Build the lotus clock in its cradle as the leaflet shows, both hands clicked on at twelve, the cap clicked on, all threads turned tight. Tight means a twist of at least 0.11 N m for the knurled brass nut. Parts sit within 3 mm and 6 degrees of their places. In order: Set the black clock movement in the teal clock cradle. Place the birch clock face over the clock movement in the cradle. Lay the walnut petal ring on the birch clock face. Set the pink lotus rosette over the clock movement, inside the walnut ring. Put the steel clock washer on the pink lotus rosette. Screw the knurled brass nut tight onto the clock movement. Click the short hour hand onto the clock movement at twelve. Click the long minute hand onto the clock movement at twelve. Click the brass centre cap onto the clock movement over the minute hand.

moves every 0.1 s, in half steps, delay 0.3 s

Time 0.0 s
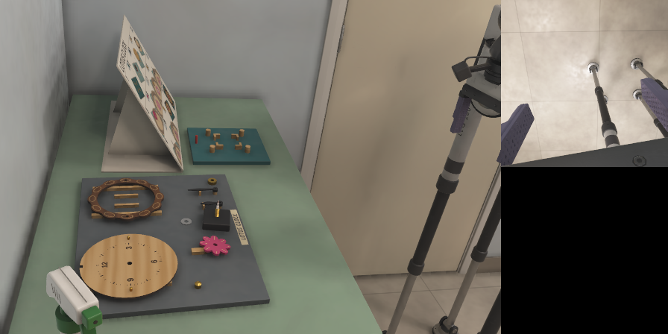C530 R618599462500600500461500592110e706563459

hold
B504501499
B513504498
B526509496
B539513494
B549516492
B555518491
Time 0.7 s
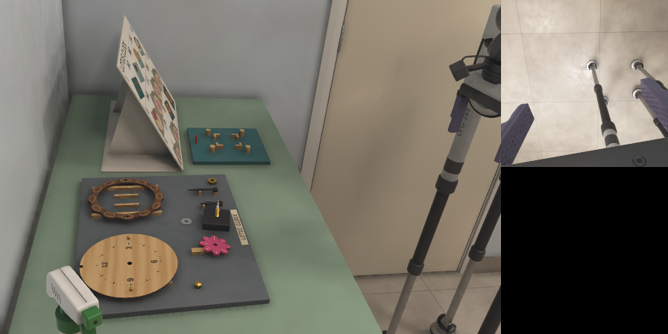C530 R614599460499600500462500593110e701563455

B558519490
B559519490
B557519491
B551517492
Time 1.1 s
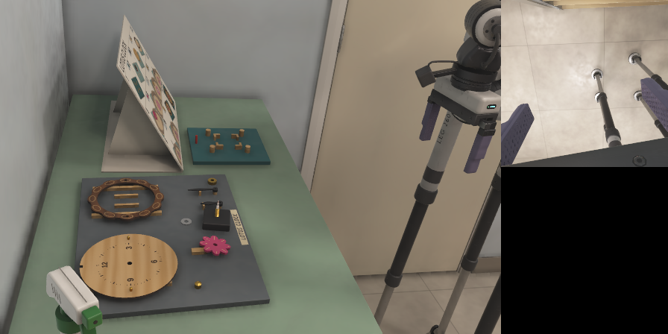C530 R593599446499600500465500593110e680563440

B542514493
B531510495
B519506497
hold
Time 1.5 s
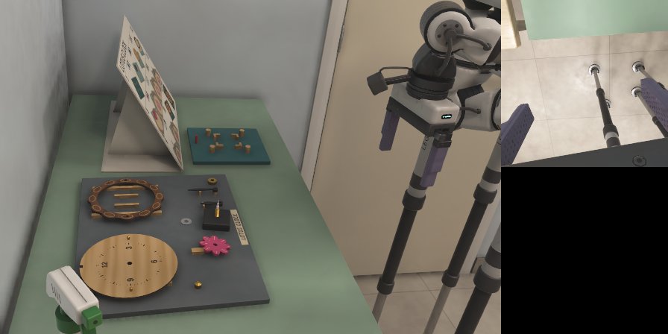C530 R572599434500600501467499594110e660563425

hold
hold
hold
hold
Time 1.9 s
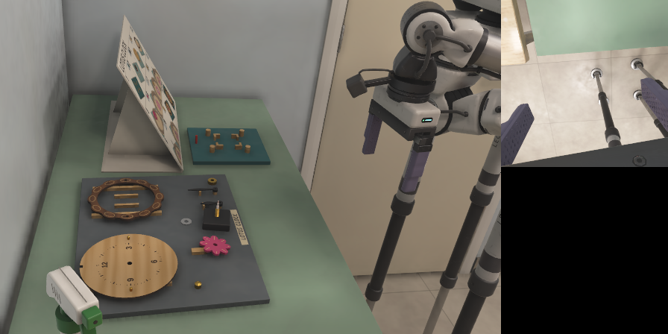C530 R568599432500600500467500595110e655563422

hold
hold
R483508509500486500465
R463518520500472500500
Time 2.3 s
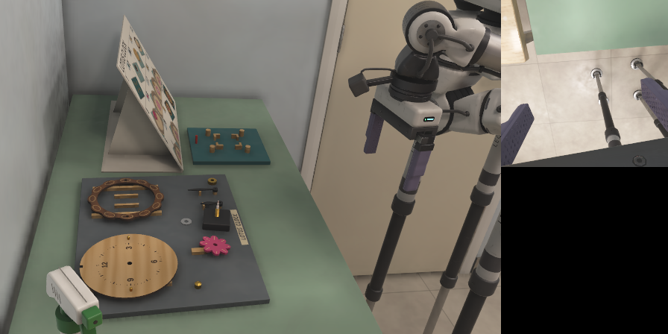C530 R568599432500600500467500595110e655563422

R446528529500468500500
R436534536500468500500e432492470
R427538541499468501500e416500464
R418542544499466501500e404508460
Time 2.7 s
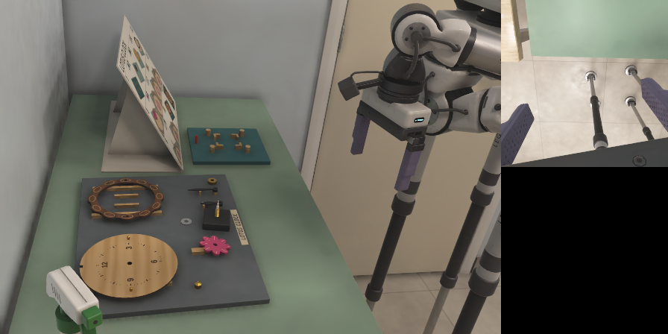C530 R561603435500600500453500588096e649559421

R417542546500466500500e391520459
R416544547500468500500e388524465
R414544546500468503500e393512480
R416542547500468503500e392524484
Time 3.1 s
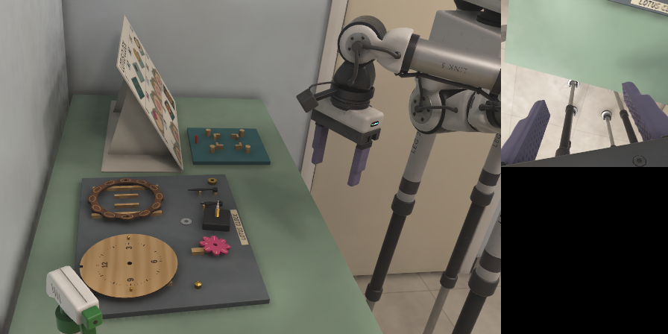C530 R544611445500600500432500573075e628561412

R417542546499468501500e392522493
R417544546499466501500
R417542546499466501500
R417542546501468501500
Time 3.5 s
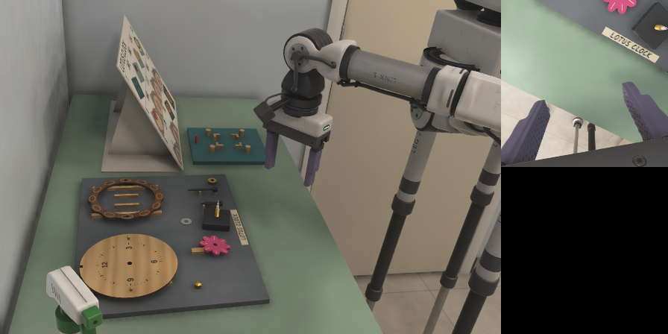C530 R526621455500600500417500555075e604565409

R421546541500468503500
R428550537499466501500
R446552529499466501500
R463550520500468503500
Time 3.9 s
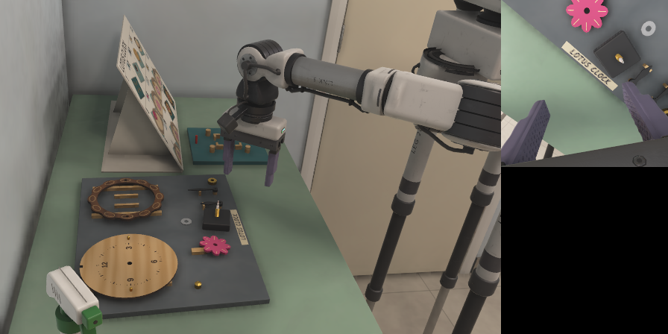C530 R509630465500600500405500533075e583566413

R481542509500468503500
R494532503501470501500
R500518500500480500500
hold
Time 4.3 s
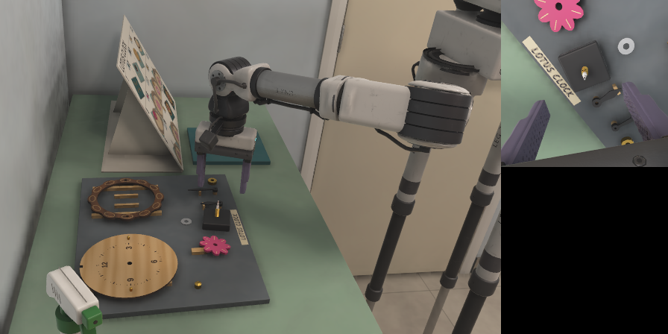C530 R500641469500600500400500508075e572569417

hold
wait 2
R500514492
R498528485
R498542482501498501500
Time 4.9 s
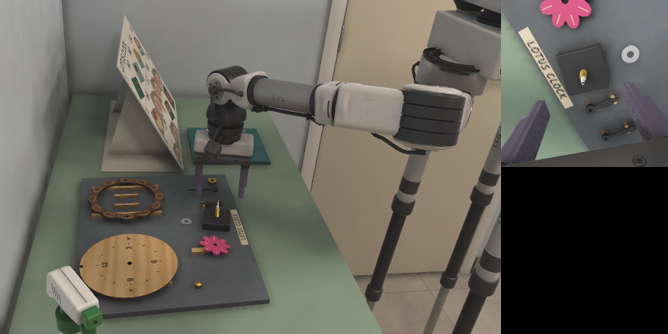C530 R500643469500600500400500499075e571569417

R498548487
R501544493
R500534497
R500524500
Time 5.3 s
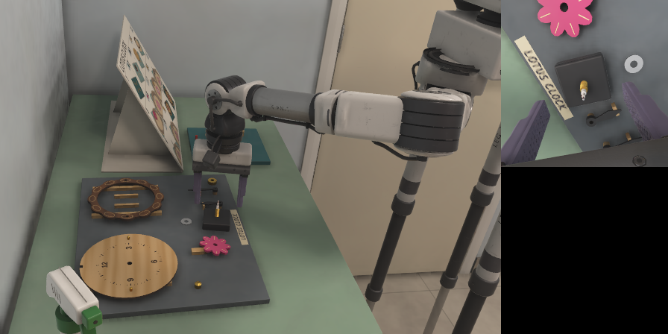C530 R499650466500600500400500499075e572574415

R500516500
hold
hold
hold
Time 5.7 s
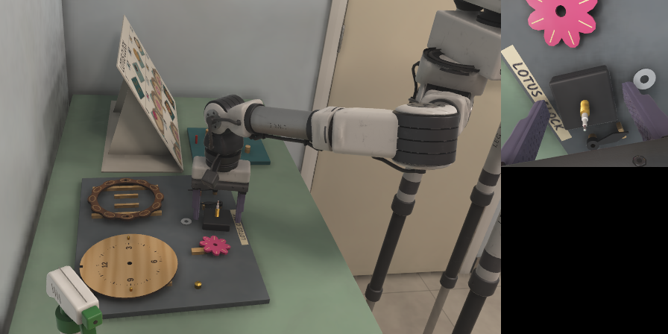C530 R499656466500600500400500498075e571577415

R500500500500500500460
R500500500500500500460
R500500500500500500460
hold
R500500500500500500460
R500500500500500500460
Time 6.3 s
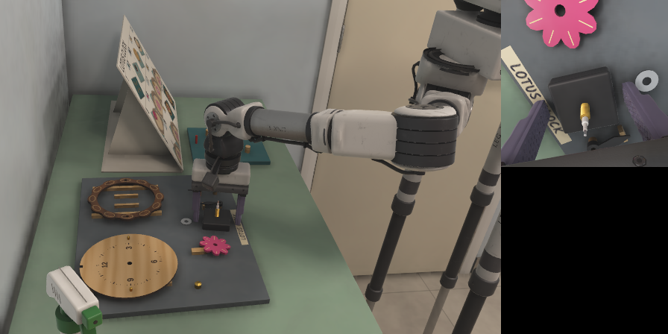C530 R499657466500600500400500498075e571577415

R500500500500500500490
R500500500500500500490
R500500500500500500490
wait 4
R499482499
R500462500
R500442508500498500500
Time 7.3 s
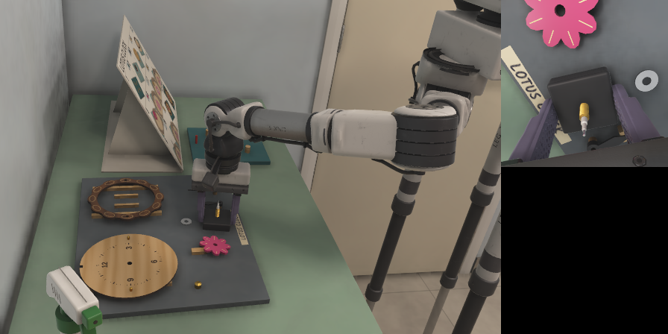C530 R499657466499600500400499498055e571577415

R499434521500496500500
R499444551500496500500
R500464582500496500500
R501486602499496499500
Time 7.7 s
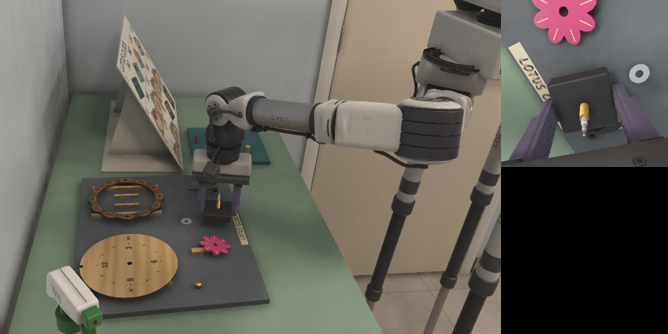C530 R499648467499600500400499497055e572571416

R501500608500496500500
R500506606500496500500
R501508605500496500500
R501508608501496501500
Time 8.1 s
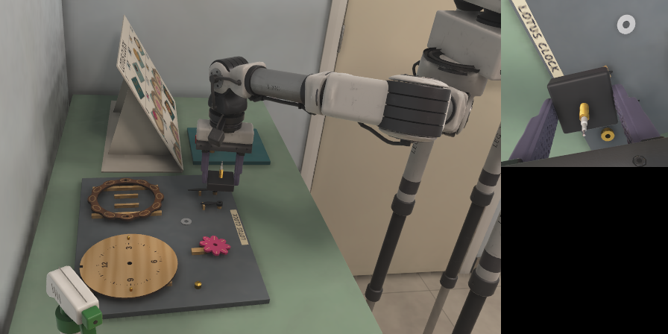C530 R500641485500600499400500494055e561567424

R501508608501496501500
R501508605500496500500
R501508605500496500500e442498572
R501508605501496501500e446498576
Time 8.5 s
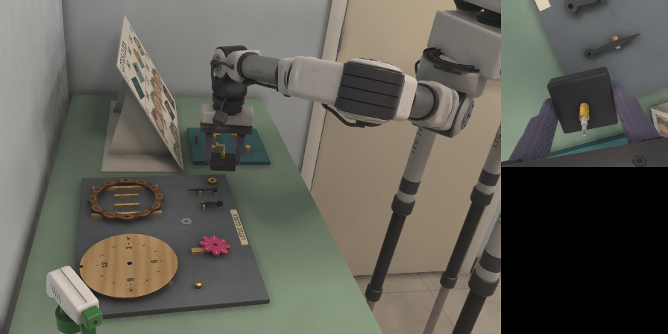C530 R500643505500600500400500492055e551567432

R501508605501494501500
R500506603
R501506599500496500500
R500506585500496500500
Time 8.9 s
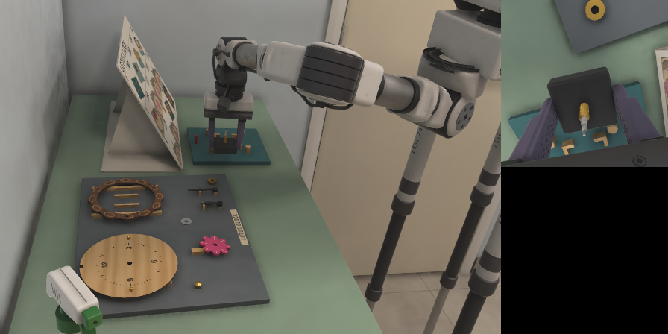C530 R501645531500600500401500488055e535567453

R501506569501496501500
R501504550501496501500
R501502534500496500500
R499500518
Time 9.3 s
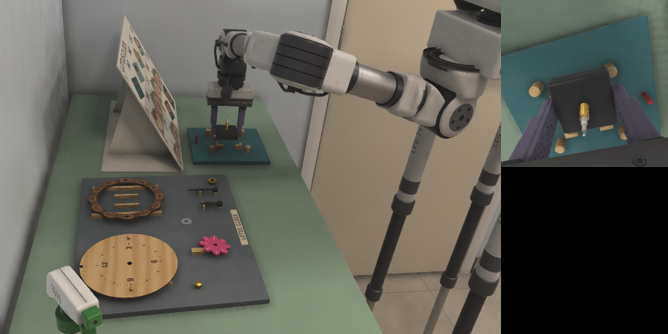C530 R501646551500600499401500485055e528569468

R500500506
hold
hold
R500500500
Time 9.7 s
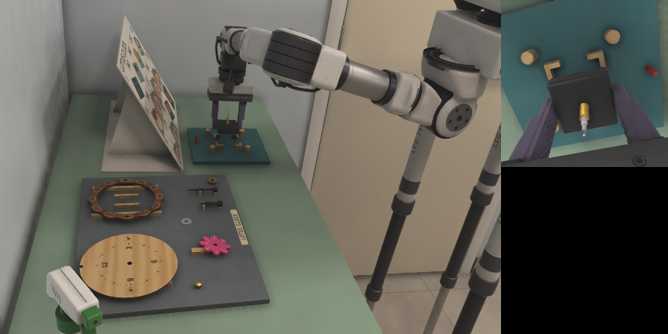C530 R501647557500600500402500482055e526570473

R500504500
R503510500
R504512498
R503510500
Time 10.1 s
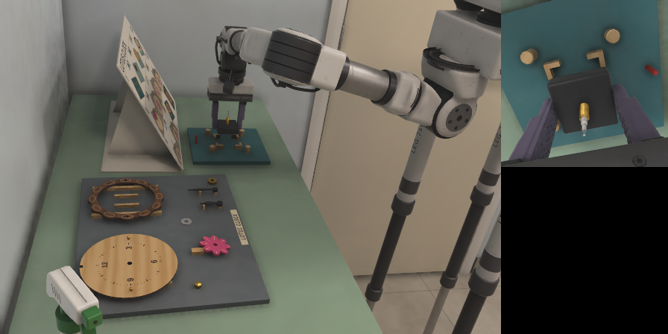C530 R501647557500600500402500482055e526570472

R503510500
R503512500500498500500
R504512498
R503510500
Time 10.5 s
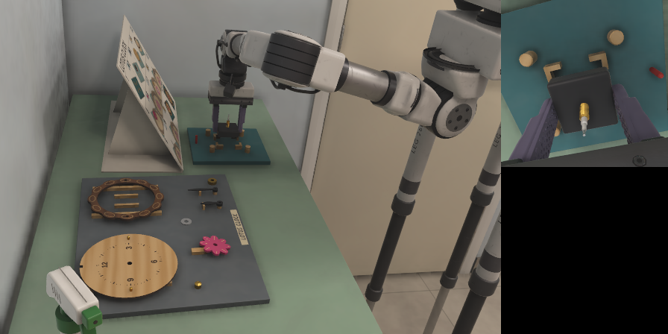C530 R502650557500600500402500482055e526571472

R501510499
R500512500
R500512500
R500510500
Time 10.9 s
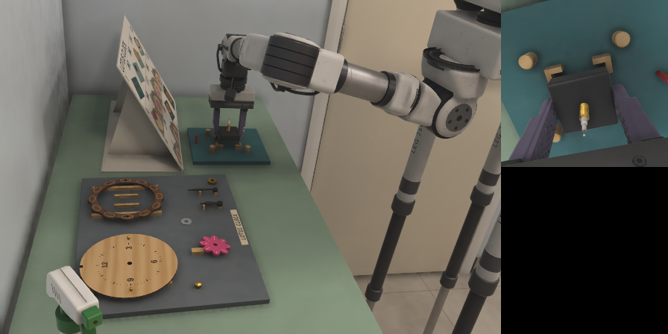C530 R502652557500600500402500481055e526572472

R500510500
R500512500
R500512500
R500510500
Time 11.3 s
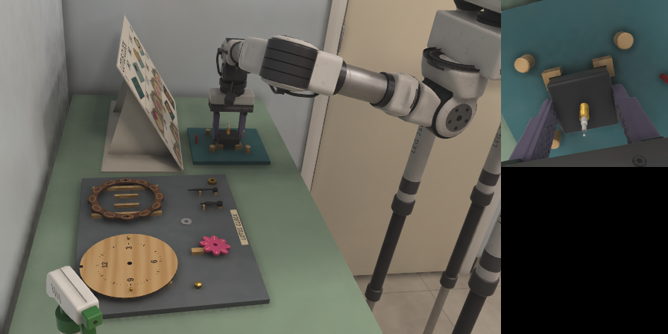C530 R502655557500600500402500481055e525573473

R500508500
hold
hold
R500500500500500500518
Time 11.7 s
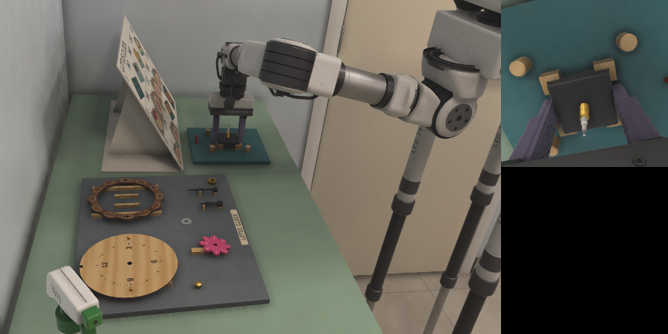C530 R502657557500600500402500481055e525575473

hold
hold
hold
hold
hold
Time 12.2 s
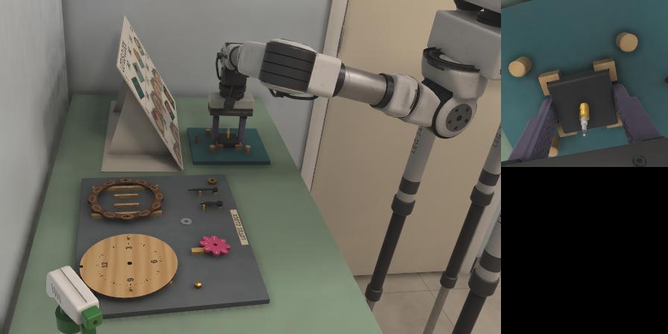C530 R502657557500600500402500481070e525575473

hold
R500478500
R500454500
R499432499
R495422490500502500460
R484434461500514500460
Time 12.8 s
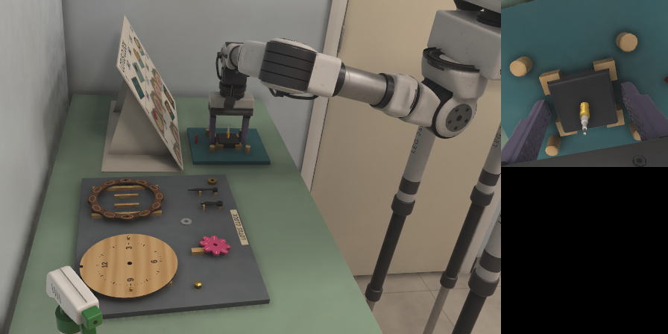C530 R502654557500600500402500481073e526572472

R473456429500526500460
R465482408500532500500
R464502404499534499500
R464510401499534499500
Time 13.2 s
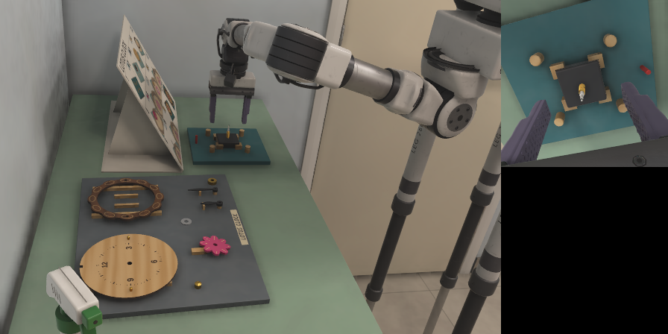C530 R500639551499600500401500489073e530566465

R462510400499534499500
R464510401499534499460
R464510401500534500500
R462510400500534500500
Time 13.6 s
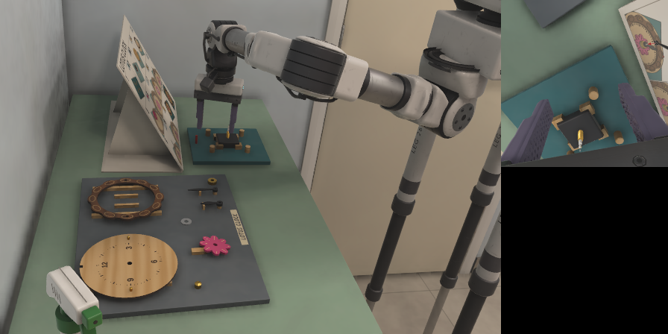C530 R492639530500600500401500514053e536569450

R464510401499534499500
R464510401499534499500
R464510401500534500500
R462510400500534500500
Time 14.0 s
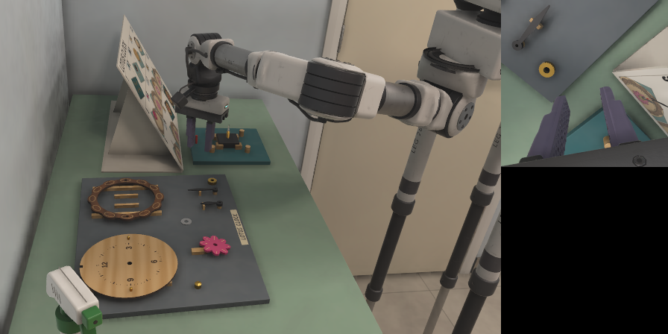C530 R484641509500600500408500539020e542573439

R464510401499534499500
R464510401499534499500
R464510401500534500500
R464510401500534500500
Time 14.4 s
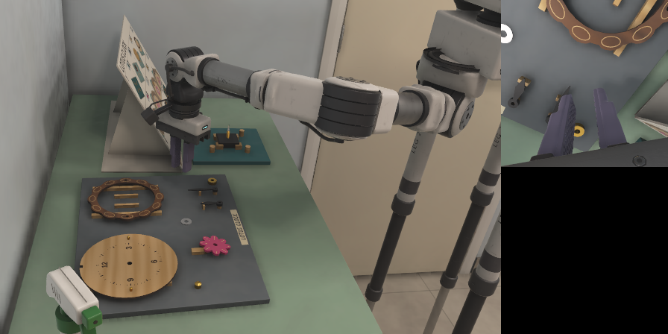C530 R476643487500600500420500561020e547577432

R464510401500534500500
R464510404500534500500
R465510408499534499500
R471512422499536499500
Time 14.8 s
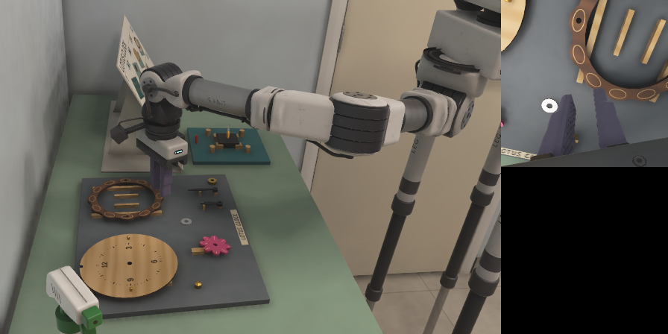C530 R468645466500600501438500579020e550582429

R478514439499536501500
R484518461499534501500
R491520478500532500500
R494514492500520500500
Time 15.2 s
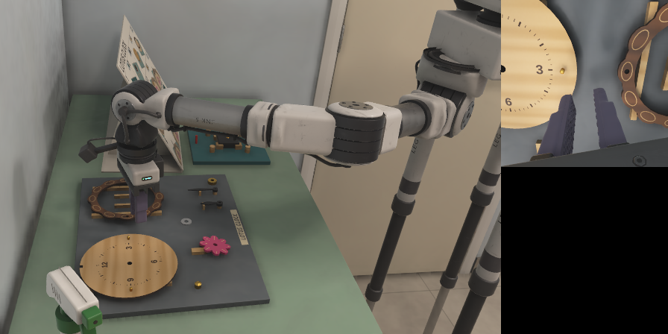C530 R461648447501600501461500592020e549586429

hold
hold
hold
R499506501501500501500
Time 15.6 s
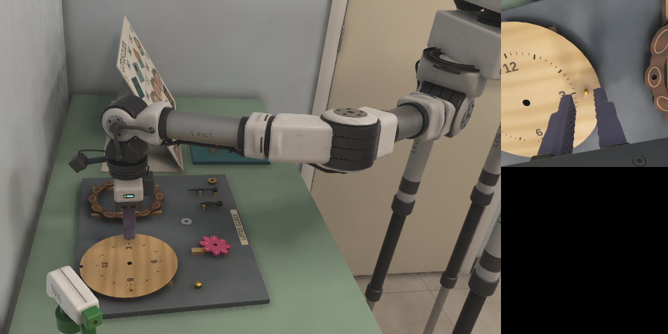C530 R459651443500600500478500598020e548588430

R497512503503500503500
R499516501
R499514501
R500512500
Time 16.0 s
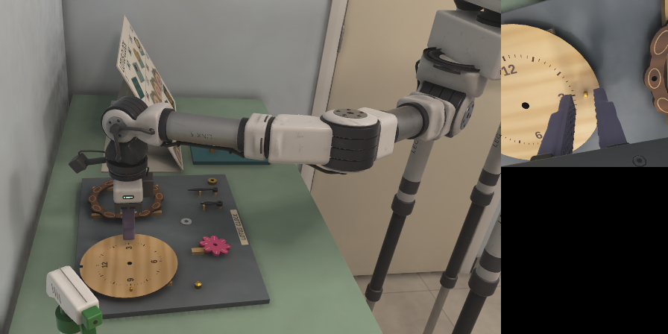C530 R458652443499600501478499598020e548588429

R500508500
R500504500
hold
hold
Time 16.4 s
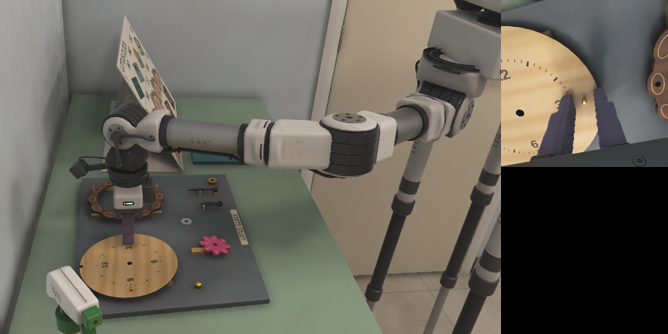C530 R458655443499600502478498598020e548590429

R500500500500500500480
hold
hold
hold
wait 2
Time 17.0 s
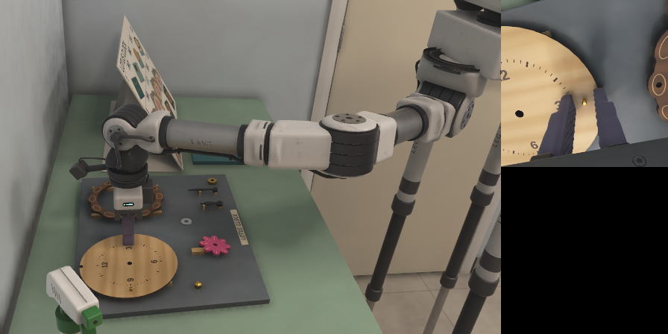C530 R458655443499600501478498598011e548590429

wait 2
R500482500
R500460503
R506444517
R517440538
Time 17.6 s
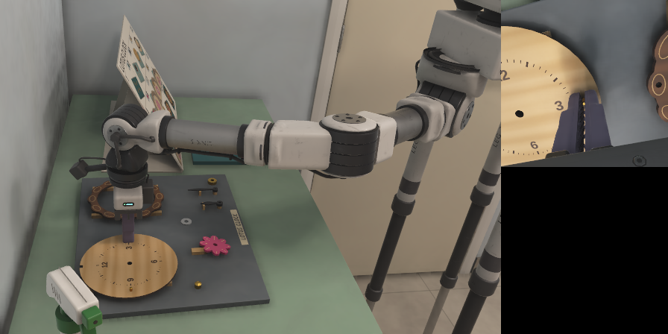C530 R458655443499600502478498598004e548589429

R528450567
R536466588
R541482600
R542492604
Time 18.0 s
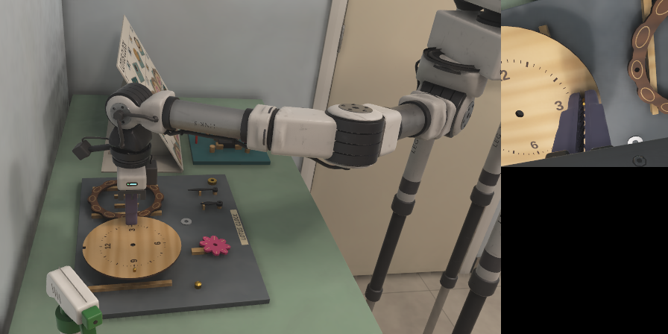C530 R461643449498600501478498598004e550582428

R544498606500502500500
R542498607
R541498606
R539496605500502497500
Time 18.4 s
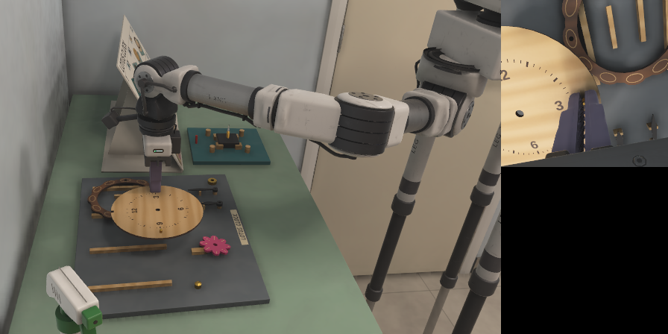C530 R470640471499600501478499598004e550579429

R539494605
R538492606
R537492608
R534494608
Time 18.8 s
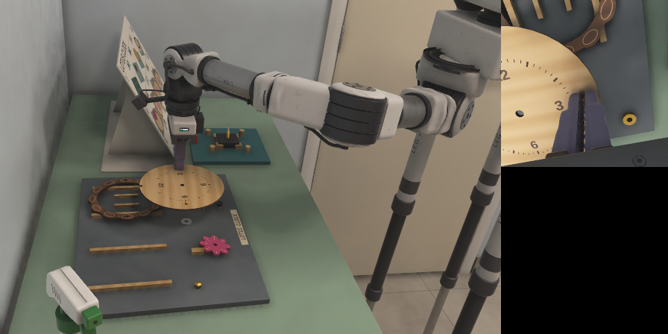C530 R479639493500600500480500598004e546576434

R531496608499502501500
R528496608
R526498611
R523502611
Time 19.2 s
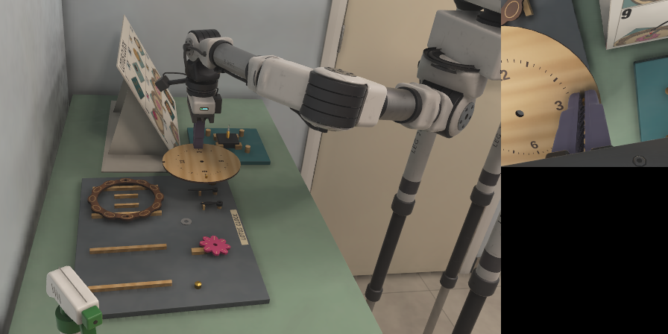C530 R487638516500600500480500598004e538574444

R520506611499502499500
R518510610
R518510607
R517510603
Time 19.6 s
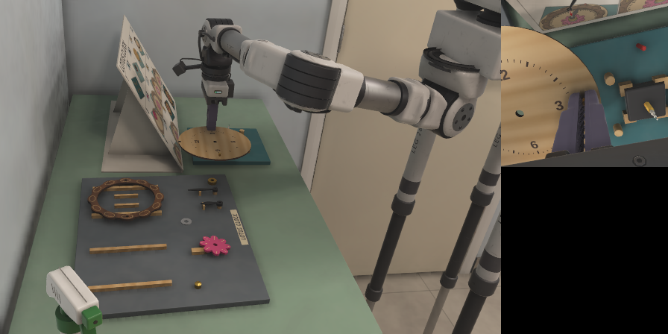C530 R493638540500600499480501598004e529574461

R516508589
R516504572500502500500
R512500552
R510500536
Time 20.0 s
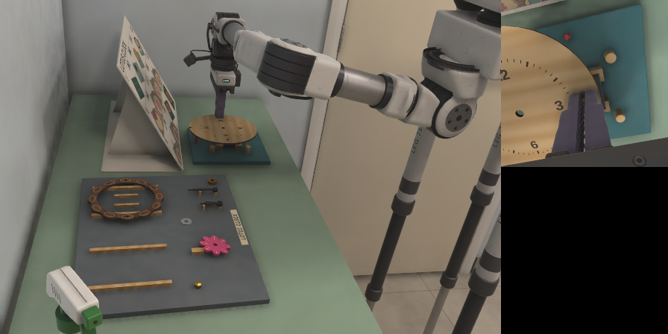C530 R497640563501600499481501598004e523576480

R505500518499500501500
hold
hold
hold
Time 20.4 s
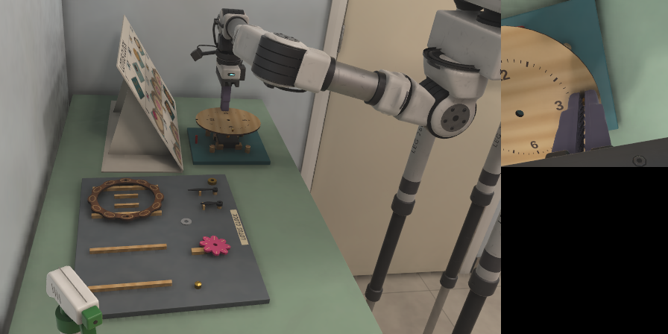C530 R499640573501600499482502598004e522576487

R501502499
R500508500501500499500
R500512500
R500512500
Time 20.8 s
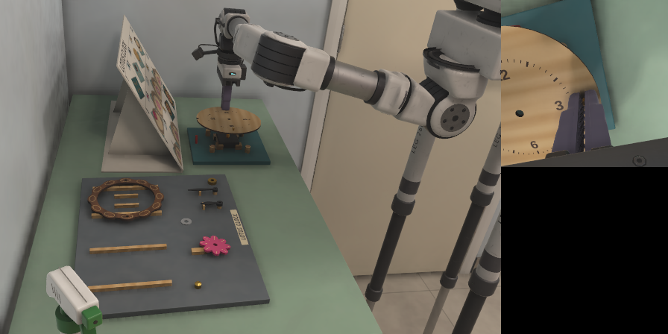C530 R499641573500600498482502598004e522576487

R503510500501500501500
R501510501
R500512500
R499512499
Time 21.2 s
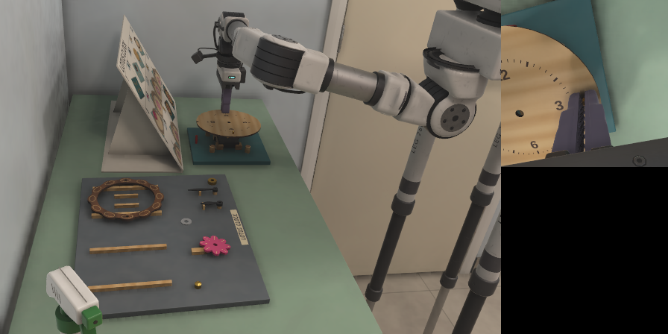C530 R499643573501600499482501598004e522577487

R499510499
R500510500
R501512501
R501512501
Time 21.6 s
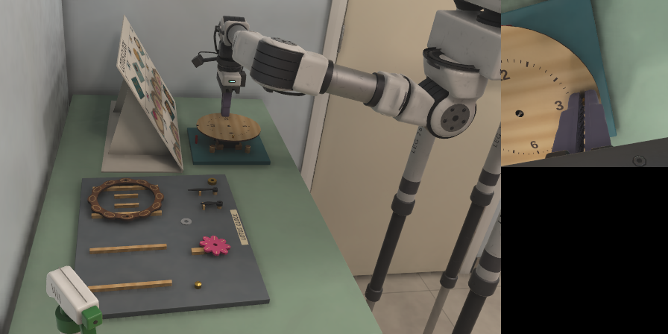C530 R499646573500600499482501598004e522579487

R500510500
R500510500
R500512500
R500512500
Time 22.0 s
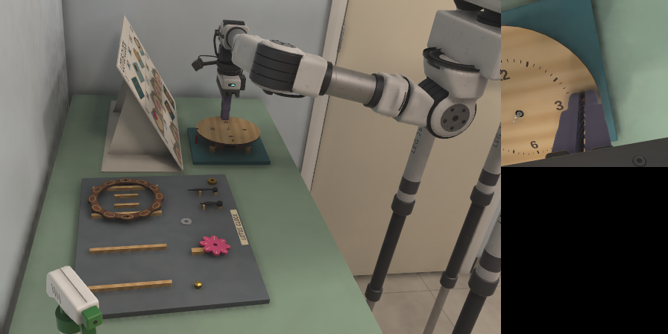C530 R499648573500600499482501598004e522580487

R500512500
R500510500
R500510500
R501510499
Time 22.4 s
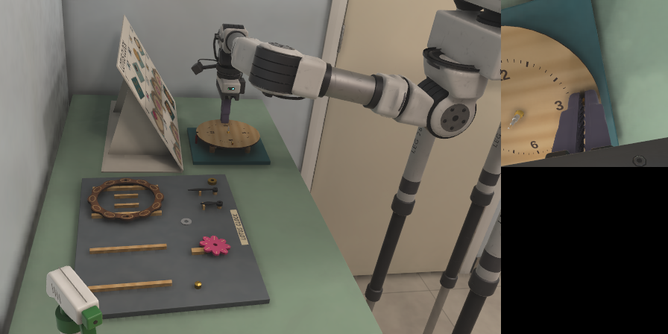C530 R499651573500600499482501598004e521581487

hold
hold
R500500500500500500510
R500500500500500500509
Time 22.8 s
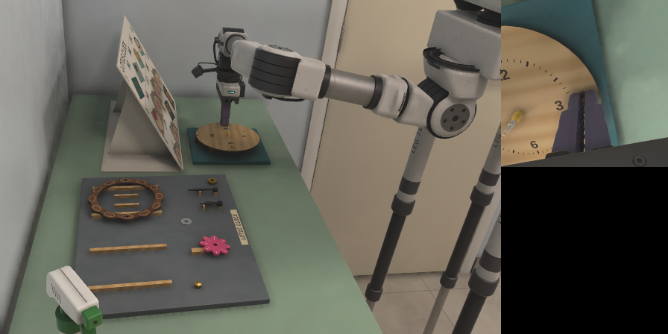C530 R500653573500600499482501598004e521582487

hold
hold
hold
hold
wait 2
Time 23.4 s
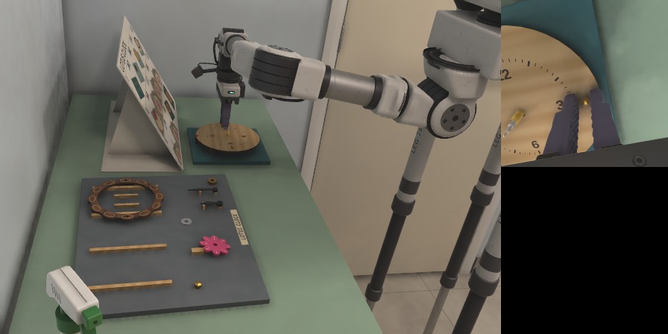C530 R499653573500600499482501598013e521582487

R500480500
R497456497500500500519
R491438489
R485434475
R474450446501498499500
R464472418
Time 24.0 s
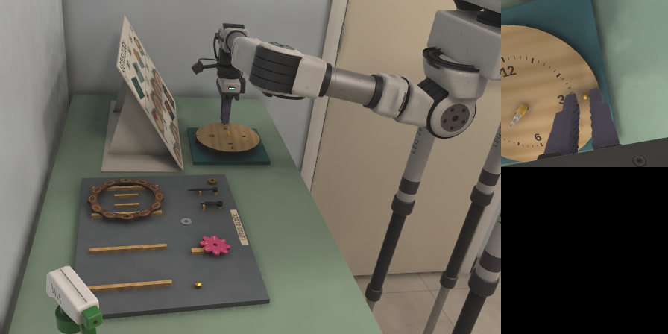C530 R499648573500600500482500598013e522580486

R458488404
R458494404
R458496404
R455494404499498499500
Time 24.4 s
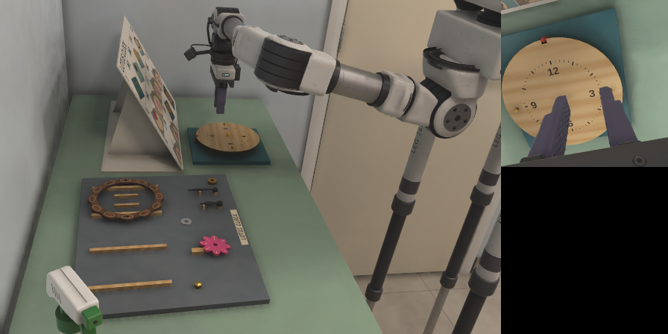C530 R493637560500600500481500598032e525575473

R450492407
R447492410
R451498409499498501500
R459506405
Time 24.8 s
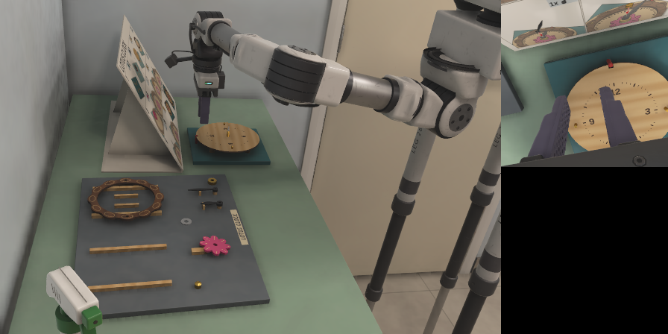C530 R483636539501600500480500598032e529575460

R465518402
R466526404
R457530411500498500500
R445532422
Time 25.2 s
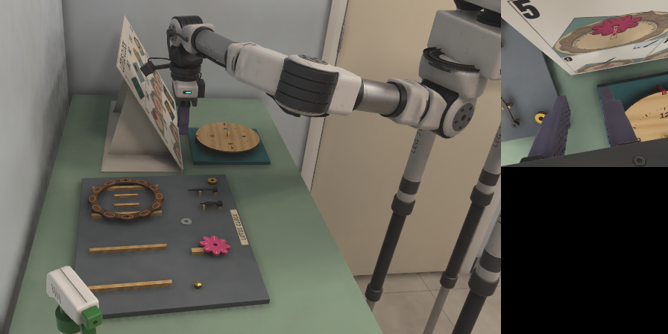C530 R473636519500600500480500598032e534577450

R433536440
R423534456
R428532472
R441528481499498501500
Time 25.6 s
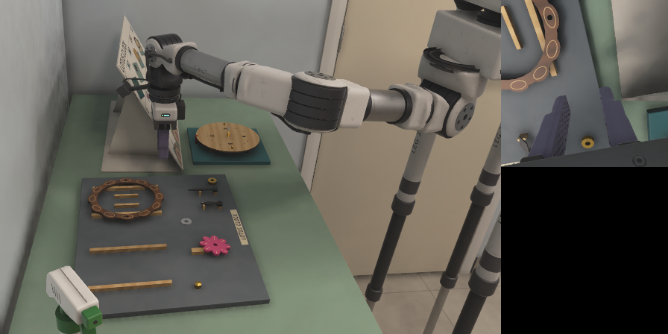C530 R462643501500600500479500598032e534582447

R463526490
R480522495
R491514498
hold
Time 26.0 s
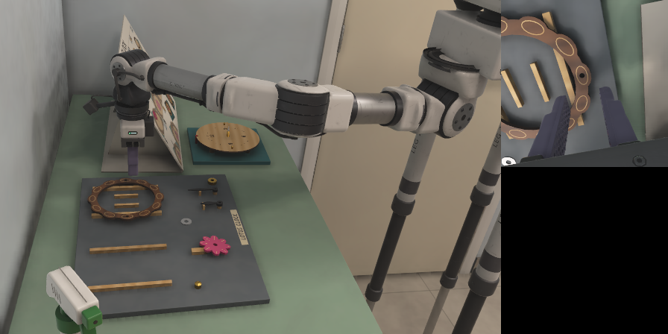C530 R448649495500600500478500598032e529587455

hold
hold
hold
hold
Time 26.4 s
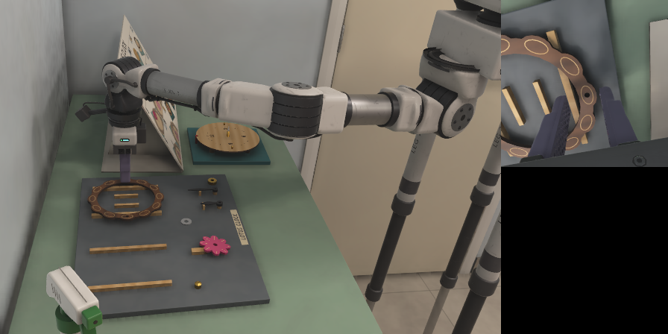C530 R447652494500600500478500598032e529589456

R500508503503500500500
R499516504504500498500
R500518503
R501512501
R500508500
R500506500
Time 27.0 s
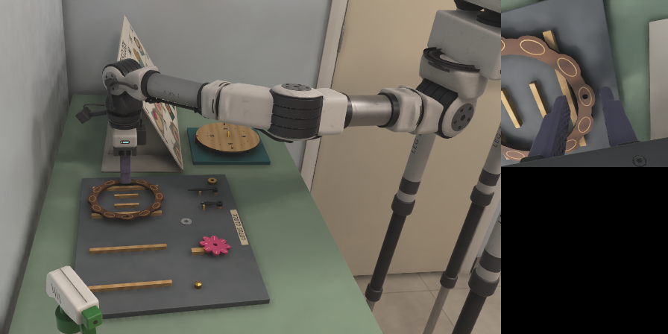C530 R447654495500600502478498598032e528590456

hold
hold
hold
R500500500501500501468
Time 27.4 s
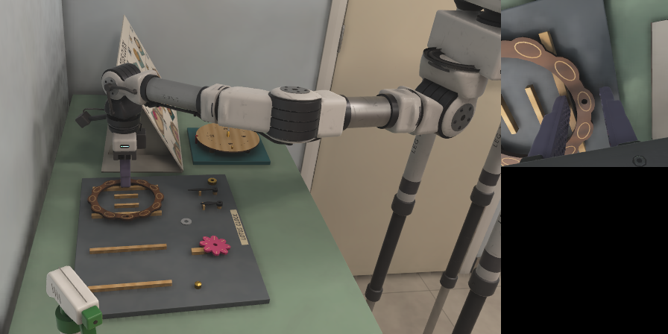C530 R447656495500600502478498598032e528591456

hold
hold
hold
hold
hold
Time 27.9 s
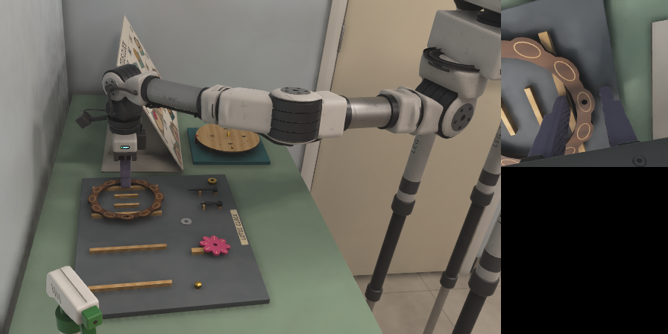C530 R447656495500600503478497597022e529591456

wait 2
R500482500
R501462501
R516446504
R536442511
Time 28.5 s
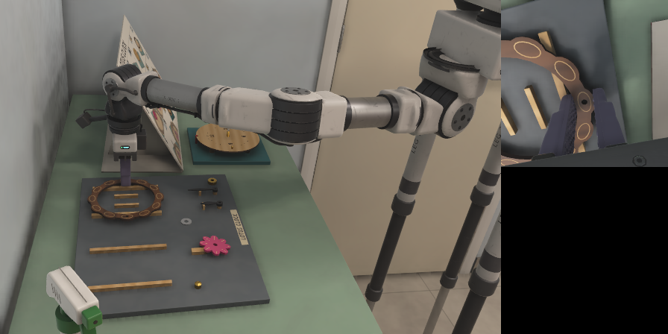C530 R447654495500600503478497597019e529590456

R560450526
R579464541
R588478552
R587488562e520472478
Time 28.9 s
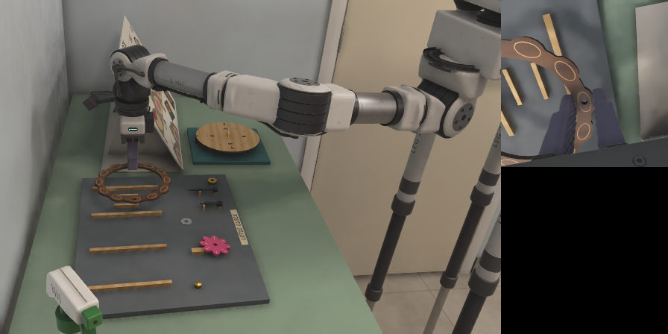C530 R454643498499600502478498598019e532583450

R582492570501502499500e508476494
R575490578
R564488587
R556488593499502499500
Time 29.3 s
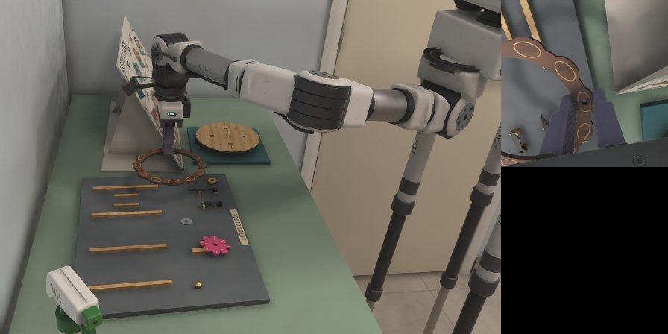C530 R473640510499600502478498598019e537578445

R549488597
R545492599
R538498600
R532506601501502501500
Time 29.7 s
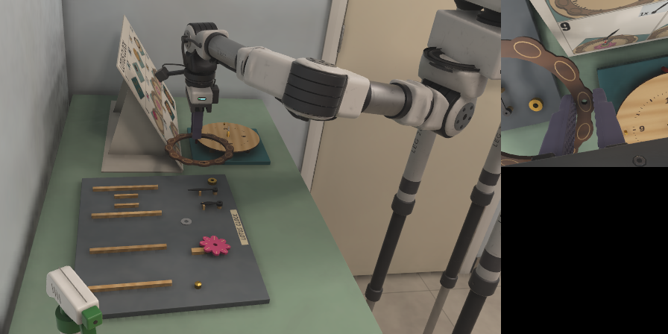C530 R486637529500600501480499598019e533574452

R524514604
R518518604
R518514601500502500500
R522512594
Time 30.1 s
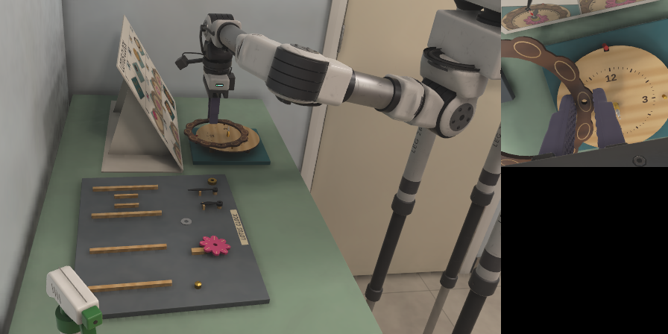C530 R493638551500600501480499598019e527574467

R524524571
R522536544
R512538522
R505530507
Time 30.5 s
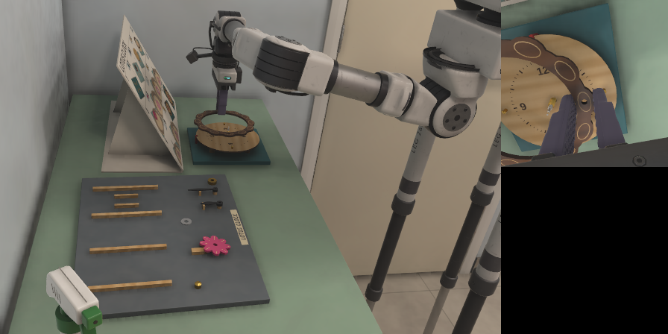C530 R498642571500600501481499598019e522577484

R501518501
hold
hold
hold
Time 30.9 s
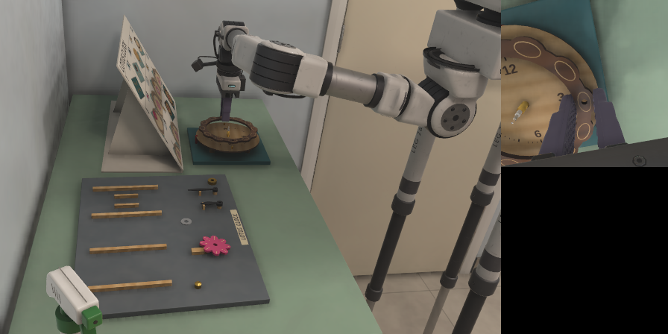C530 R499649574500600501481499598019e522580486

R499502499
R500506500
R500510500
R500512500
R500512500
R501512499
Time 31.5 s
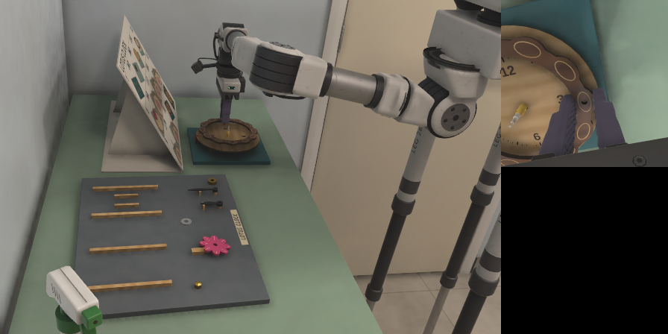C530 R499650574500600502481499598019e521581486

R501510499
hold
hold
R500500500500502500510
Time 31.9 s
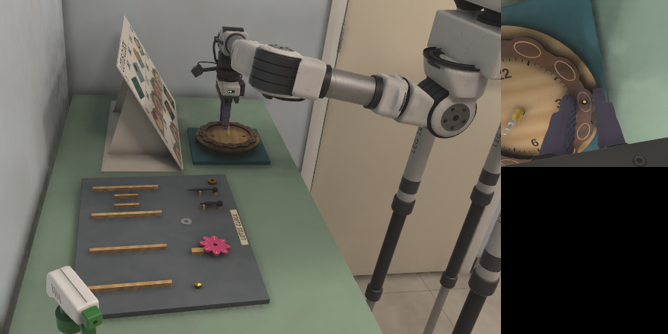C530 R499652573500600501481499598019e521582486

R500500500500502500509
hold
hold
hold
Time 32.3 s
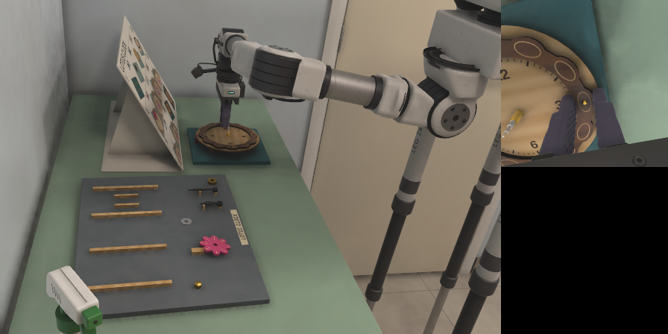C530 R499652573500600502482499598019e521582486

hold
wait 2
R500478500
R499456499500498500540
R498438487499496501500
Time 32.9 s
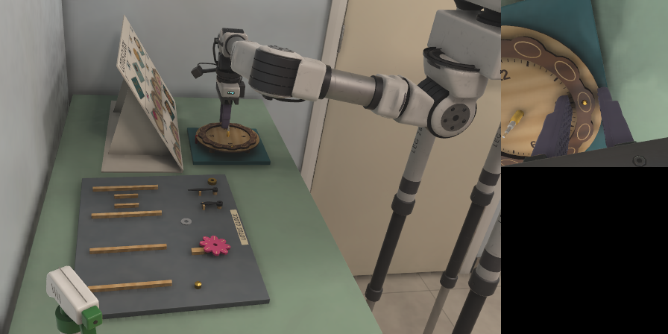C530 R499652573500600502482499598028e521582486

R499434469500494503500
R500454438500494503500
R502482409499494504500
R502500395497492503500
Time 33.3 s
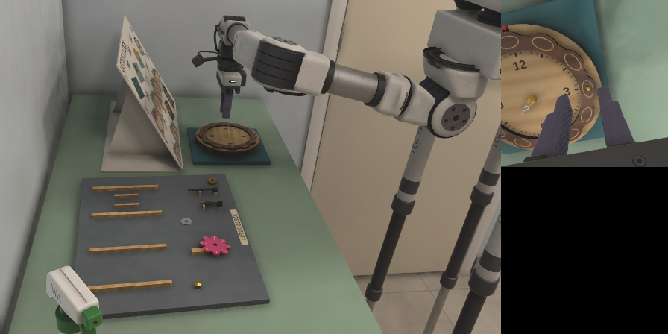C530 R499641570499600501479498598029e523576482

R501508392499492501500
R501510392499494501500
R501510392500494503500
R501508392499492504500
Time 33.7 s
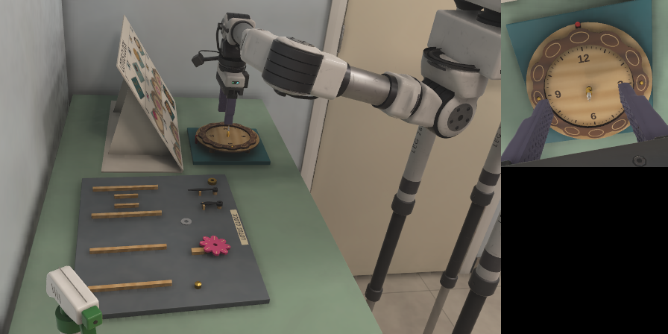C530 R500639549496600500474499597068e528573463

R503510394497492503500
R503510394497494503500
R501510392499494501500
R501508392499492501500
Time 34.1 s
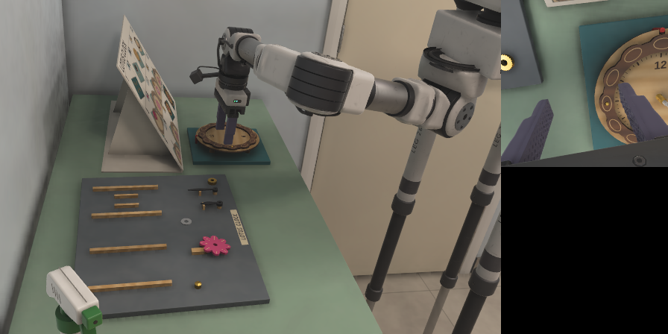C530 R500641526493600499469498595068e539572444

R503510394497492503500
R503510394497494503500
R503510394497494503500
R501510392499492504500
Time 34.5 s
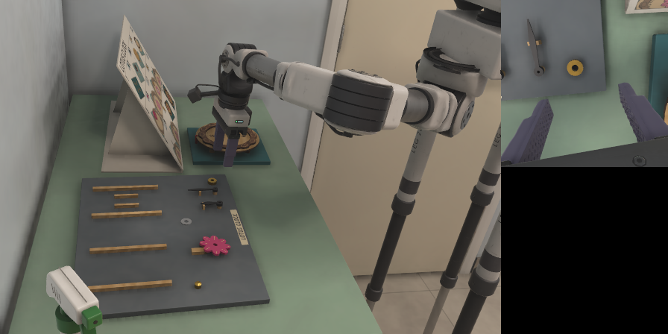C530 R500643503491600498464499593068e553572428

R501510392499492504500
R501510392499494501500
R501510392499494501500
R502510395497492503500
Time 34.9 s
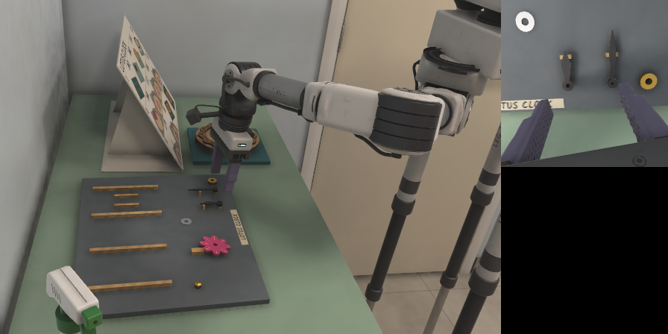C530 R500646479488599497460498591068e569573417

R502512401497492503500
R501514416497494503500
R500516432497494503500
R501518455497492503500
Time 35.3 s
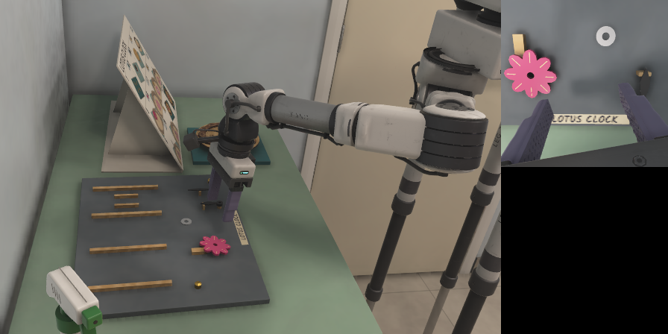C530 R500648457487599495455499589068e582575411

R500518476497492503500
R501512490
hold
hold
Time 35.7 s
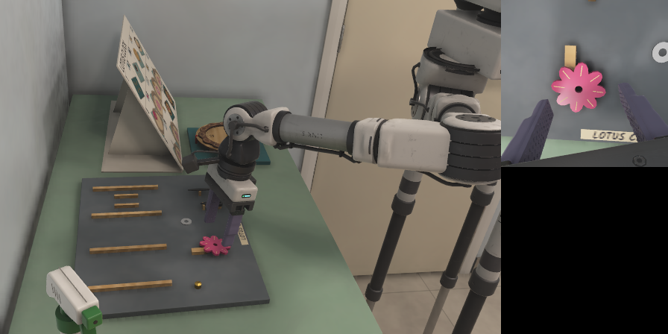C530 R500651446485599493450499587068e587577409

hold
R499506499
R497514497
R497516497501500501500
R497516497
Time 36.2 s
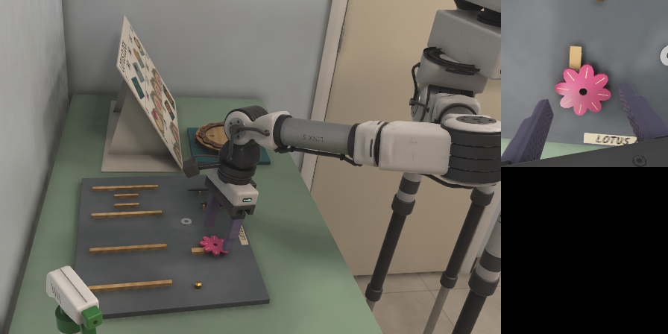C530 R500652446485599492450499587068e587577409

R497514497
R497512500
R499508501
hold
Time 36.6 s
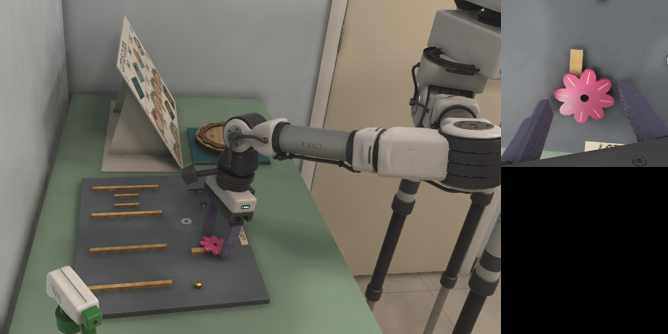C530 R500656445484598493450498587068e587579408

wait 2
R500500500500500500460
R500500500500500500460
R500500500500500500460
hold
R500500500500500500460
R500500500500500500490
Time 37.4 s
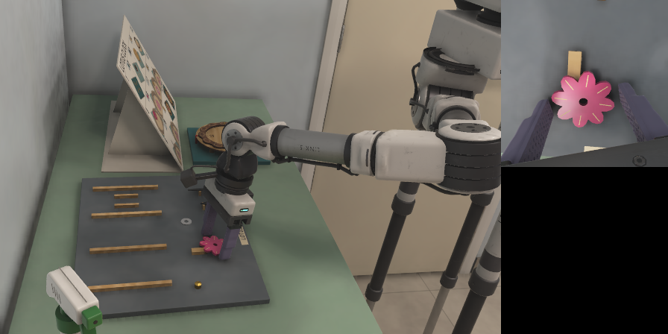C530 R499657445484598493450498587067e586580408

R500500500500500500490
R500500500500500500490
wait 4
R500482500
R500462500
R500444506
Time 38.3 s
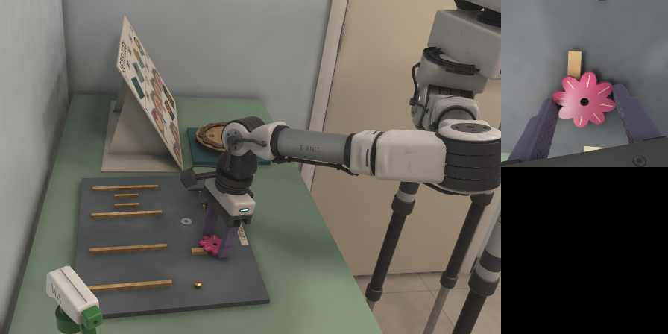C530 R499657445484598493450498587056e587580408

R501436520500500497500
R501444550501498496500
R500458579503498494500
R501478596
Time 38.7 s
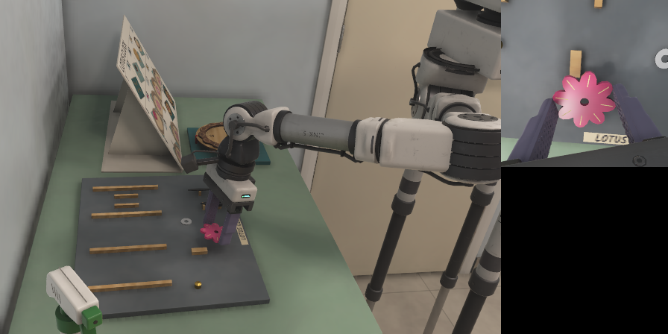C530 R500646447485599493450499587056e587574409

R501494602503500497500
R501502605503498497500
R500502603503498497500
R503502603503498497500
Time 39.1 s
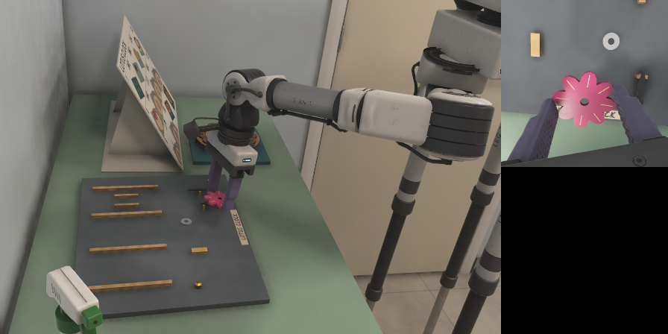C530 R500641466488599494449499586056e577570414

R503502603503498497500
R503502603503500497500
R500504603503500497500
R500502603503498497500
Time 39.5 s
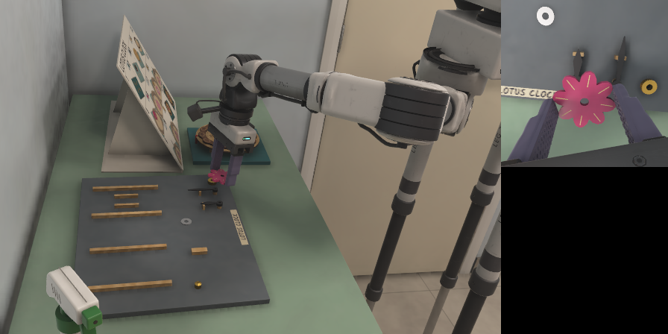C530 R501641489491599495448499585056e562569422

R501502605503498497500
R503502603503500497500
R501504602503500497500
R501504602503498497500
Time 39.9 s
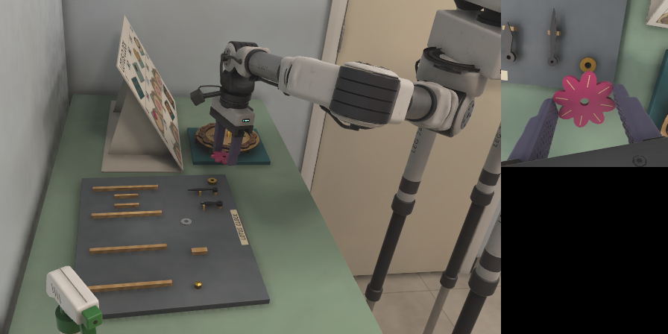C530 R501642511493600497447499585056e547569435

R501502605503498497500
R501502602503500497500
R501502596503500497500
R502502583503498497500
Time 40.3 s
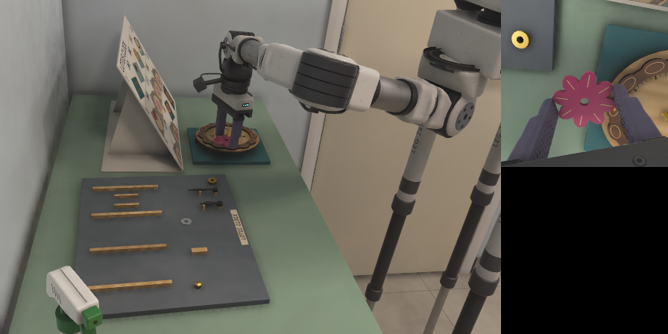C530 R502642534496600498446499584056e535570451

R503502568503498497500
R502502548503498497500
R501500534
R501500517501500499500
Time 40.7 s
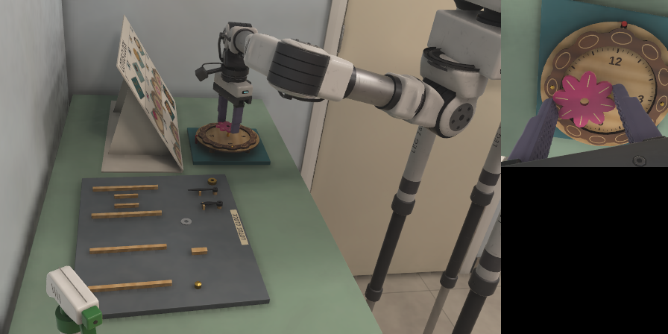C530 R502643552499600500445500584056e527572466

R500500506
hold
hold
R500504500
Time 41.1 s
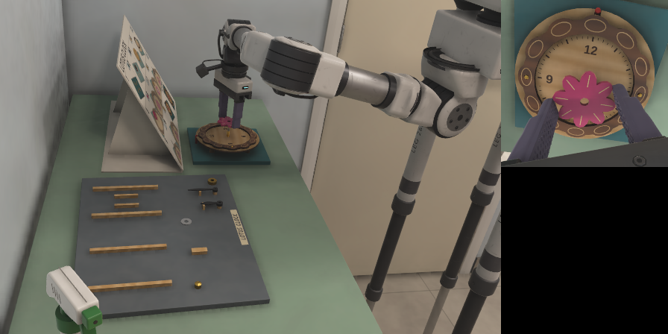C530 R502643557500600500445500584056e526573470

R500508500
R500510500503500500500
R500512500
R501512499
R501510499
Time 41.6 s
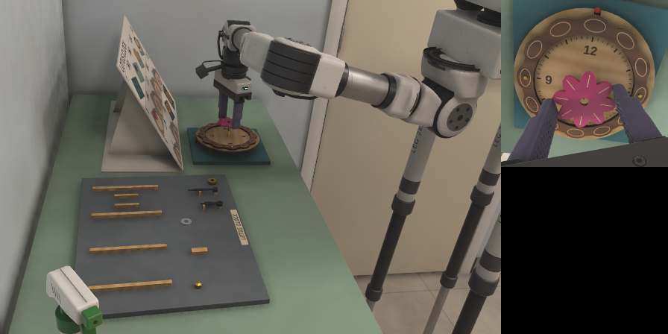C530 R502644557500600501445499584056e526574470

R500510500
R500512500
R500512500
R500512500
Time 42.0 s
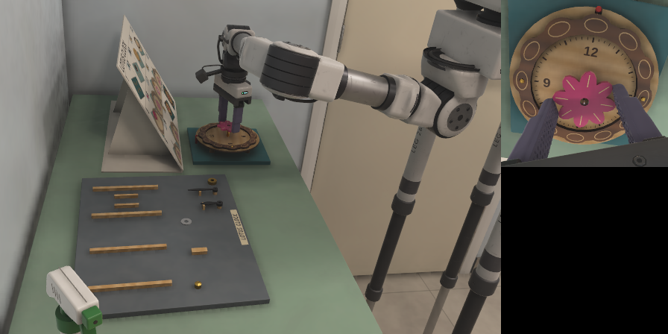C530 R502646556500600502445499584056e526575469

R500512500
R500512500
R500510500
R500510500
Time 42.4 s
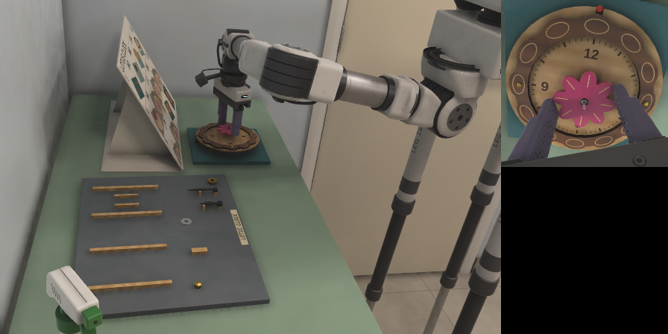C530 R502649556500600502445498583056e525577469

R500512500
R500512500
R500508500
hold
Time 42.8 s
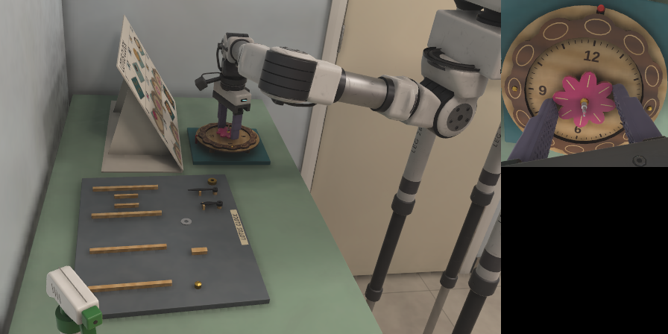C530 R502651556500600502445499583056e525578469

hold
R500502500500500500510
R500500500
hold
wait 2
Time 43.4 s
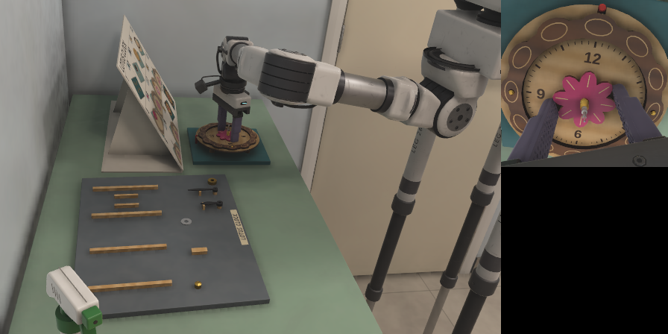C530 R502652556500600502445499583056e525578470

hold
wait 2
R500478500
R499454499500500500464
R497436486500504500500
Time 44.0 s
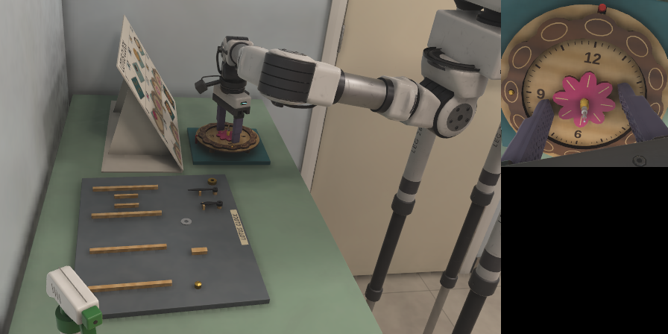C530 R502652556500600502445499583066e525578469

R494434468500508500500
R488458437500510500500
R482488410499510499500
R480506395499510499500
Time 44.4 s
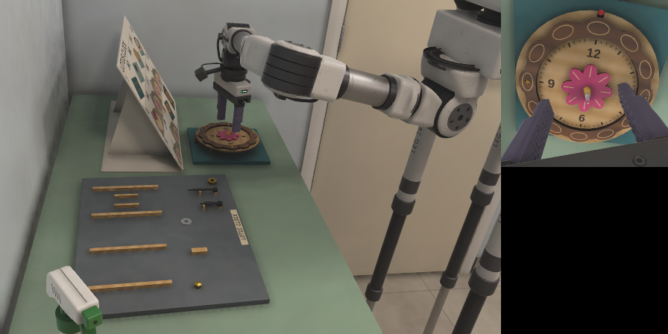C530 R502640553500600502448498585052e528572466

R480512392499512499500
R479514393499512499500
R480516395499510499500
R480516395500510500500
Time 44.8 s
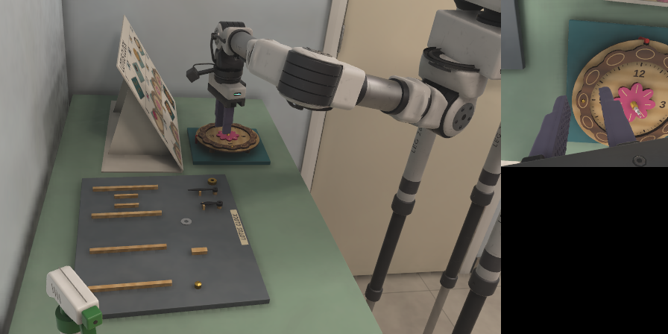C530 R497640532500600501455499589030e535573450

R480514395500510500500
R480514395499510499500
R480516395497510500500
R480516392499510501500
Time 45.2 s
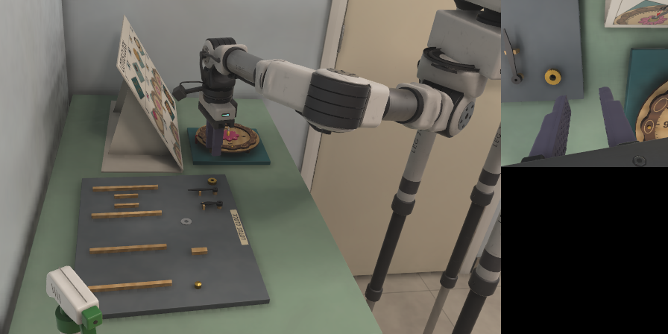C530 R494643512500600502461499592030e542575438

R482514393500510500500
R480514397499510499500
R481516403499512499500
R484518417499512501500
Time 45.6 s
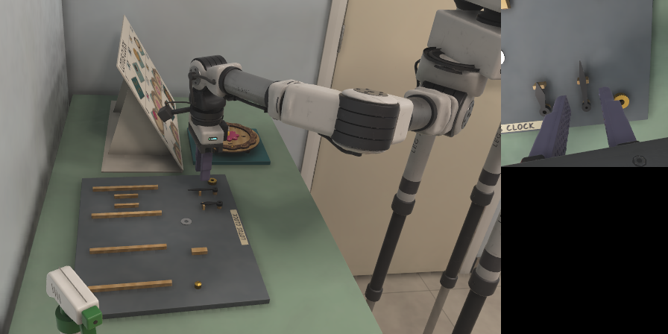C530 R488646486500600501469499595030e555578425

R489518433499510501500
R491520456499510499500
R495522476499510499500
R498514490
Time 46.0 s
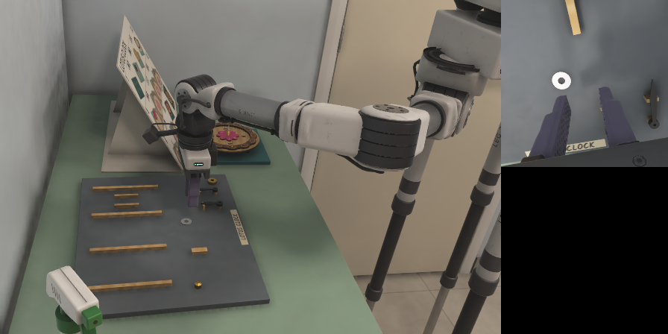C530 R485650468500600501477499597030e561581420

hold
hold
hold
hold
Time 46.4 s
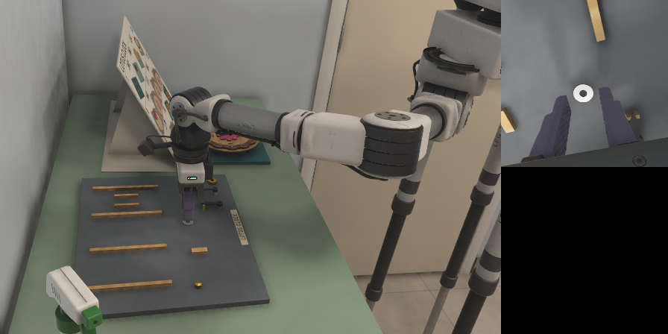C530 R484653465500600500482500598030e561583419

R518500498
R538500494
R549500491501500501500
R551500492
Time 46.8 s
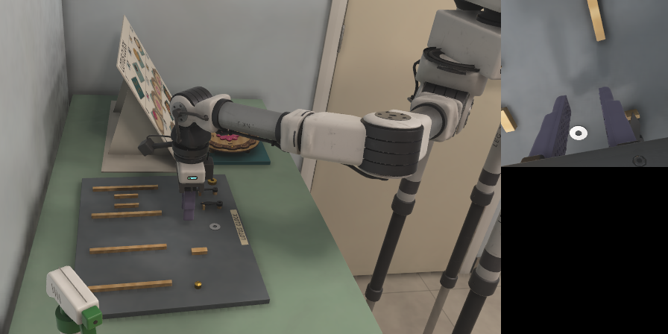C530 R486653465500600500482500598030e562583419

R542500496
R531500496
R515500498
hold
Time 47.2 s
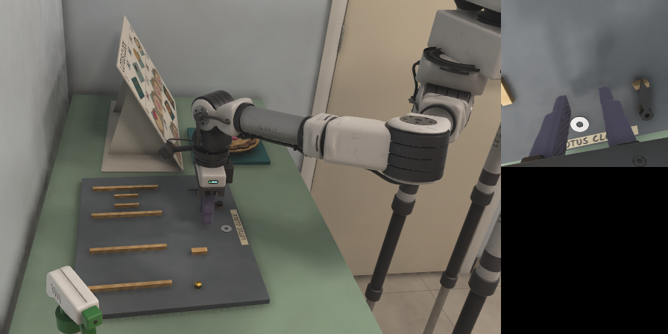C530 R496653463499600500481500598030e571582414

hold
R517500497
R534500493
R534498493
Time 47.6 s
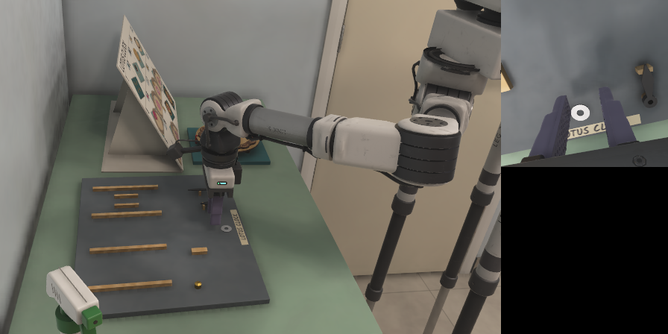C530 R498653463500600500481500598030e572581413

R524498495
R513500498
hold
hold
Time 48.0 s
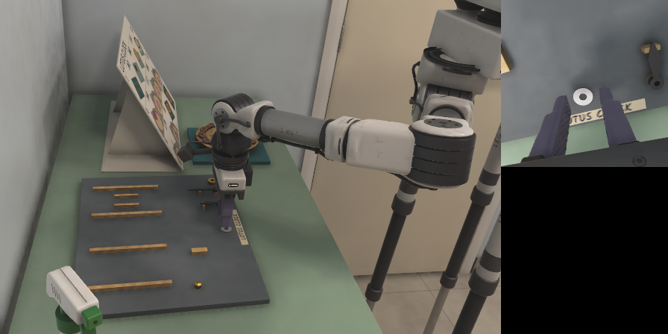C530 R504653461500600500481500598030e578581411

hold
R501508499
R501516499
R500520500
R500518500
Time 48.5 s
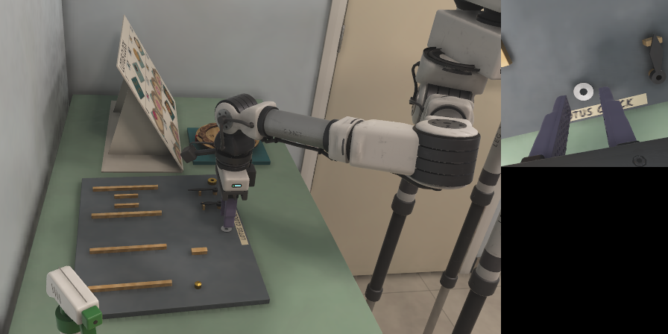C530 R505653461500600500481500598030e578581411

R500516500
R500512500
R500506500
hold
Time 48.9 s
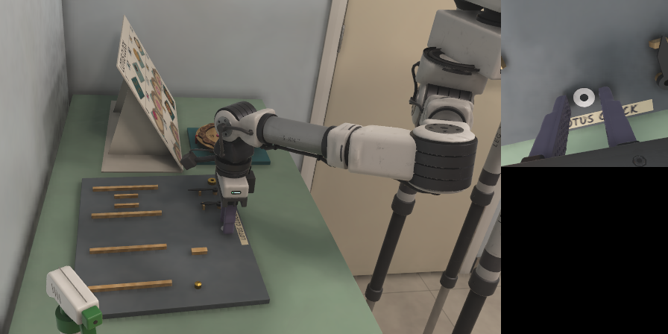C530 R505657461500600500481500598030e578583411

hold
R500500500500500500497
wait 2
R500500500500500500497
hold
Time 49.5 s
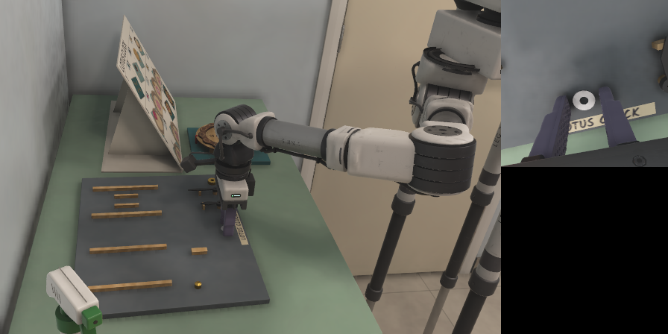C530 R505658461500600500481500598030e578583411

R500500500500500500497
hold
R500500500500500500497
hold
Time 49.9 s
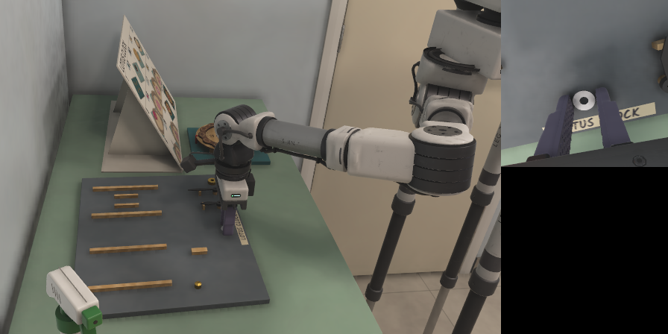C530 R505658461500600500481500598021e578583411

R500500500500500500497
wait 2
R500482500
R500460500
R500440506
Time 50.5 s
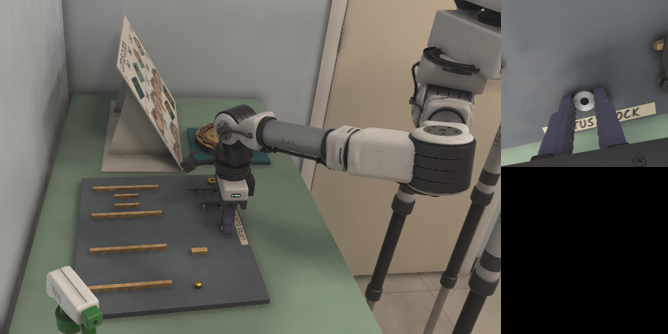C530 R505658461500600500481500598020e578583411

R499430518
R496438551
R495456585
R496478605
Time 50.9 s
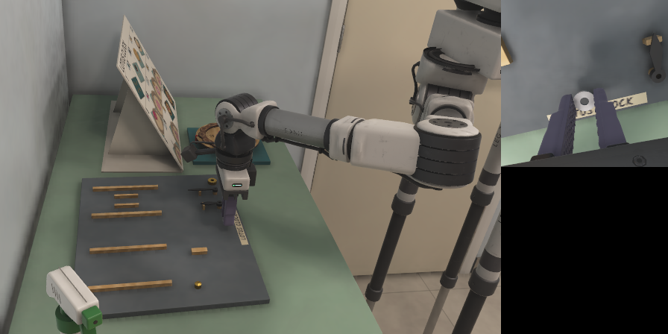C530 R505649462500600500481500598020e578577412

R496494611
R497502612
R497504612
R496504611501500501500
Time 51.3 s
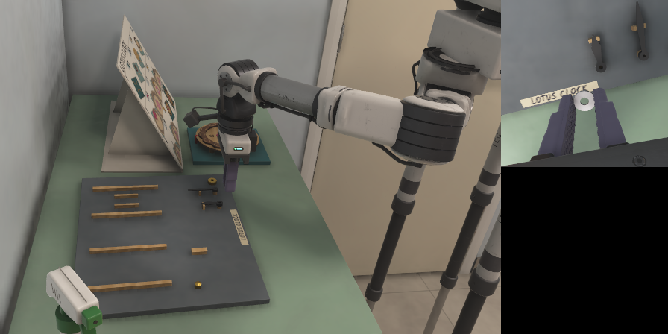C530 R504641481500600500482500598020e566573419

R496504611
R496502611
R497502612
R497504612
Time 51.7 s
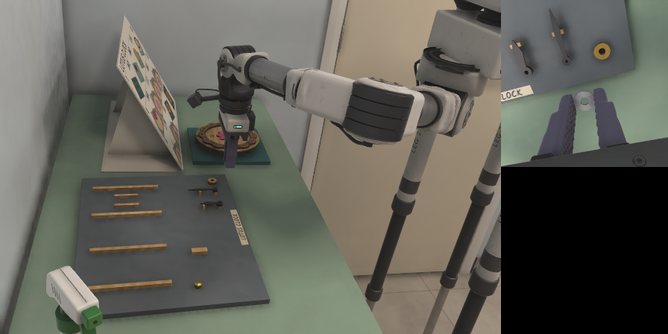C530 R504641505500600500481500598020e550573431

R496504611
R496504608
R497502603e455500584
R498502591e466498575
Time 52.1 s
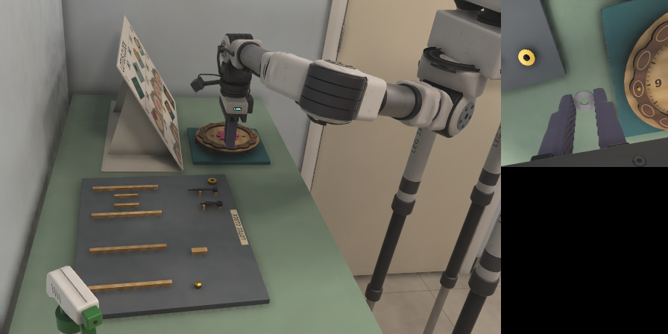C530 R503642529500600500481500598020e536573448

R497502574
R498502552501502501500
R499500537
R499500518
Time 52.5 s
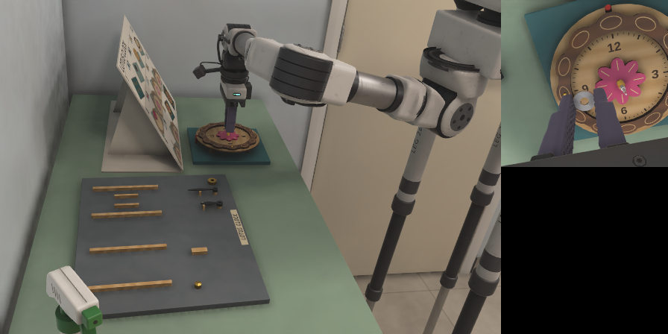C530 R503643550500600500481500598020e528573465

hold
hold
hold
R500506500
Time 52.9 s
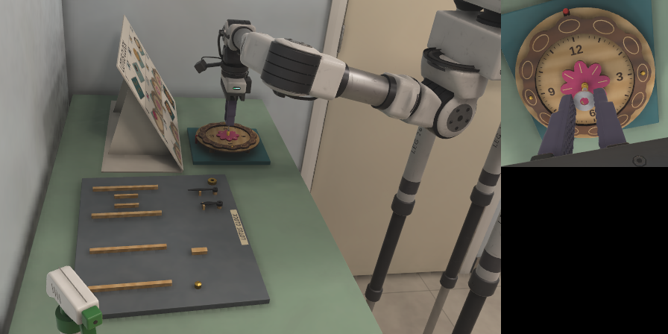C530 R503643556500600501482499598020e526574469

R500510500
R500512500
R500512500
R500512500
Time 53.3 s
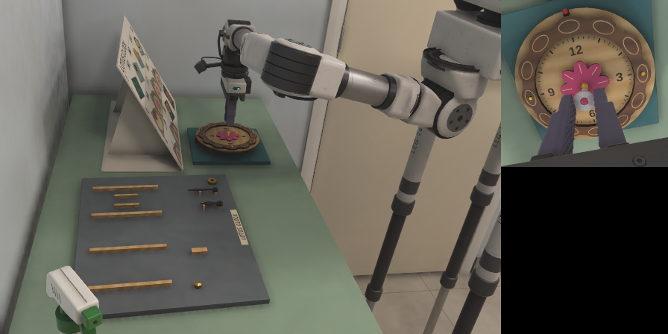C530 R502643556500600501482499598020e526574469

R500510500
R500510500
R500512500
R500512500
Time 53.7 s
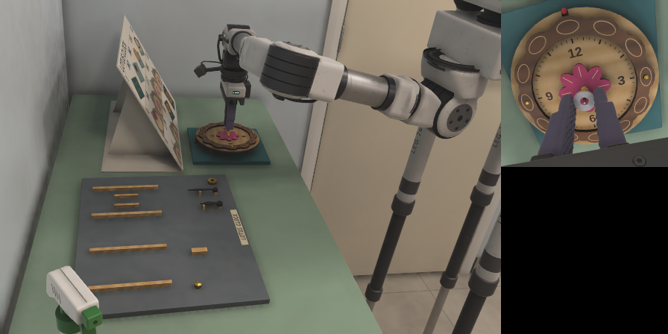C530 R502646556500600501482499598020e526575469

R500512500
R500512500501500499500
R503512500
R501510499
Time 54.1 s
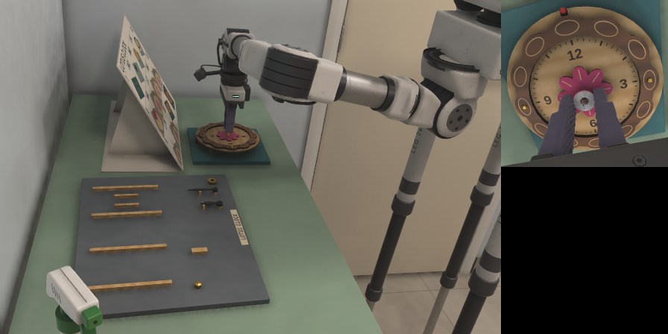C530 R502648556500600501482499598020e525577470

R500510500
R500510500
hold
hold
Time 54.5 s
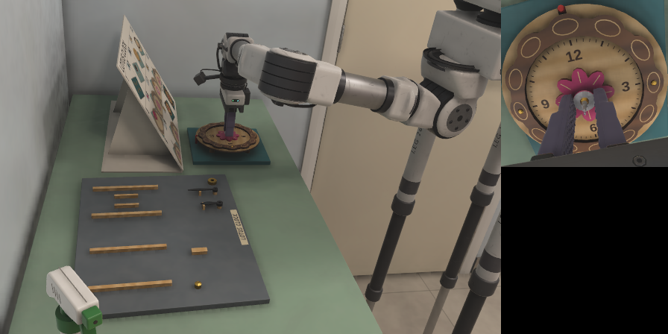C530 R502651556501600502482498598020e525578469

R500502500500500500510
R500500500
hold
hold
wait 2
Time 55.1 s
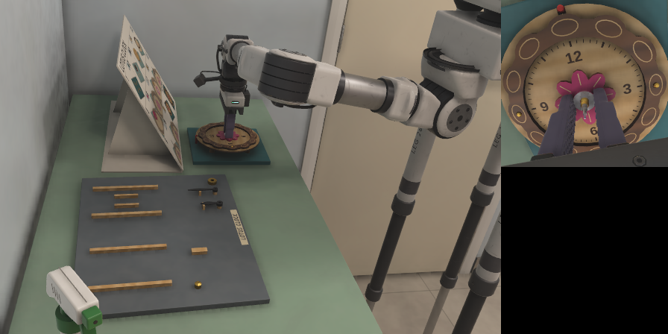C530 R503652556500600502482499598020e525578469

hold
hold
R500480500
R499458499500496500500
R497442486500474500500
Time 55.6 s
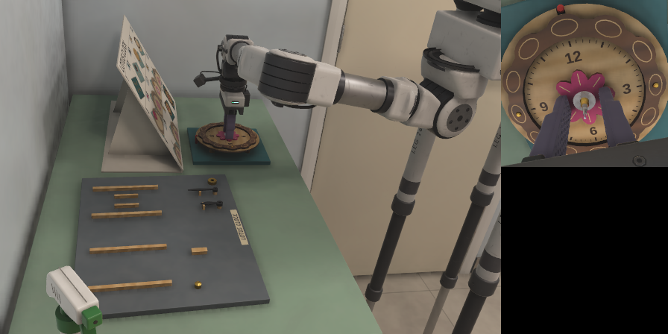C530 R503652556500600502482499598030e525578469

R495442470500450500500
R492466441499440501500
R488496416499440501500
R486514403500440500500
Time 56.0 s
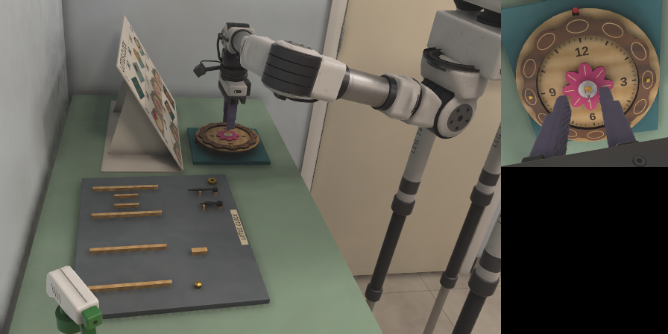C530 R502641553500600502464498593030e528572466

R488520401500438500500
R489524403500438500500
R488524404500440500500
R488524407499440499500
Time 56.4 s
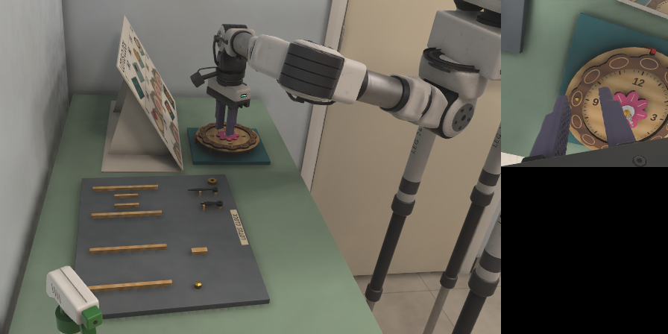C530 R499642534499600501426499568030e535569451

R488524410499440499500
R491524424500440500500e534492463
R493524439500440500500
R496522463500440500500
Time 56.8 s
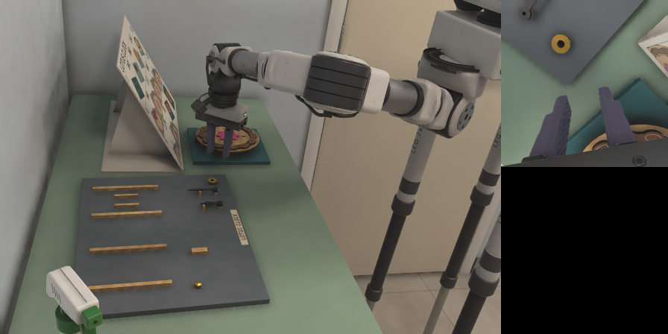C530 R496647514500600500404500528030e544569439

R498522479497444500500
R498514493497466500500
R499504499500488500500
hold
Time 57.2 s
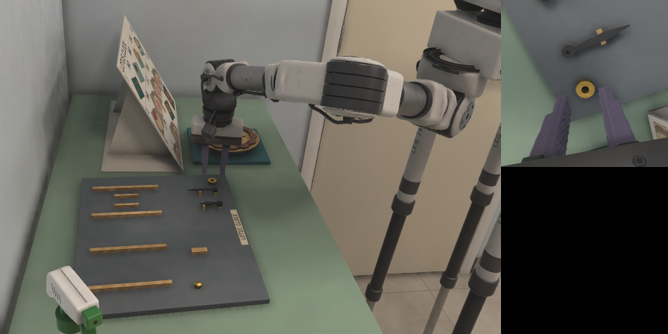C530 R495652505500600500401500484030e547568436

hold
R500510503
R500520503
R500520503
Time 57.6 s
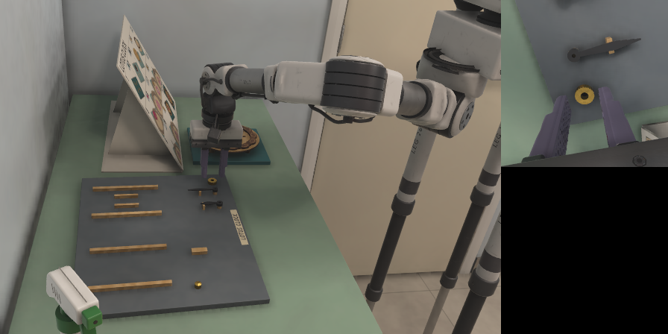C530 R495653504500600500402500479030e547568436

R500514500
R500510500
R500506500
hold
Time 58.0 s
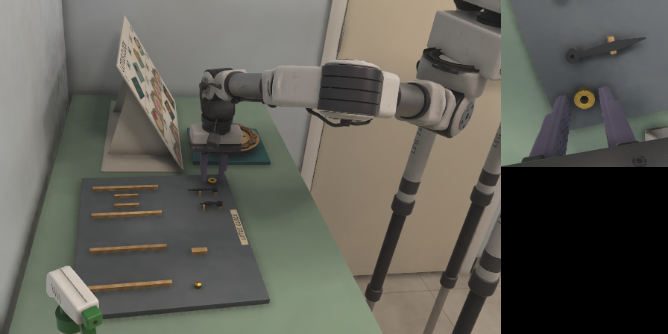C530 R495657505500600500402500479030e546570436

hold
R500500500500500500470
hold
hold
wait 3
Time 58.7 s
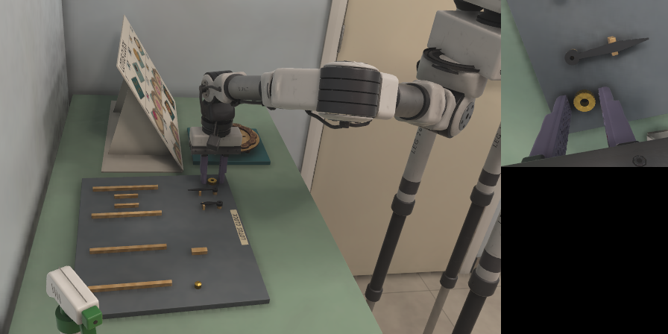C530 R495657505500600500402500479029e546570436

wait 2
R500484500
R500464500500496500500
R502444504500478500500e510474501
R502436513500458500500e506486500
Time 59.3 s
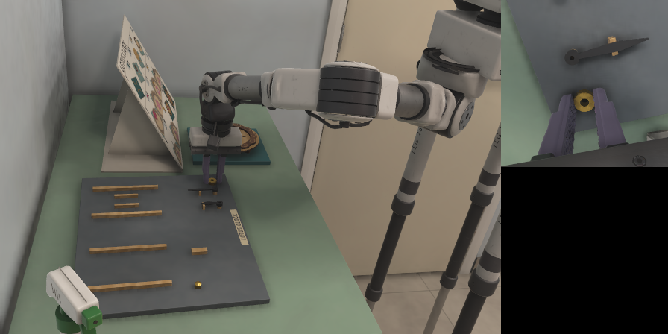C530 R495657505500600500402500479020e546570436

R504440542500448500500e488506510
R508454570500446500500e470510529
R512474590500446500500e458498551
R512492599500446500500
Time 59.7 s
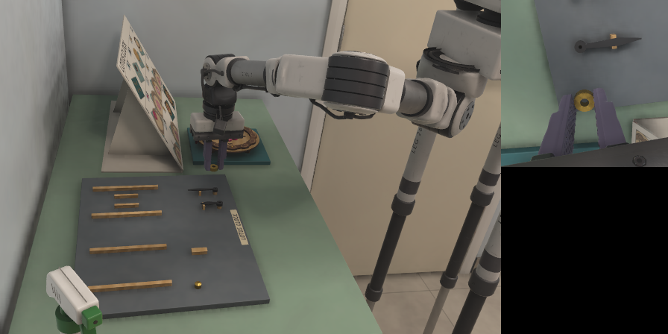C530 R495645507500600500409500459020e547567436

R514502600500448500500
R512504599500448500500
R512504599501446501500e457520567
R512506593501446501500e461526562
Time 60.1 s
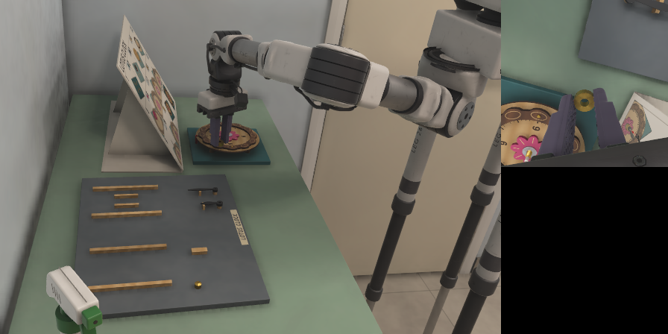C530 R498640526501600500432500427020e537566450

R512506579501446501500
R508502565501446501500
R508502548501446501500
R504502534501450501500
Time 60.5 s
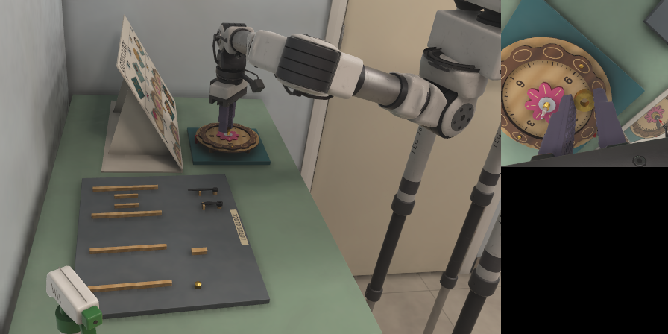C530 R501642547501600501466501406020e530568464

R501500517500470500500
R500500506500490500500
R500500500
hold
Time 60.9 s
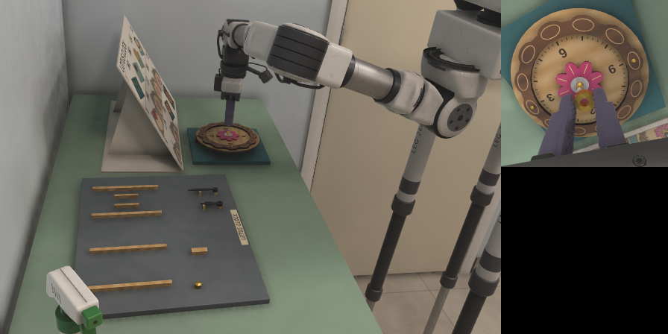C530 R502642556500600501502501400020e528566471

hold
R500504500
R501510499
R501512499
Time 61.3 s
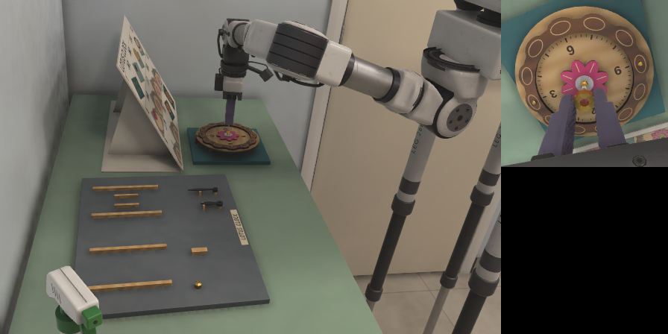C530 R502642556500600501504501400020e528566471

R500512500499500499500
R501512501
R501512501
R500510500
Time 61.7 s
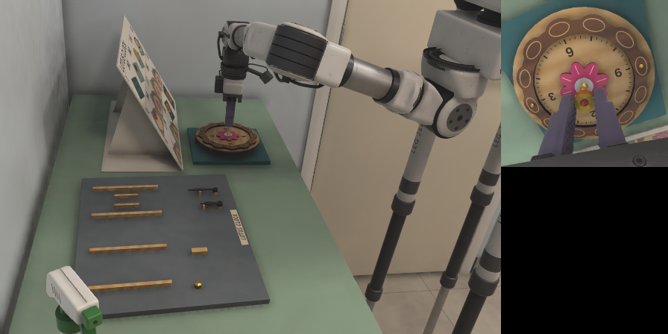C530 R503644556500600501504501400020e527568471

R500510500
R500512500
R500512500
R500512500
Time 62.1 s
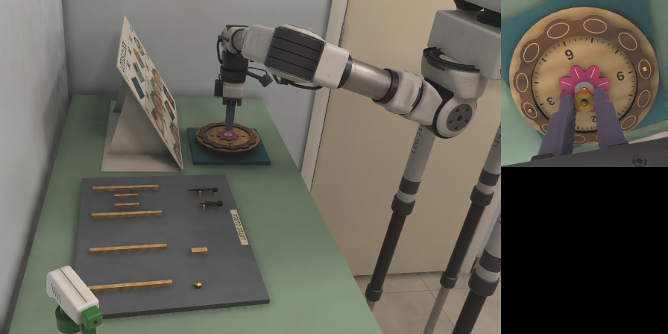C530 R503646556501600501504501400020e527569471

R500512500
hold
hold
R500502500500542500500
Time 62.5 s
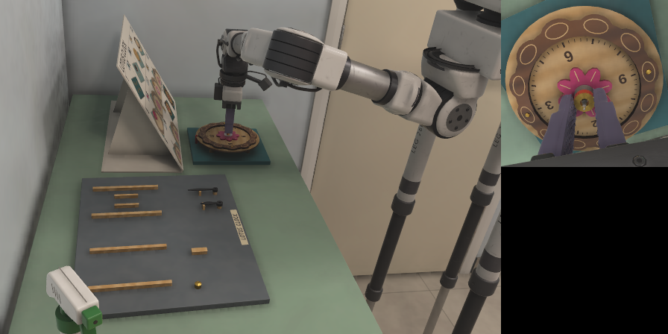C530 R503649556501600501504501400020e526570472

R500502500500586500500
R500502500500604500500
R500502500500606500500
R500502500500606500500
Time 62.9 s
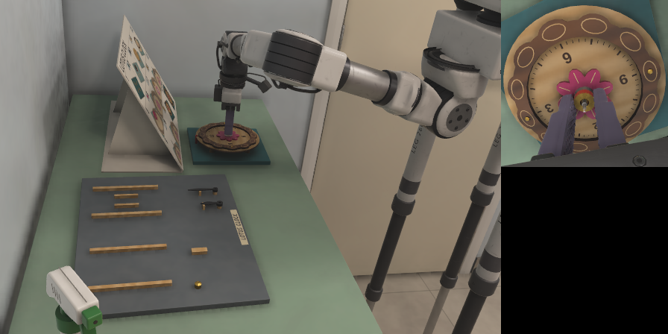C530 R503649556501600501492501400020e526571471

R500502500500604500500
R500502500500604500500
R500502500501604499500
R500502500501604499500
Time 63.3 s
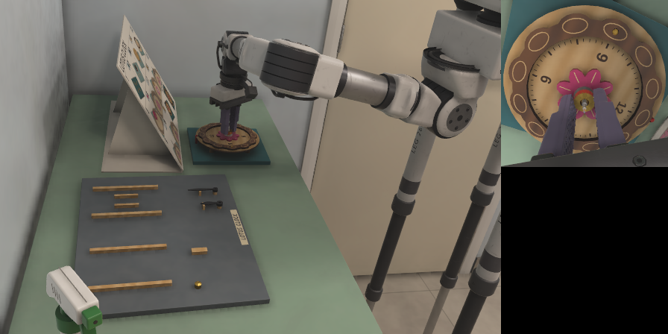C530 R503649556501600501418501442020e525576470

R500502500500606500500
R500502500500606500500
R500502500500604500500
R500502500500604500500
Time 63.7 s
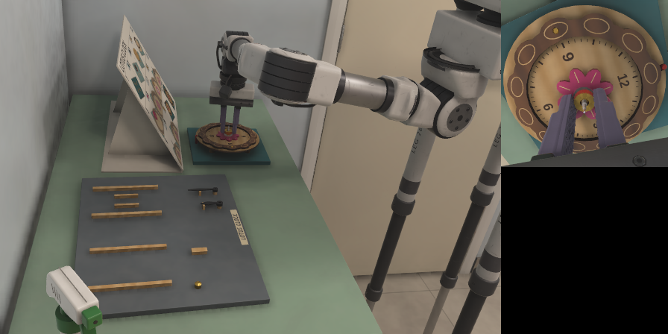C530 R502649556500600501401500516020e525579469

R500502500499604499500
R499502501499604499500
R500502500501606499500
R500502500501606499500
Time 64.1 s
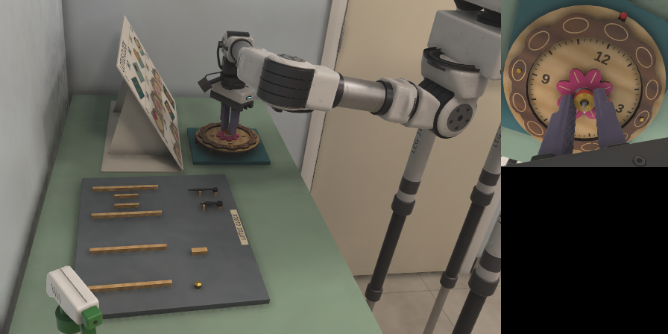C530 R502649556500600501441499581020e525582469

R500502503500604500500e497522500
R500502503500604500500
R501502501500604500500
R500502500500604500500
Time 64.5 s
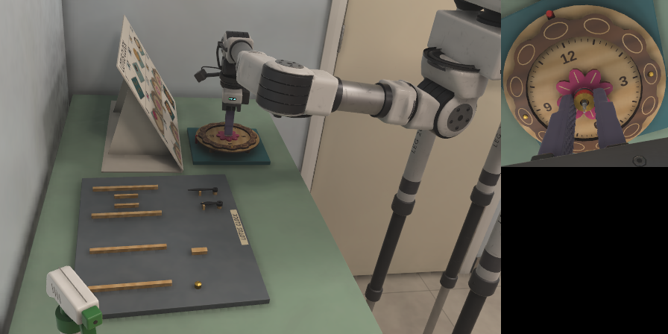C530 R502649556500600501515499599020e524585469

R500502500501598499500
R501502501501562499500
R501502501500522500500
hold
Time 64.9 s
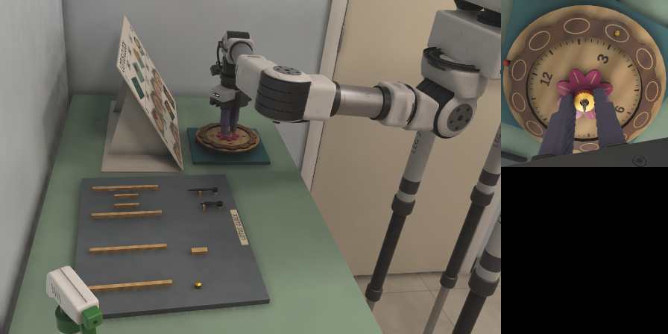C530 R502650556500600501580499560020e524587468

hold
R500502500500500500510
R500502500500500500509
hold
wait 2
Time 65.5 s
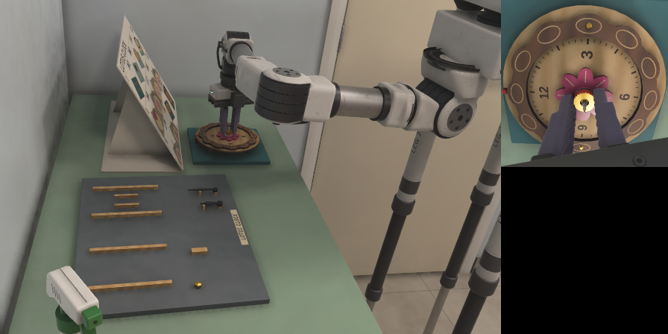C530 R502650556500600501589499545020e524587468

hold
R500500500500476500500
R500500500500432500500
R500500500500402500500
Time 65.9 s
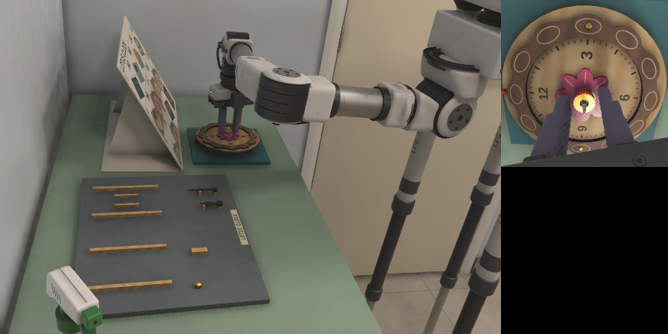C530 R502650556500600501589499545029e524587468

R500500500500392500500
R500500500500392500500
R499498501500392500500
R499498501500390500500
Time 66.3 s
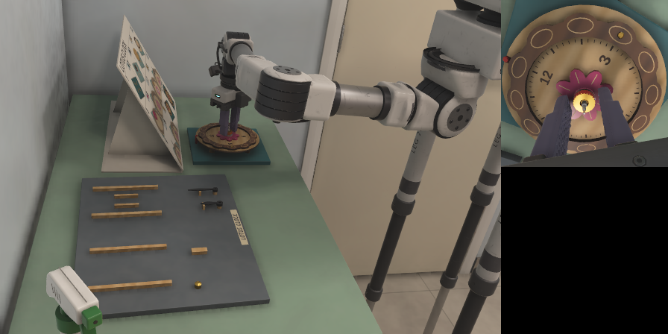C530 R503650556500600501555499584029e524586468

R500500500500390500500
R501500499500390500500
R500500500500392500500
R500500500500392500500
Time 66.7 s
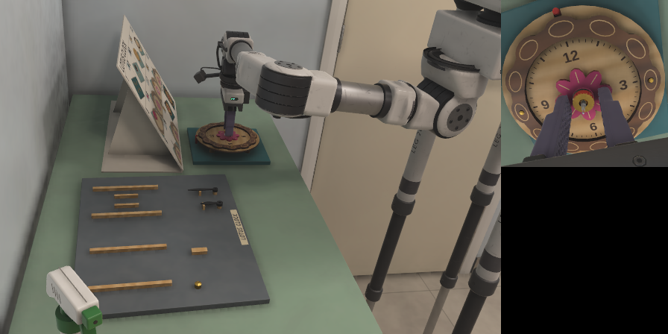C530 R502650557500600501467499594029e524583469

R500500500500390500500
R500500500500390500500
R500500500500392500500
R500500500499392501500
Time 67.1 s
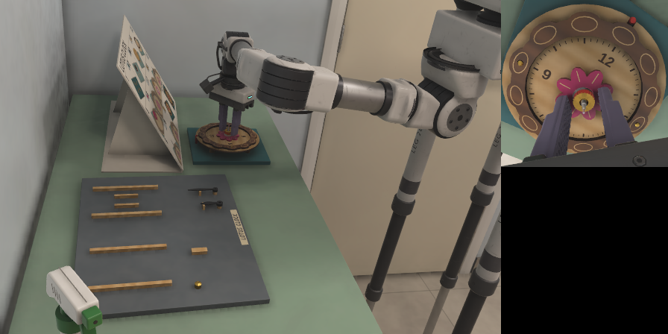C530 R502650556501600501409500541029e525581469

R500500500499390501500
R500498500500390500500
R500498500500392500500
R499500499500392500500
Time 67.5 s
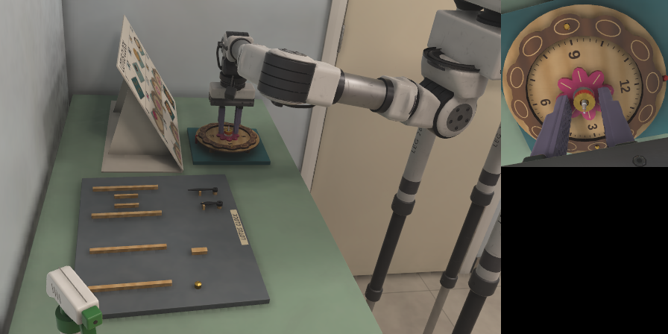C530 R503650556500600500408500462029e525577470

R499500499500390500500
R500500500500390500500
R500500500499392501500e506470508
R500500500499392501500
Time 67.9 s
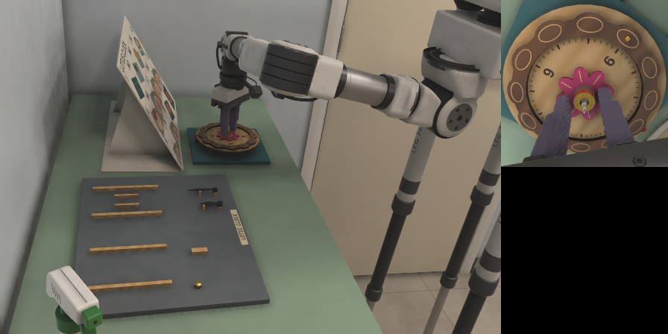C530 R502650556501600501464501407029e526574471

R501498499500390500500
R500498500500390500500
R500500500500392500500e500500500
R500500500500392500500e497508500
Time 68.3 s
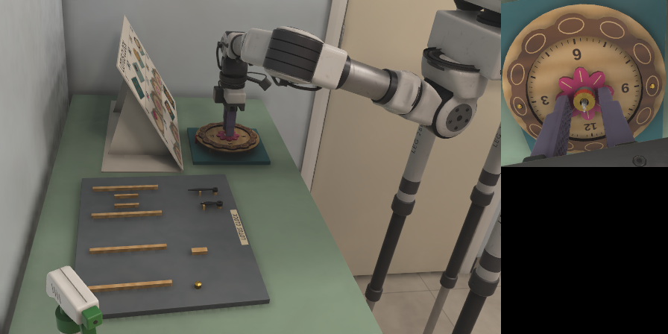C530 R503650557501600501543501410029e527568472

R500502500500390500500
R500500500499414501500
R500498500500458500500
hold
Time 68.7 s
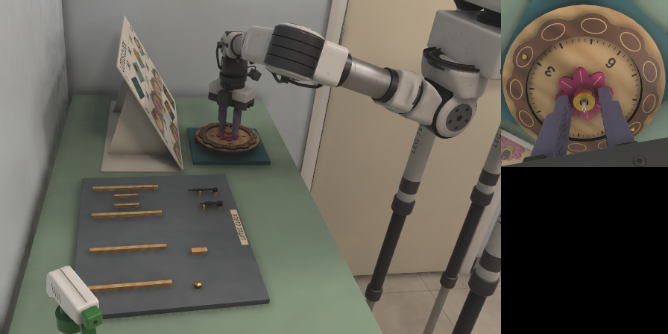C530 R502650556501600501595500470029e527567473

R500500500500500500500
R500500500500502500471
R500500500
R500500500500500500500
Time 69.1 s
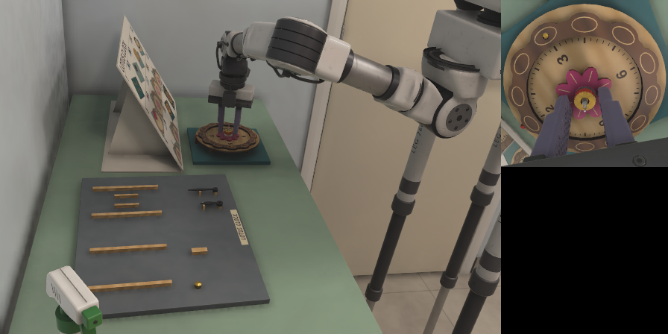C530 R502649556501600501599499488029e528565473

hold
hold
hold
R500500500500524500500
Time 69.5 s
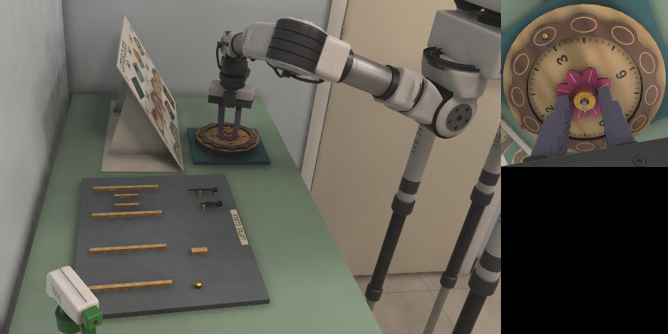C530 R503649556501600501599499488020e528565473

R500500500500568500500
R500500500500600500500
R500500500500608500500
R500500500500610500500
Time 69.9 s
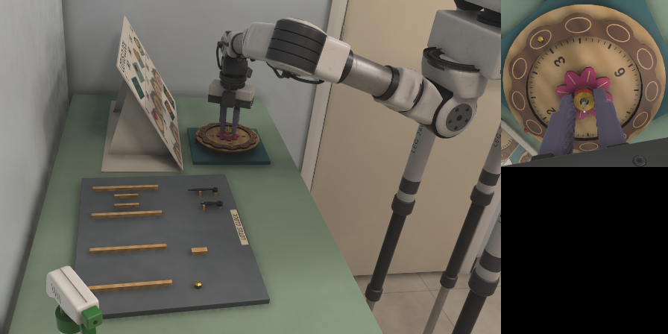C530 R502649556501600501594500465020e527567473

R500500500500610500500
R500500500500610500500
R500502500501610499500e495526493
R500502500501610499500
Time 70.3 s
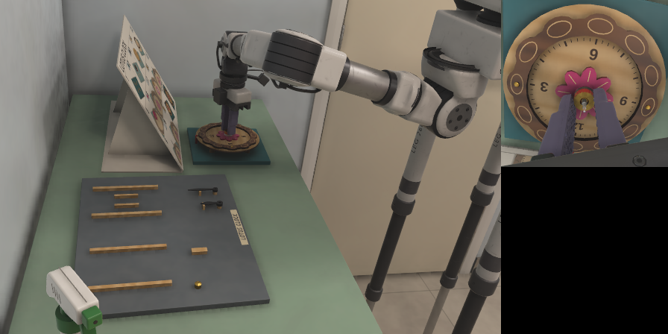C530 R502649556500600501539501408020e526571471

R500502500500610500500
R501502501500610500500
R500502500500610500500
R500502500501610499500
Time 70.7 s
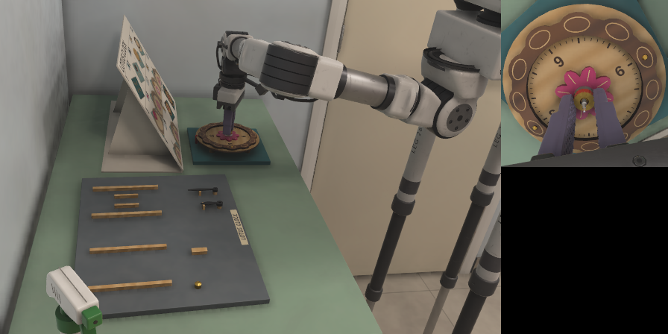C530 R502649556500600501459501409020e525576470

R500502500500610497500e497524494
R500502500499610499500
R500502500500610500500
R500502500501610499500
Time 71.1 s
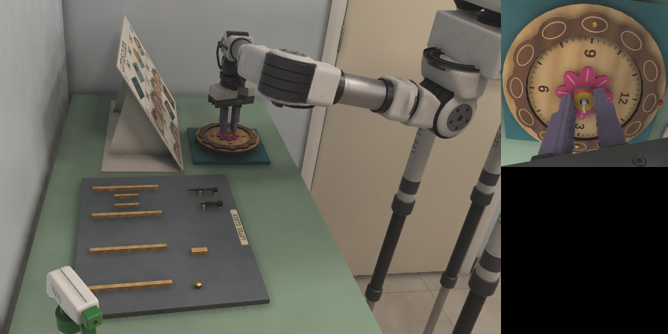C530 R502649557500600501409501458020e525578470

R500502500501610499500
R500502500500610500500
R500502500500610500500
R500502500499610499500
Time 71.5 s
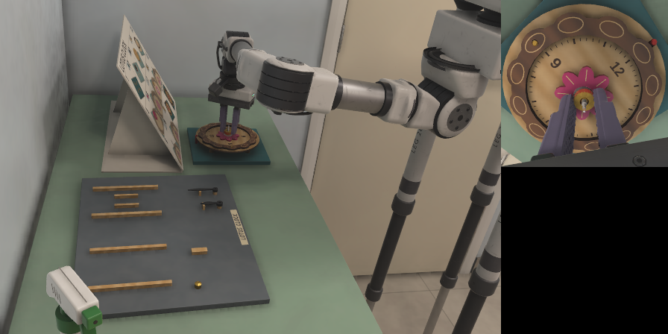C530 R502650556500600501412500547020e525583469

R500502500499610499500
R500502500500610500500
R500502500501610499500e499518499
R499502501500610500500
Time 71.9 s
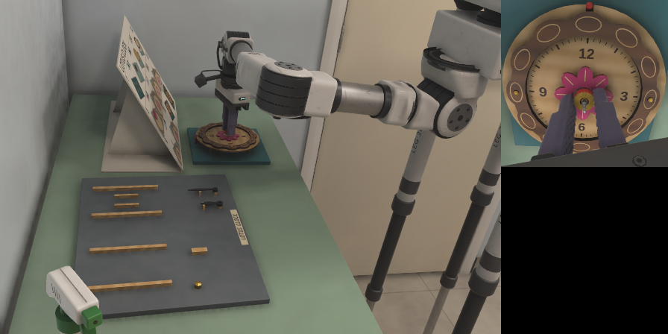C530 R503650556500600501474499597020e524585469

R499502501500610500500
R499502501500610500500
R499502501500610500500
R500502503500586500500
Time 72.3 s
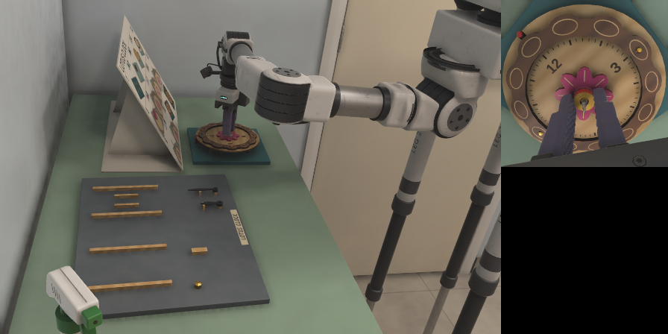C530 R503650556501600501553499585020e524587468

R500502503500542500500
hold
hold
R500500500500500500500
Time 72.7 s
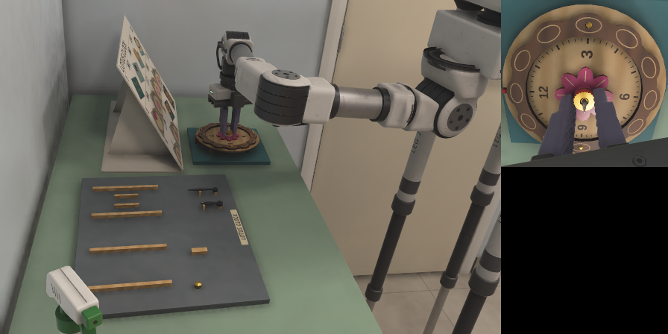C530 R502650556501600501591499541020e524588468

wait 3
R500500500500500500510
R500500500500500500509
hold
hold
R500500500500496500500
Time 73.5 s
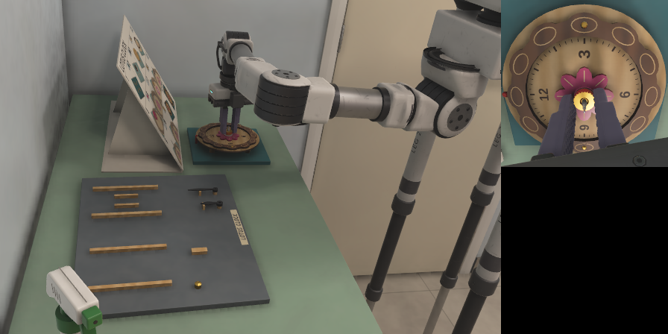C530 R502650556501600501591499540022e524588468

R499500501500462500500
R500502503500420500500
R501502501500396500500
R501500501500390500500
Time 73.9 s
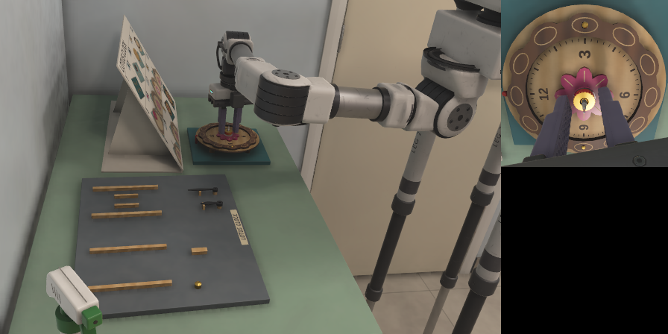C530 R502650556501600501586499550029e524588468

R500500500500390500500
R500500500500390500500
R500500500499390501500
R500500500499390501500
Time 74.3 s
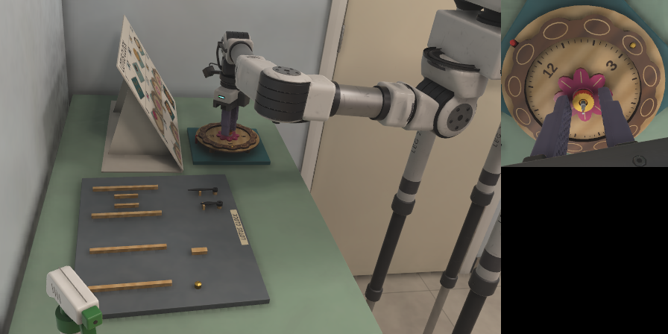C530 R503650557501600501525499597029e524586469

R500500500500390500500
R500500500500390500500
R499500499500390500500
R500500500500390500500
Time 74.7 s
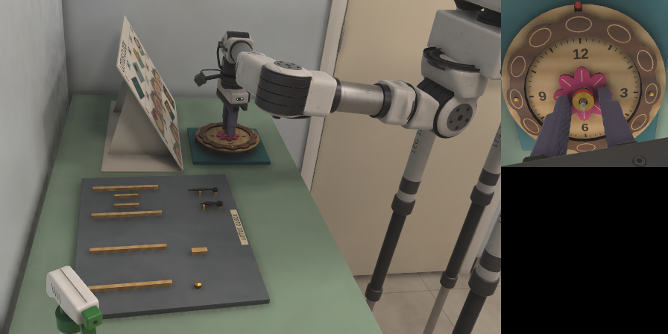C530 R503650557501600501446500584029e524584469

R500500500500390500500
R500500500499390501500
R500500500499390501500
R500500500500390500500
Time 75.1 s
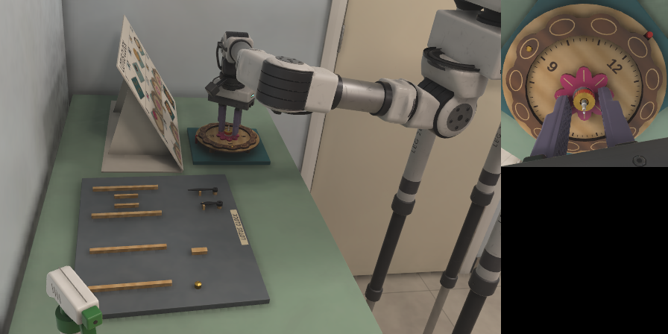C530 R503650557501600501402501518029e525581469

R500500500501390501500
R501500499499390501500
R501500499500392500500
R500500500500392500500
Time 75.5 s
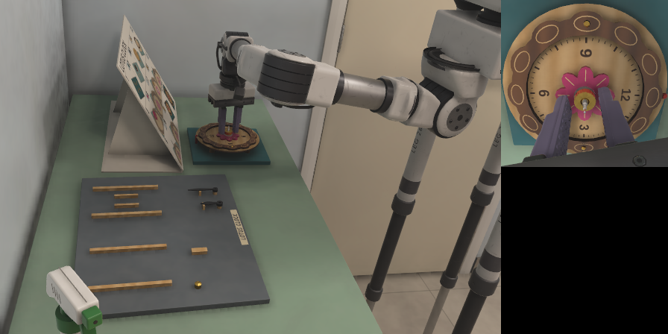C530 R502650557501600501420501440029e525578470

R499500499500390500500
R500498500499390501500
R500500500499390501500
R500500500500390500500
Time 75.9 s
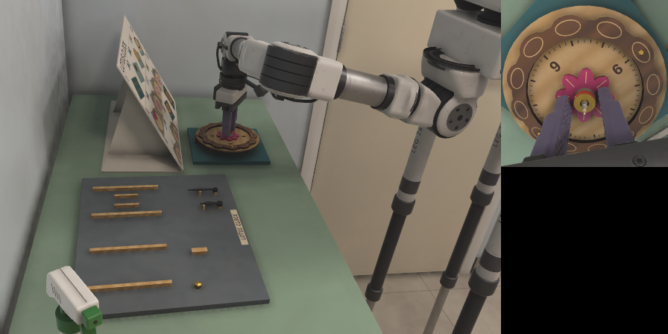C530 R503650556501600501489501401029e526574471

R500500500500390500500
R500500500500390500500
R500500500499390501500
R500500500500392500500
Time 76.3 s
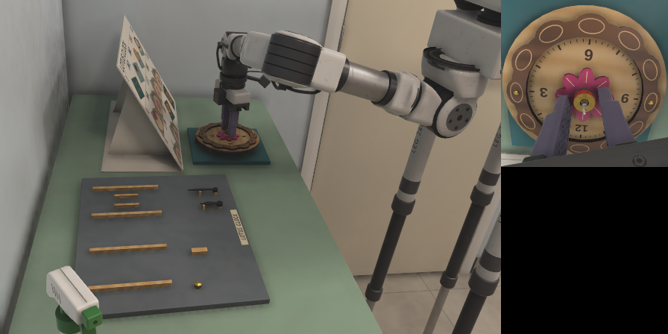C530 R503650556501600501565500424029e526570472

R500498500500426500500
R500500500500470500500
R500500500
R500500500500500500471
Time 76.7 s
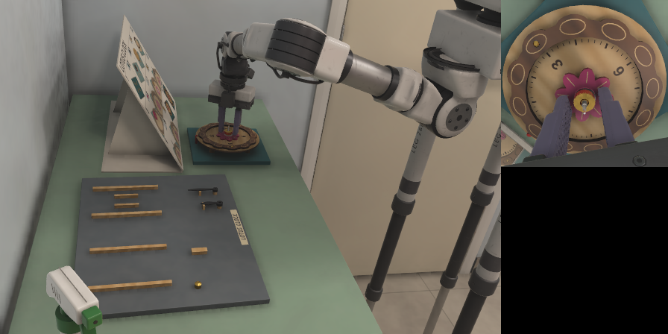C530 R503650556501600501599499485029e528565473

hold
hold
hold
hold
hold
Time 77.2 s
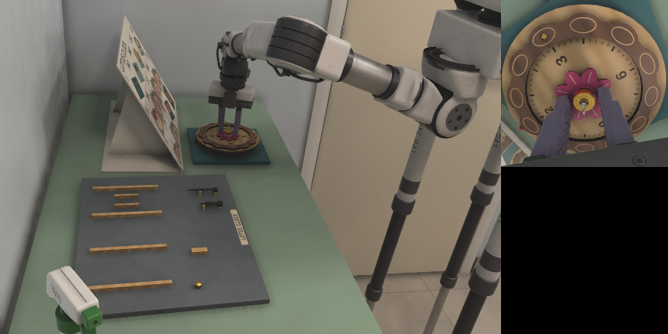C530 R503650557501600501599499488022e528565474

R500500500500504500500
R500500500500538500500
R500500500500580500500
R500500500500604500500
R500500500500610500500
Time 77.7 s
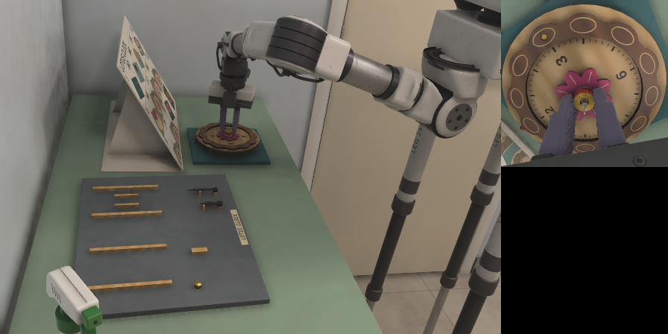C530 R503650557501600501599499484020e527566473

R500500500501610499500
R501500501501610499500
R501500501500610500500
R501500501500610500500
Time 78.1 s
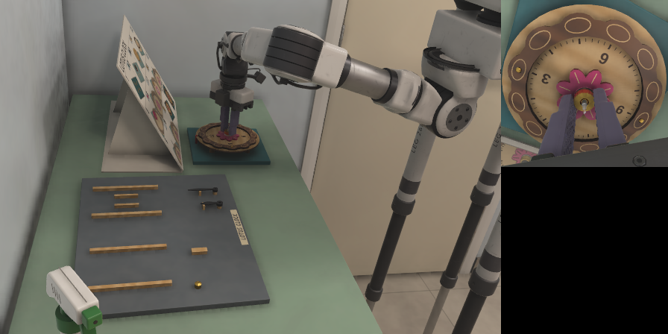C530 R502650556500600500560500420020e526570472

R500500500501610499500
R500500500501610499500
R500500500500610500500
R500500500500610500500
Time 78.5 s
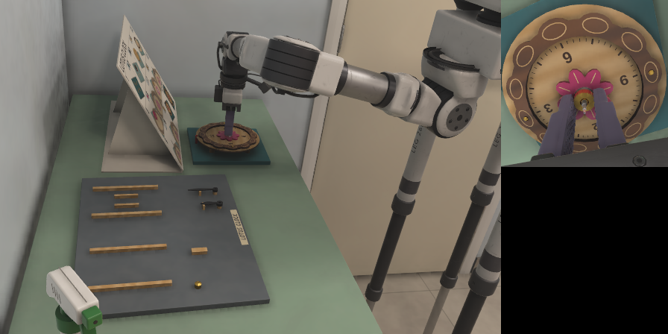C530 R502650557500600501483501401020e526574471

R500500500500610497500
R501500501500610497500
R501502501500610500500
R501502501500610500500
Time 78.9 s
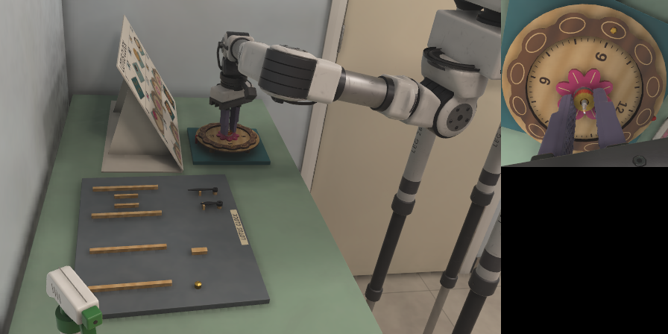C530 R502650557500600501416501445020e525578470

R500502500501610499500e497524497
R500502500500610497500
R500502500499610499500
R500502500500610500500
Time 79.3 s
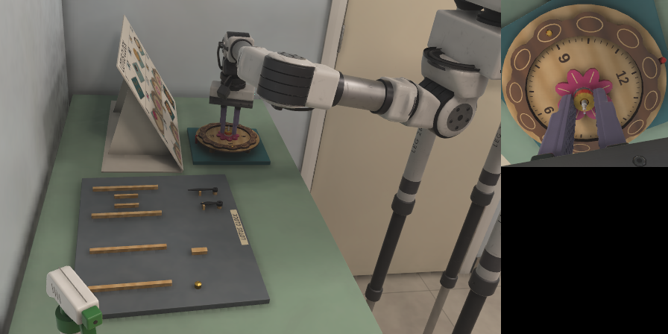C530 R503650557500600501403500524020e525582469

R500502500501610499500
R500502500500610497500
R500502500499610499500
R500502500500610500500
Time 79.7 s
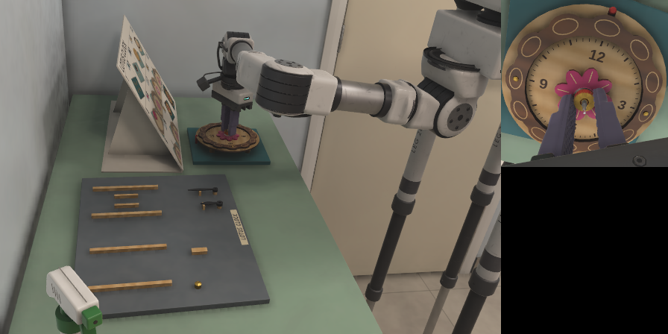C530 R503650556500600501451499587020e524584469

R500502500500610500500
R500502500500610500500
R500502503500610500500e499512501
R500502503500608500500
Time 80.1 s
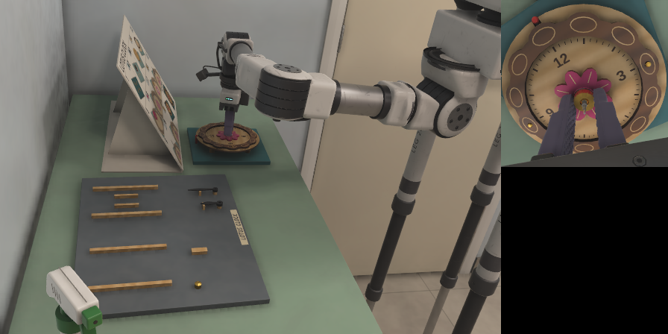C530 R503650556501600501530499595020e524586468

R500502503500574500500
R501502501500530500500
hold
hold
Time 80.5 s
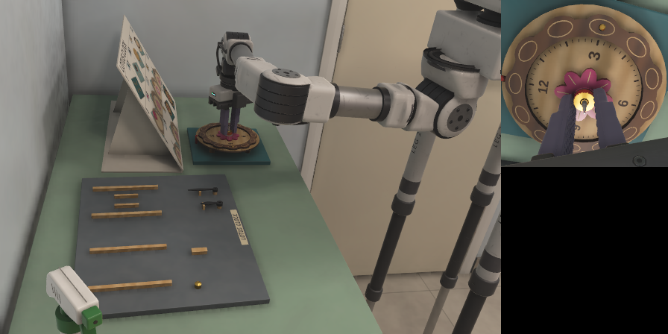C530 R503650556501600500589499546020e524588469

R500500500500500500500
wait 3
R500500500500500500510
R500500500500500500509
hold
hold
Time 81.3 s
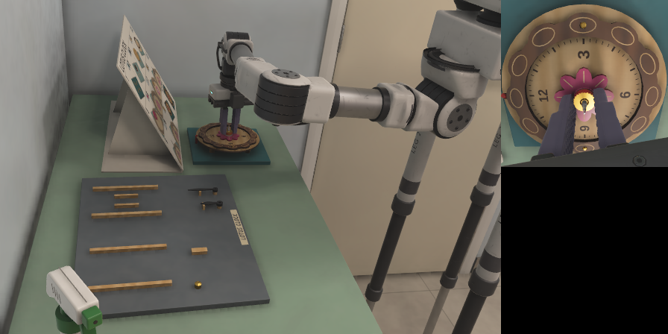C530 R503650556501600500592499540020e524588469

R500500500500488500500
R500500500500448500500
R499502501500410500500
R499502501500394500500
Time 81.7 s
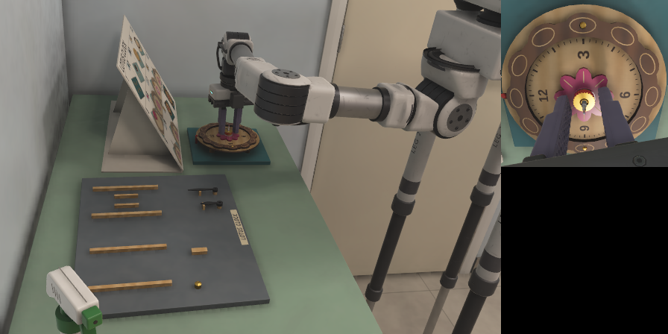C530 R503650556501600501591499541029e524588469

R500500500500390500500
R500500500500390500500
R500500500499390501500
R500500500499390501500
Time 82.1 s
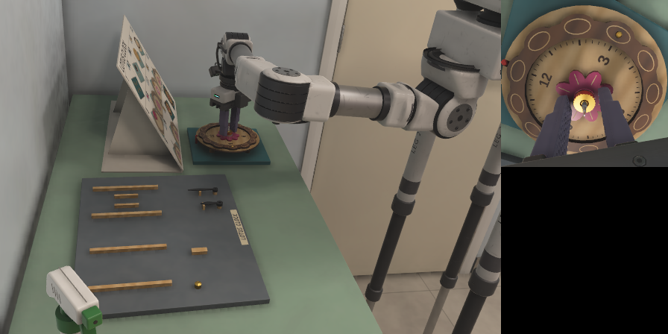C530 R502650557501600501548499588029e524586469

R500500500500390500500
R501500499500390500500
R500500500500390500500
R500500500500390500500
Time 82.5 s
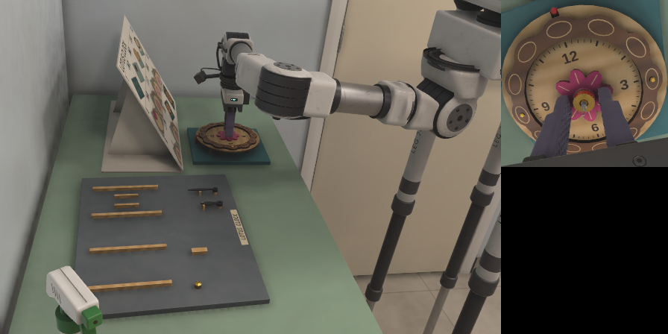C530 R502650557500600501468500595029e524584469

R500500500499390501500
R500500500499390501500
R500500500500390500500
R500498500501390501500
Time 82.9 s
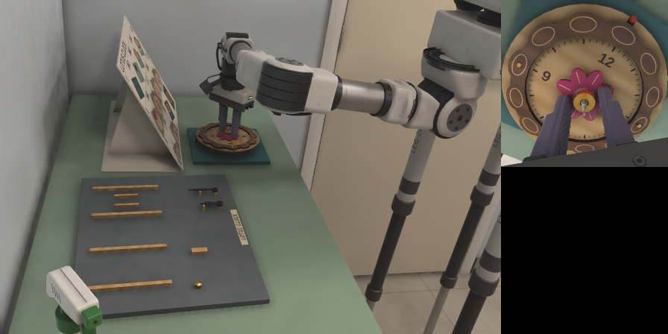C530 R502650556501600501409501541029e525581469

R500498500500390500500
R500500500500390500500
R500500500499390501500
R500500500499390501500
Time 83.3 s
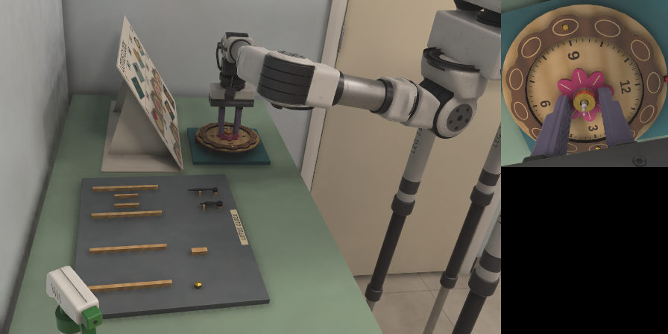C530 R503650557501600501408501462029e525578470

R500500500500390500500
R500500500500390500500
R500500500500390500500
R500500500499390501500
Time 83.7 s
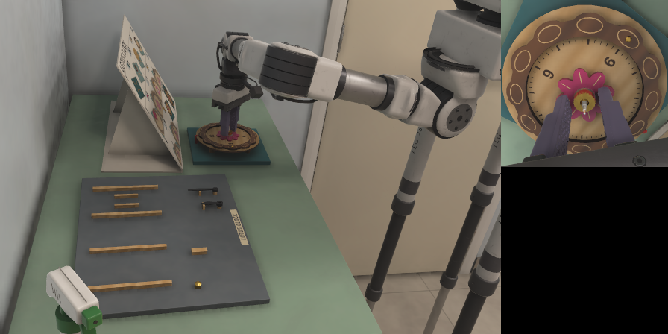C530 R503650557501600501465501406029e526574471

R500500497499390501500
R500500500500390500500
R500500500500390500500
R500500500500390500500
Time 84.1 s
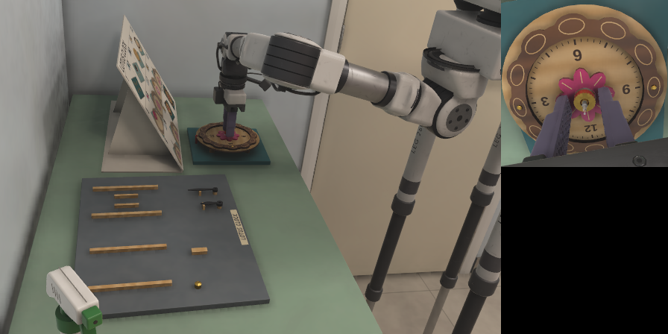C530 R503650557501600500545500411029e526570472

R500498500500400500500
R500500500500440500500
hold
hold
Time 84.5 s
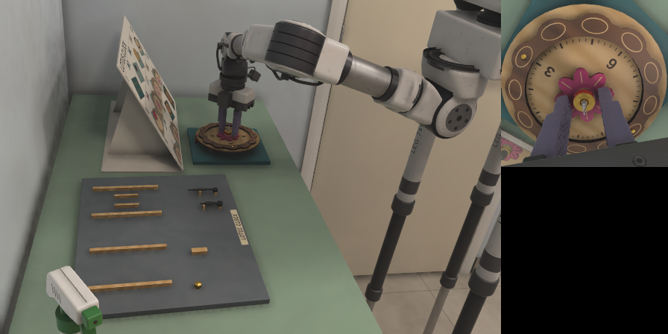C530 R503650557501600501596500471029e528565474

R501500499500500500471
hold
hold
hold
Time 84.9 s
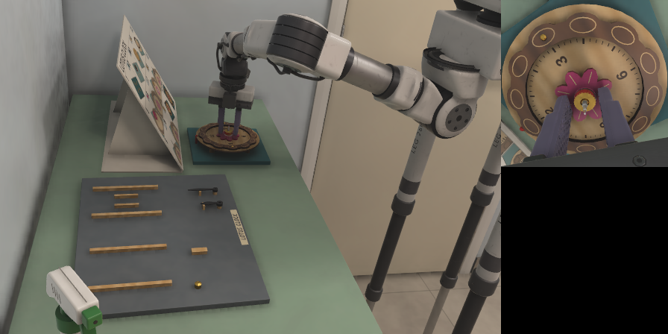C530 R503650557501600501599499488029e528564474

R500500500
hold
R500500500500510500500
R500500500500550500500
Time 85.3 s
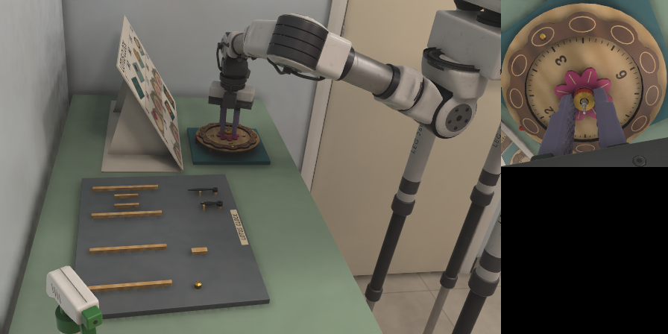C530 R503650556501600501599499488020e528564474

R500500500500590500500
R500500500500608500500
R501500501500610500500
R501500501500610500500
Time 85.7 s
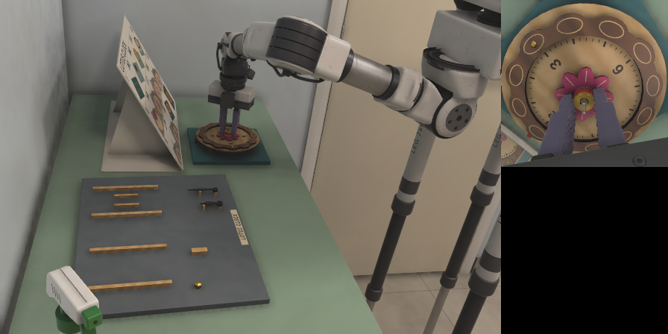C530 R503650556501600501589500455020e527566473

R501500501501610499500
R501502501500610497500
R501500501500610497500
R503500500501610499500
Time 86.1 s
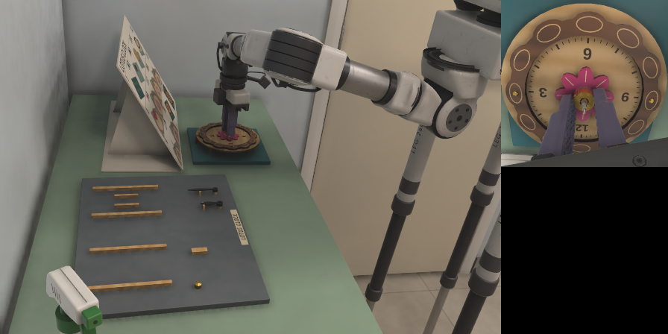C530 R502650557500600501528501404020e526571472

R503502500501610499500
R503502500501610499500
R503502500500610500500
R501502499500610500500
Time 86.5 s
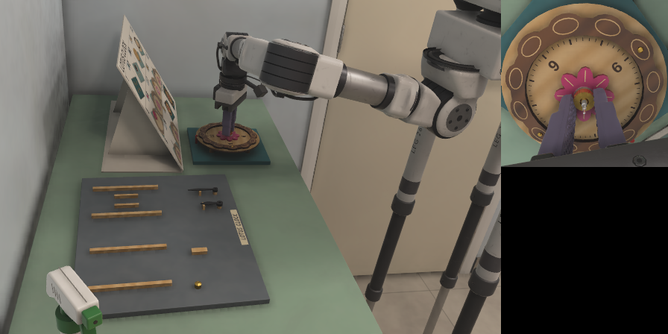C530 R502650557500600501458501409020e526574471

R501502499500610497500
R500502500500610497500
R500502500499610499500
R500502500500610500500
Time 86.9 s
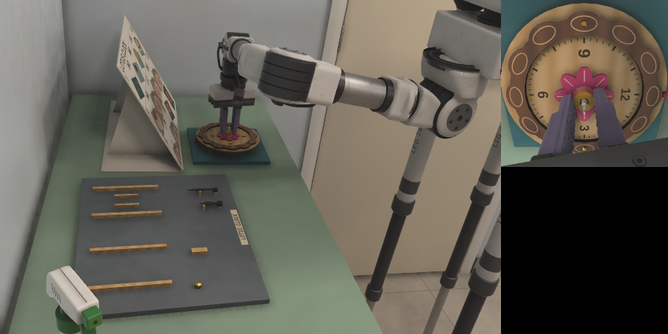C530 R503650557500600501402500479020e525579470

R500502500501610499500
R500502500501610499500
R500502500500610500500e498520496
R500502500500610500500
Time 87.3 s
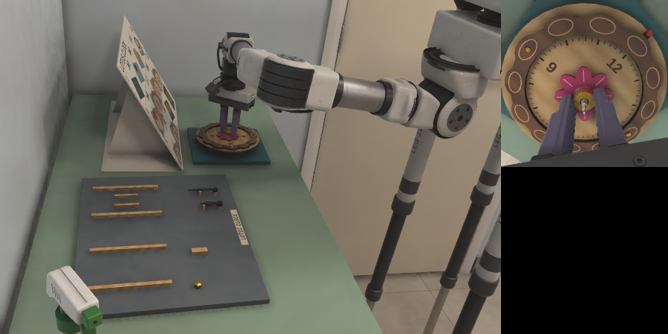C530 R503650557500600501418500557020e525582469

R499502501499610499500
R499502501499610499500
R499502501500610500500
R499502501501610499500
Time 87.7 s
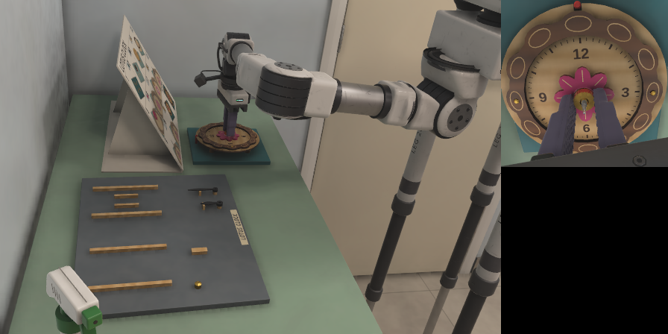C530 R503650556501600501486499599020e524585469

R499502501501610499500
R500502503500610500500
R500502503501600501500
R500502503501560501500
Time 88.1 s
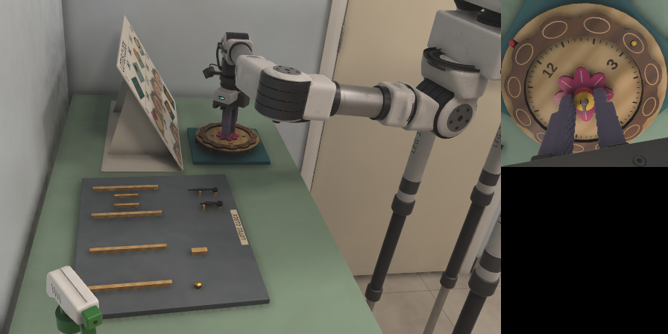C530 R503650556501600501563499578020e524587469

R500502503500520500500
R500502503500504500500
hold
hold
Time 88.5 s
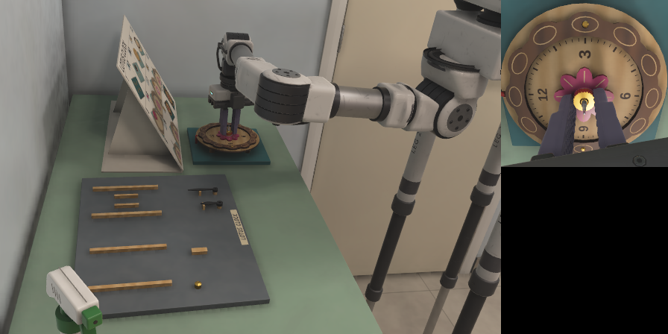C530 R503650556501600500591499541020e524587469

R500500500500500500500
hold
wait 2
R500500500500500500510
R500500500500500500509
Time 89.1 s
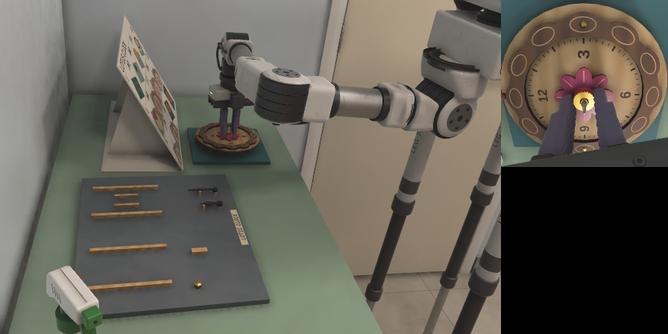C530 R503650556501600500592499540020e524587469

hold
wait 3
R500500500500494500500
R499502501500460500500
R500502503500420500500
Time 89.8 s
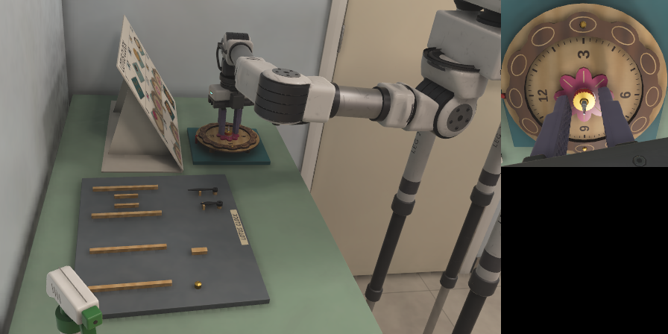C530 R503650556501600500592499540029e524587468

R501500501500400500500
R500500500499396501500
R500500500499394501500
R500500500501396501500
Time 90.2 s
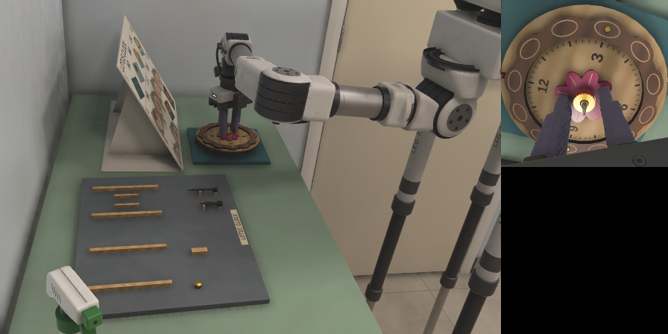C530 R503651557501600501562499579029e524586469

R500500500501396501500
R499500499500396500500
R500500500500396500500
R500500500500396500500
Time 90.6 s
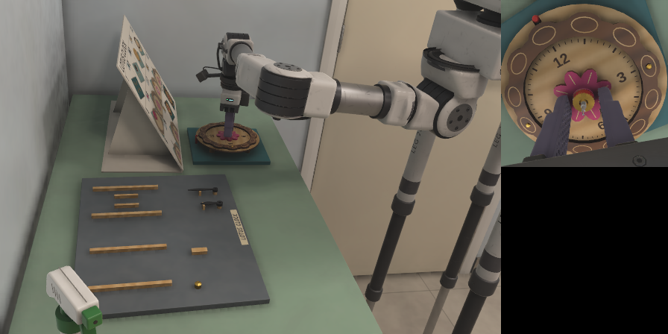C530 R503651556500600501499499600029e524585469

R500500500500396500500
R500500500500396500500
R500500500500396500500
R500500500500396500500
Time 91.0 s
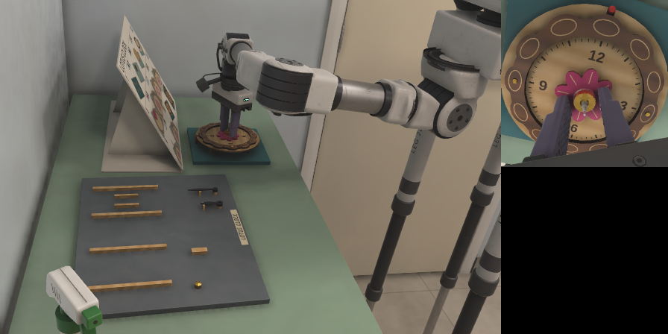C530 R503651556500600501422500563029e525582469

R500500500500394500500
R500500500500394500500
R500500500499396501500
R500500500499396501500
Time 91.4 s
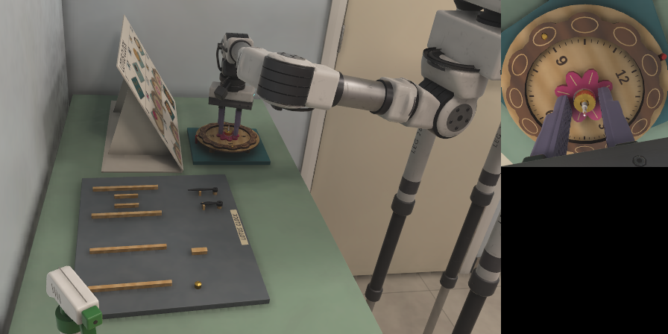C530 R503651556501600501401501490029e525579470

R500498500500396500500
R500500500500396500500
R500500500500396500500
R500500500500400500500
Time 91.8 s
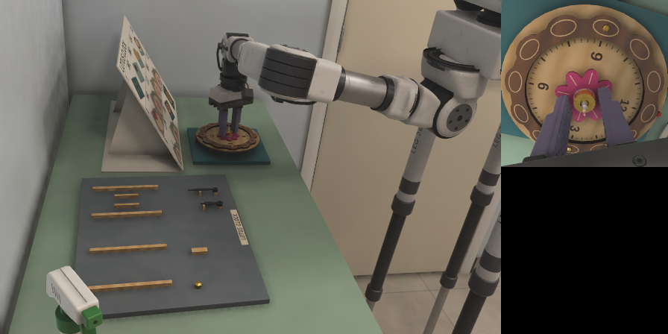C530 R503650557501600501436501423029e525576470

R500500500500434500500
hold
hold
R499500499500500500471
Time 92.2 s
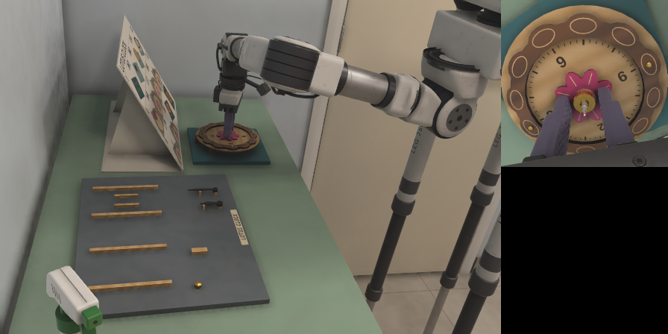C530 R503651557501600501497501400029e526573471

hold
hold
hold
R500500500500504500500
R500500500500538500500
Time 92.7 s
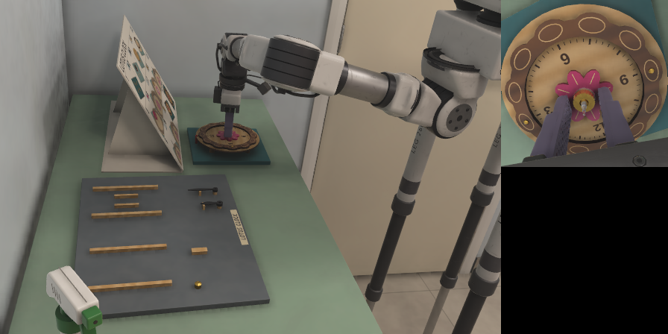C530 R502651557501600501499501400021e526573471

R500500500500578500500
R500500500500596500500
R501500501500600500500
R501500501500600500500
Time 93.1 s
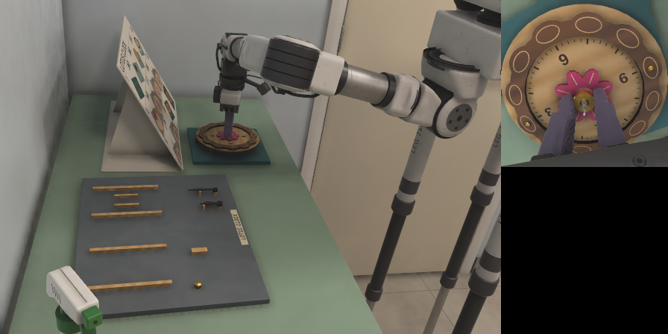C530 R502651557501600501480501402020e526574471

R500500500500600500500
R500500500501600499500
R500500500501600499500
R500500500500600500500
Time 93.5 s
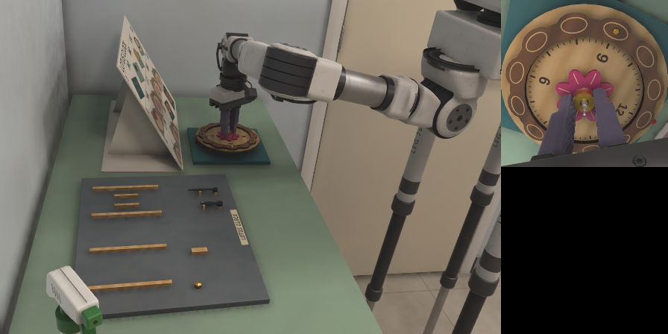C530 R502651557500600500419500441020e525577470

R500500500500602500500
R501500501500602500500
R501500501501600499500
R500500500501600499500
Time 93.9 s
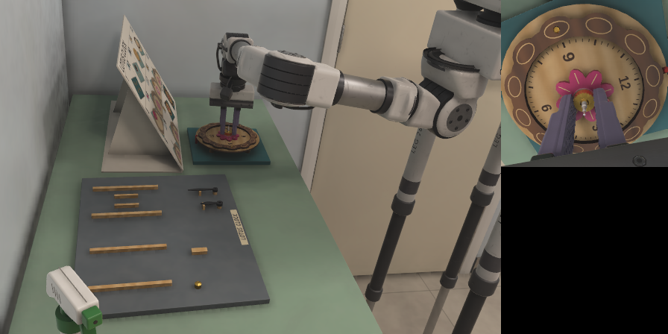C530 R502651556500600501401500512020e525580469

R500500500500600500500
R500502500500600500500
R500502500499600499500
R500500500499600499500
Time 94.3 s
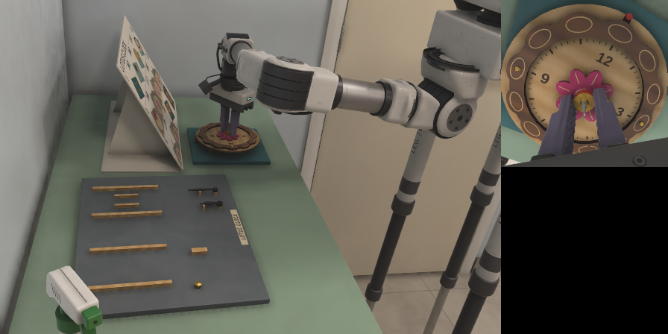C530 R503651557500600501436499577020e525583469

R500502500500598500500
R500502500500582500500
R500502500500562500500
R501500501500552500500
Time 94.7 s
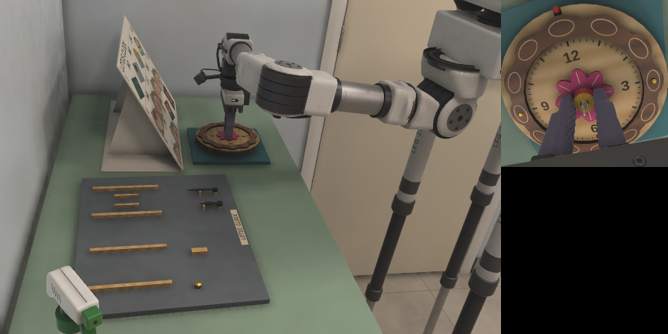C530 R503651556500600501505499600020e524585469

R501500501500548500500
R501500501500548500500
R500500503500548500500
R500500503500538500500
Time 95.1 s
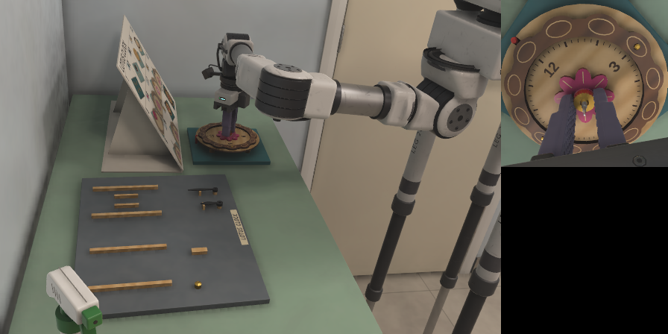C530 R503651556500600501545499589020e524585468

R500500503501524499500
R501500501501518499500
R501500501500516500500
R501500501500516500500e499510501
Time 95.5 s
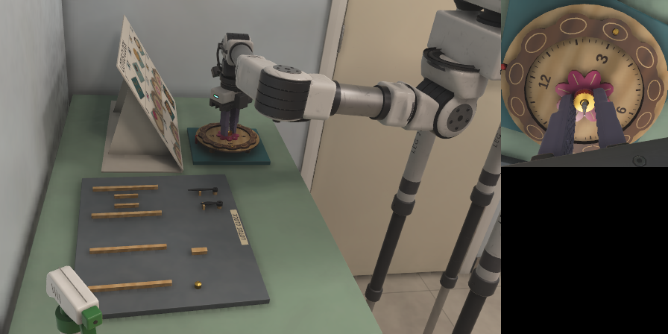C530 R502651556500600501572499569020e524586469

R501500501500518500500
R501500501500518500500
R501500501500516500500
R501500501501516499500
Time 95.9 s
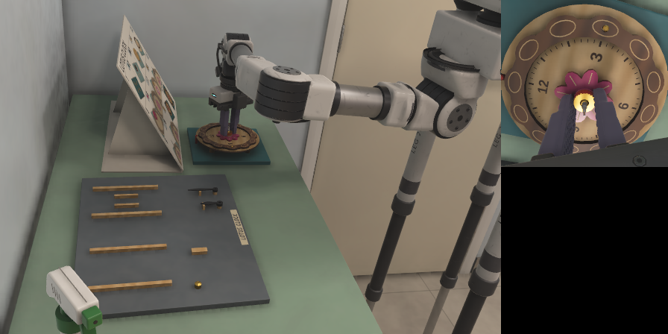C530 R502651556500600501580499560020e524587469

R501500501501518499500
R501500501500518500500
R501500501500516500500
R500500500500498500500
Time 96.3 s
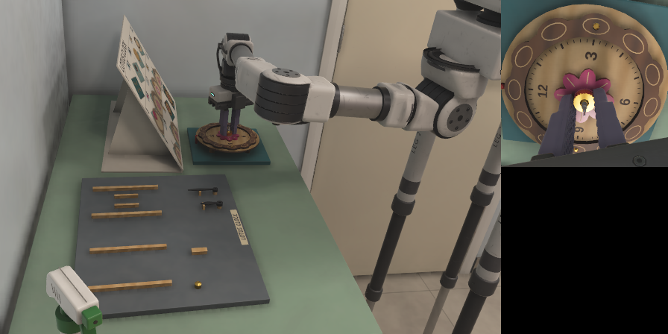C530 R502651556501600501586499550020e524588468

hold
hold
hold
hold
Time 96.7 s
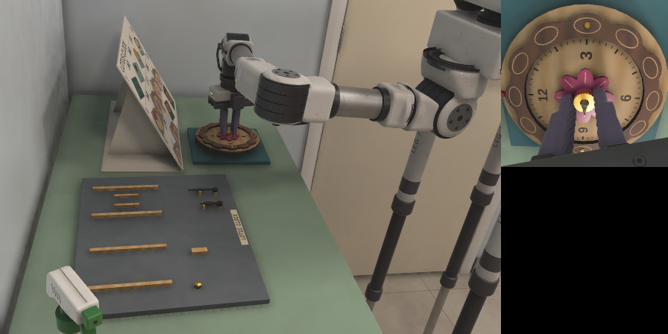C530 R503651556500600501589499546020e524588469

R500500500500500500510
R500500500500500500509
hold
hold
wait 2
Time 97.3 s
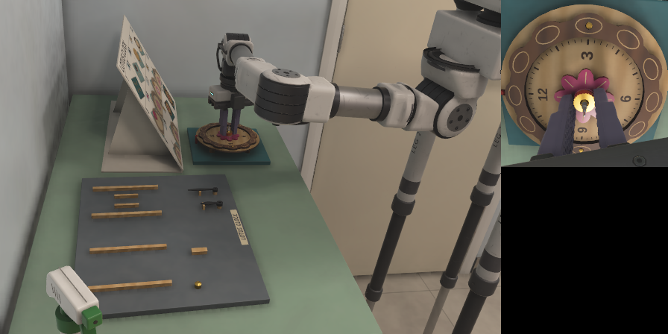C530 R503651556500600501589499546030e524588468

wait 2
R500478500
R500458497500496500505
R499444483500482500500
R499444463500470500500
R497466435500462500500
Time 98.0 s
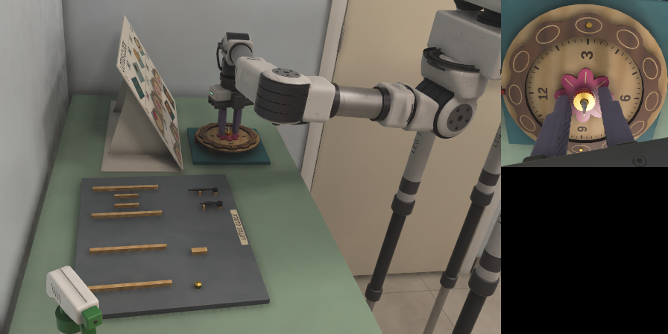C530 R502648556500600501588499547029e524585468

R498492411500460500500
R497510400500462500500
R497514400500462500500
R497516400499462499500
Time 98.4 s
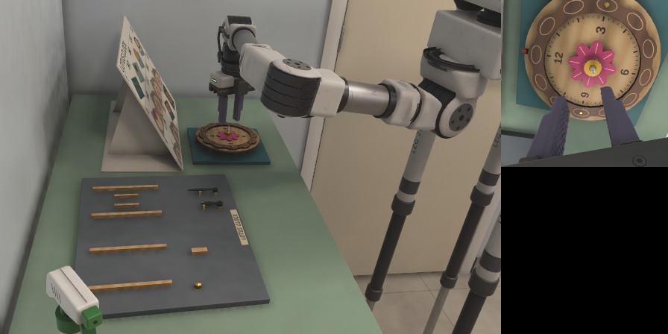C530 R502639546500600501575500566034e529581457

R497516400499462499500
R497516400500462500500
R499516401500460500500
R497516400499460499500
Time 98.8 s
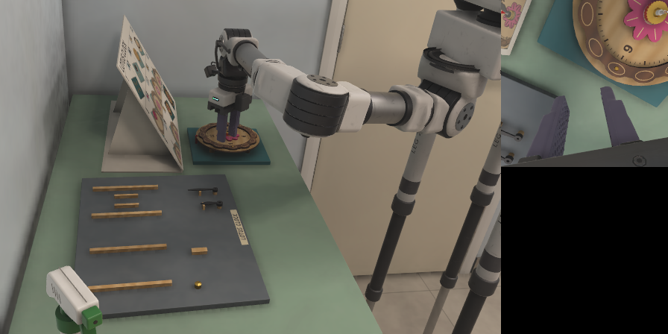C530 R501642524500600501554500584034e540581439

R497516400499462499500
R499516401499462501500
R499516407499462501500
R498516422500462500500
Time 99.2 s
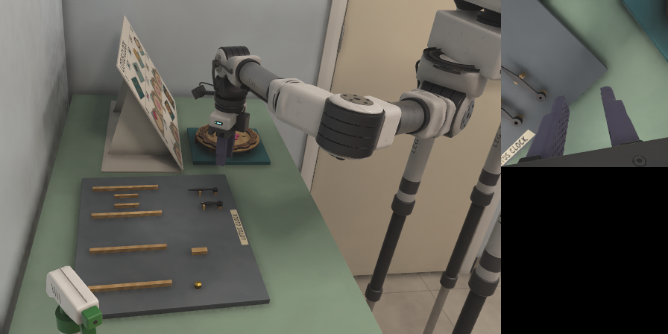C530 R501645502500600501527499596034e553582426

R498518438499462499500
R500522459499460499500
R499522477500464500500
R500512492499478501500
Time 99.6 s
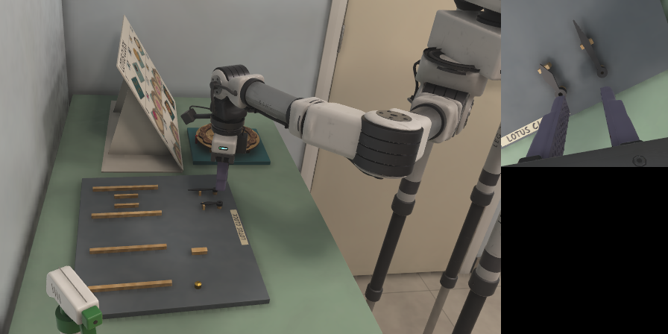C530 R500649484500600501498499600034e563583418

hold
hold
R500500500
R500502500500500500488
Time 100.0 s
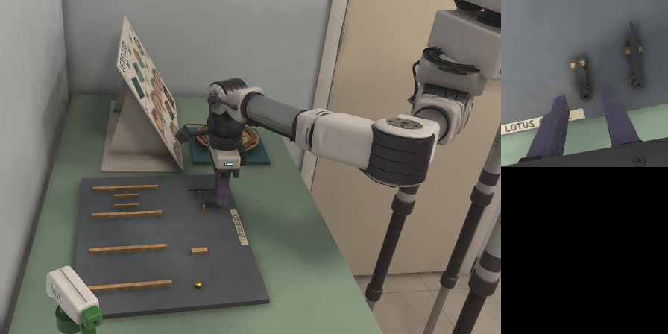C530 R500652479500600500477500597034e565584417

R501508501
R502514504
R500514503
R500510500
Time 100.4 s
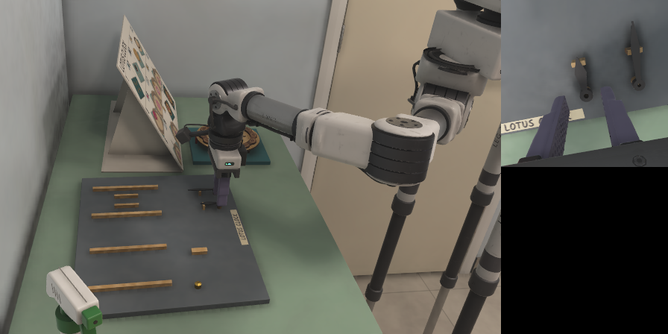C530 R500653479500600500477500597034e565584417

R500508500
R500506500
hold
hold
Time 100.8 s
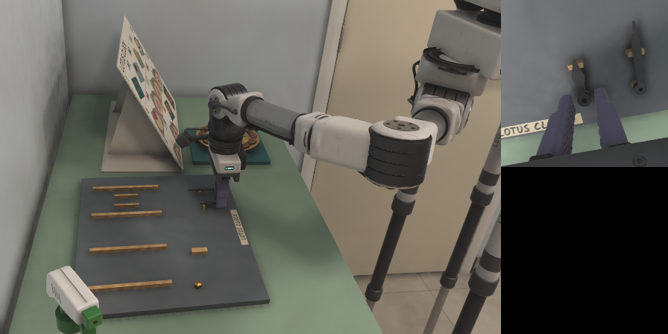C530 R500655480500600500477500597022e564586417

hold
R500500500501500499478
hold
hold
hold
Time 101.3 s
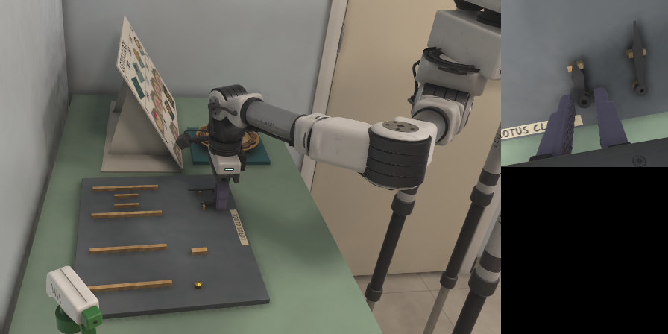C530 R500656480500600500477500597022e564586417

hold
hold
hold
hold
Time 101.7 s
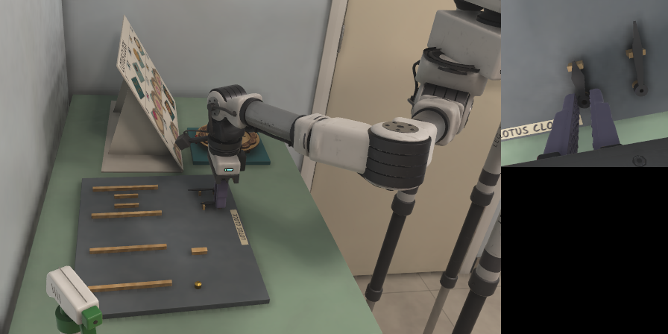C530 R500656480500600500477500597013e564586417

R500482500
R501464501
R500446508
R501438523500502500500
R499446551
R500464579
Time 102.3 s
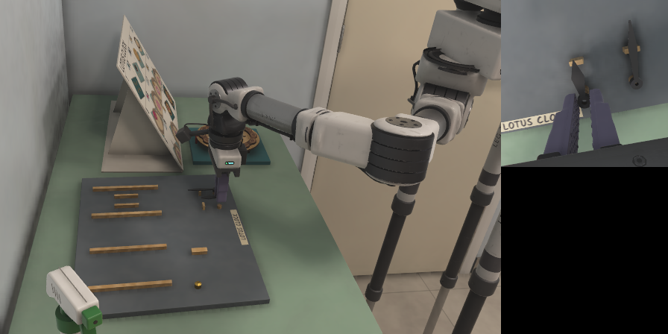C530 R500649481500600500477500597013e564583417

R501482596
R501496602
R501502602503502500500
R503504600
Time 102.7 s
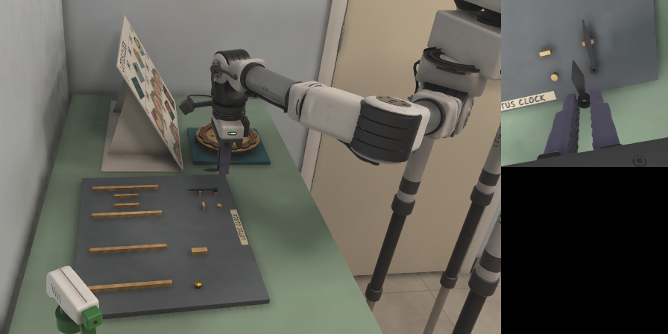C530 R501640496500600500478500598013e556578425

R503504600
R501504602
R501504602500502500500
R503504600
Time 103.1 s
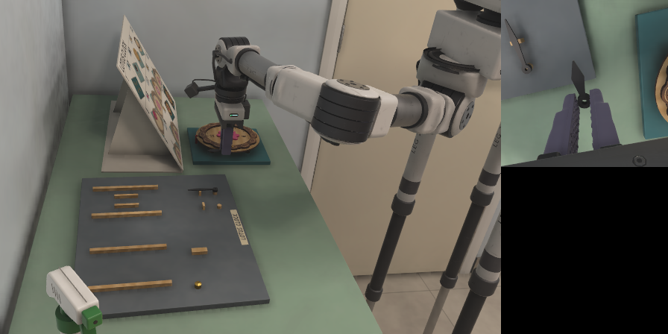C530 R501641515501600501479500598013e546577434

R501502599501502501500
R502502595
R503502582
R501502566
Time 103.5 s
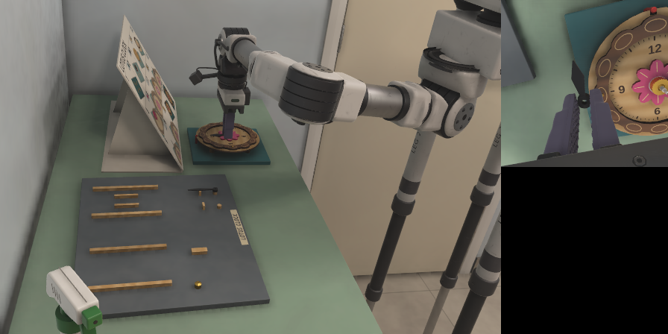C530 R502642539501600501480500598013e531578454

R500502547
R500502533501502501500
R501502517
hold
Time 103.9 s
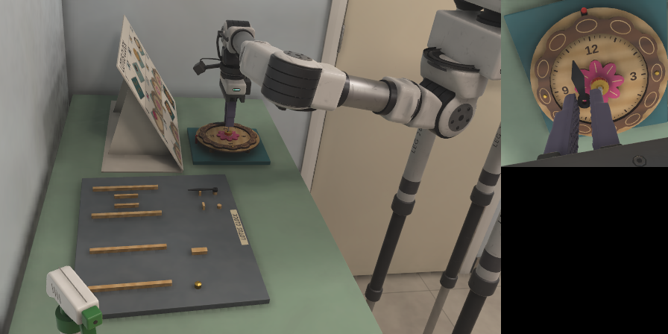C530 R502642554501600501480499598013e526578467

R500500500
hold
hold
R500504500
R501510499
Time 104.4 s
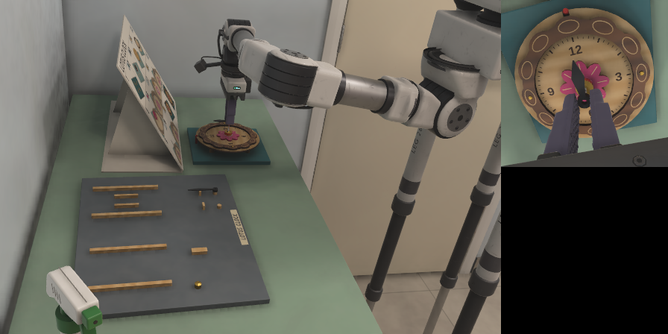C530 R502642557500600502481499598013e525578469

R501512499
R500512500
R500510500
R500510500
R500512500
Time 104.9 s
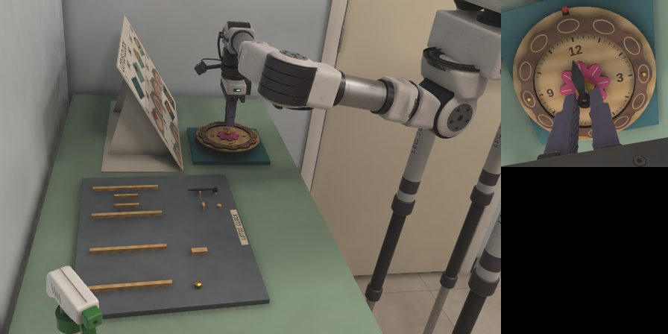C530 R503644556500600502481499598013e525579468

R500512500
R500512500
R500510500
hold
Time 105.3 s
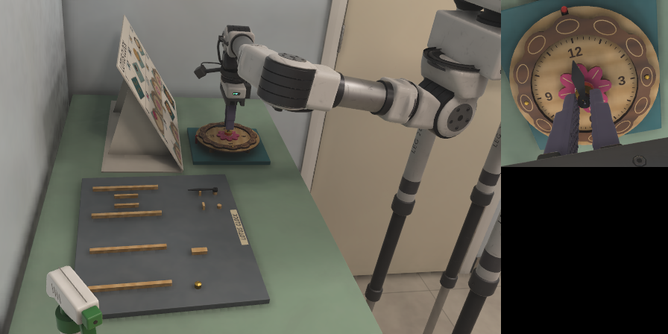C530 R503647556500600501481499598013e525581469

hold
R500506500
R500508500
R500512500
R500516500
hold
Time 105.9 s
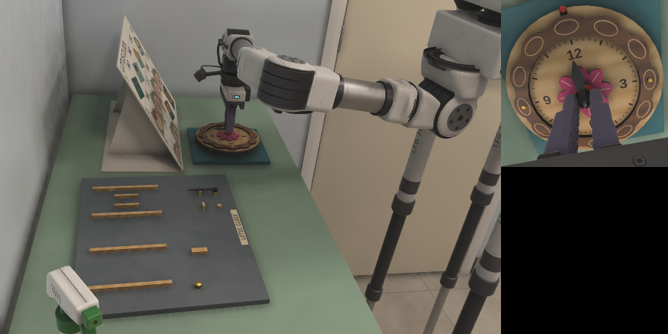C530 R503648556500600502481498598013e525581469

hold
R500508500
R500502500500502500510
R500500500500502500508
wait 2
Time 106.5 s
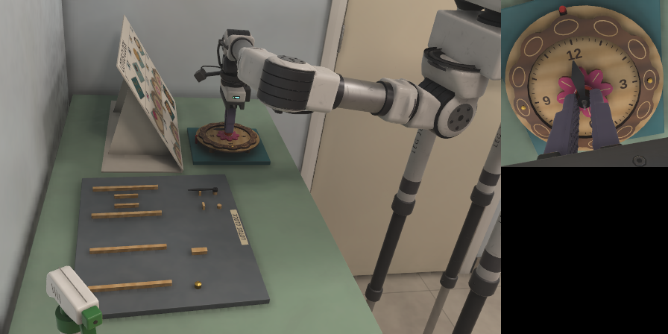C530 R503648556500600501481499598013e525581469

hold
hold
hold
hold
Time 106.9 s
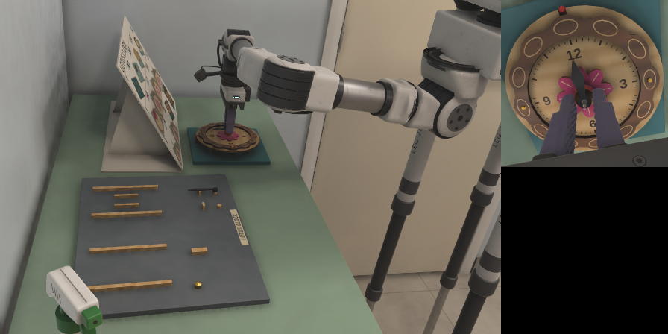C530 R503648556500600501482499598023e525581469

hold
hold
hold
R500478500
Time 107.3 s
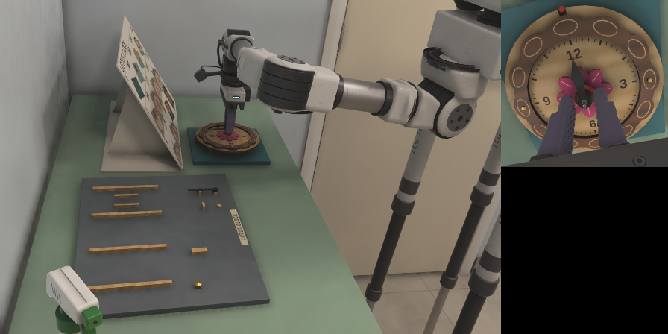C530 R503648556500600502482498598021e525581469

R498456493500498500513
R497452468
R495462438
R494486412
R492508397499498499500
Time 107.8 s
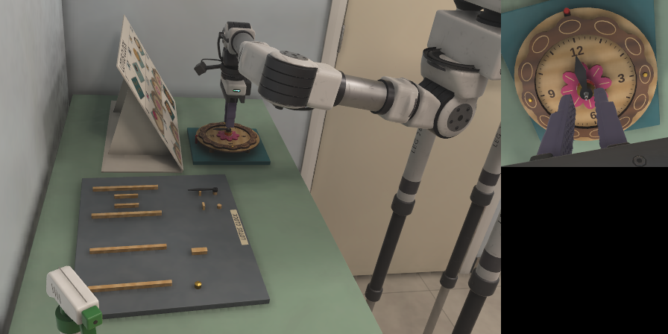C530 R502641554500600502481498598021e526578466

R491520391
R491520391
R493520390500498500500
R493522390
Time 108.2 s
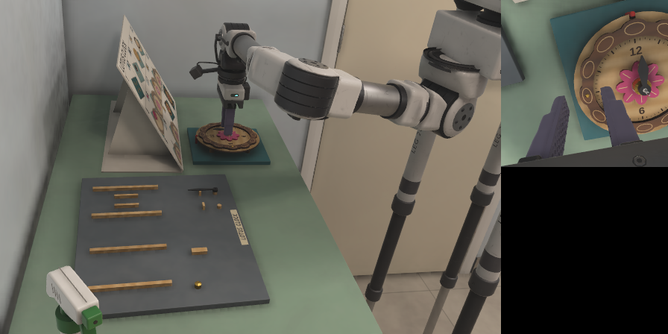C530 R500641533500600501480499598034e534577449

R492522394499498499500
R492520400
R492520414
R496522431497498500500
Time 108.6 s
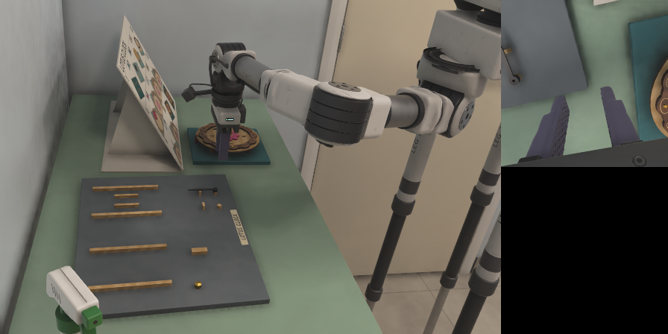C530 R499646509500600501479499598034e546580432

R497524456
R498522476500498500500
R498514490
hold
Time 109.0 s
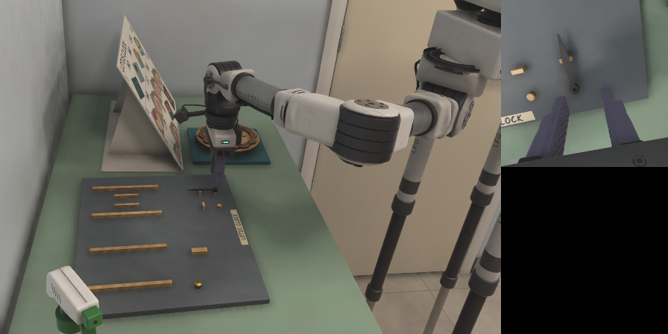C530 R497650494500600500478500598034e554582425

R500500500
hold
R500502500499500501487
R501506501
R503512503
R503514503
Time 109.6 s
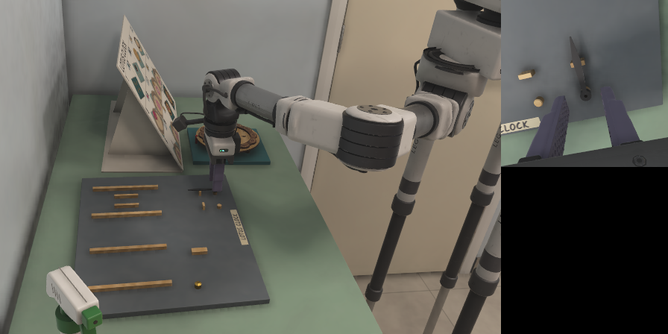C530 R497652493500600500478500597034e555583424

R501512501
R499508501
R499506501
hold
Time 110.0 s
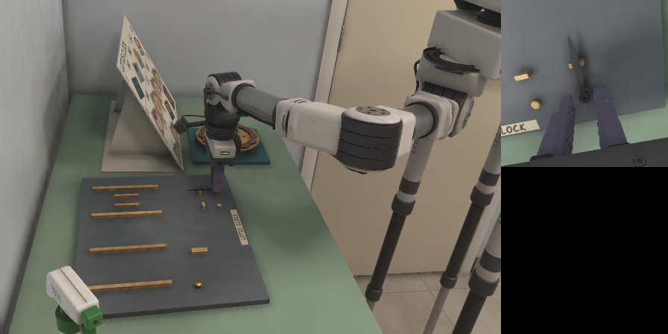C530 R497655493500600500478500597021e554584424

hold
hold
R500500500500500500479
hold
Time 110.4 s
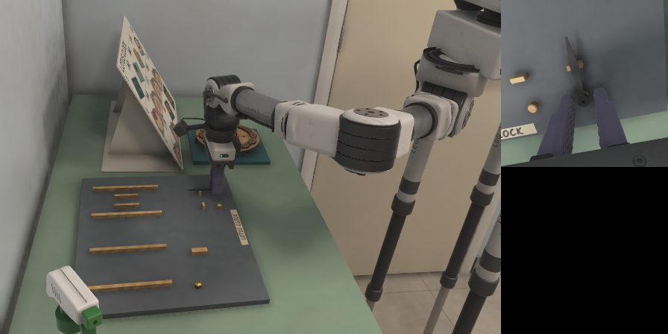C530 R497656493500600500478500597021e554585424

hold
hold
hold
hold
hold
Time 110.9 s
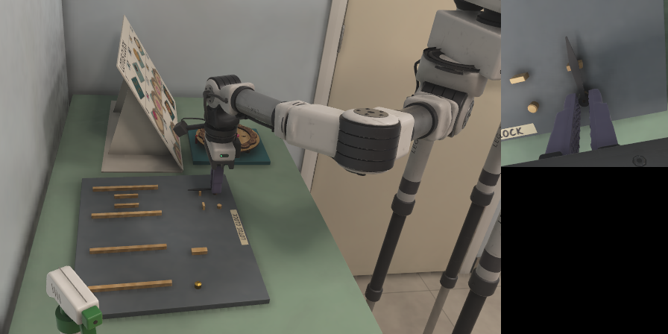C530 R497656493500600500478500597011e554585424

hold
R500484500
R500464500
R500446506
R501440520
R503448549501502499500
R506462576
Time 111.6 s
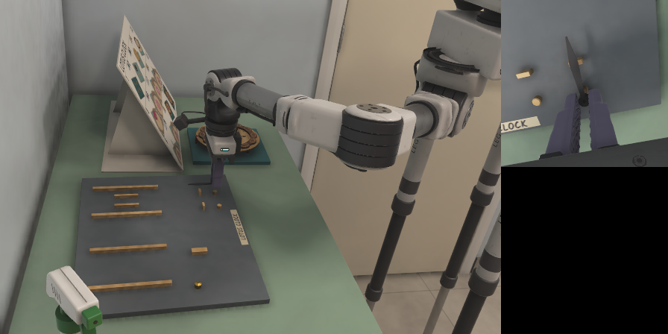C530 R497649494499600500478500597011e555581424

R506482593
R508496597500502500500
R508502597
R507504599
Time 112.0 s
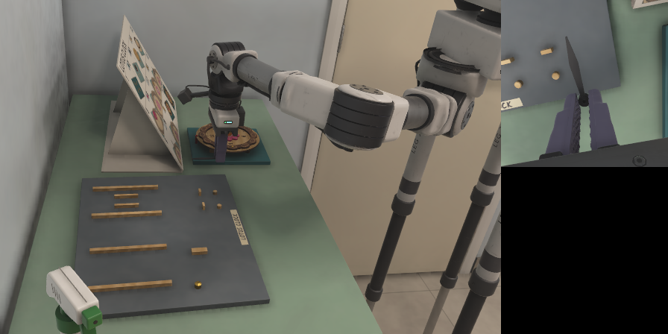C530 R499640509500600500479500598011e547577432

R507504599503502500500
R508504597
R508504595
R506504590500502500500
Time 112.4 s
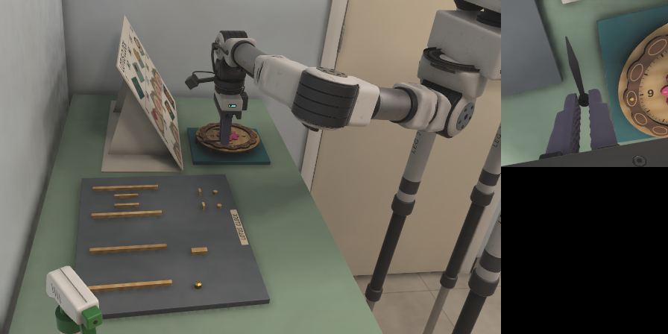C530 R500641530500600501480499598011e536577447

R506504579
R505504565501502501500
R503502547
R501500531
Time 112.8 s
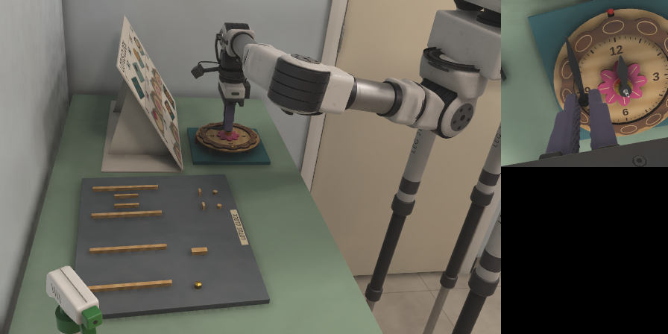C530 R502642549501600501481499598011e528577462

R501500517
R502500507500502500500
R500500500
hold
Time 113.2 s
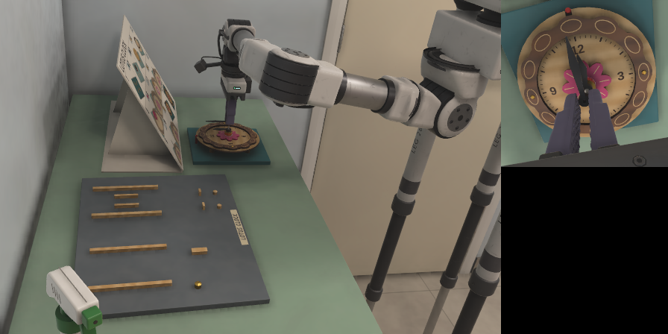C530 R503642557500600501482499598011e525578469

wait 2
R501502499
R501508499
R500512500
R500512500
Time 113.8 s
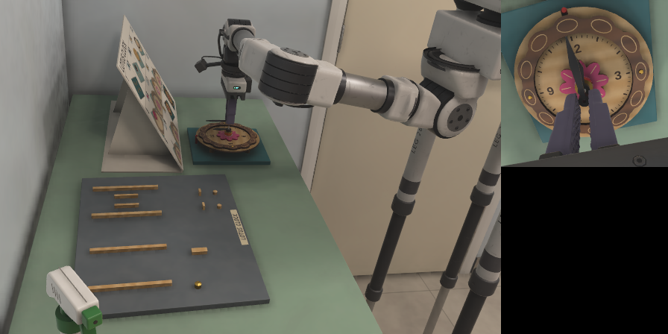C530 R503642557500600501482499598011e525578469

R500510500
R500510500
R500512500
R500510500
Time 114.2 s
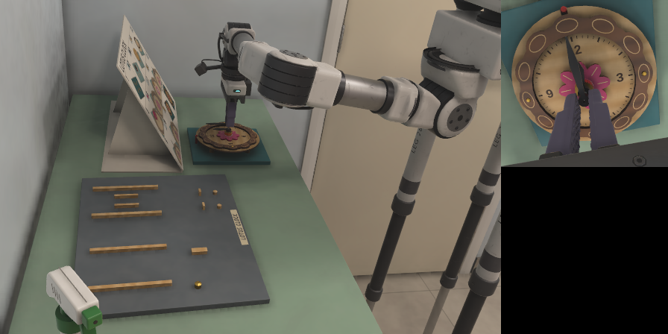C530 R503645556500600501482499598011e525579469

hold
hold
R500506500
R500510500
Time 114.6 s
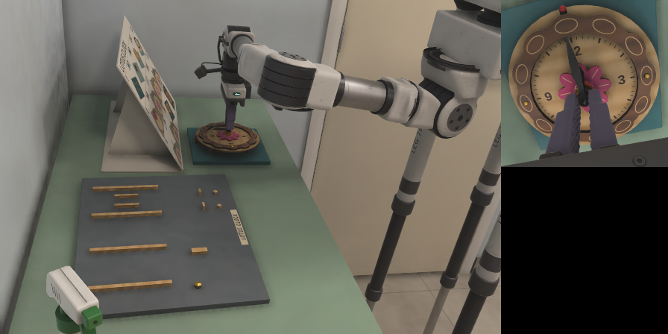C530 R503646556500600501482499598011e525580469

R500512500
R500516500
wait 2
R500508500
R500502500501500499514
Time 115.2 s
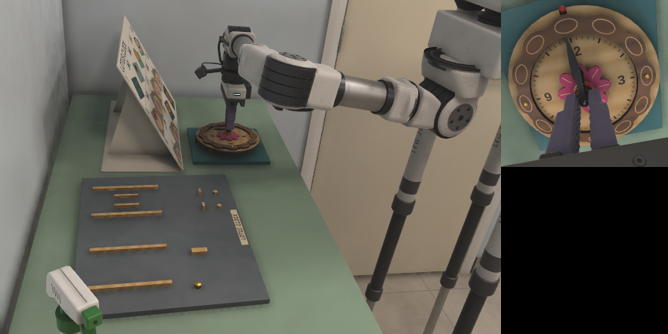C530 R503646557500600502482498598011e525580469

R500500500
R500500500500500500500
hold
hold
hold
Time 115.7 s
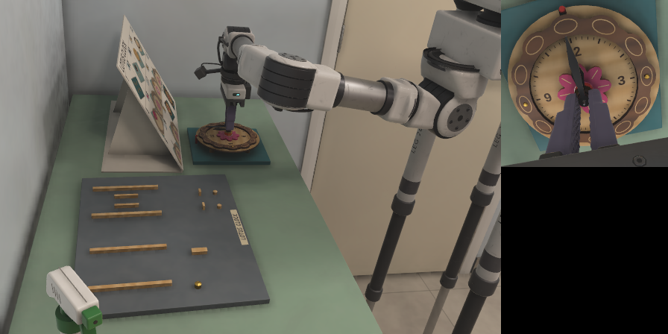C530 R503646557500600502482498598013e525580468

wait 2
R500478497
R500458489500500500496
R498456460
R497468429
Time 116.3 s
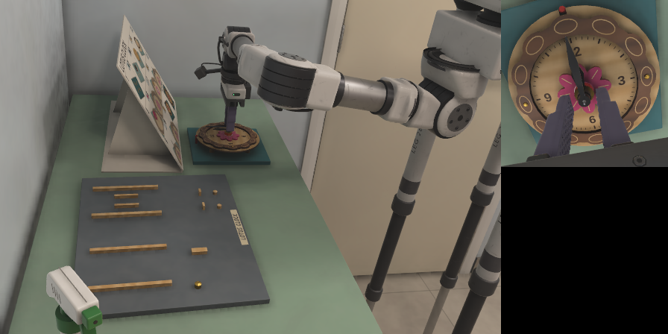C530 R503646556500600502482498598025e525579468

R493486404
R494502394499498499500
R496510390
R494512388
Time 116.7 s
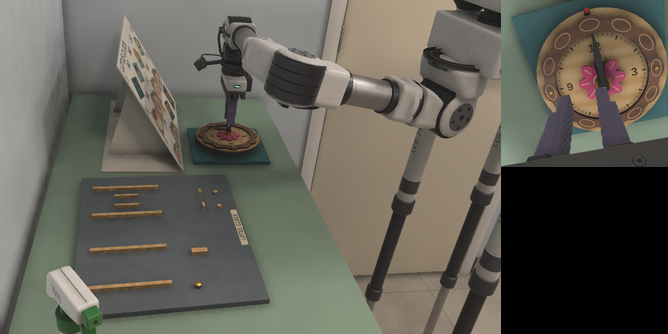C530 R502638546500600502483498598021e531575456

R494510388
R494510388
R493510390
R493510390
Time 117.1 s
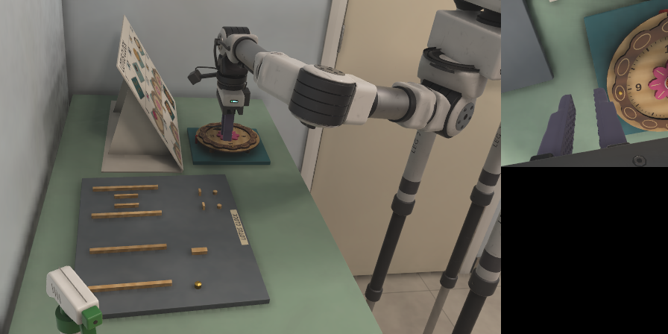C530 R501640522500600501482499598021e542577438

R494510388
R494510388e564514448
R494510388e561516455
R493510387499500499500e558514461
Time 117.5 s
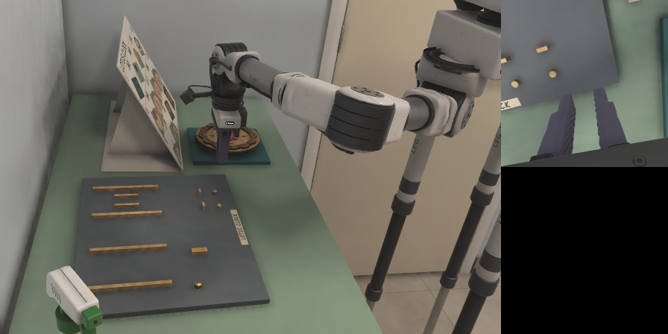C530 R499642498500600501482499598021e556579424

R494510388
R494512388
R494510388
R494510388
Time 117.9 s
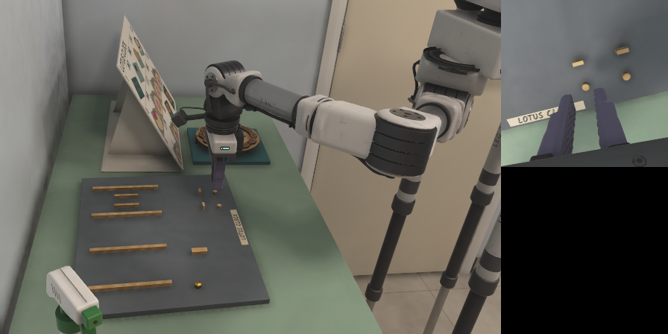C530 R497644473500600501482499598021e569582415

R494510388
R494512388497498500500
R494512391
R495510397
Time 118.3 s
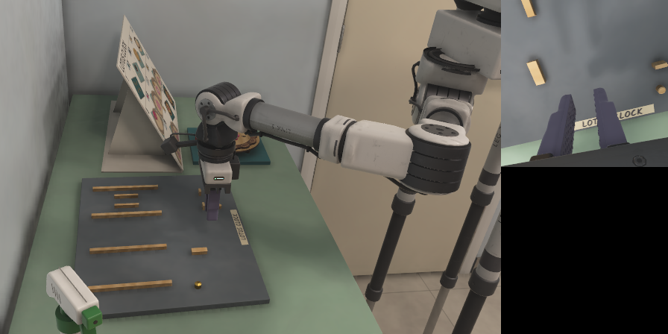C530 R496646449500600501482499598021e579584410

R497512412
R496516431
R497520453
R499520475
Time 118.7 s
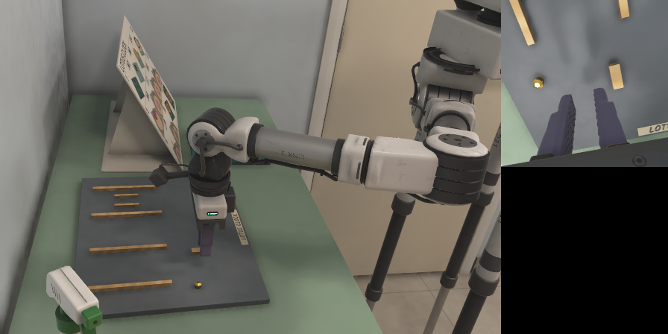C530 R495649426500600500481500598021e583586408

R500512489
R500504497
hold
hold
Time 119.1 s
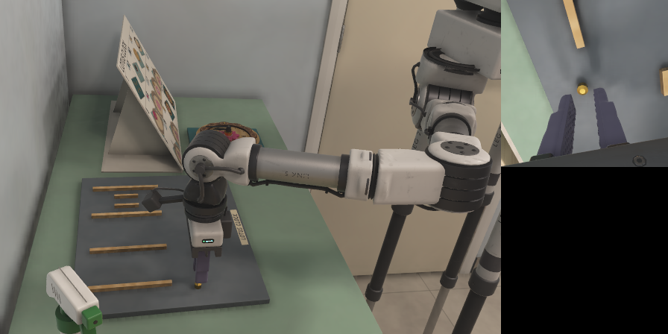C530 R494653418500600500481500598021e584588408

R496508502
R494516503
R496518502
R500516500
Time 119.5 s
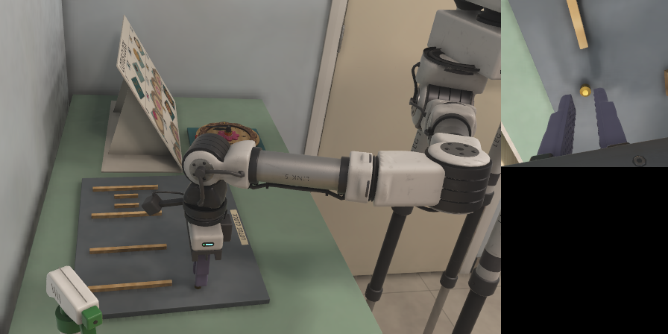C530 R494653418500600500481500598021e583589408

R500514500
R500512500
hold
hold
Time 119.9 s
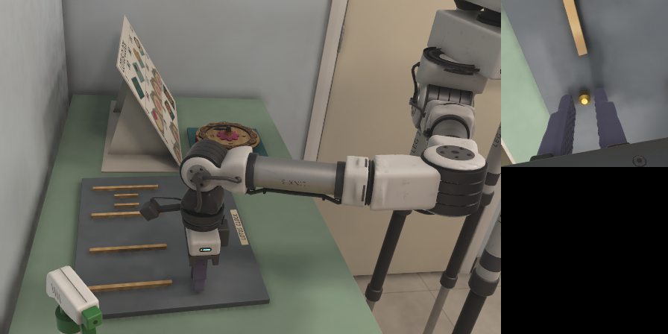C530 R493656418500600500481500598021e583590408

hold
R500500500500500500479
hold
hold
hold
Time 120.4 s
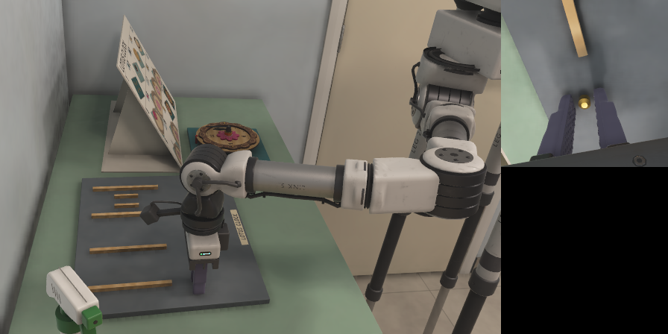C530 R493658418500600500481500598021e583591408

hold
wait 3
R500482500
R500460503
R500440506
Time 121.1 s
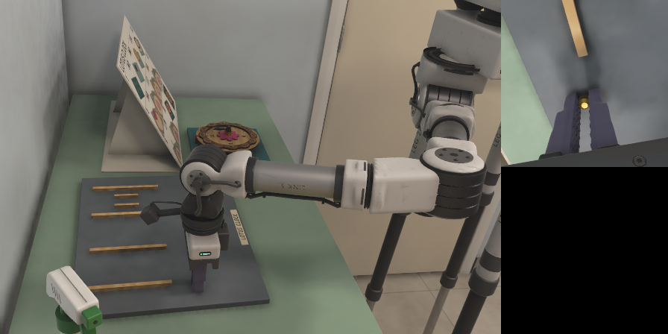C530 R493658418500600500481500598011e583591408

R501432517
R502438548
R503454579
R507476599501500499500
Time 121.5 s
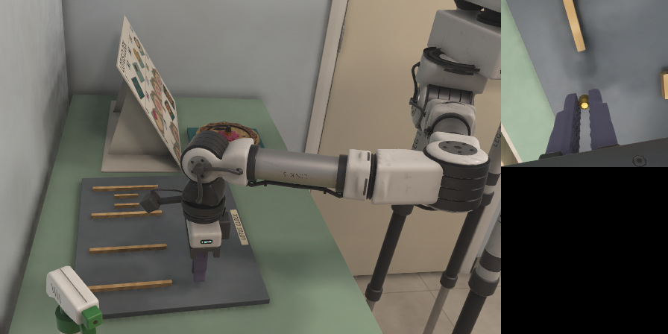C530 R493648419499600500481500598011e583585409

R506492606
R506500609
R506502609
R506502609
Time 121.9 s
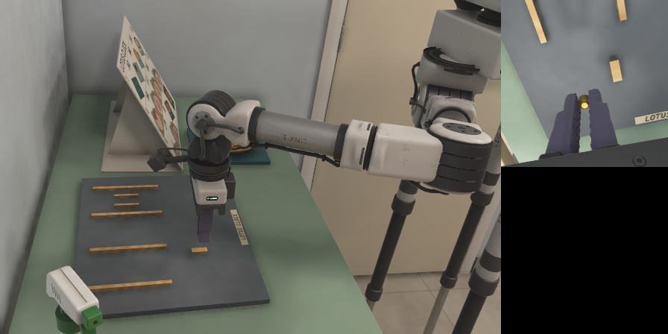C530 R495640436500600500481500598011e580580410

R506502609
R507502607
R506502606501500501500
R504500607
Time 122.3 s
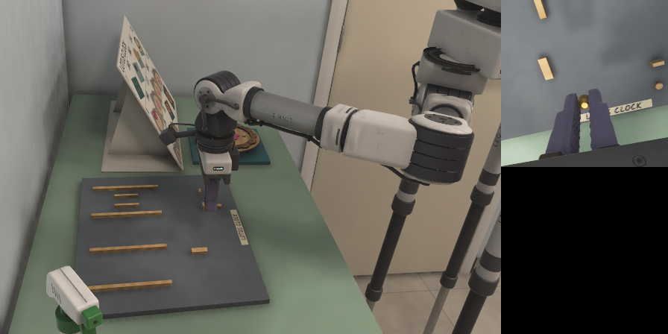C530 R496640460500600500481500598011e572579414

R506500609
R506502609
R507502607
R507502607
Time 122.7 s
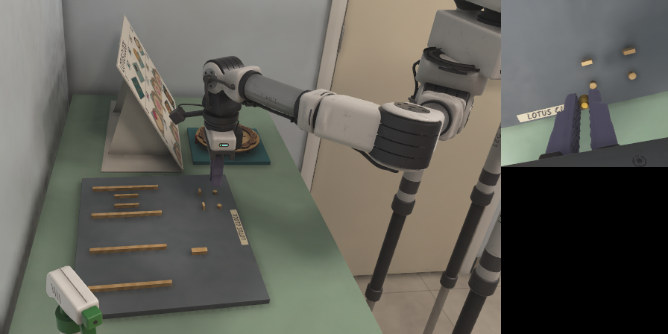C530 R498641483500600500481500598011e560578421

R506502609
R506502609
R506502609
R507502607
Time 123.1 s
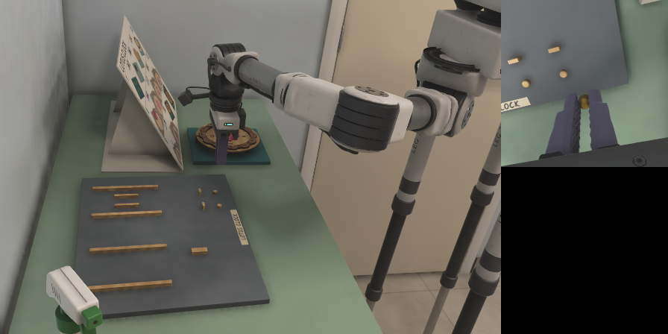C530 R499641506500600500481500598011e547577433

R506502606501500501500
R506502606
R505502600
R505502586
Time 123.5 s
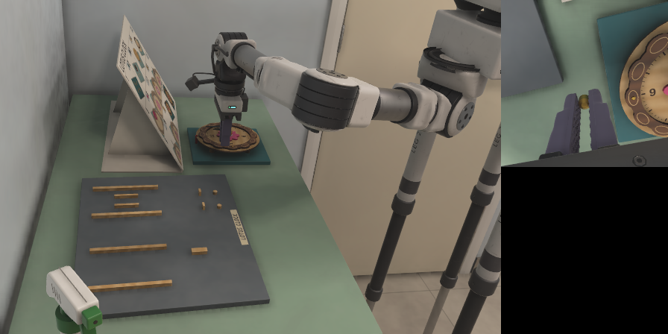C530 R501642530501600500481500598011e534577449

R504502569
R502500551
R503500535
R502500518
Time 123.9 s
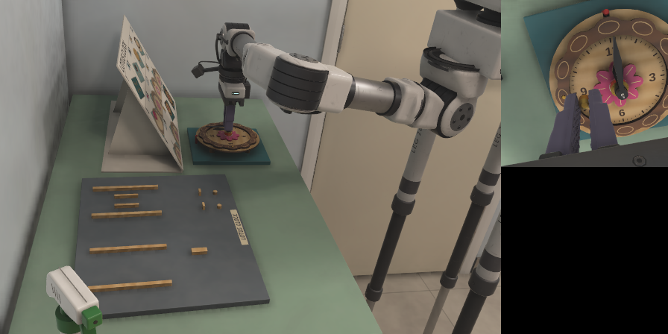C530 R502642550501600501481499598011e527577465

hold
hold
hold
R500502500
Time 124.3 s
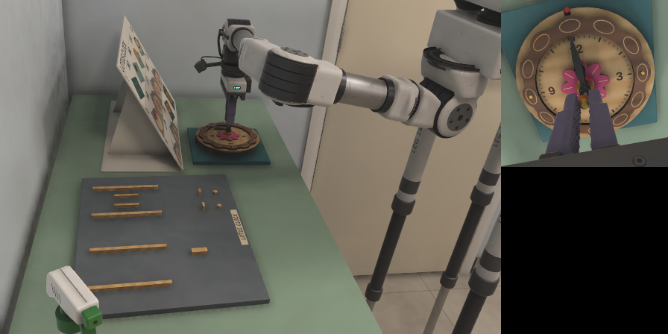C530 R503642557500600501481499598011e525578469

R500508500
R500512500
R500512500
R500508500
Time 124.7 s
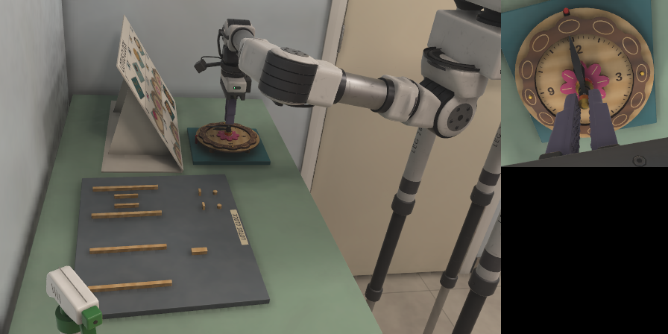C530 R502643556500600501481499598011e525578469

hold
hold
hold
R500504500
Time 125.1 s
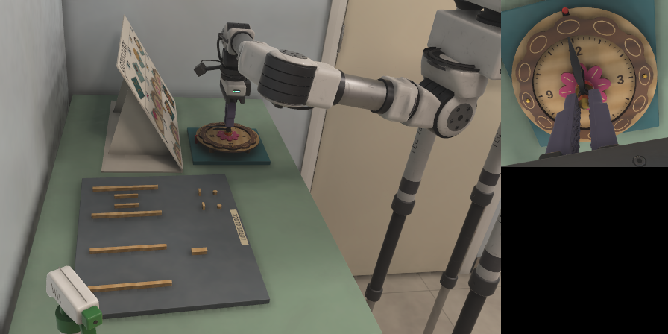C530 R502645556500600501481499598011e525579469

R500508500
R500510500
R500512500
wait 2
R500506500
R500500500501500499510
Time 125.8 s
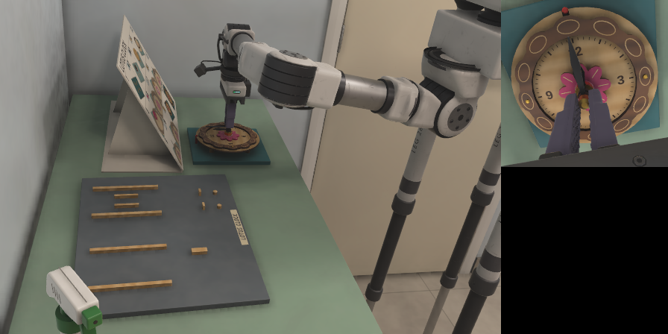C530 R502645556500600501481499598011e525579469

R500500500501500499509
R500500500501500501500
hold
hold
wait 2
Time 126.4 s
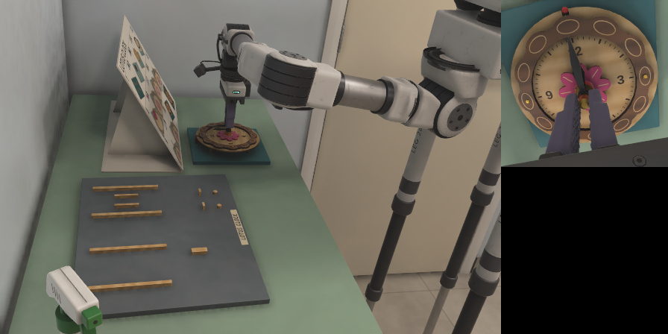C530 R503645556500600502481498598019e525579468

hold
R500478500
R500456500500500500535
R501436501
R504424501
R520418505
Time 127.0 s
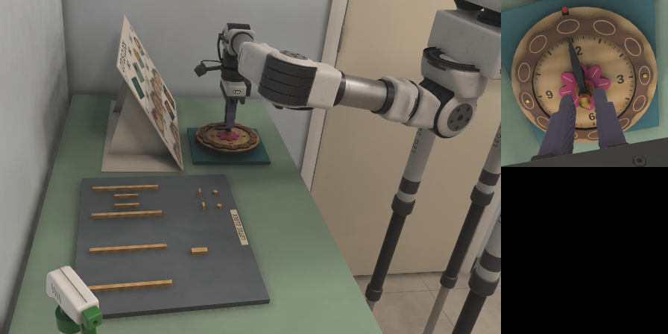C530 R502642556500600502481498598020e526577468

R536420509
R543434510
R541450508
R533466506
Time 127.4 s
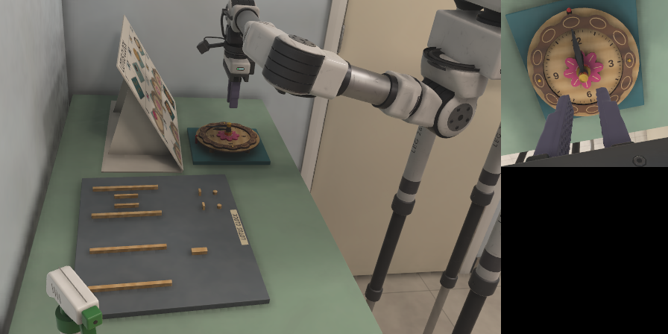C530 R506626557500600502481498598039e528568468

R523478505
R513488504
hold
hold
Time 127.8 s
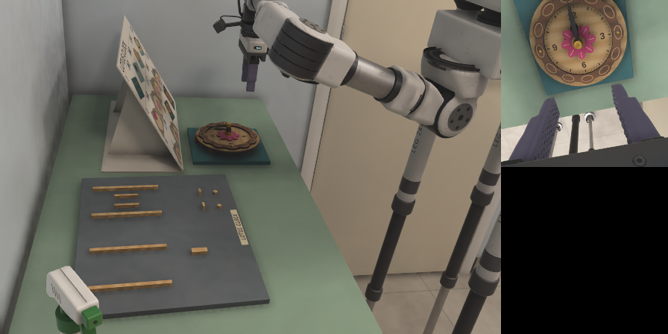C530 R514616559500600502481498598055e529564469

hold
hold
hold
hold
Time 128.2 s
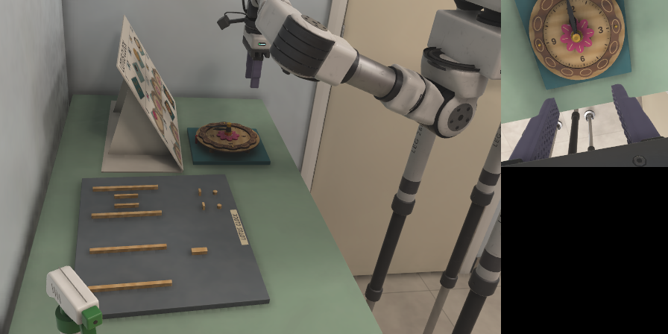C530 R515615559500600502481498598055e529563469

hold
hold
hold
hold
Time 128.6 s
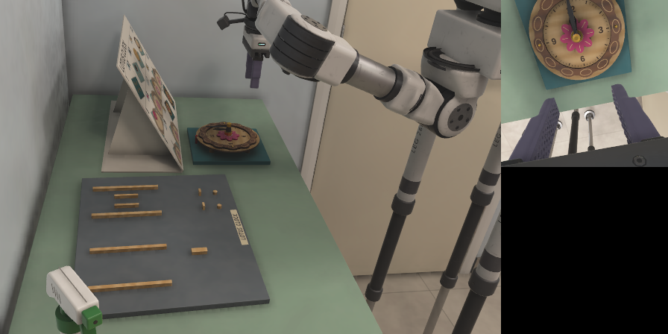C530 R515615559500600502481498598055e529563469

hold
hold
hold
hold
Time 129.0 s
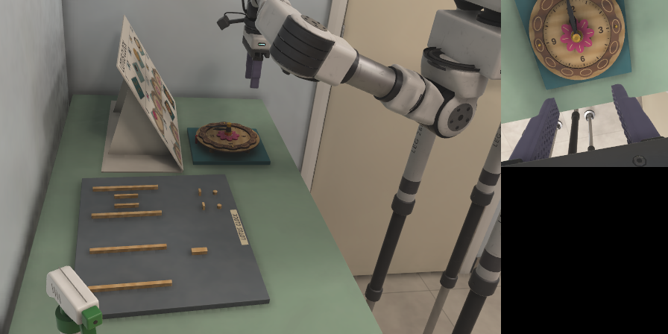C530 R515615559500600502481498598055e529563469

done
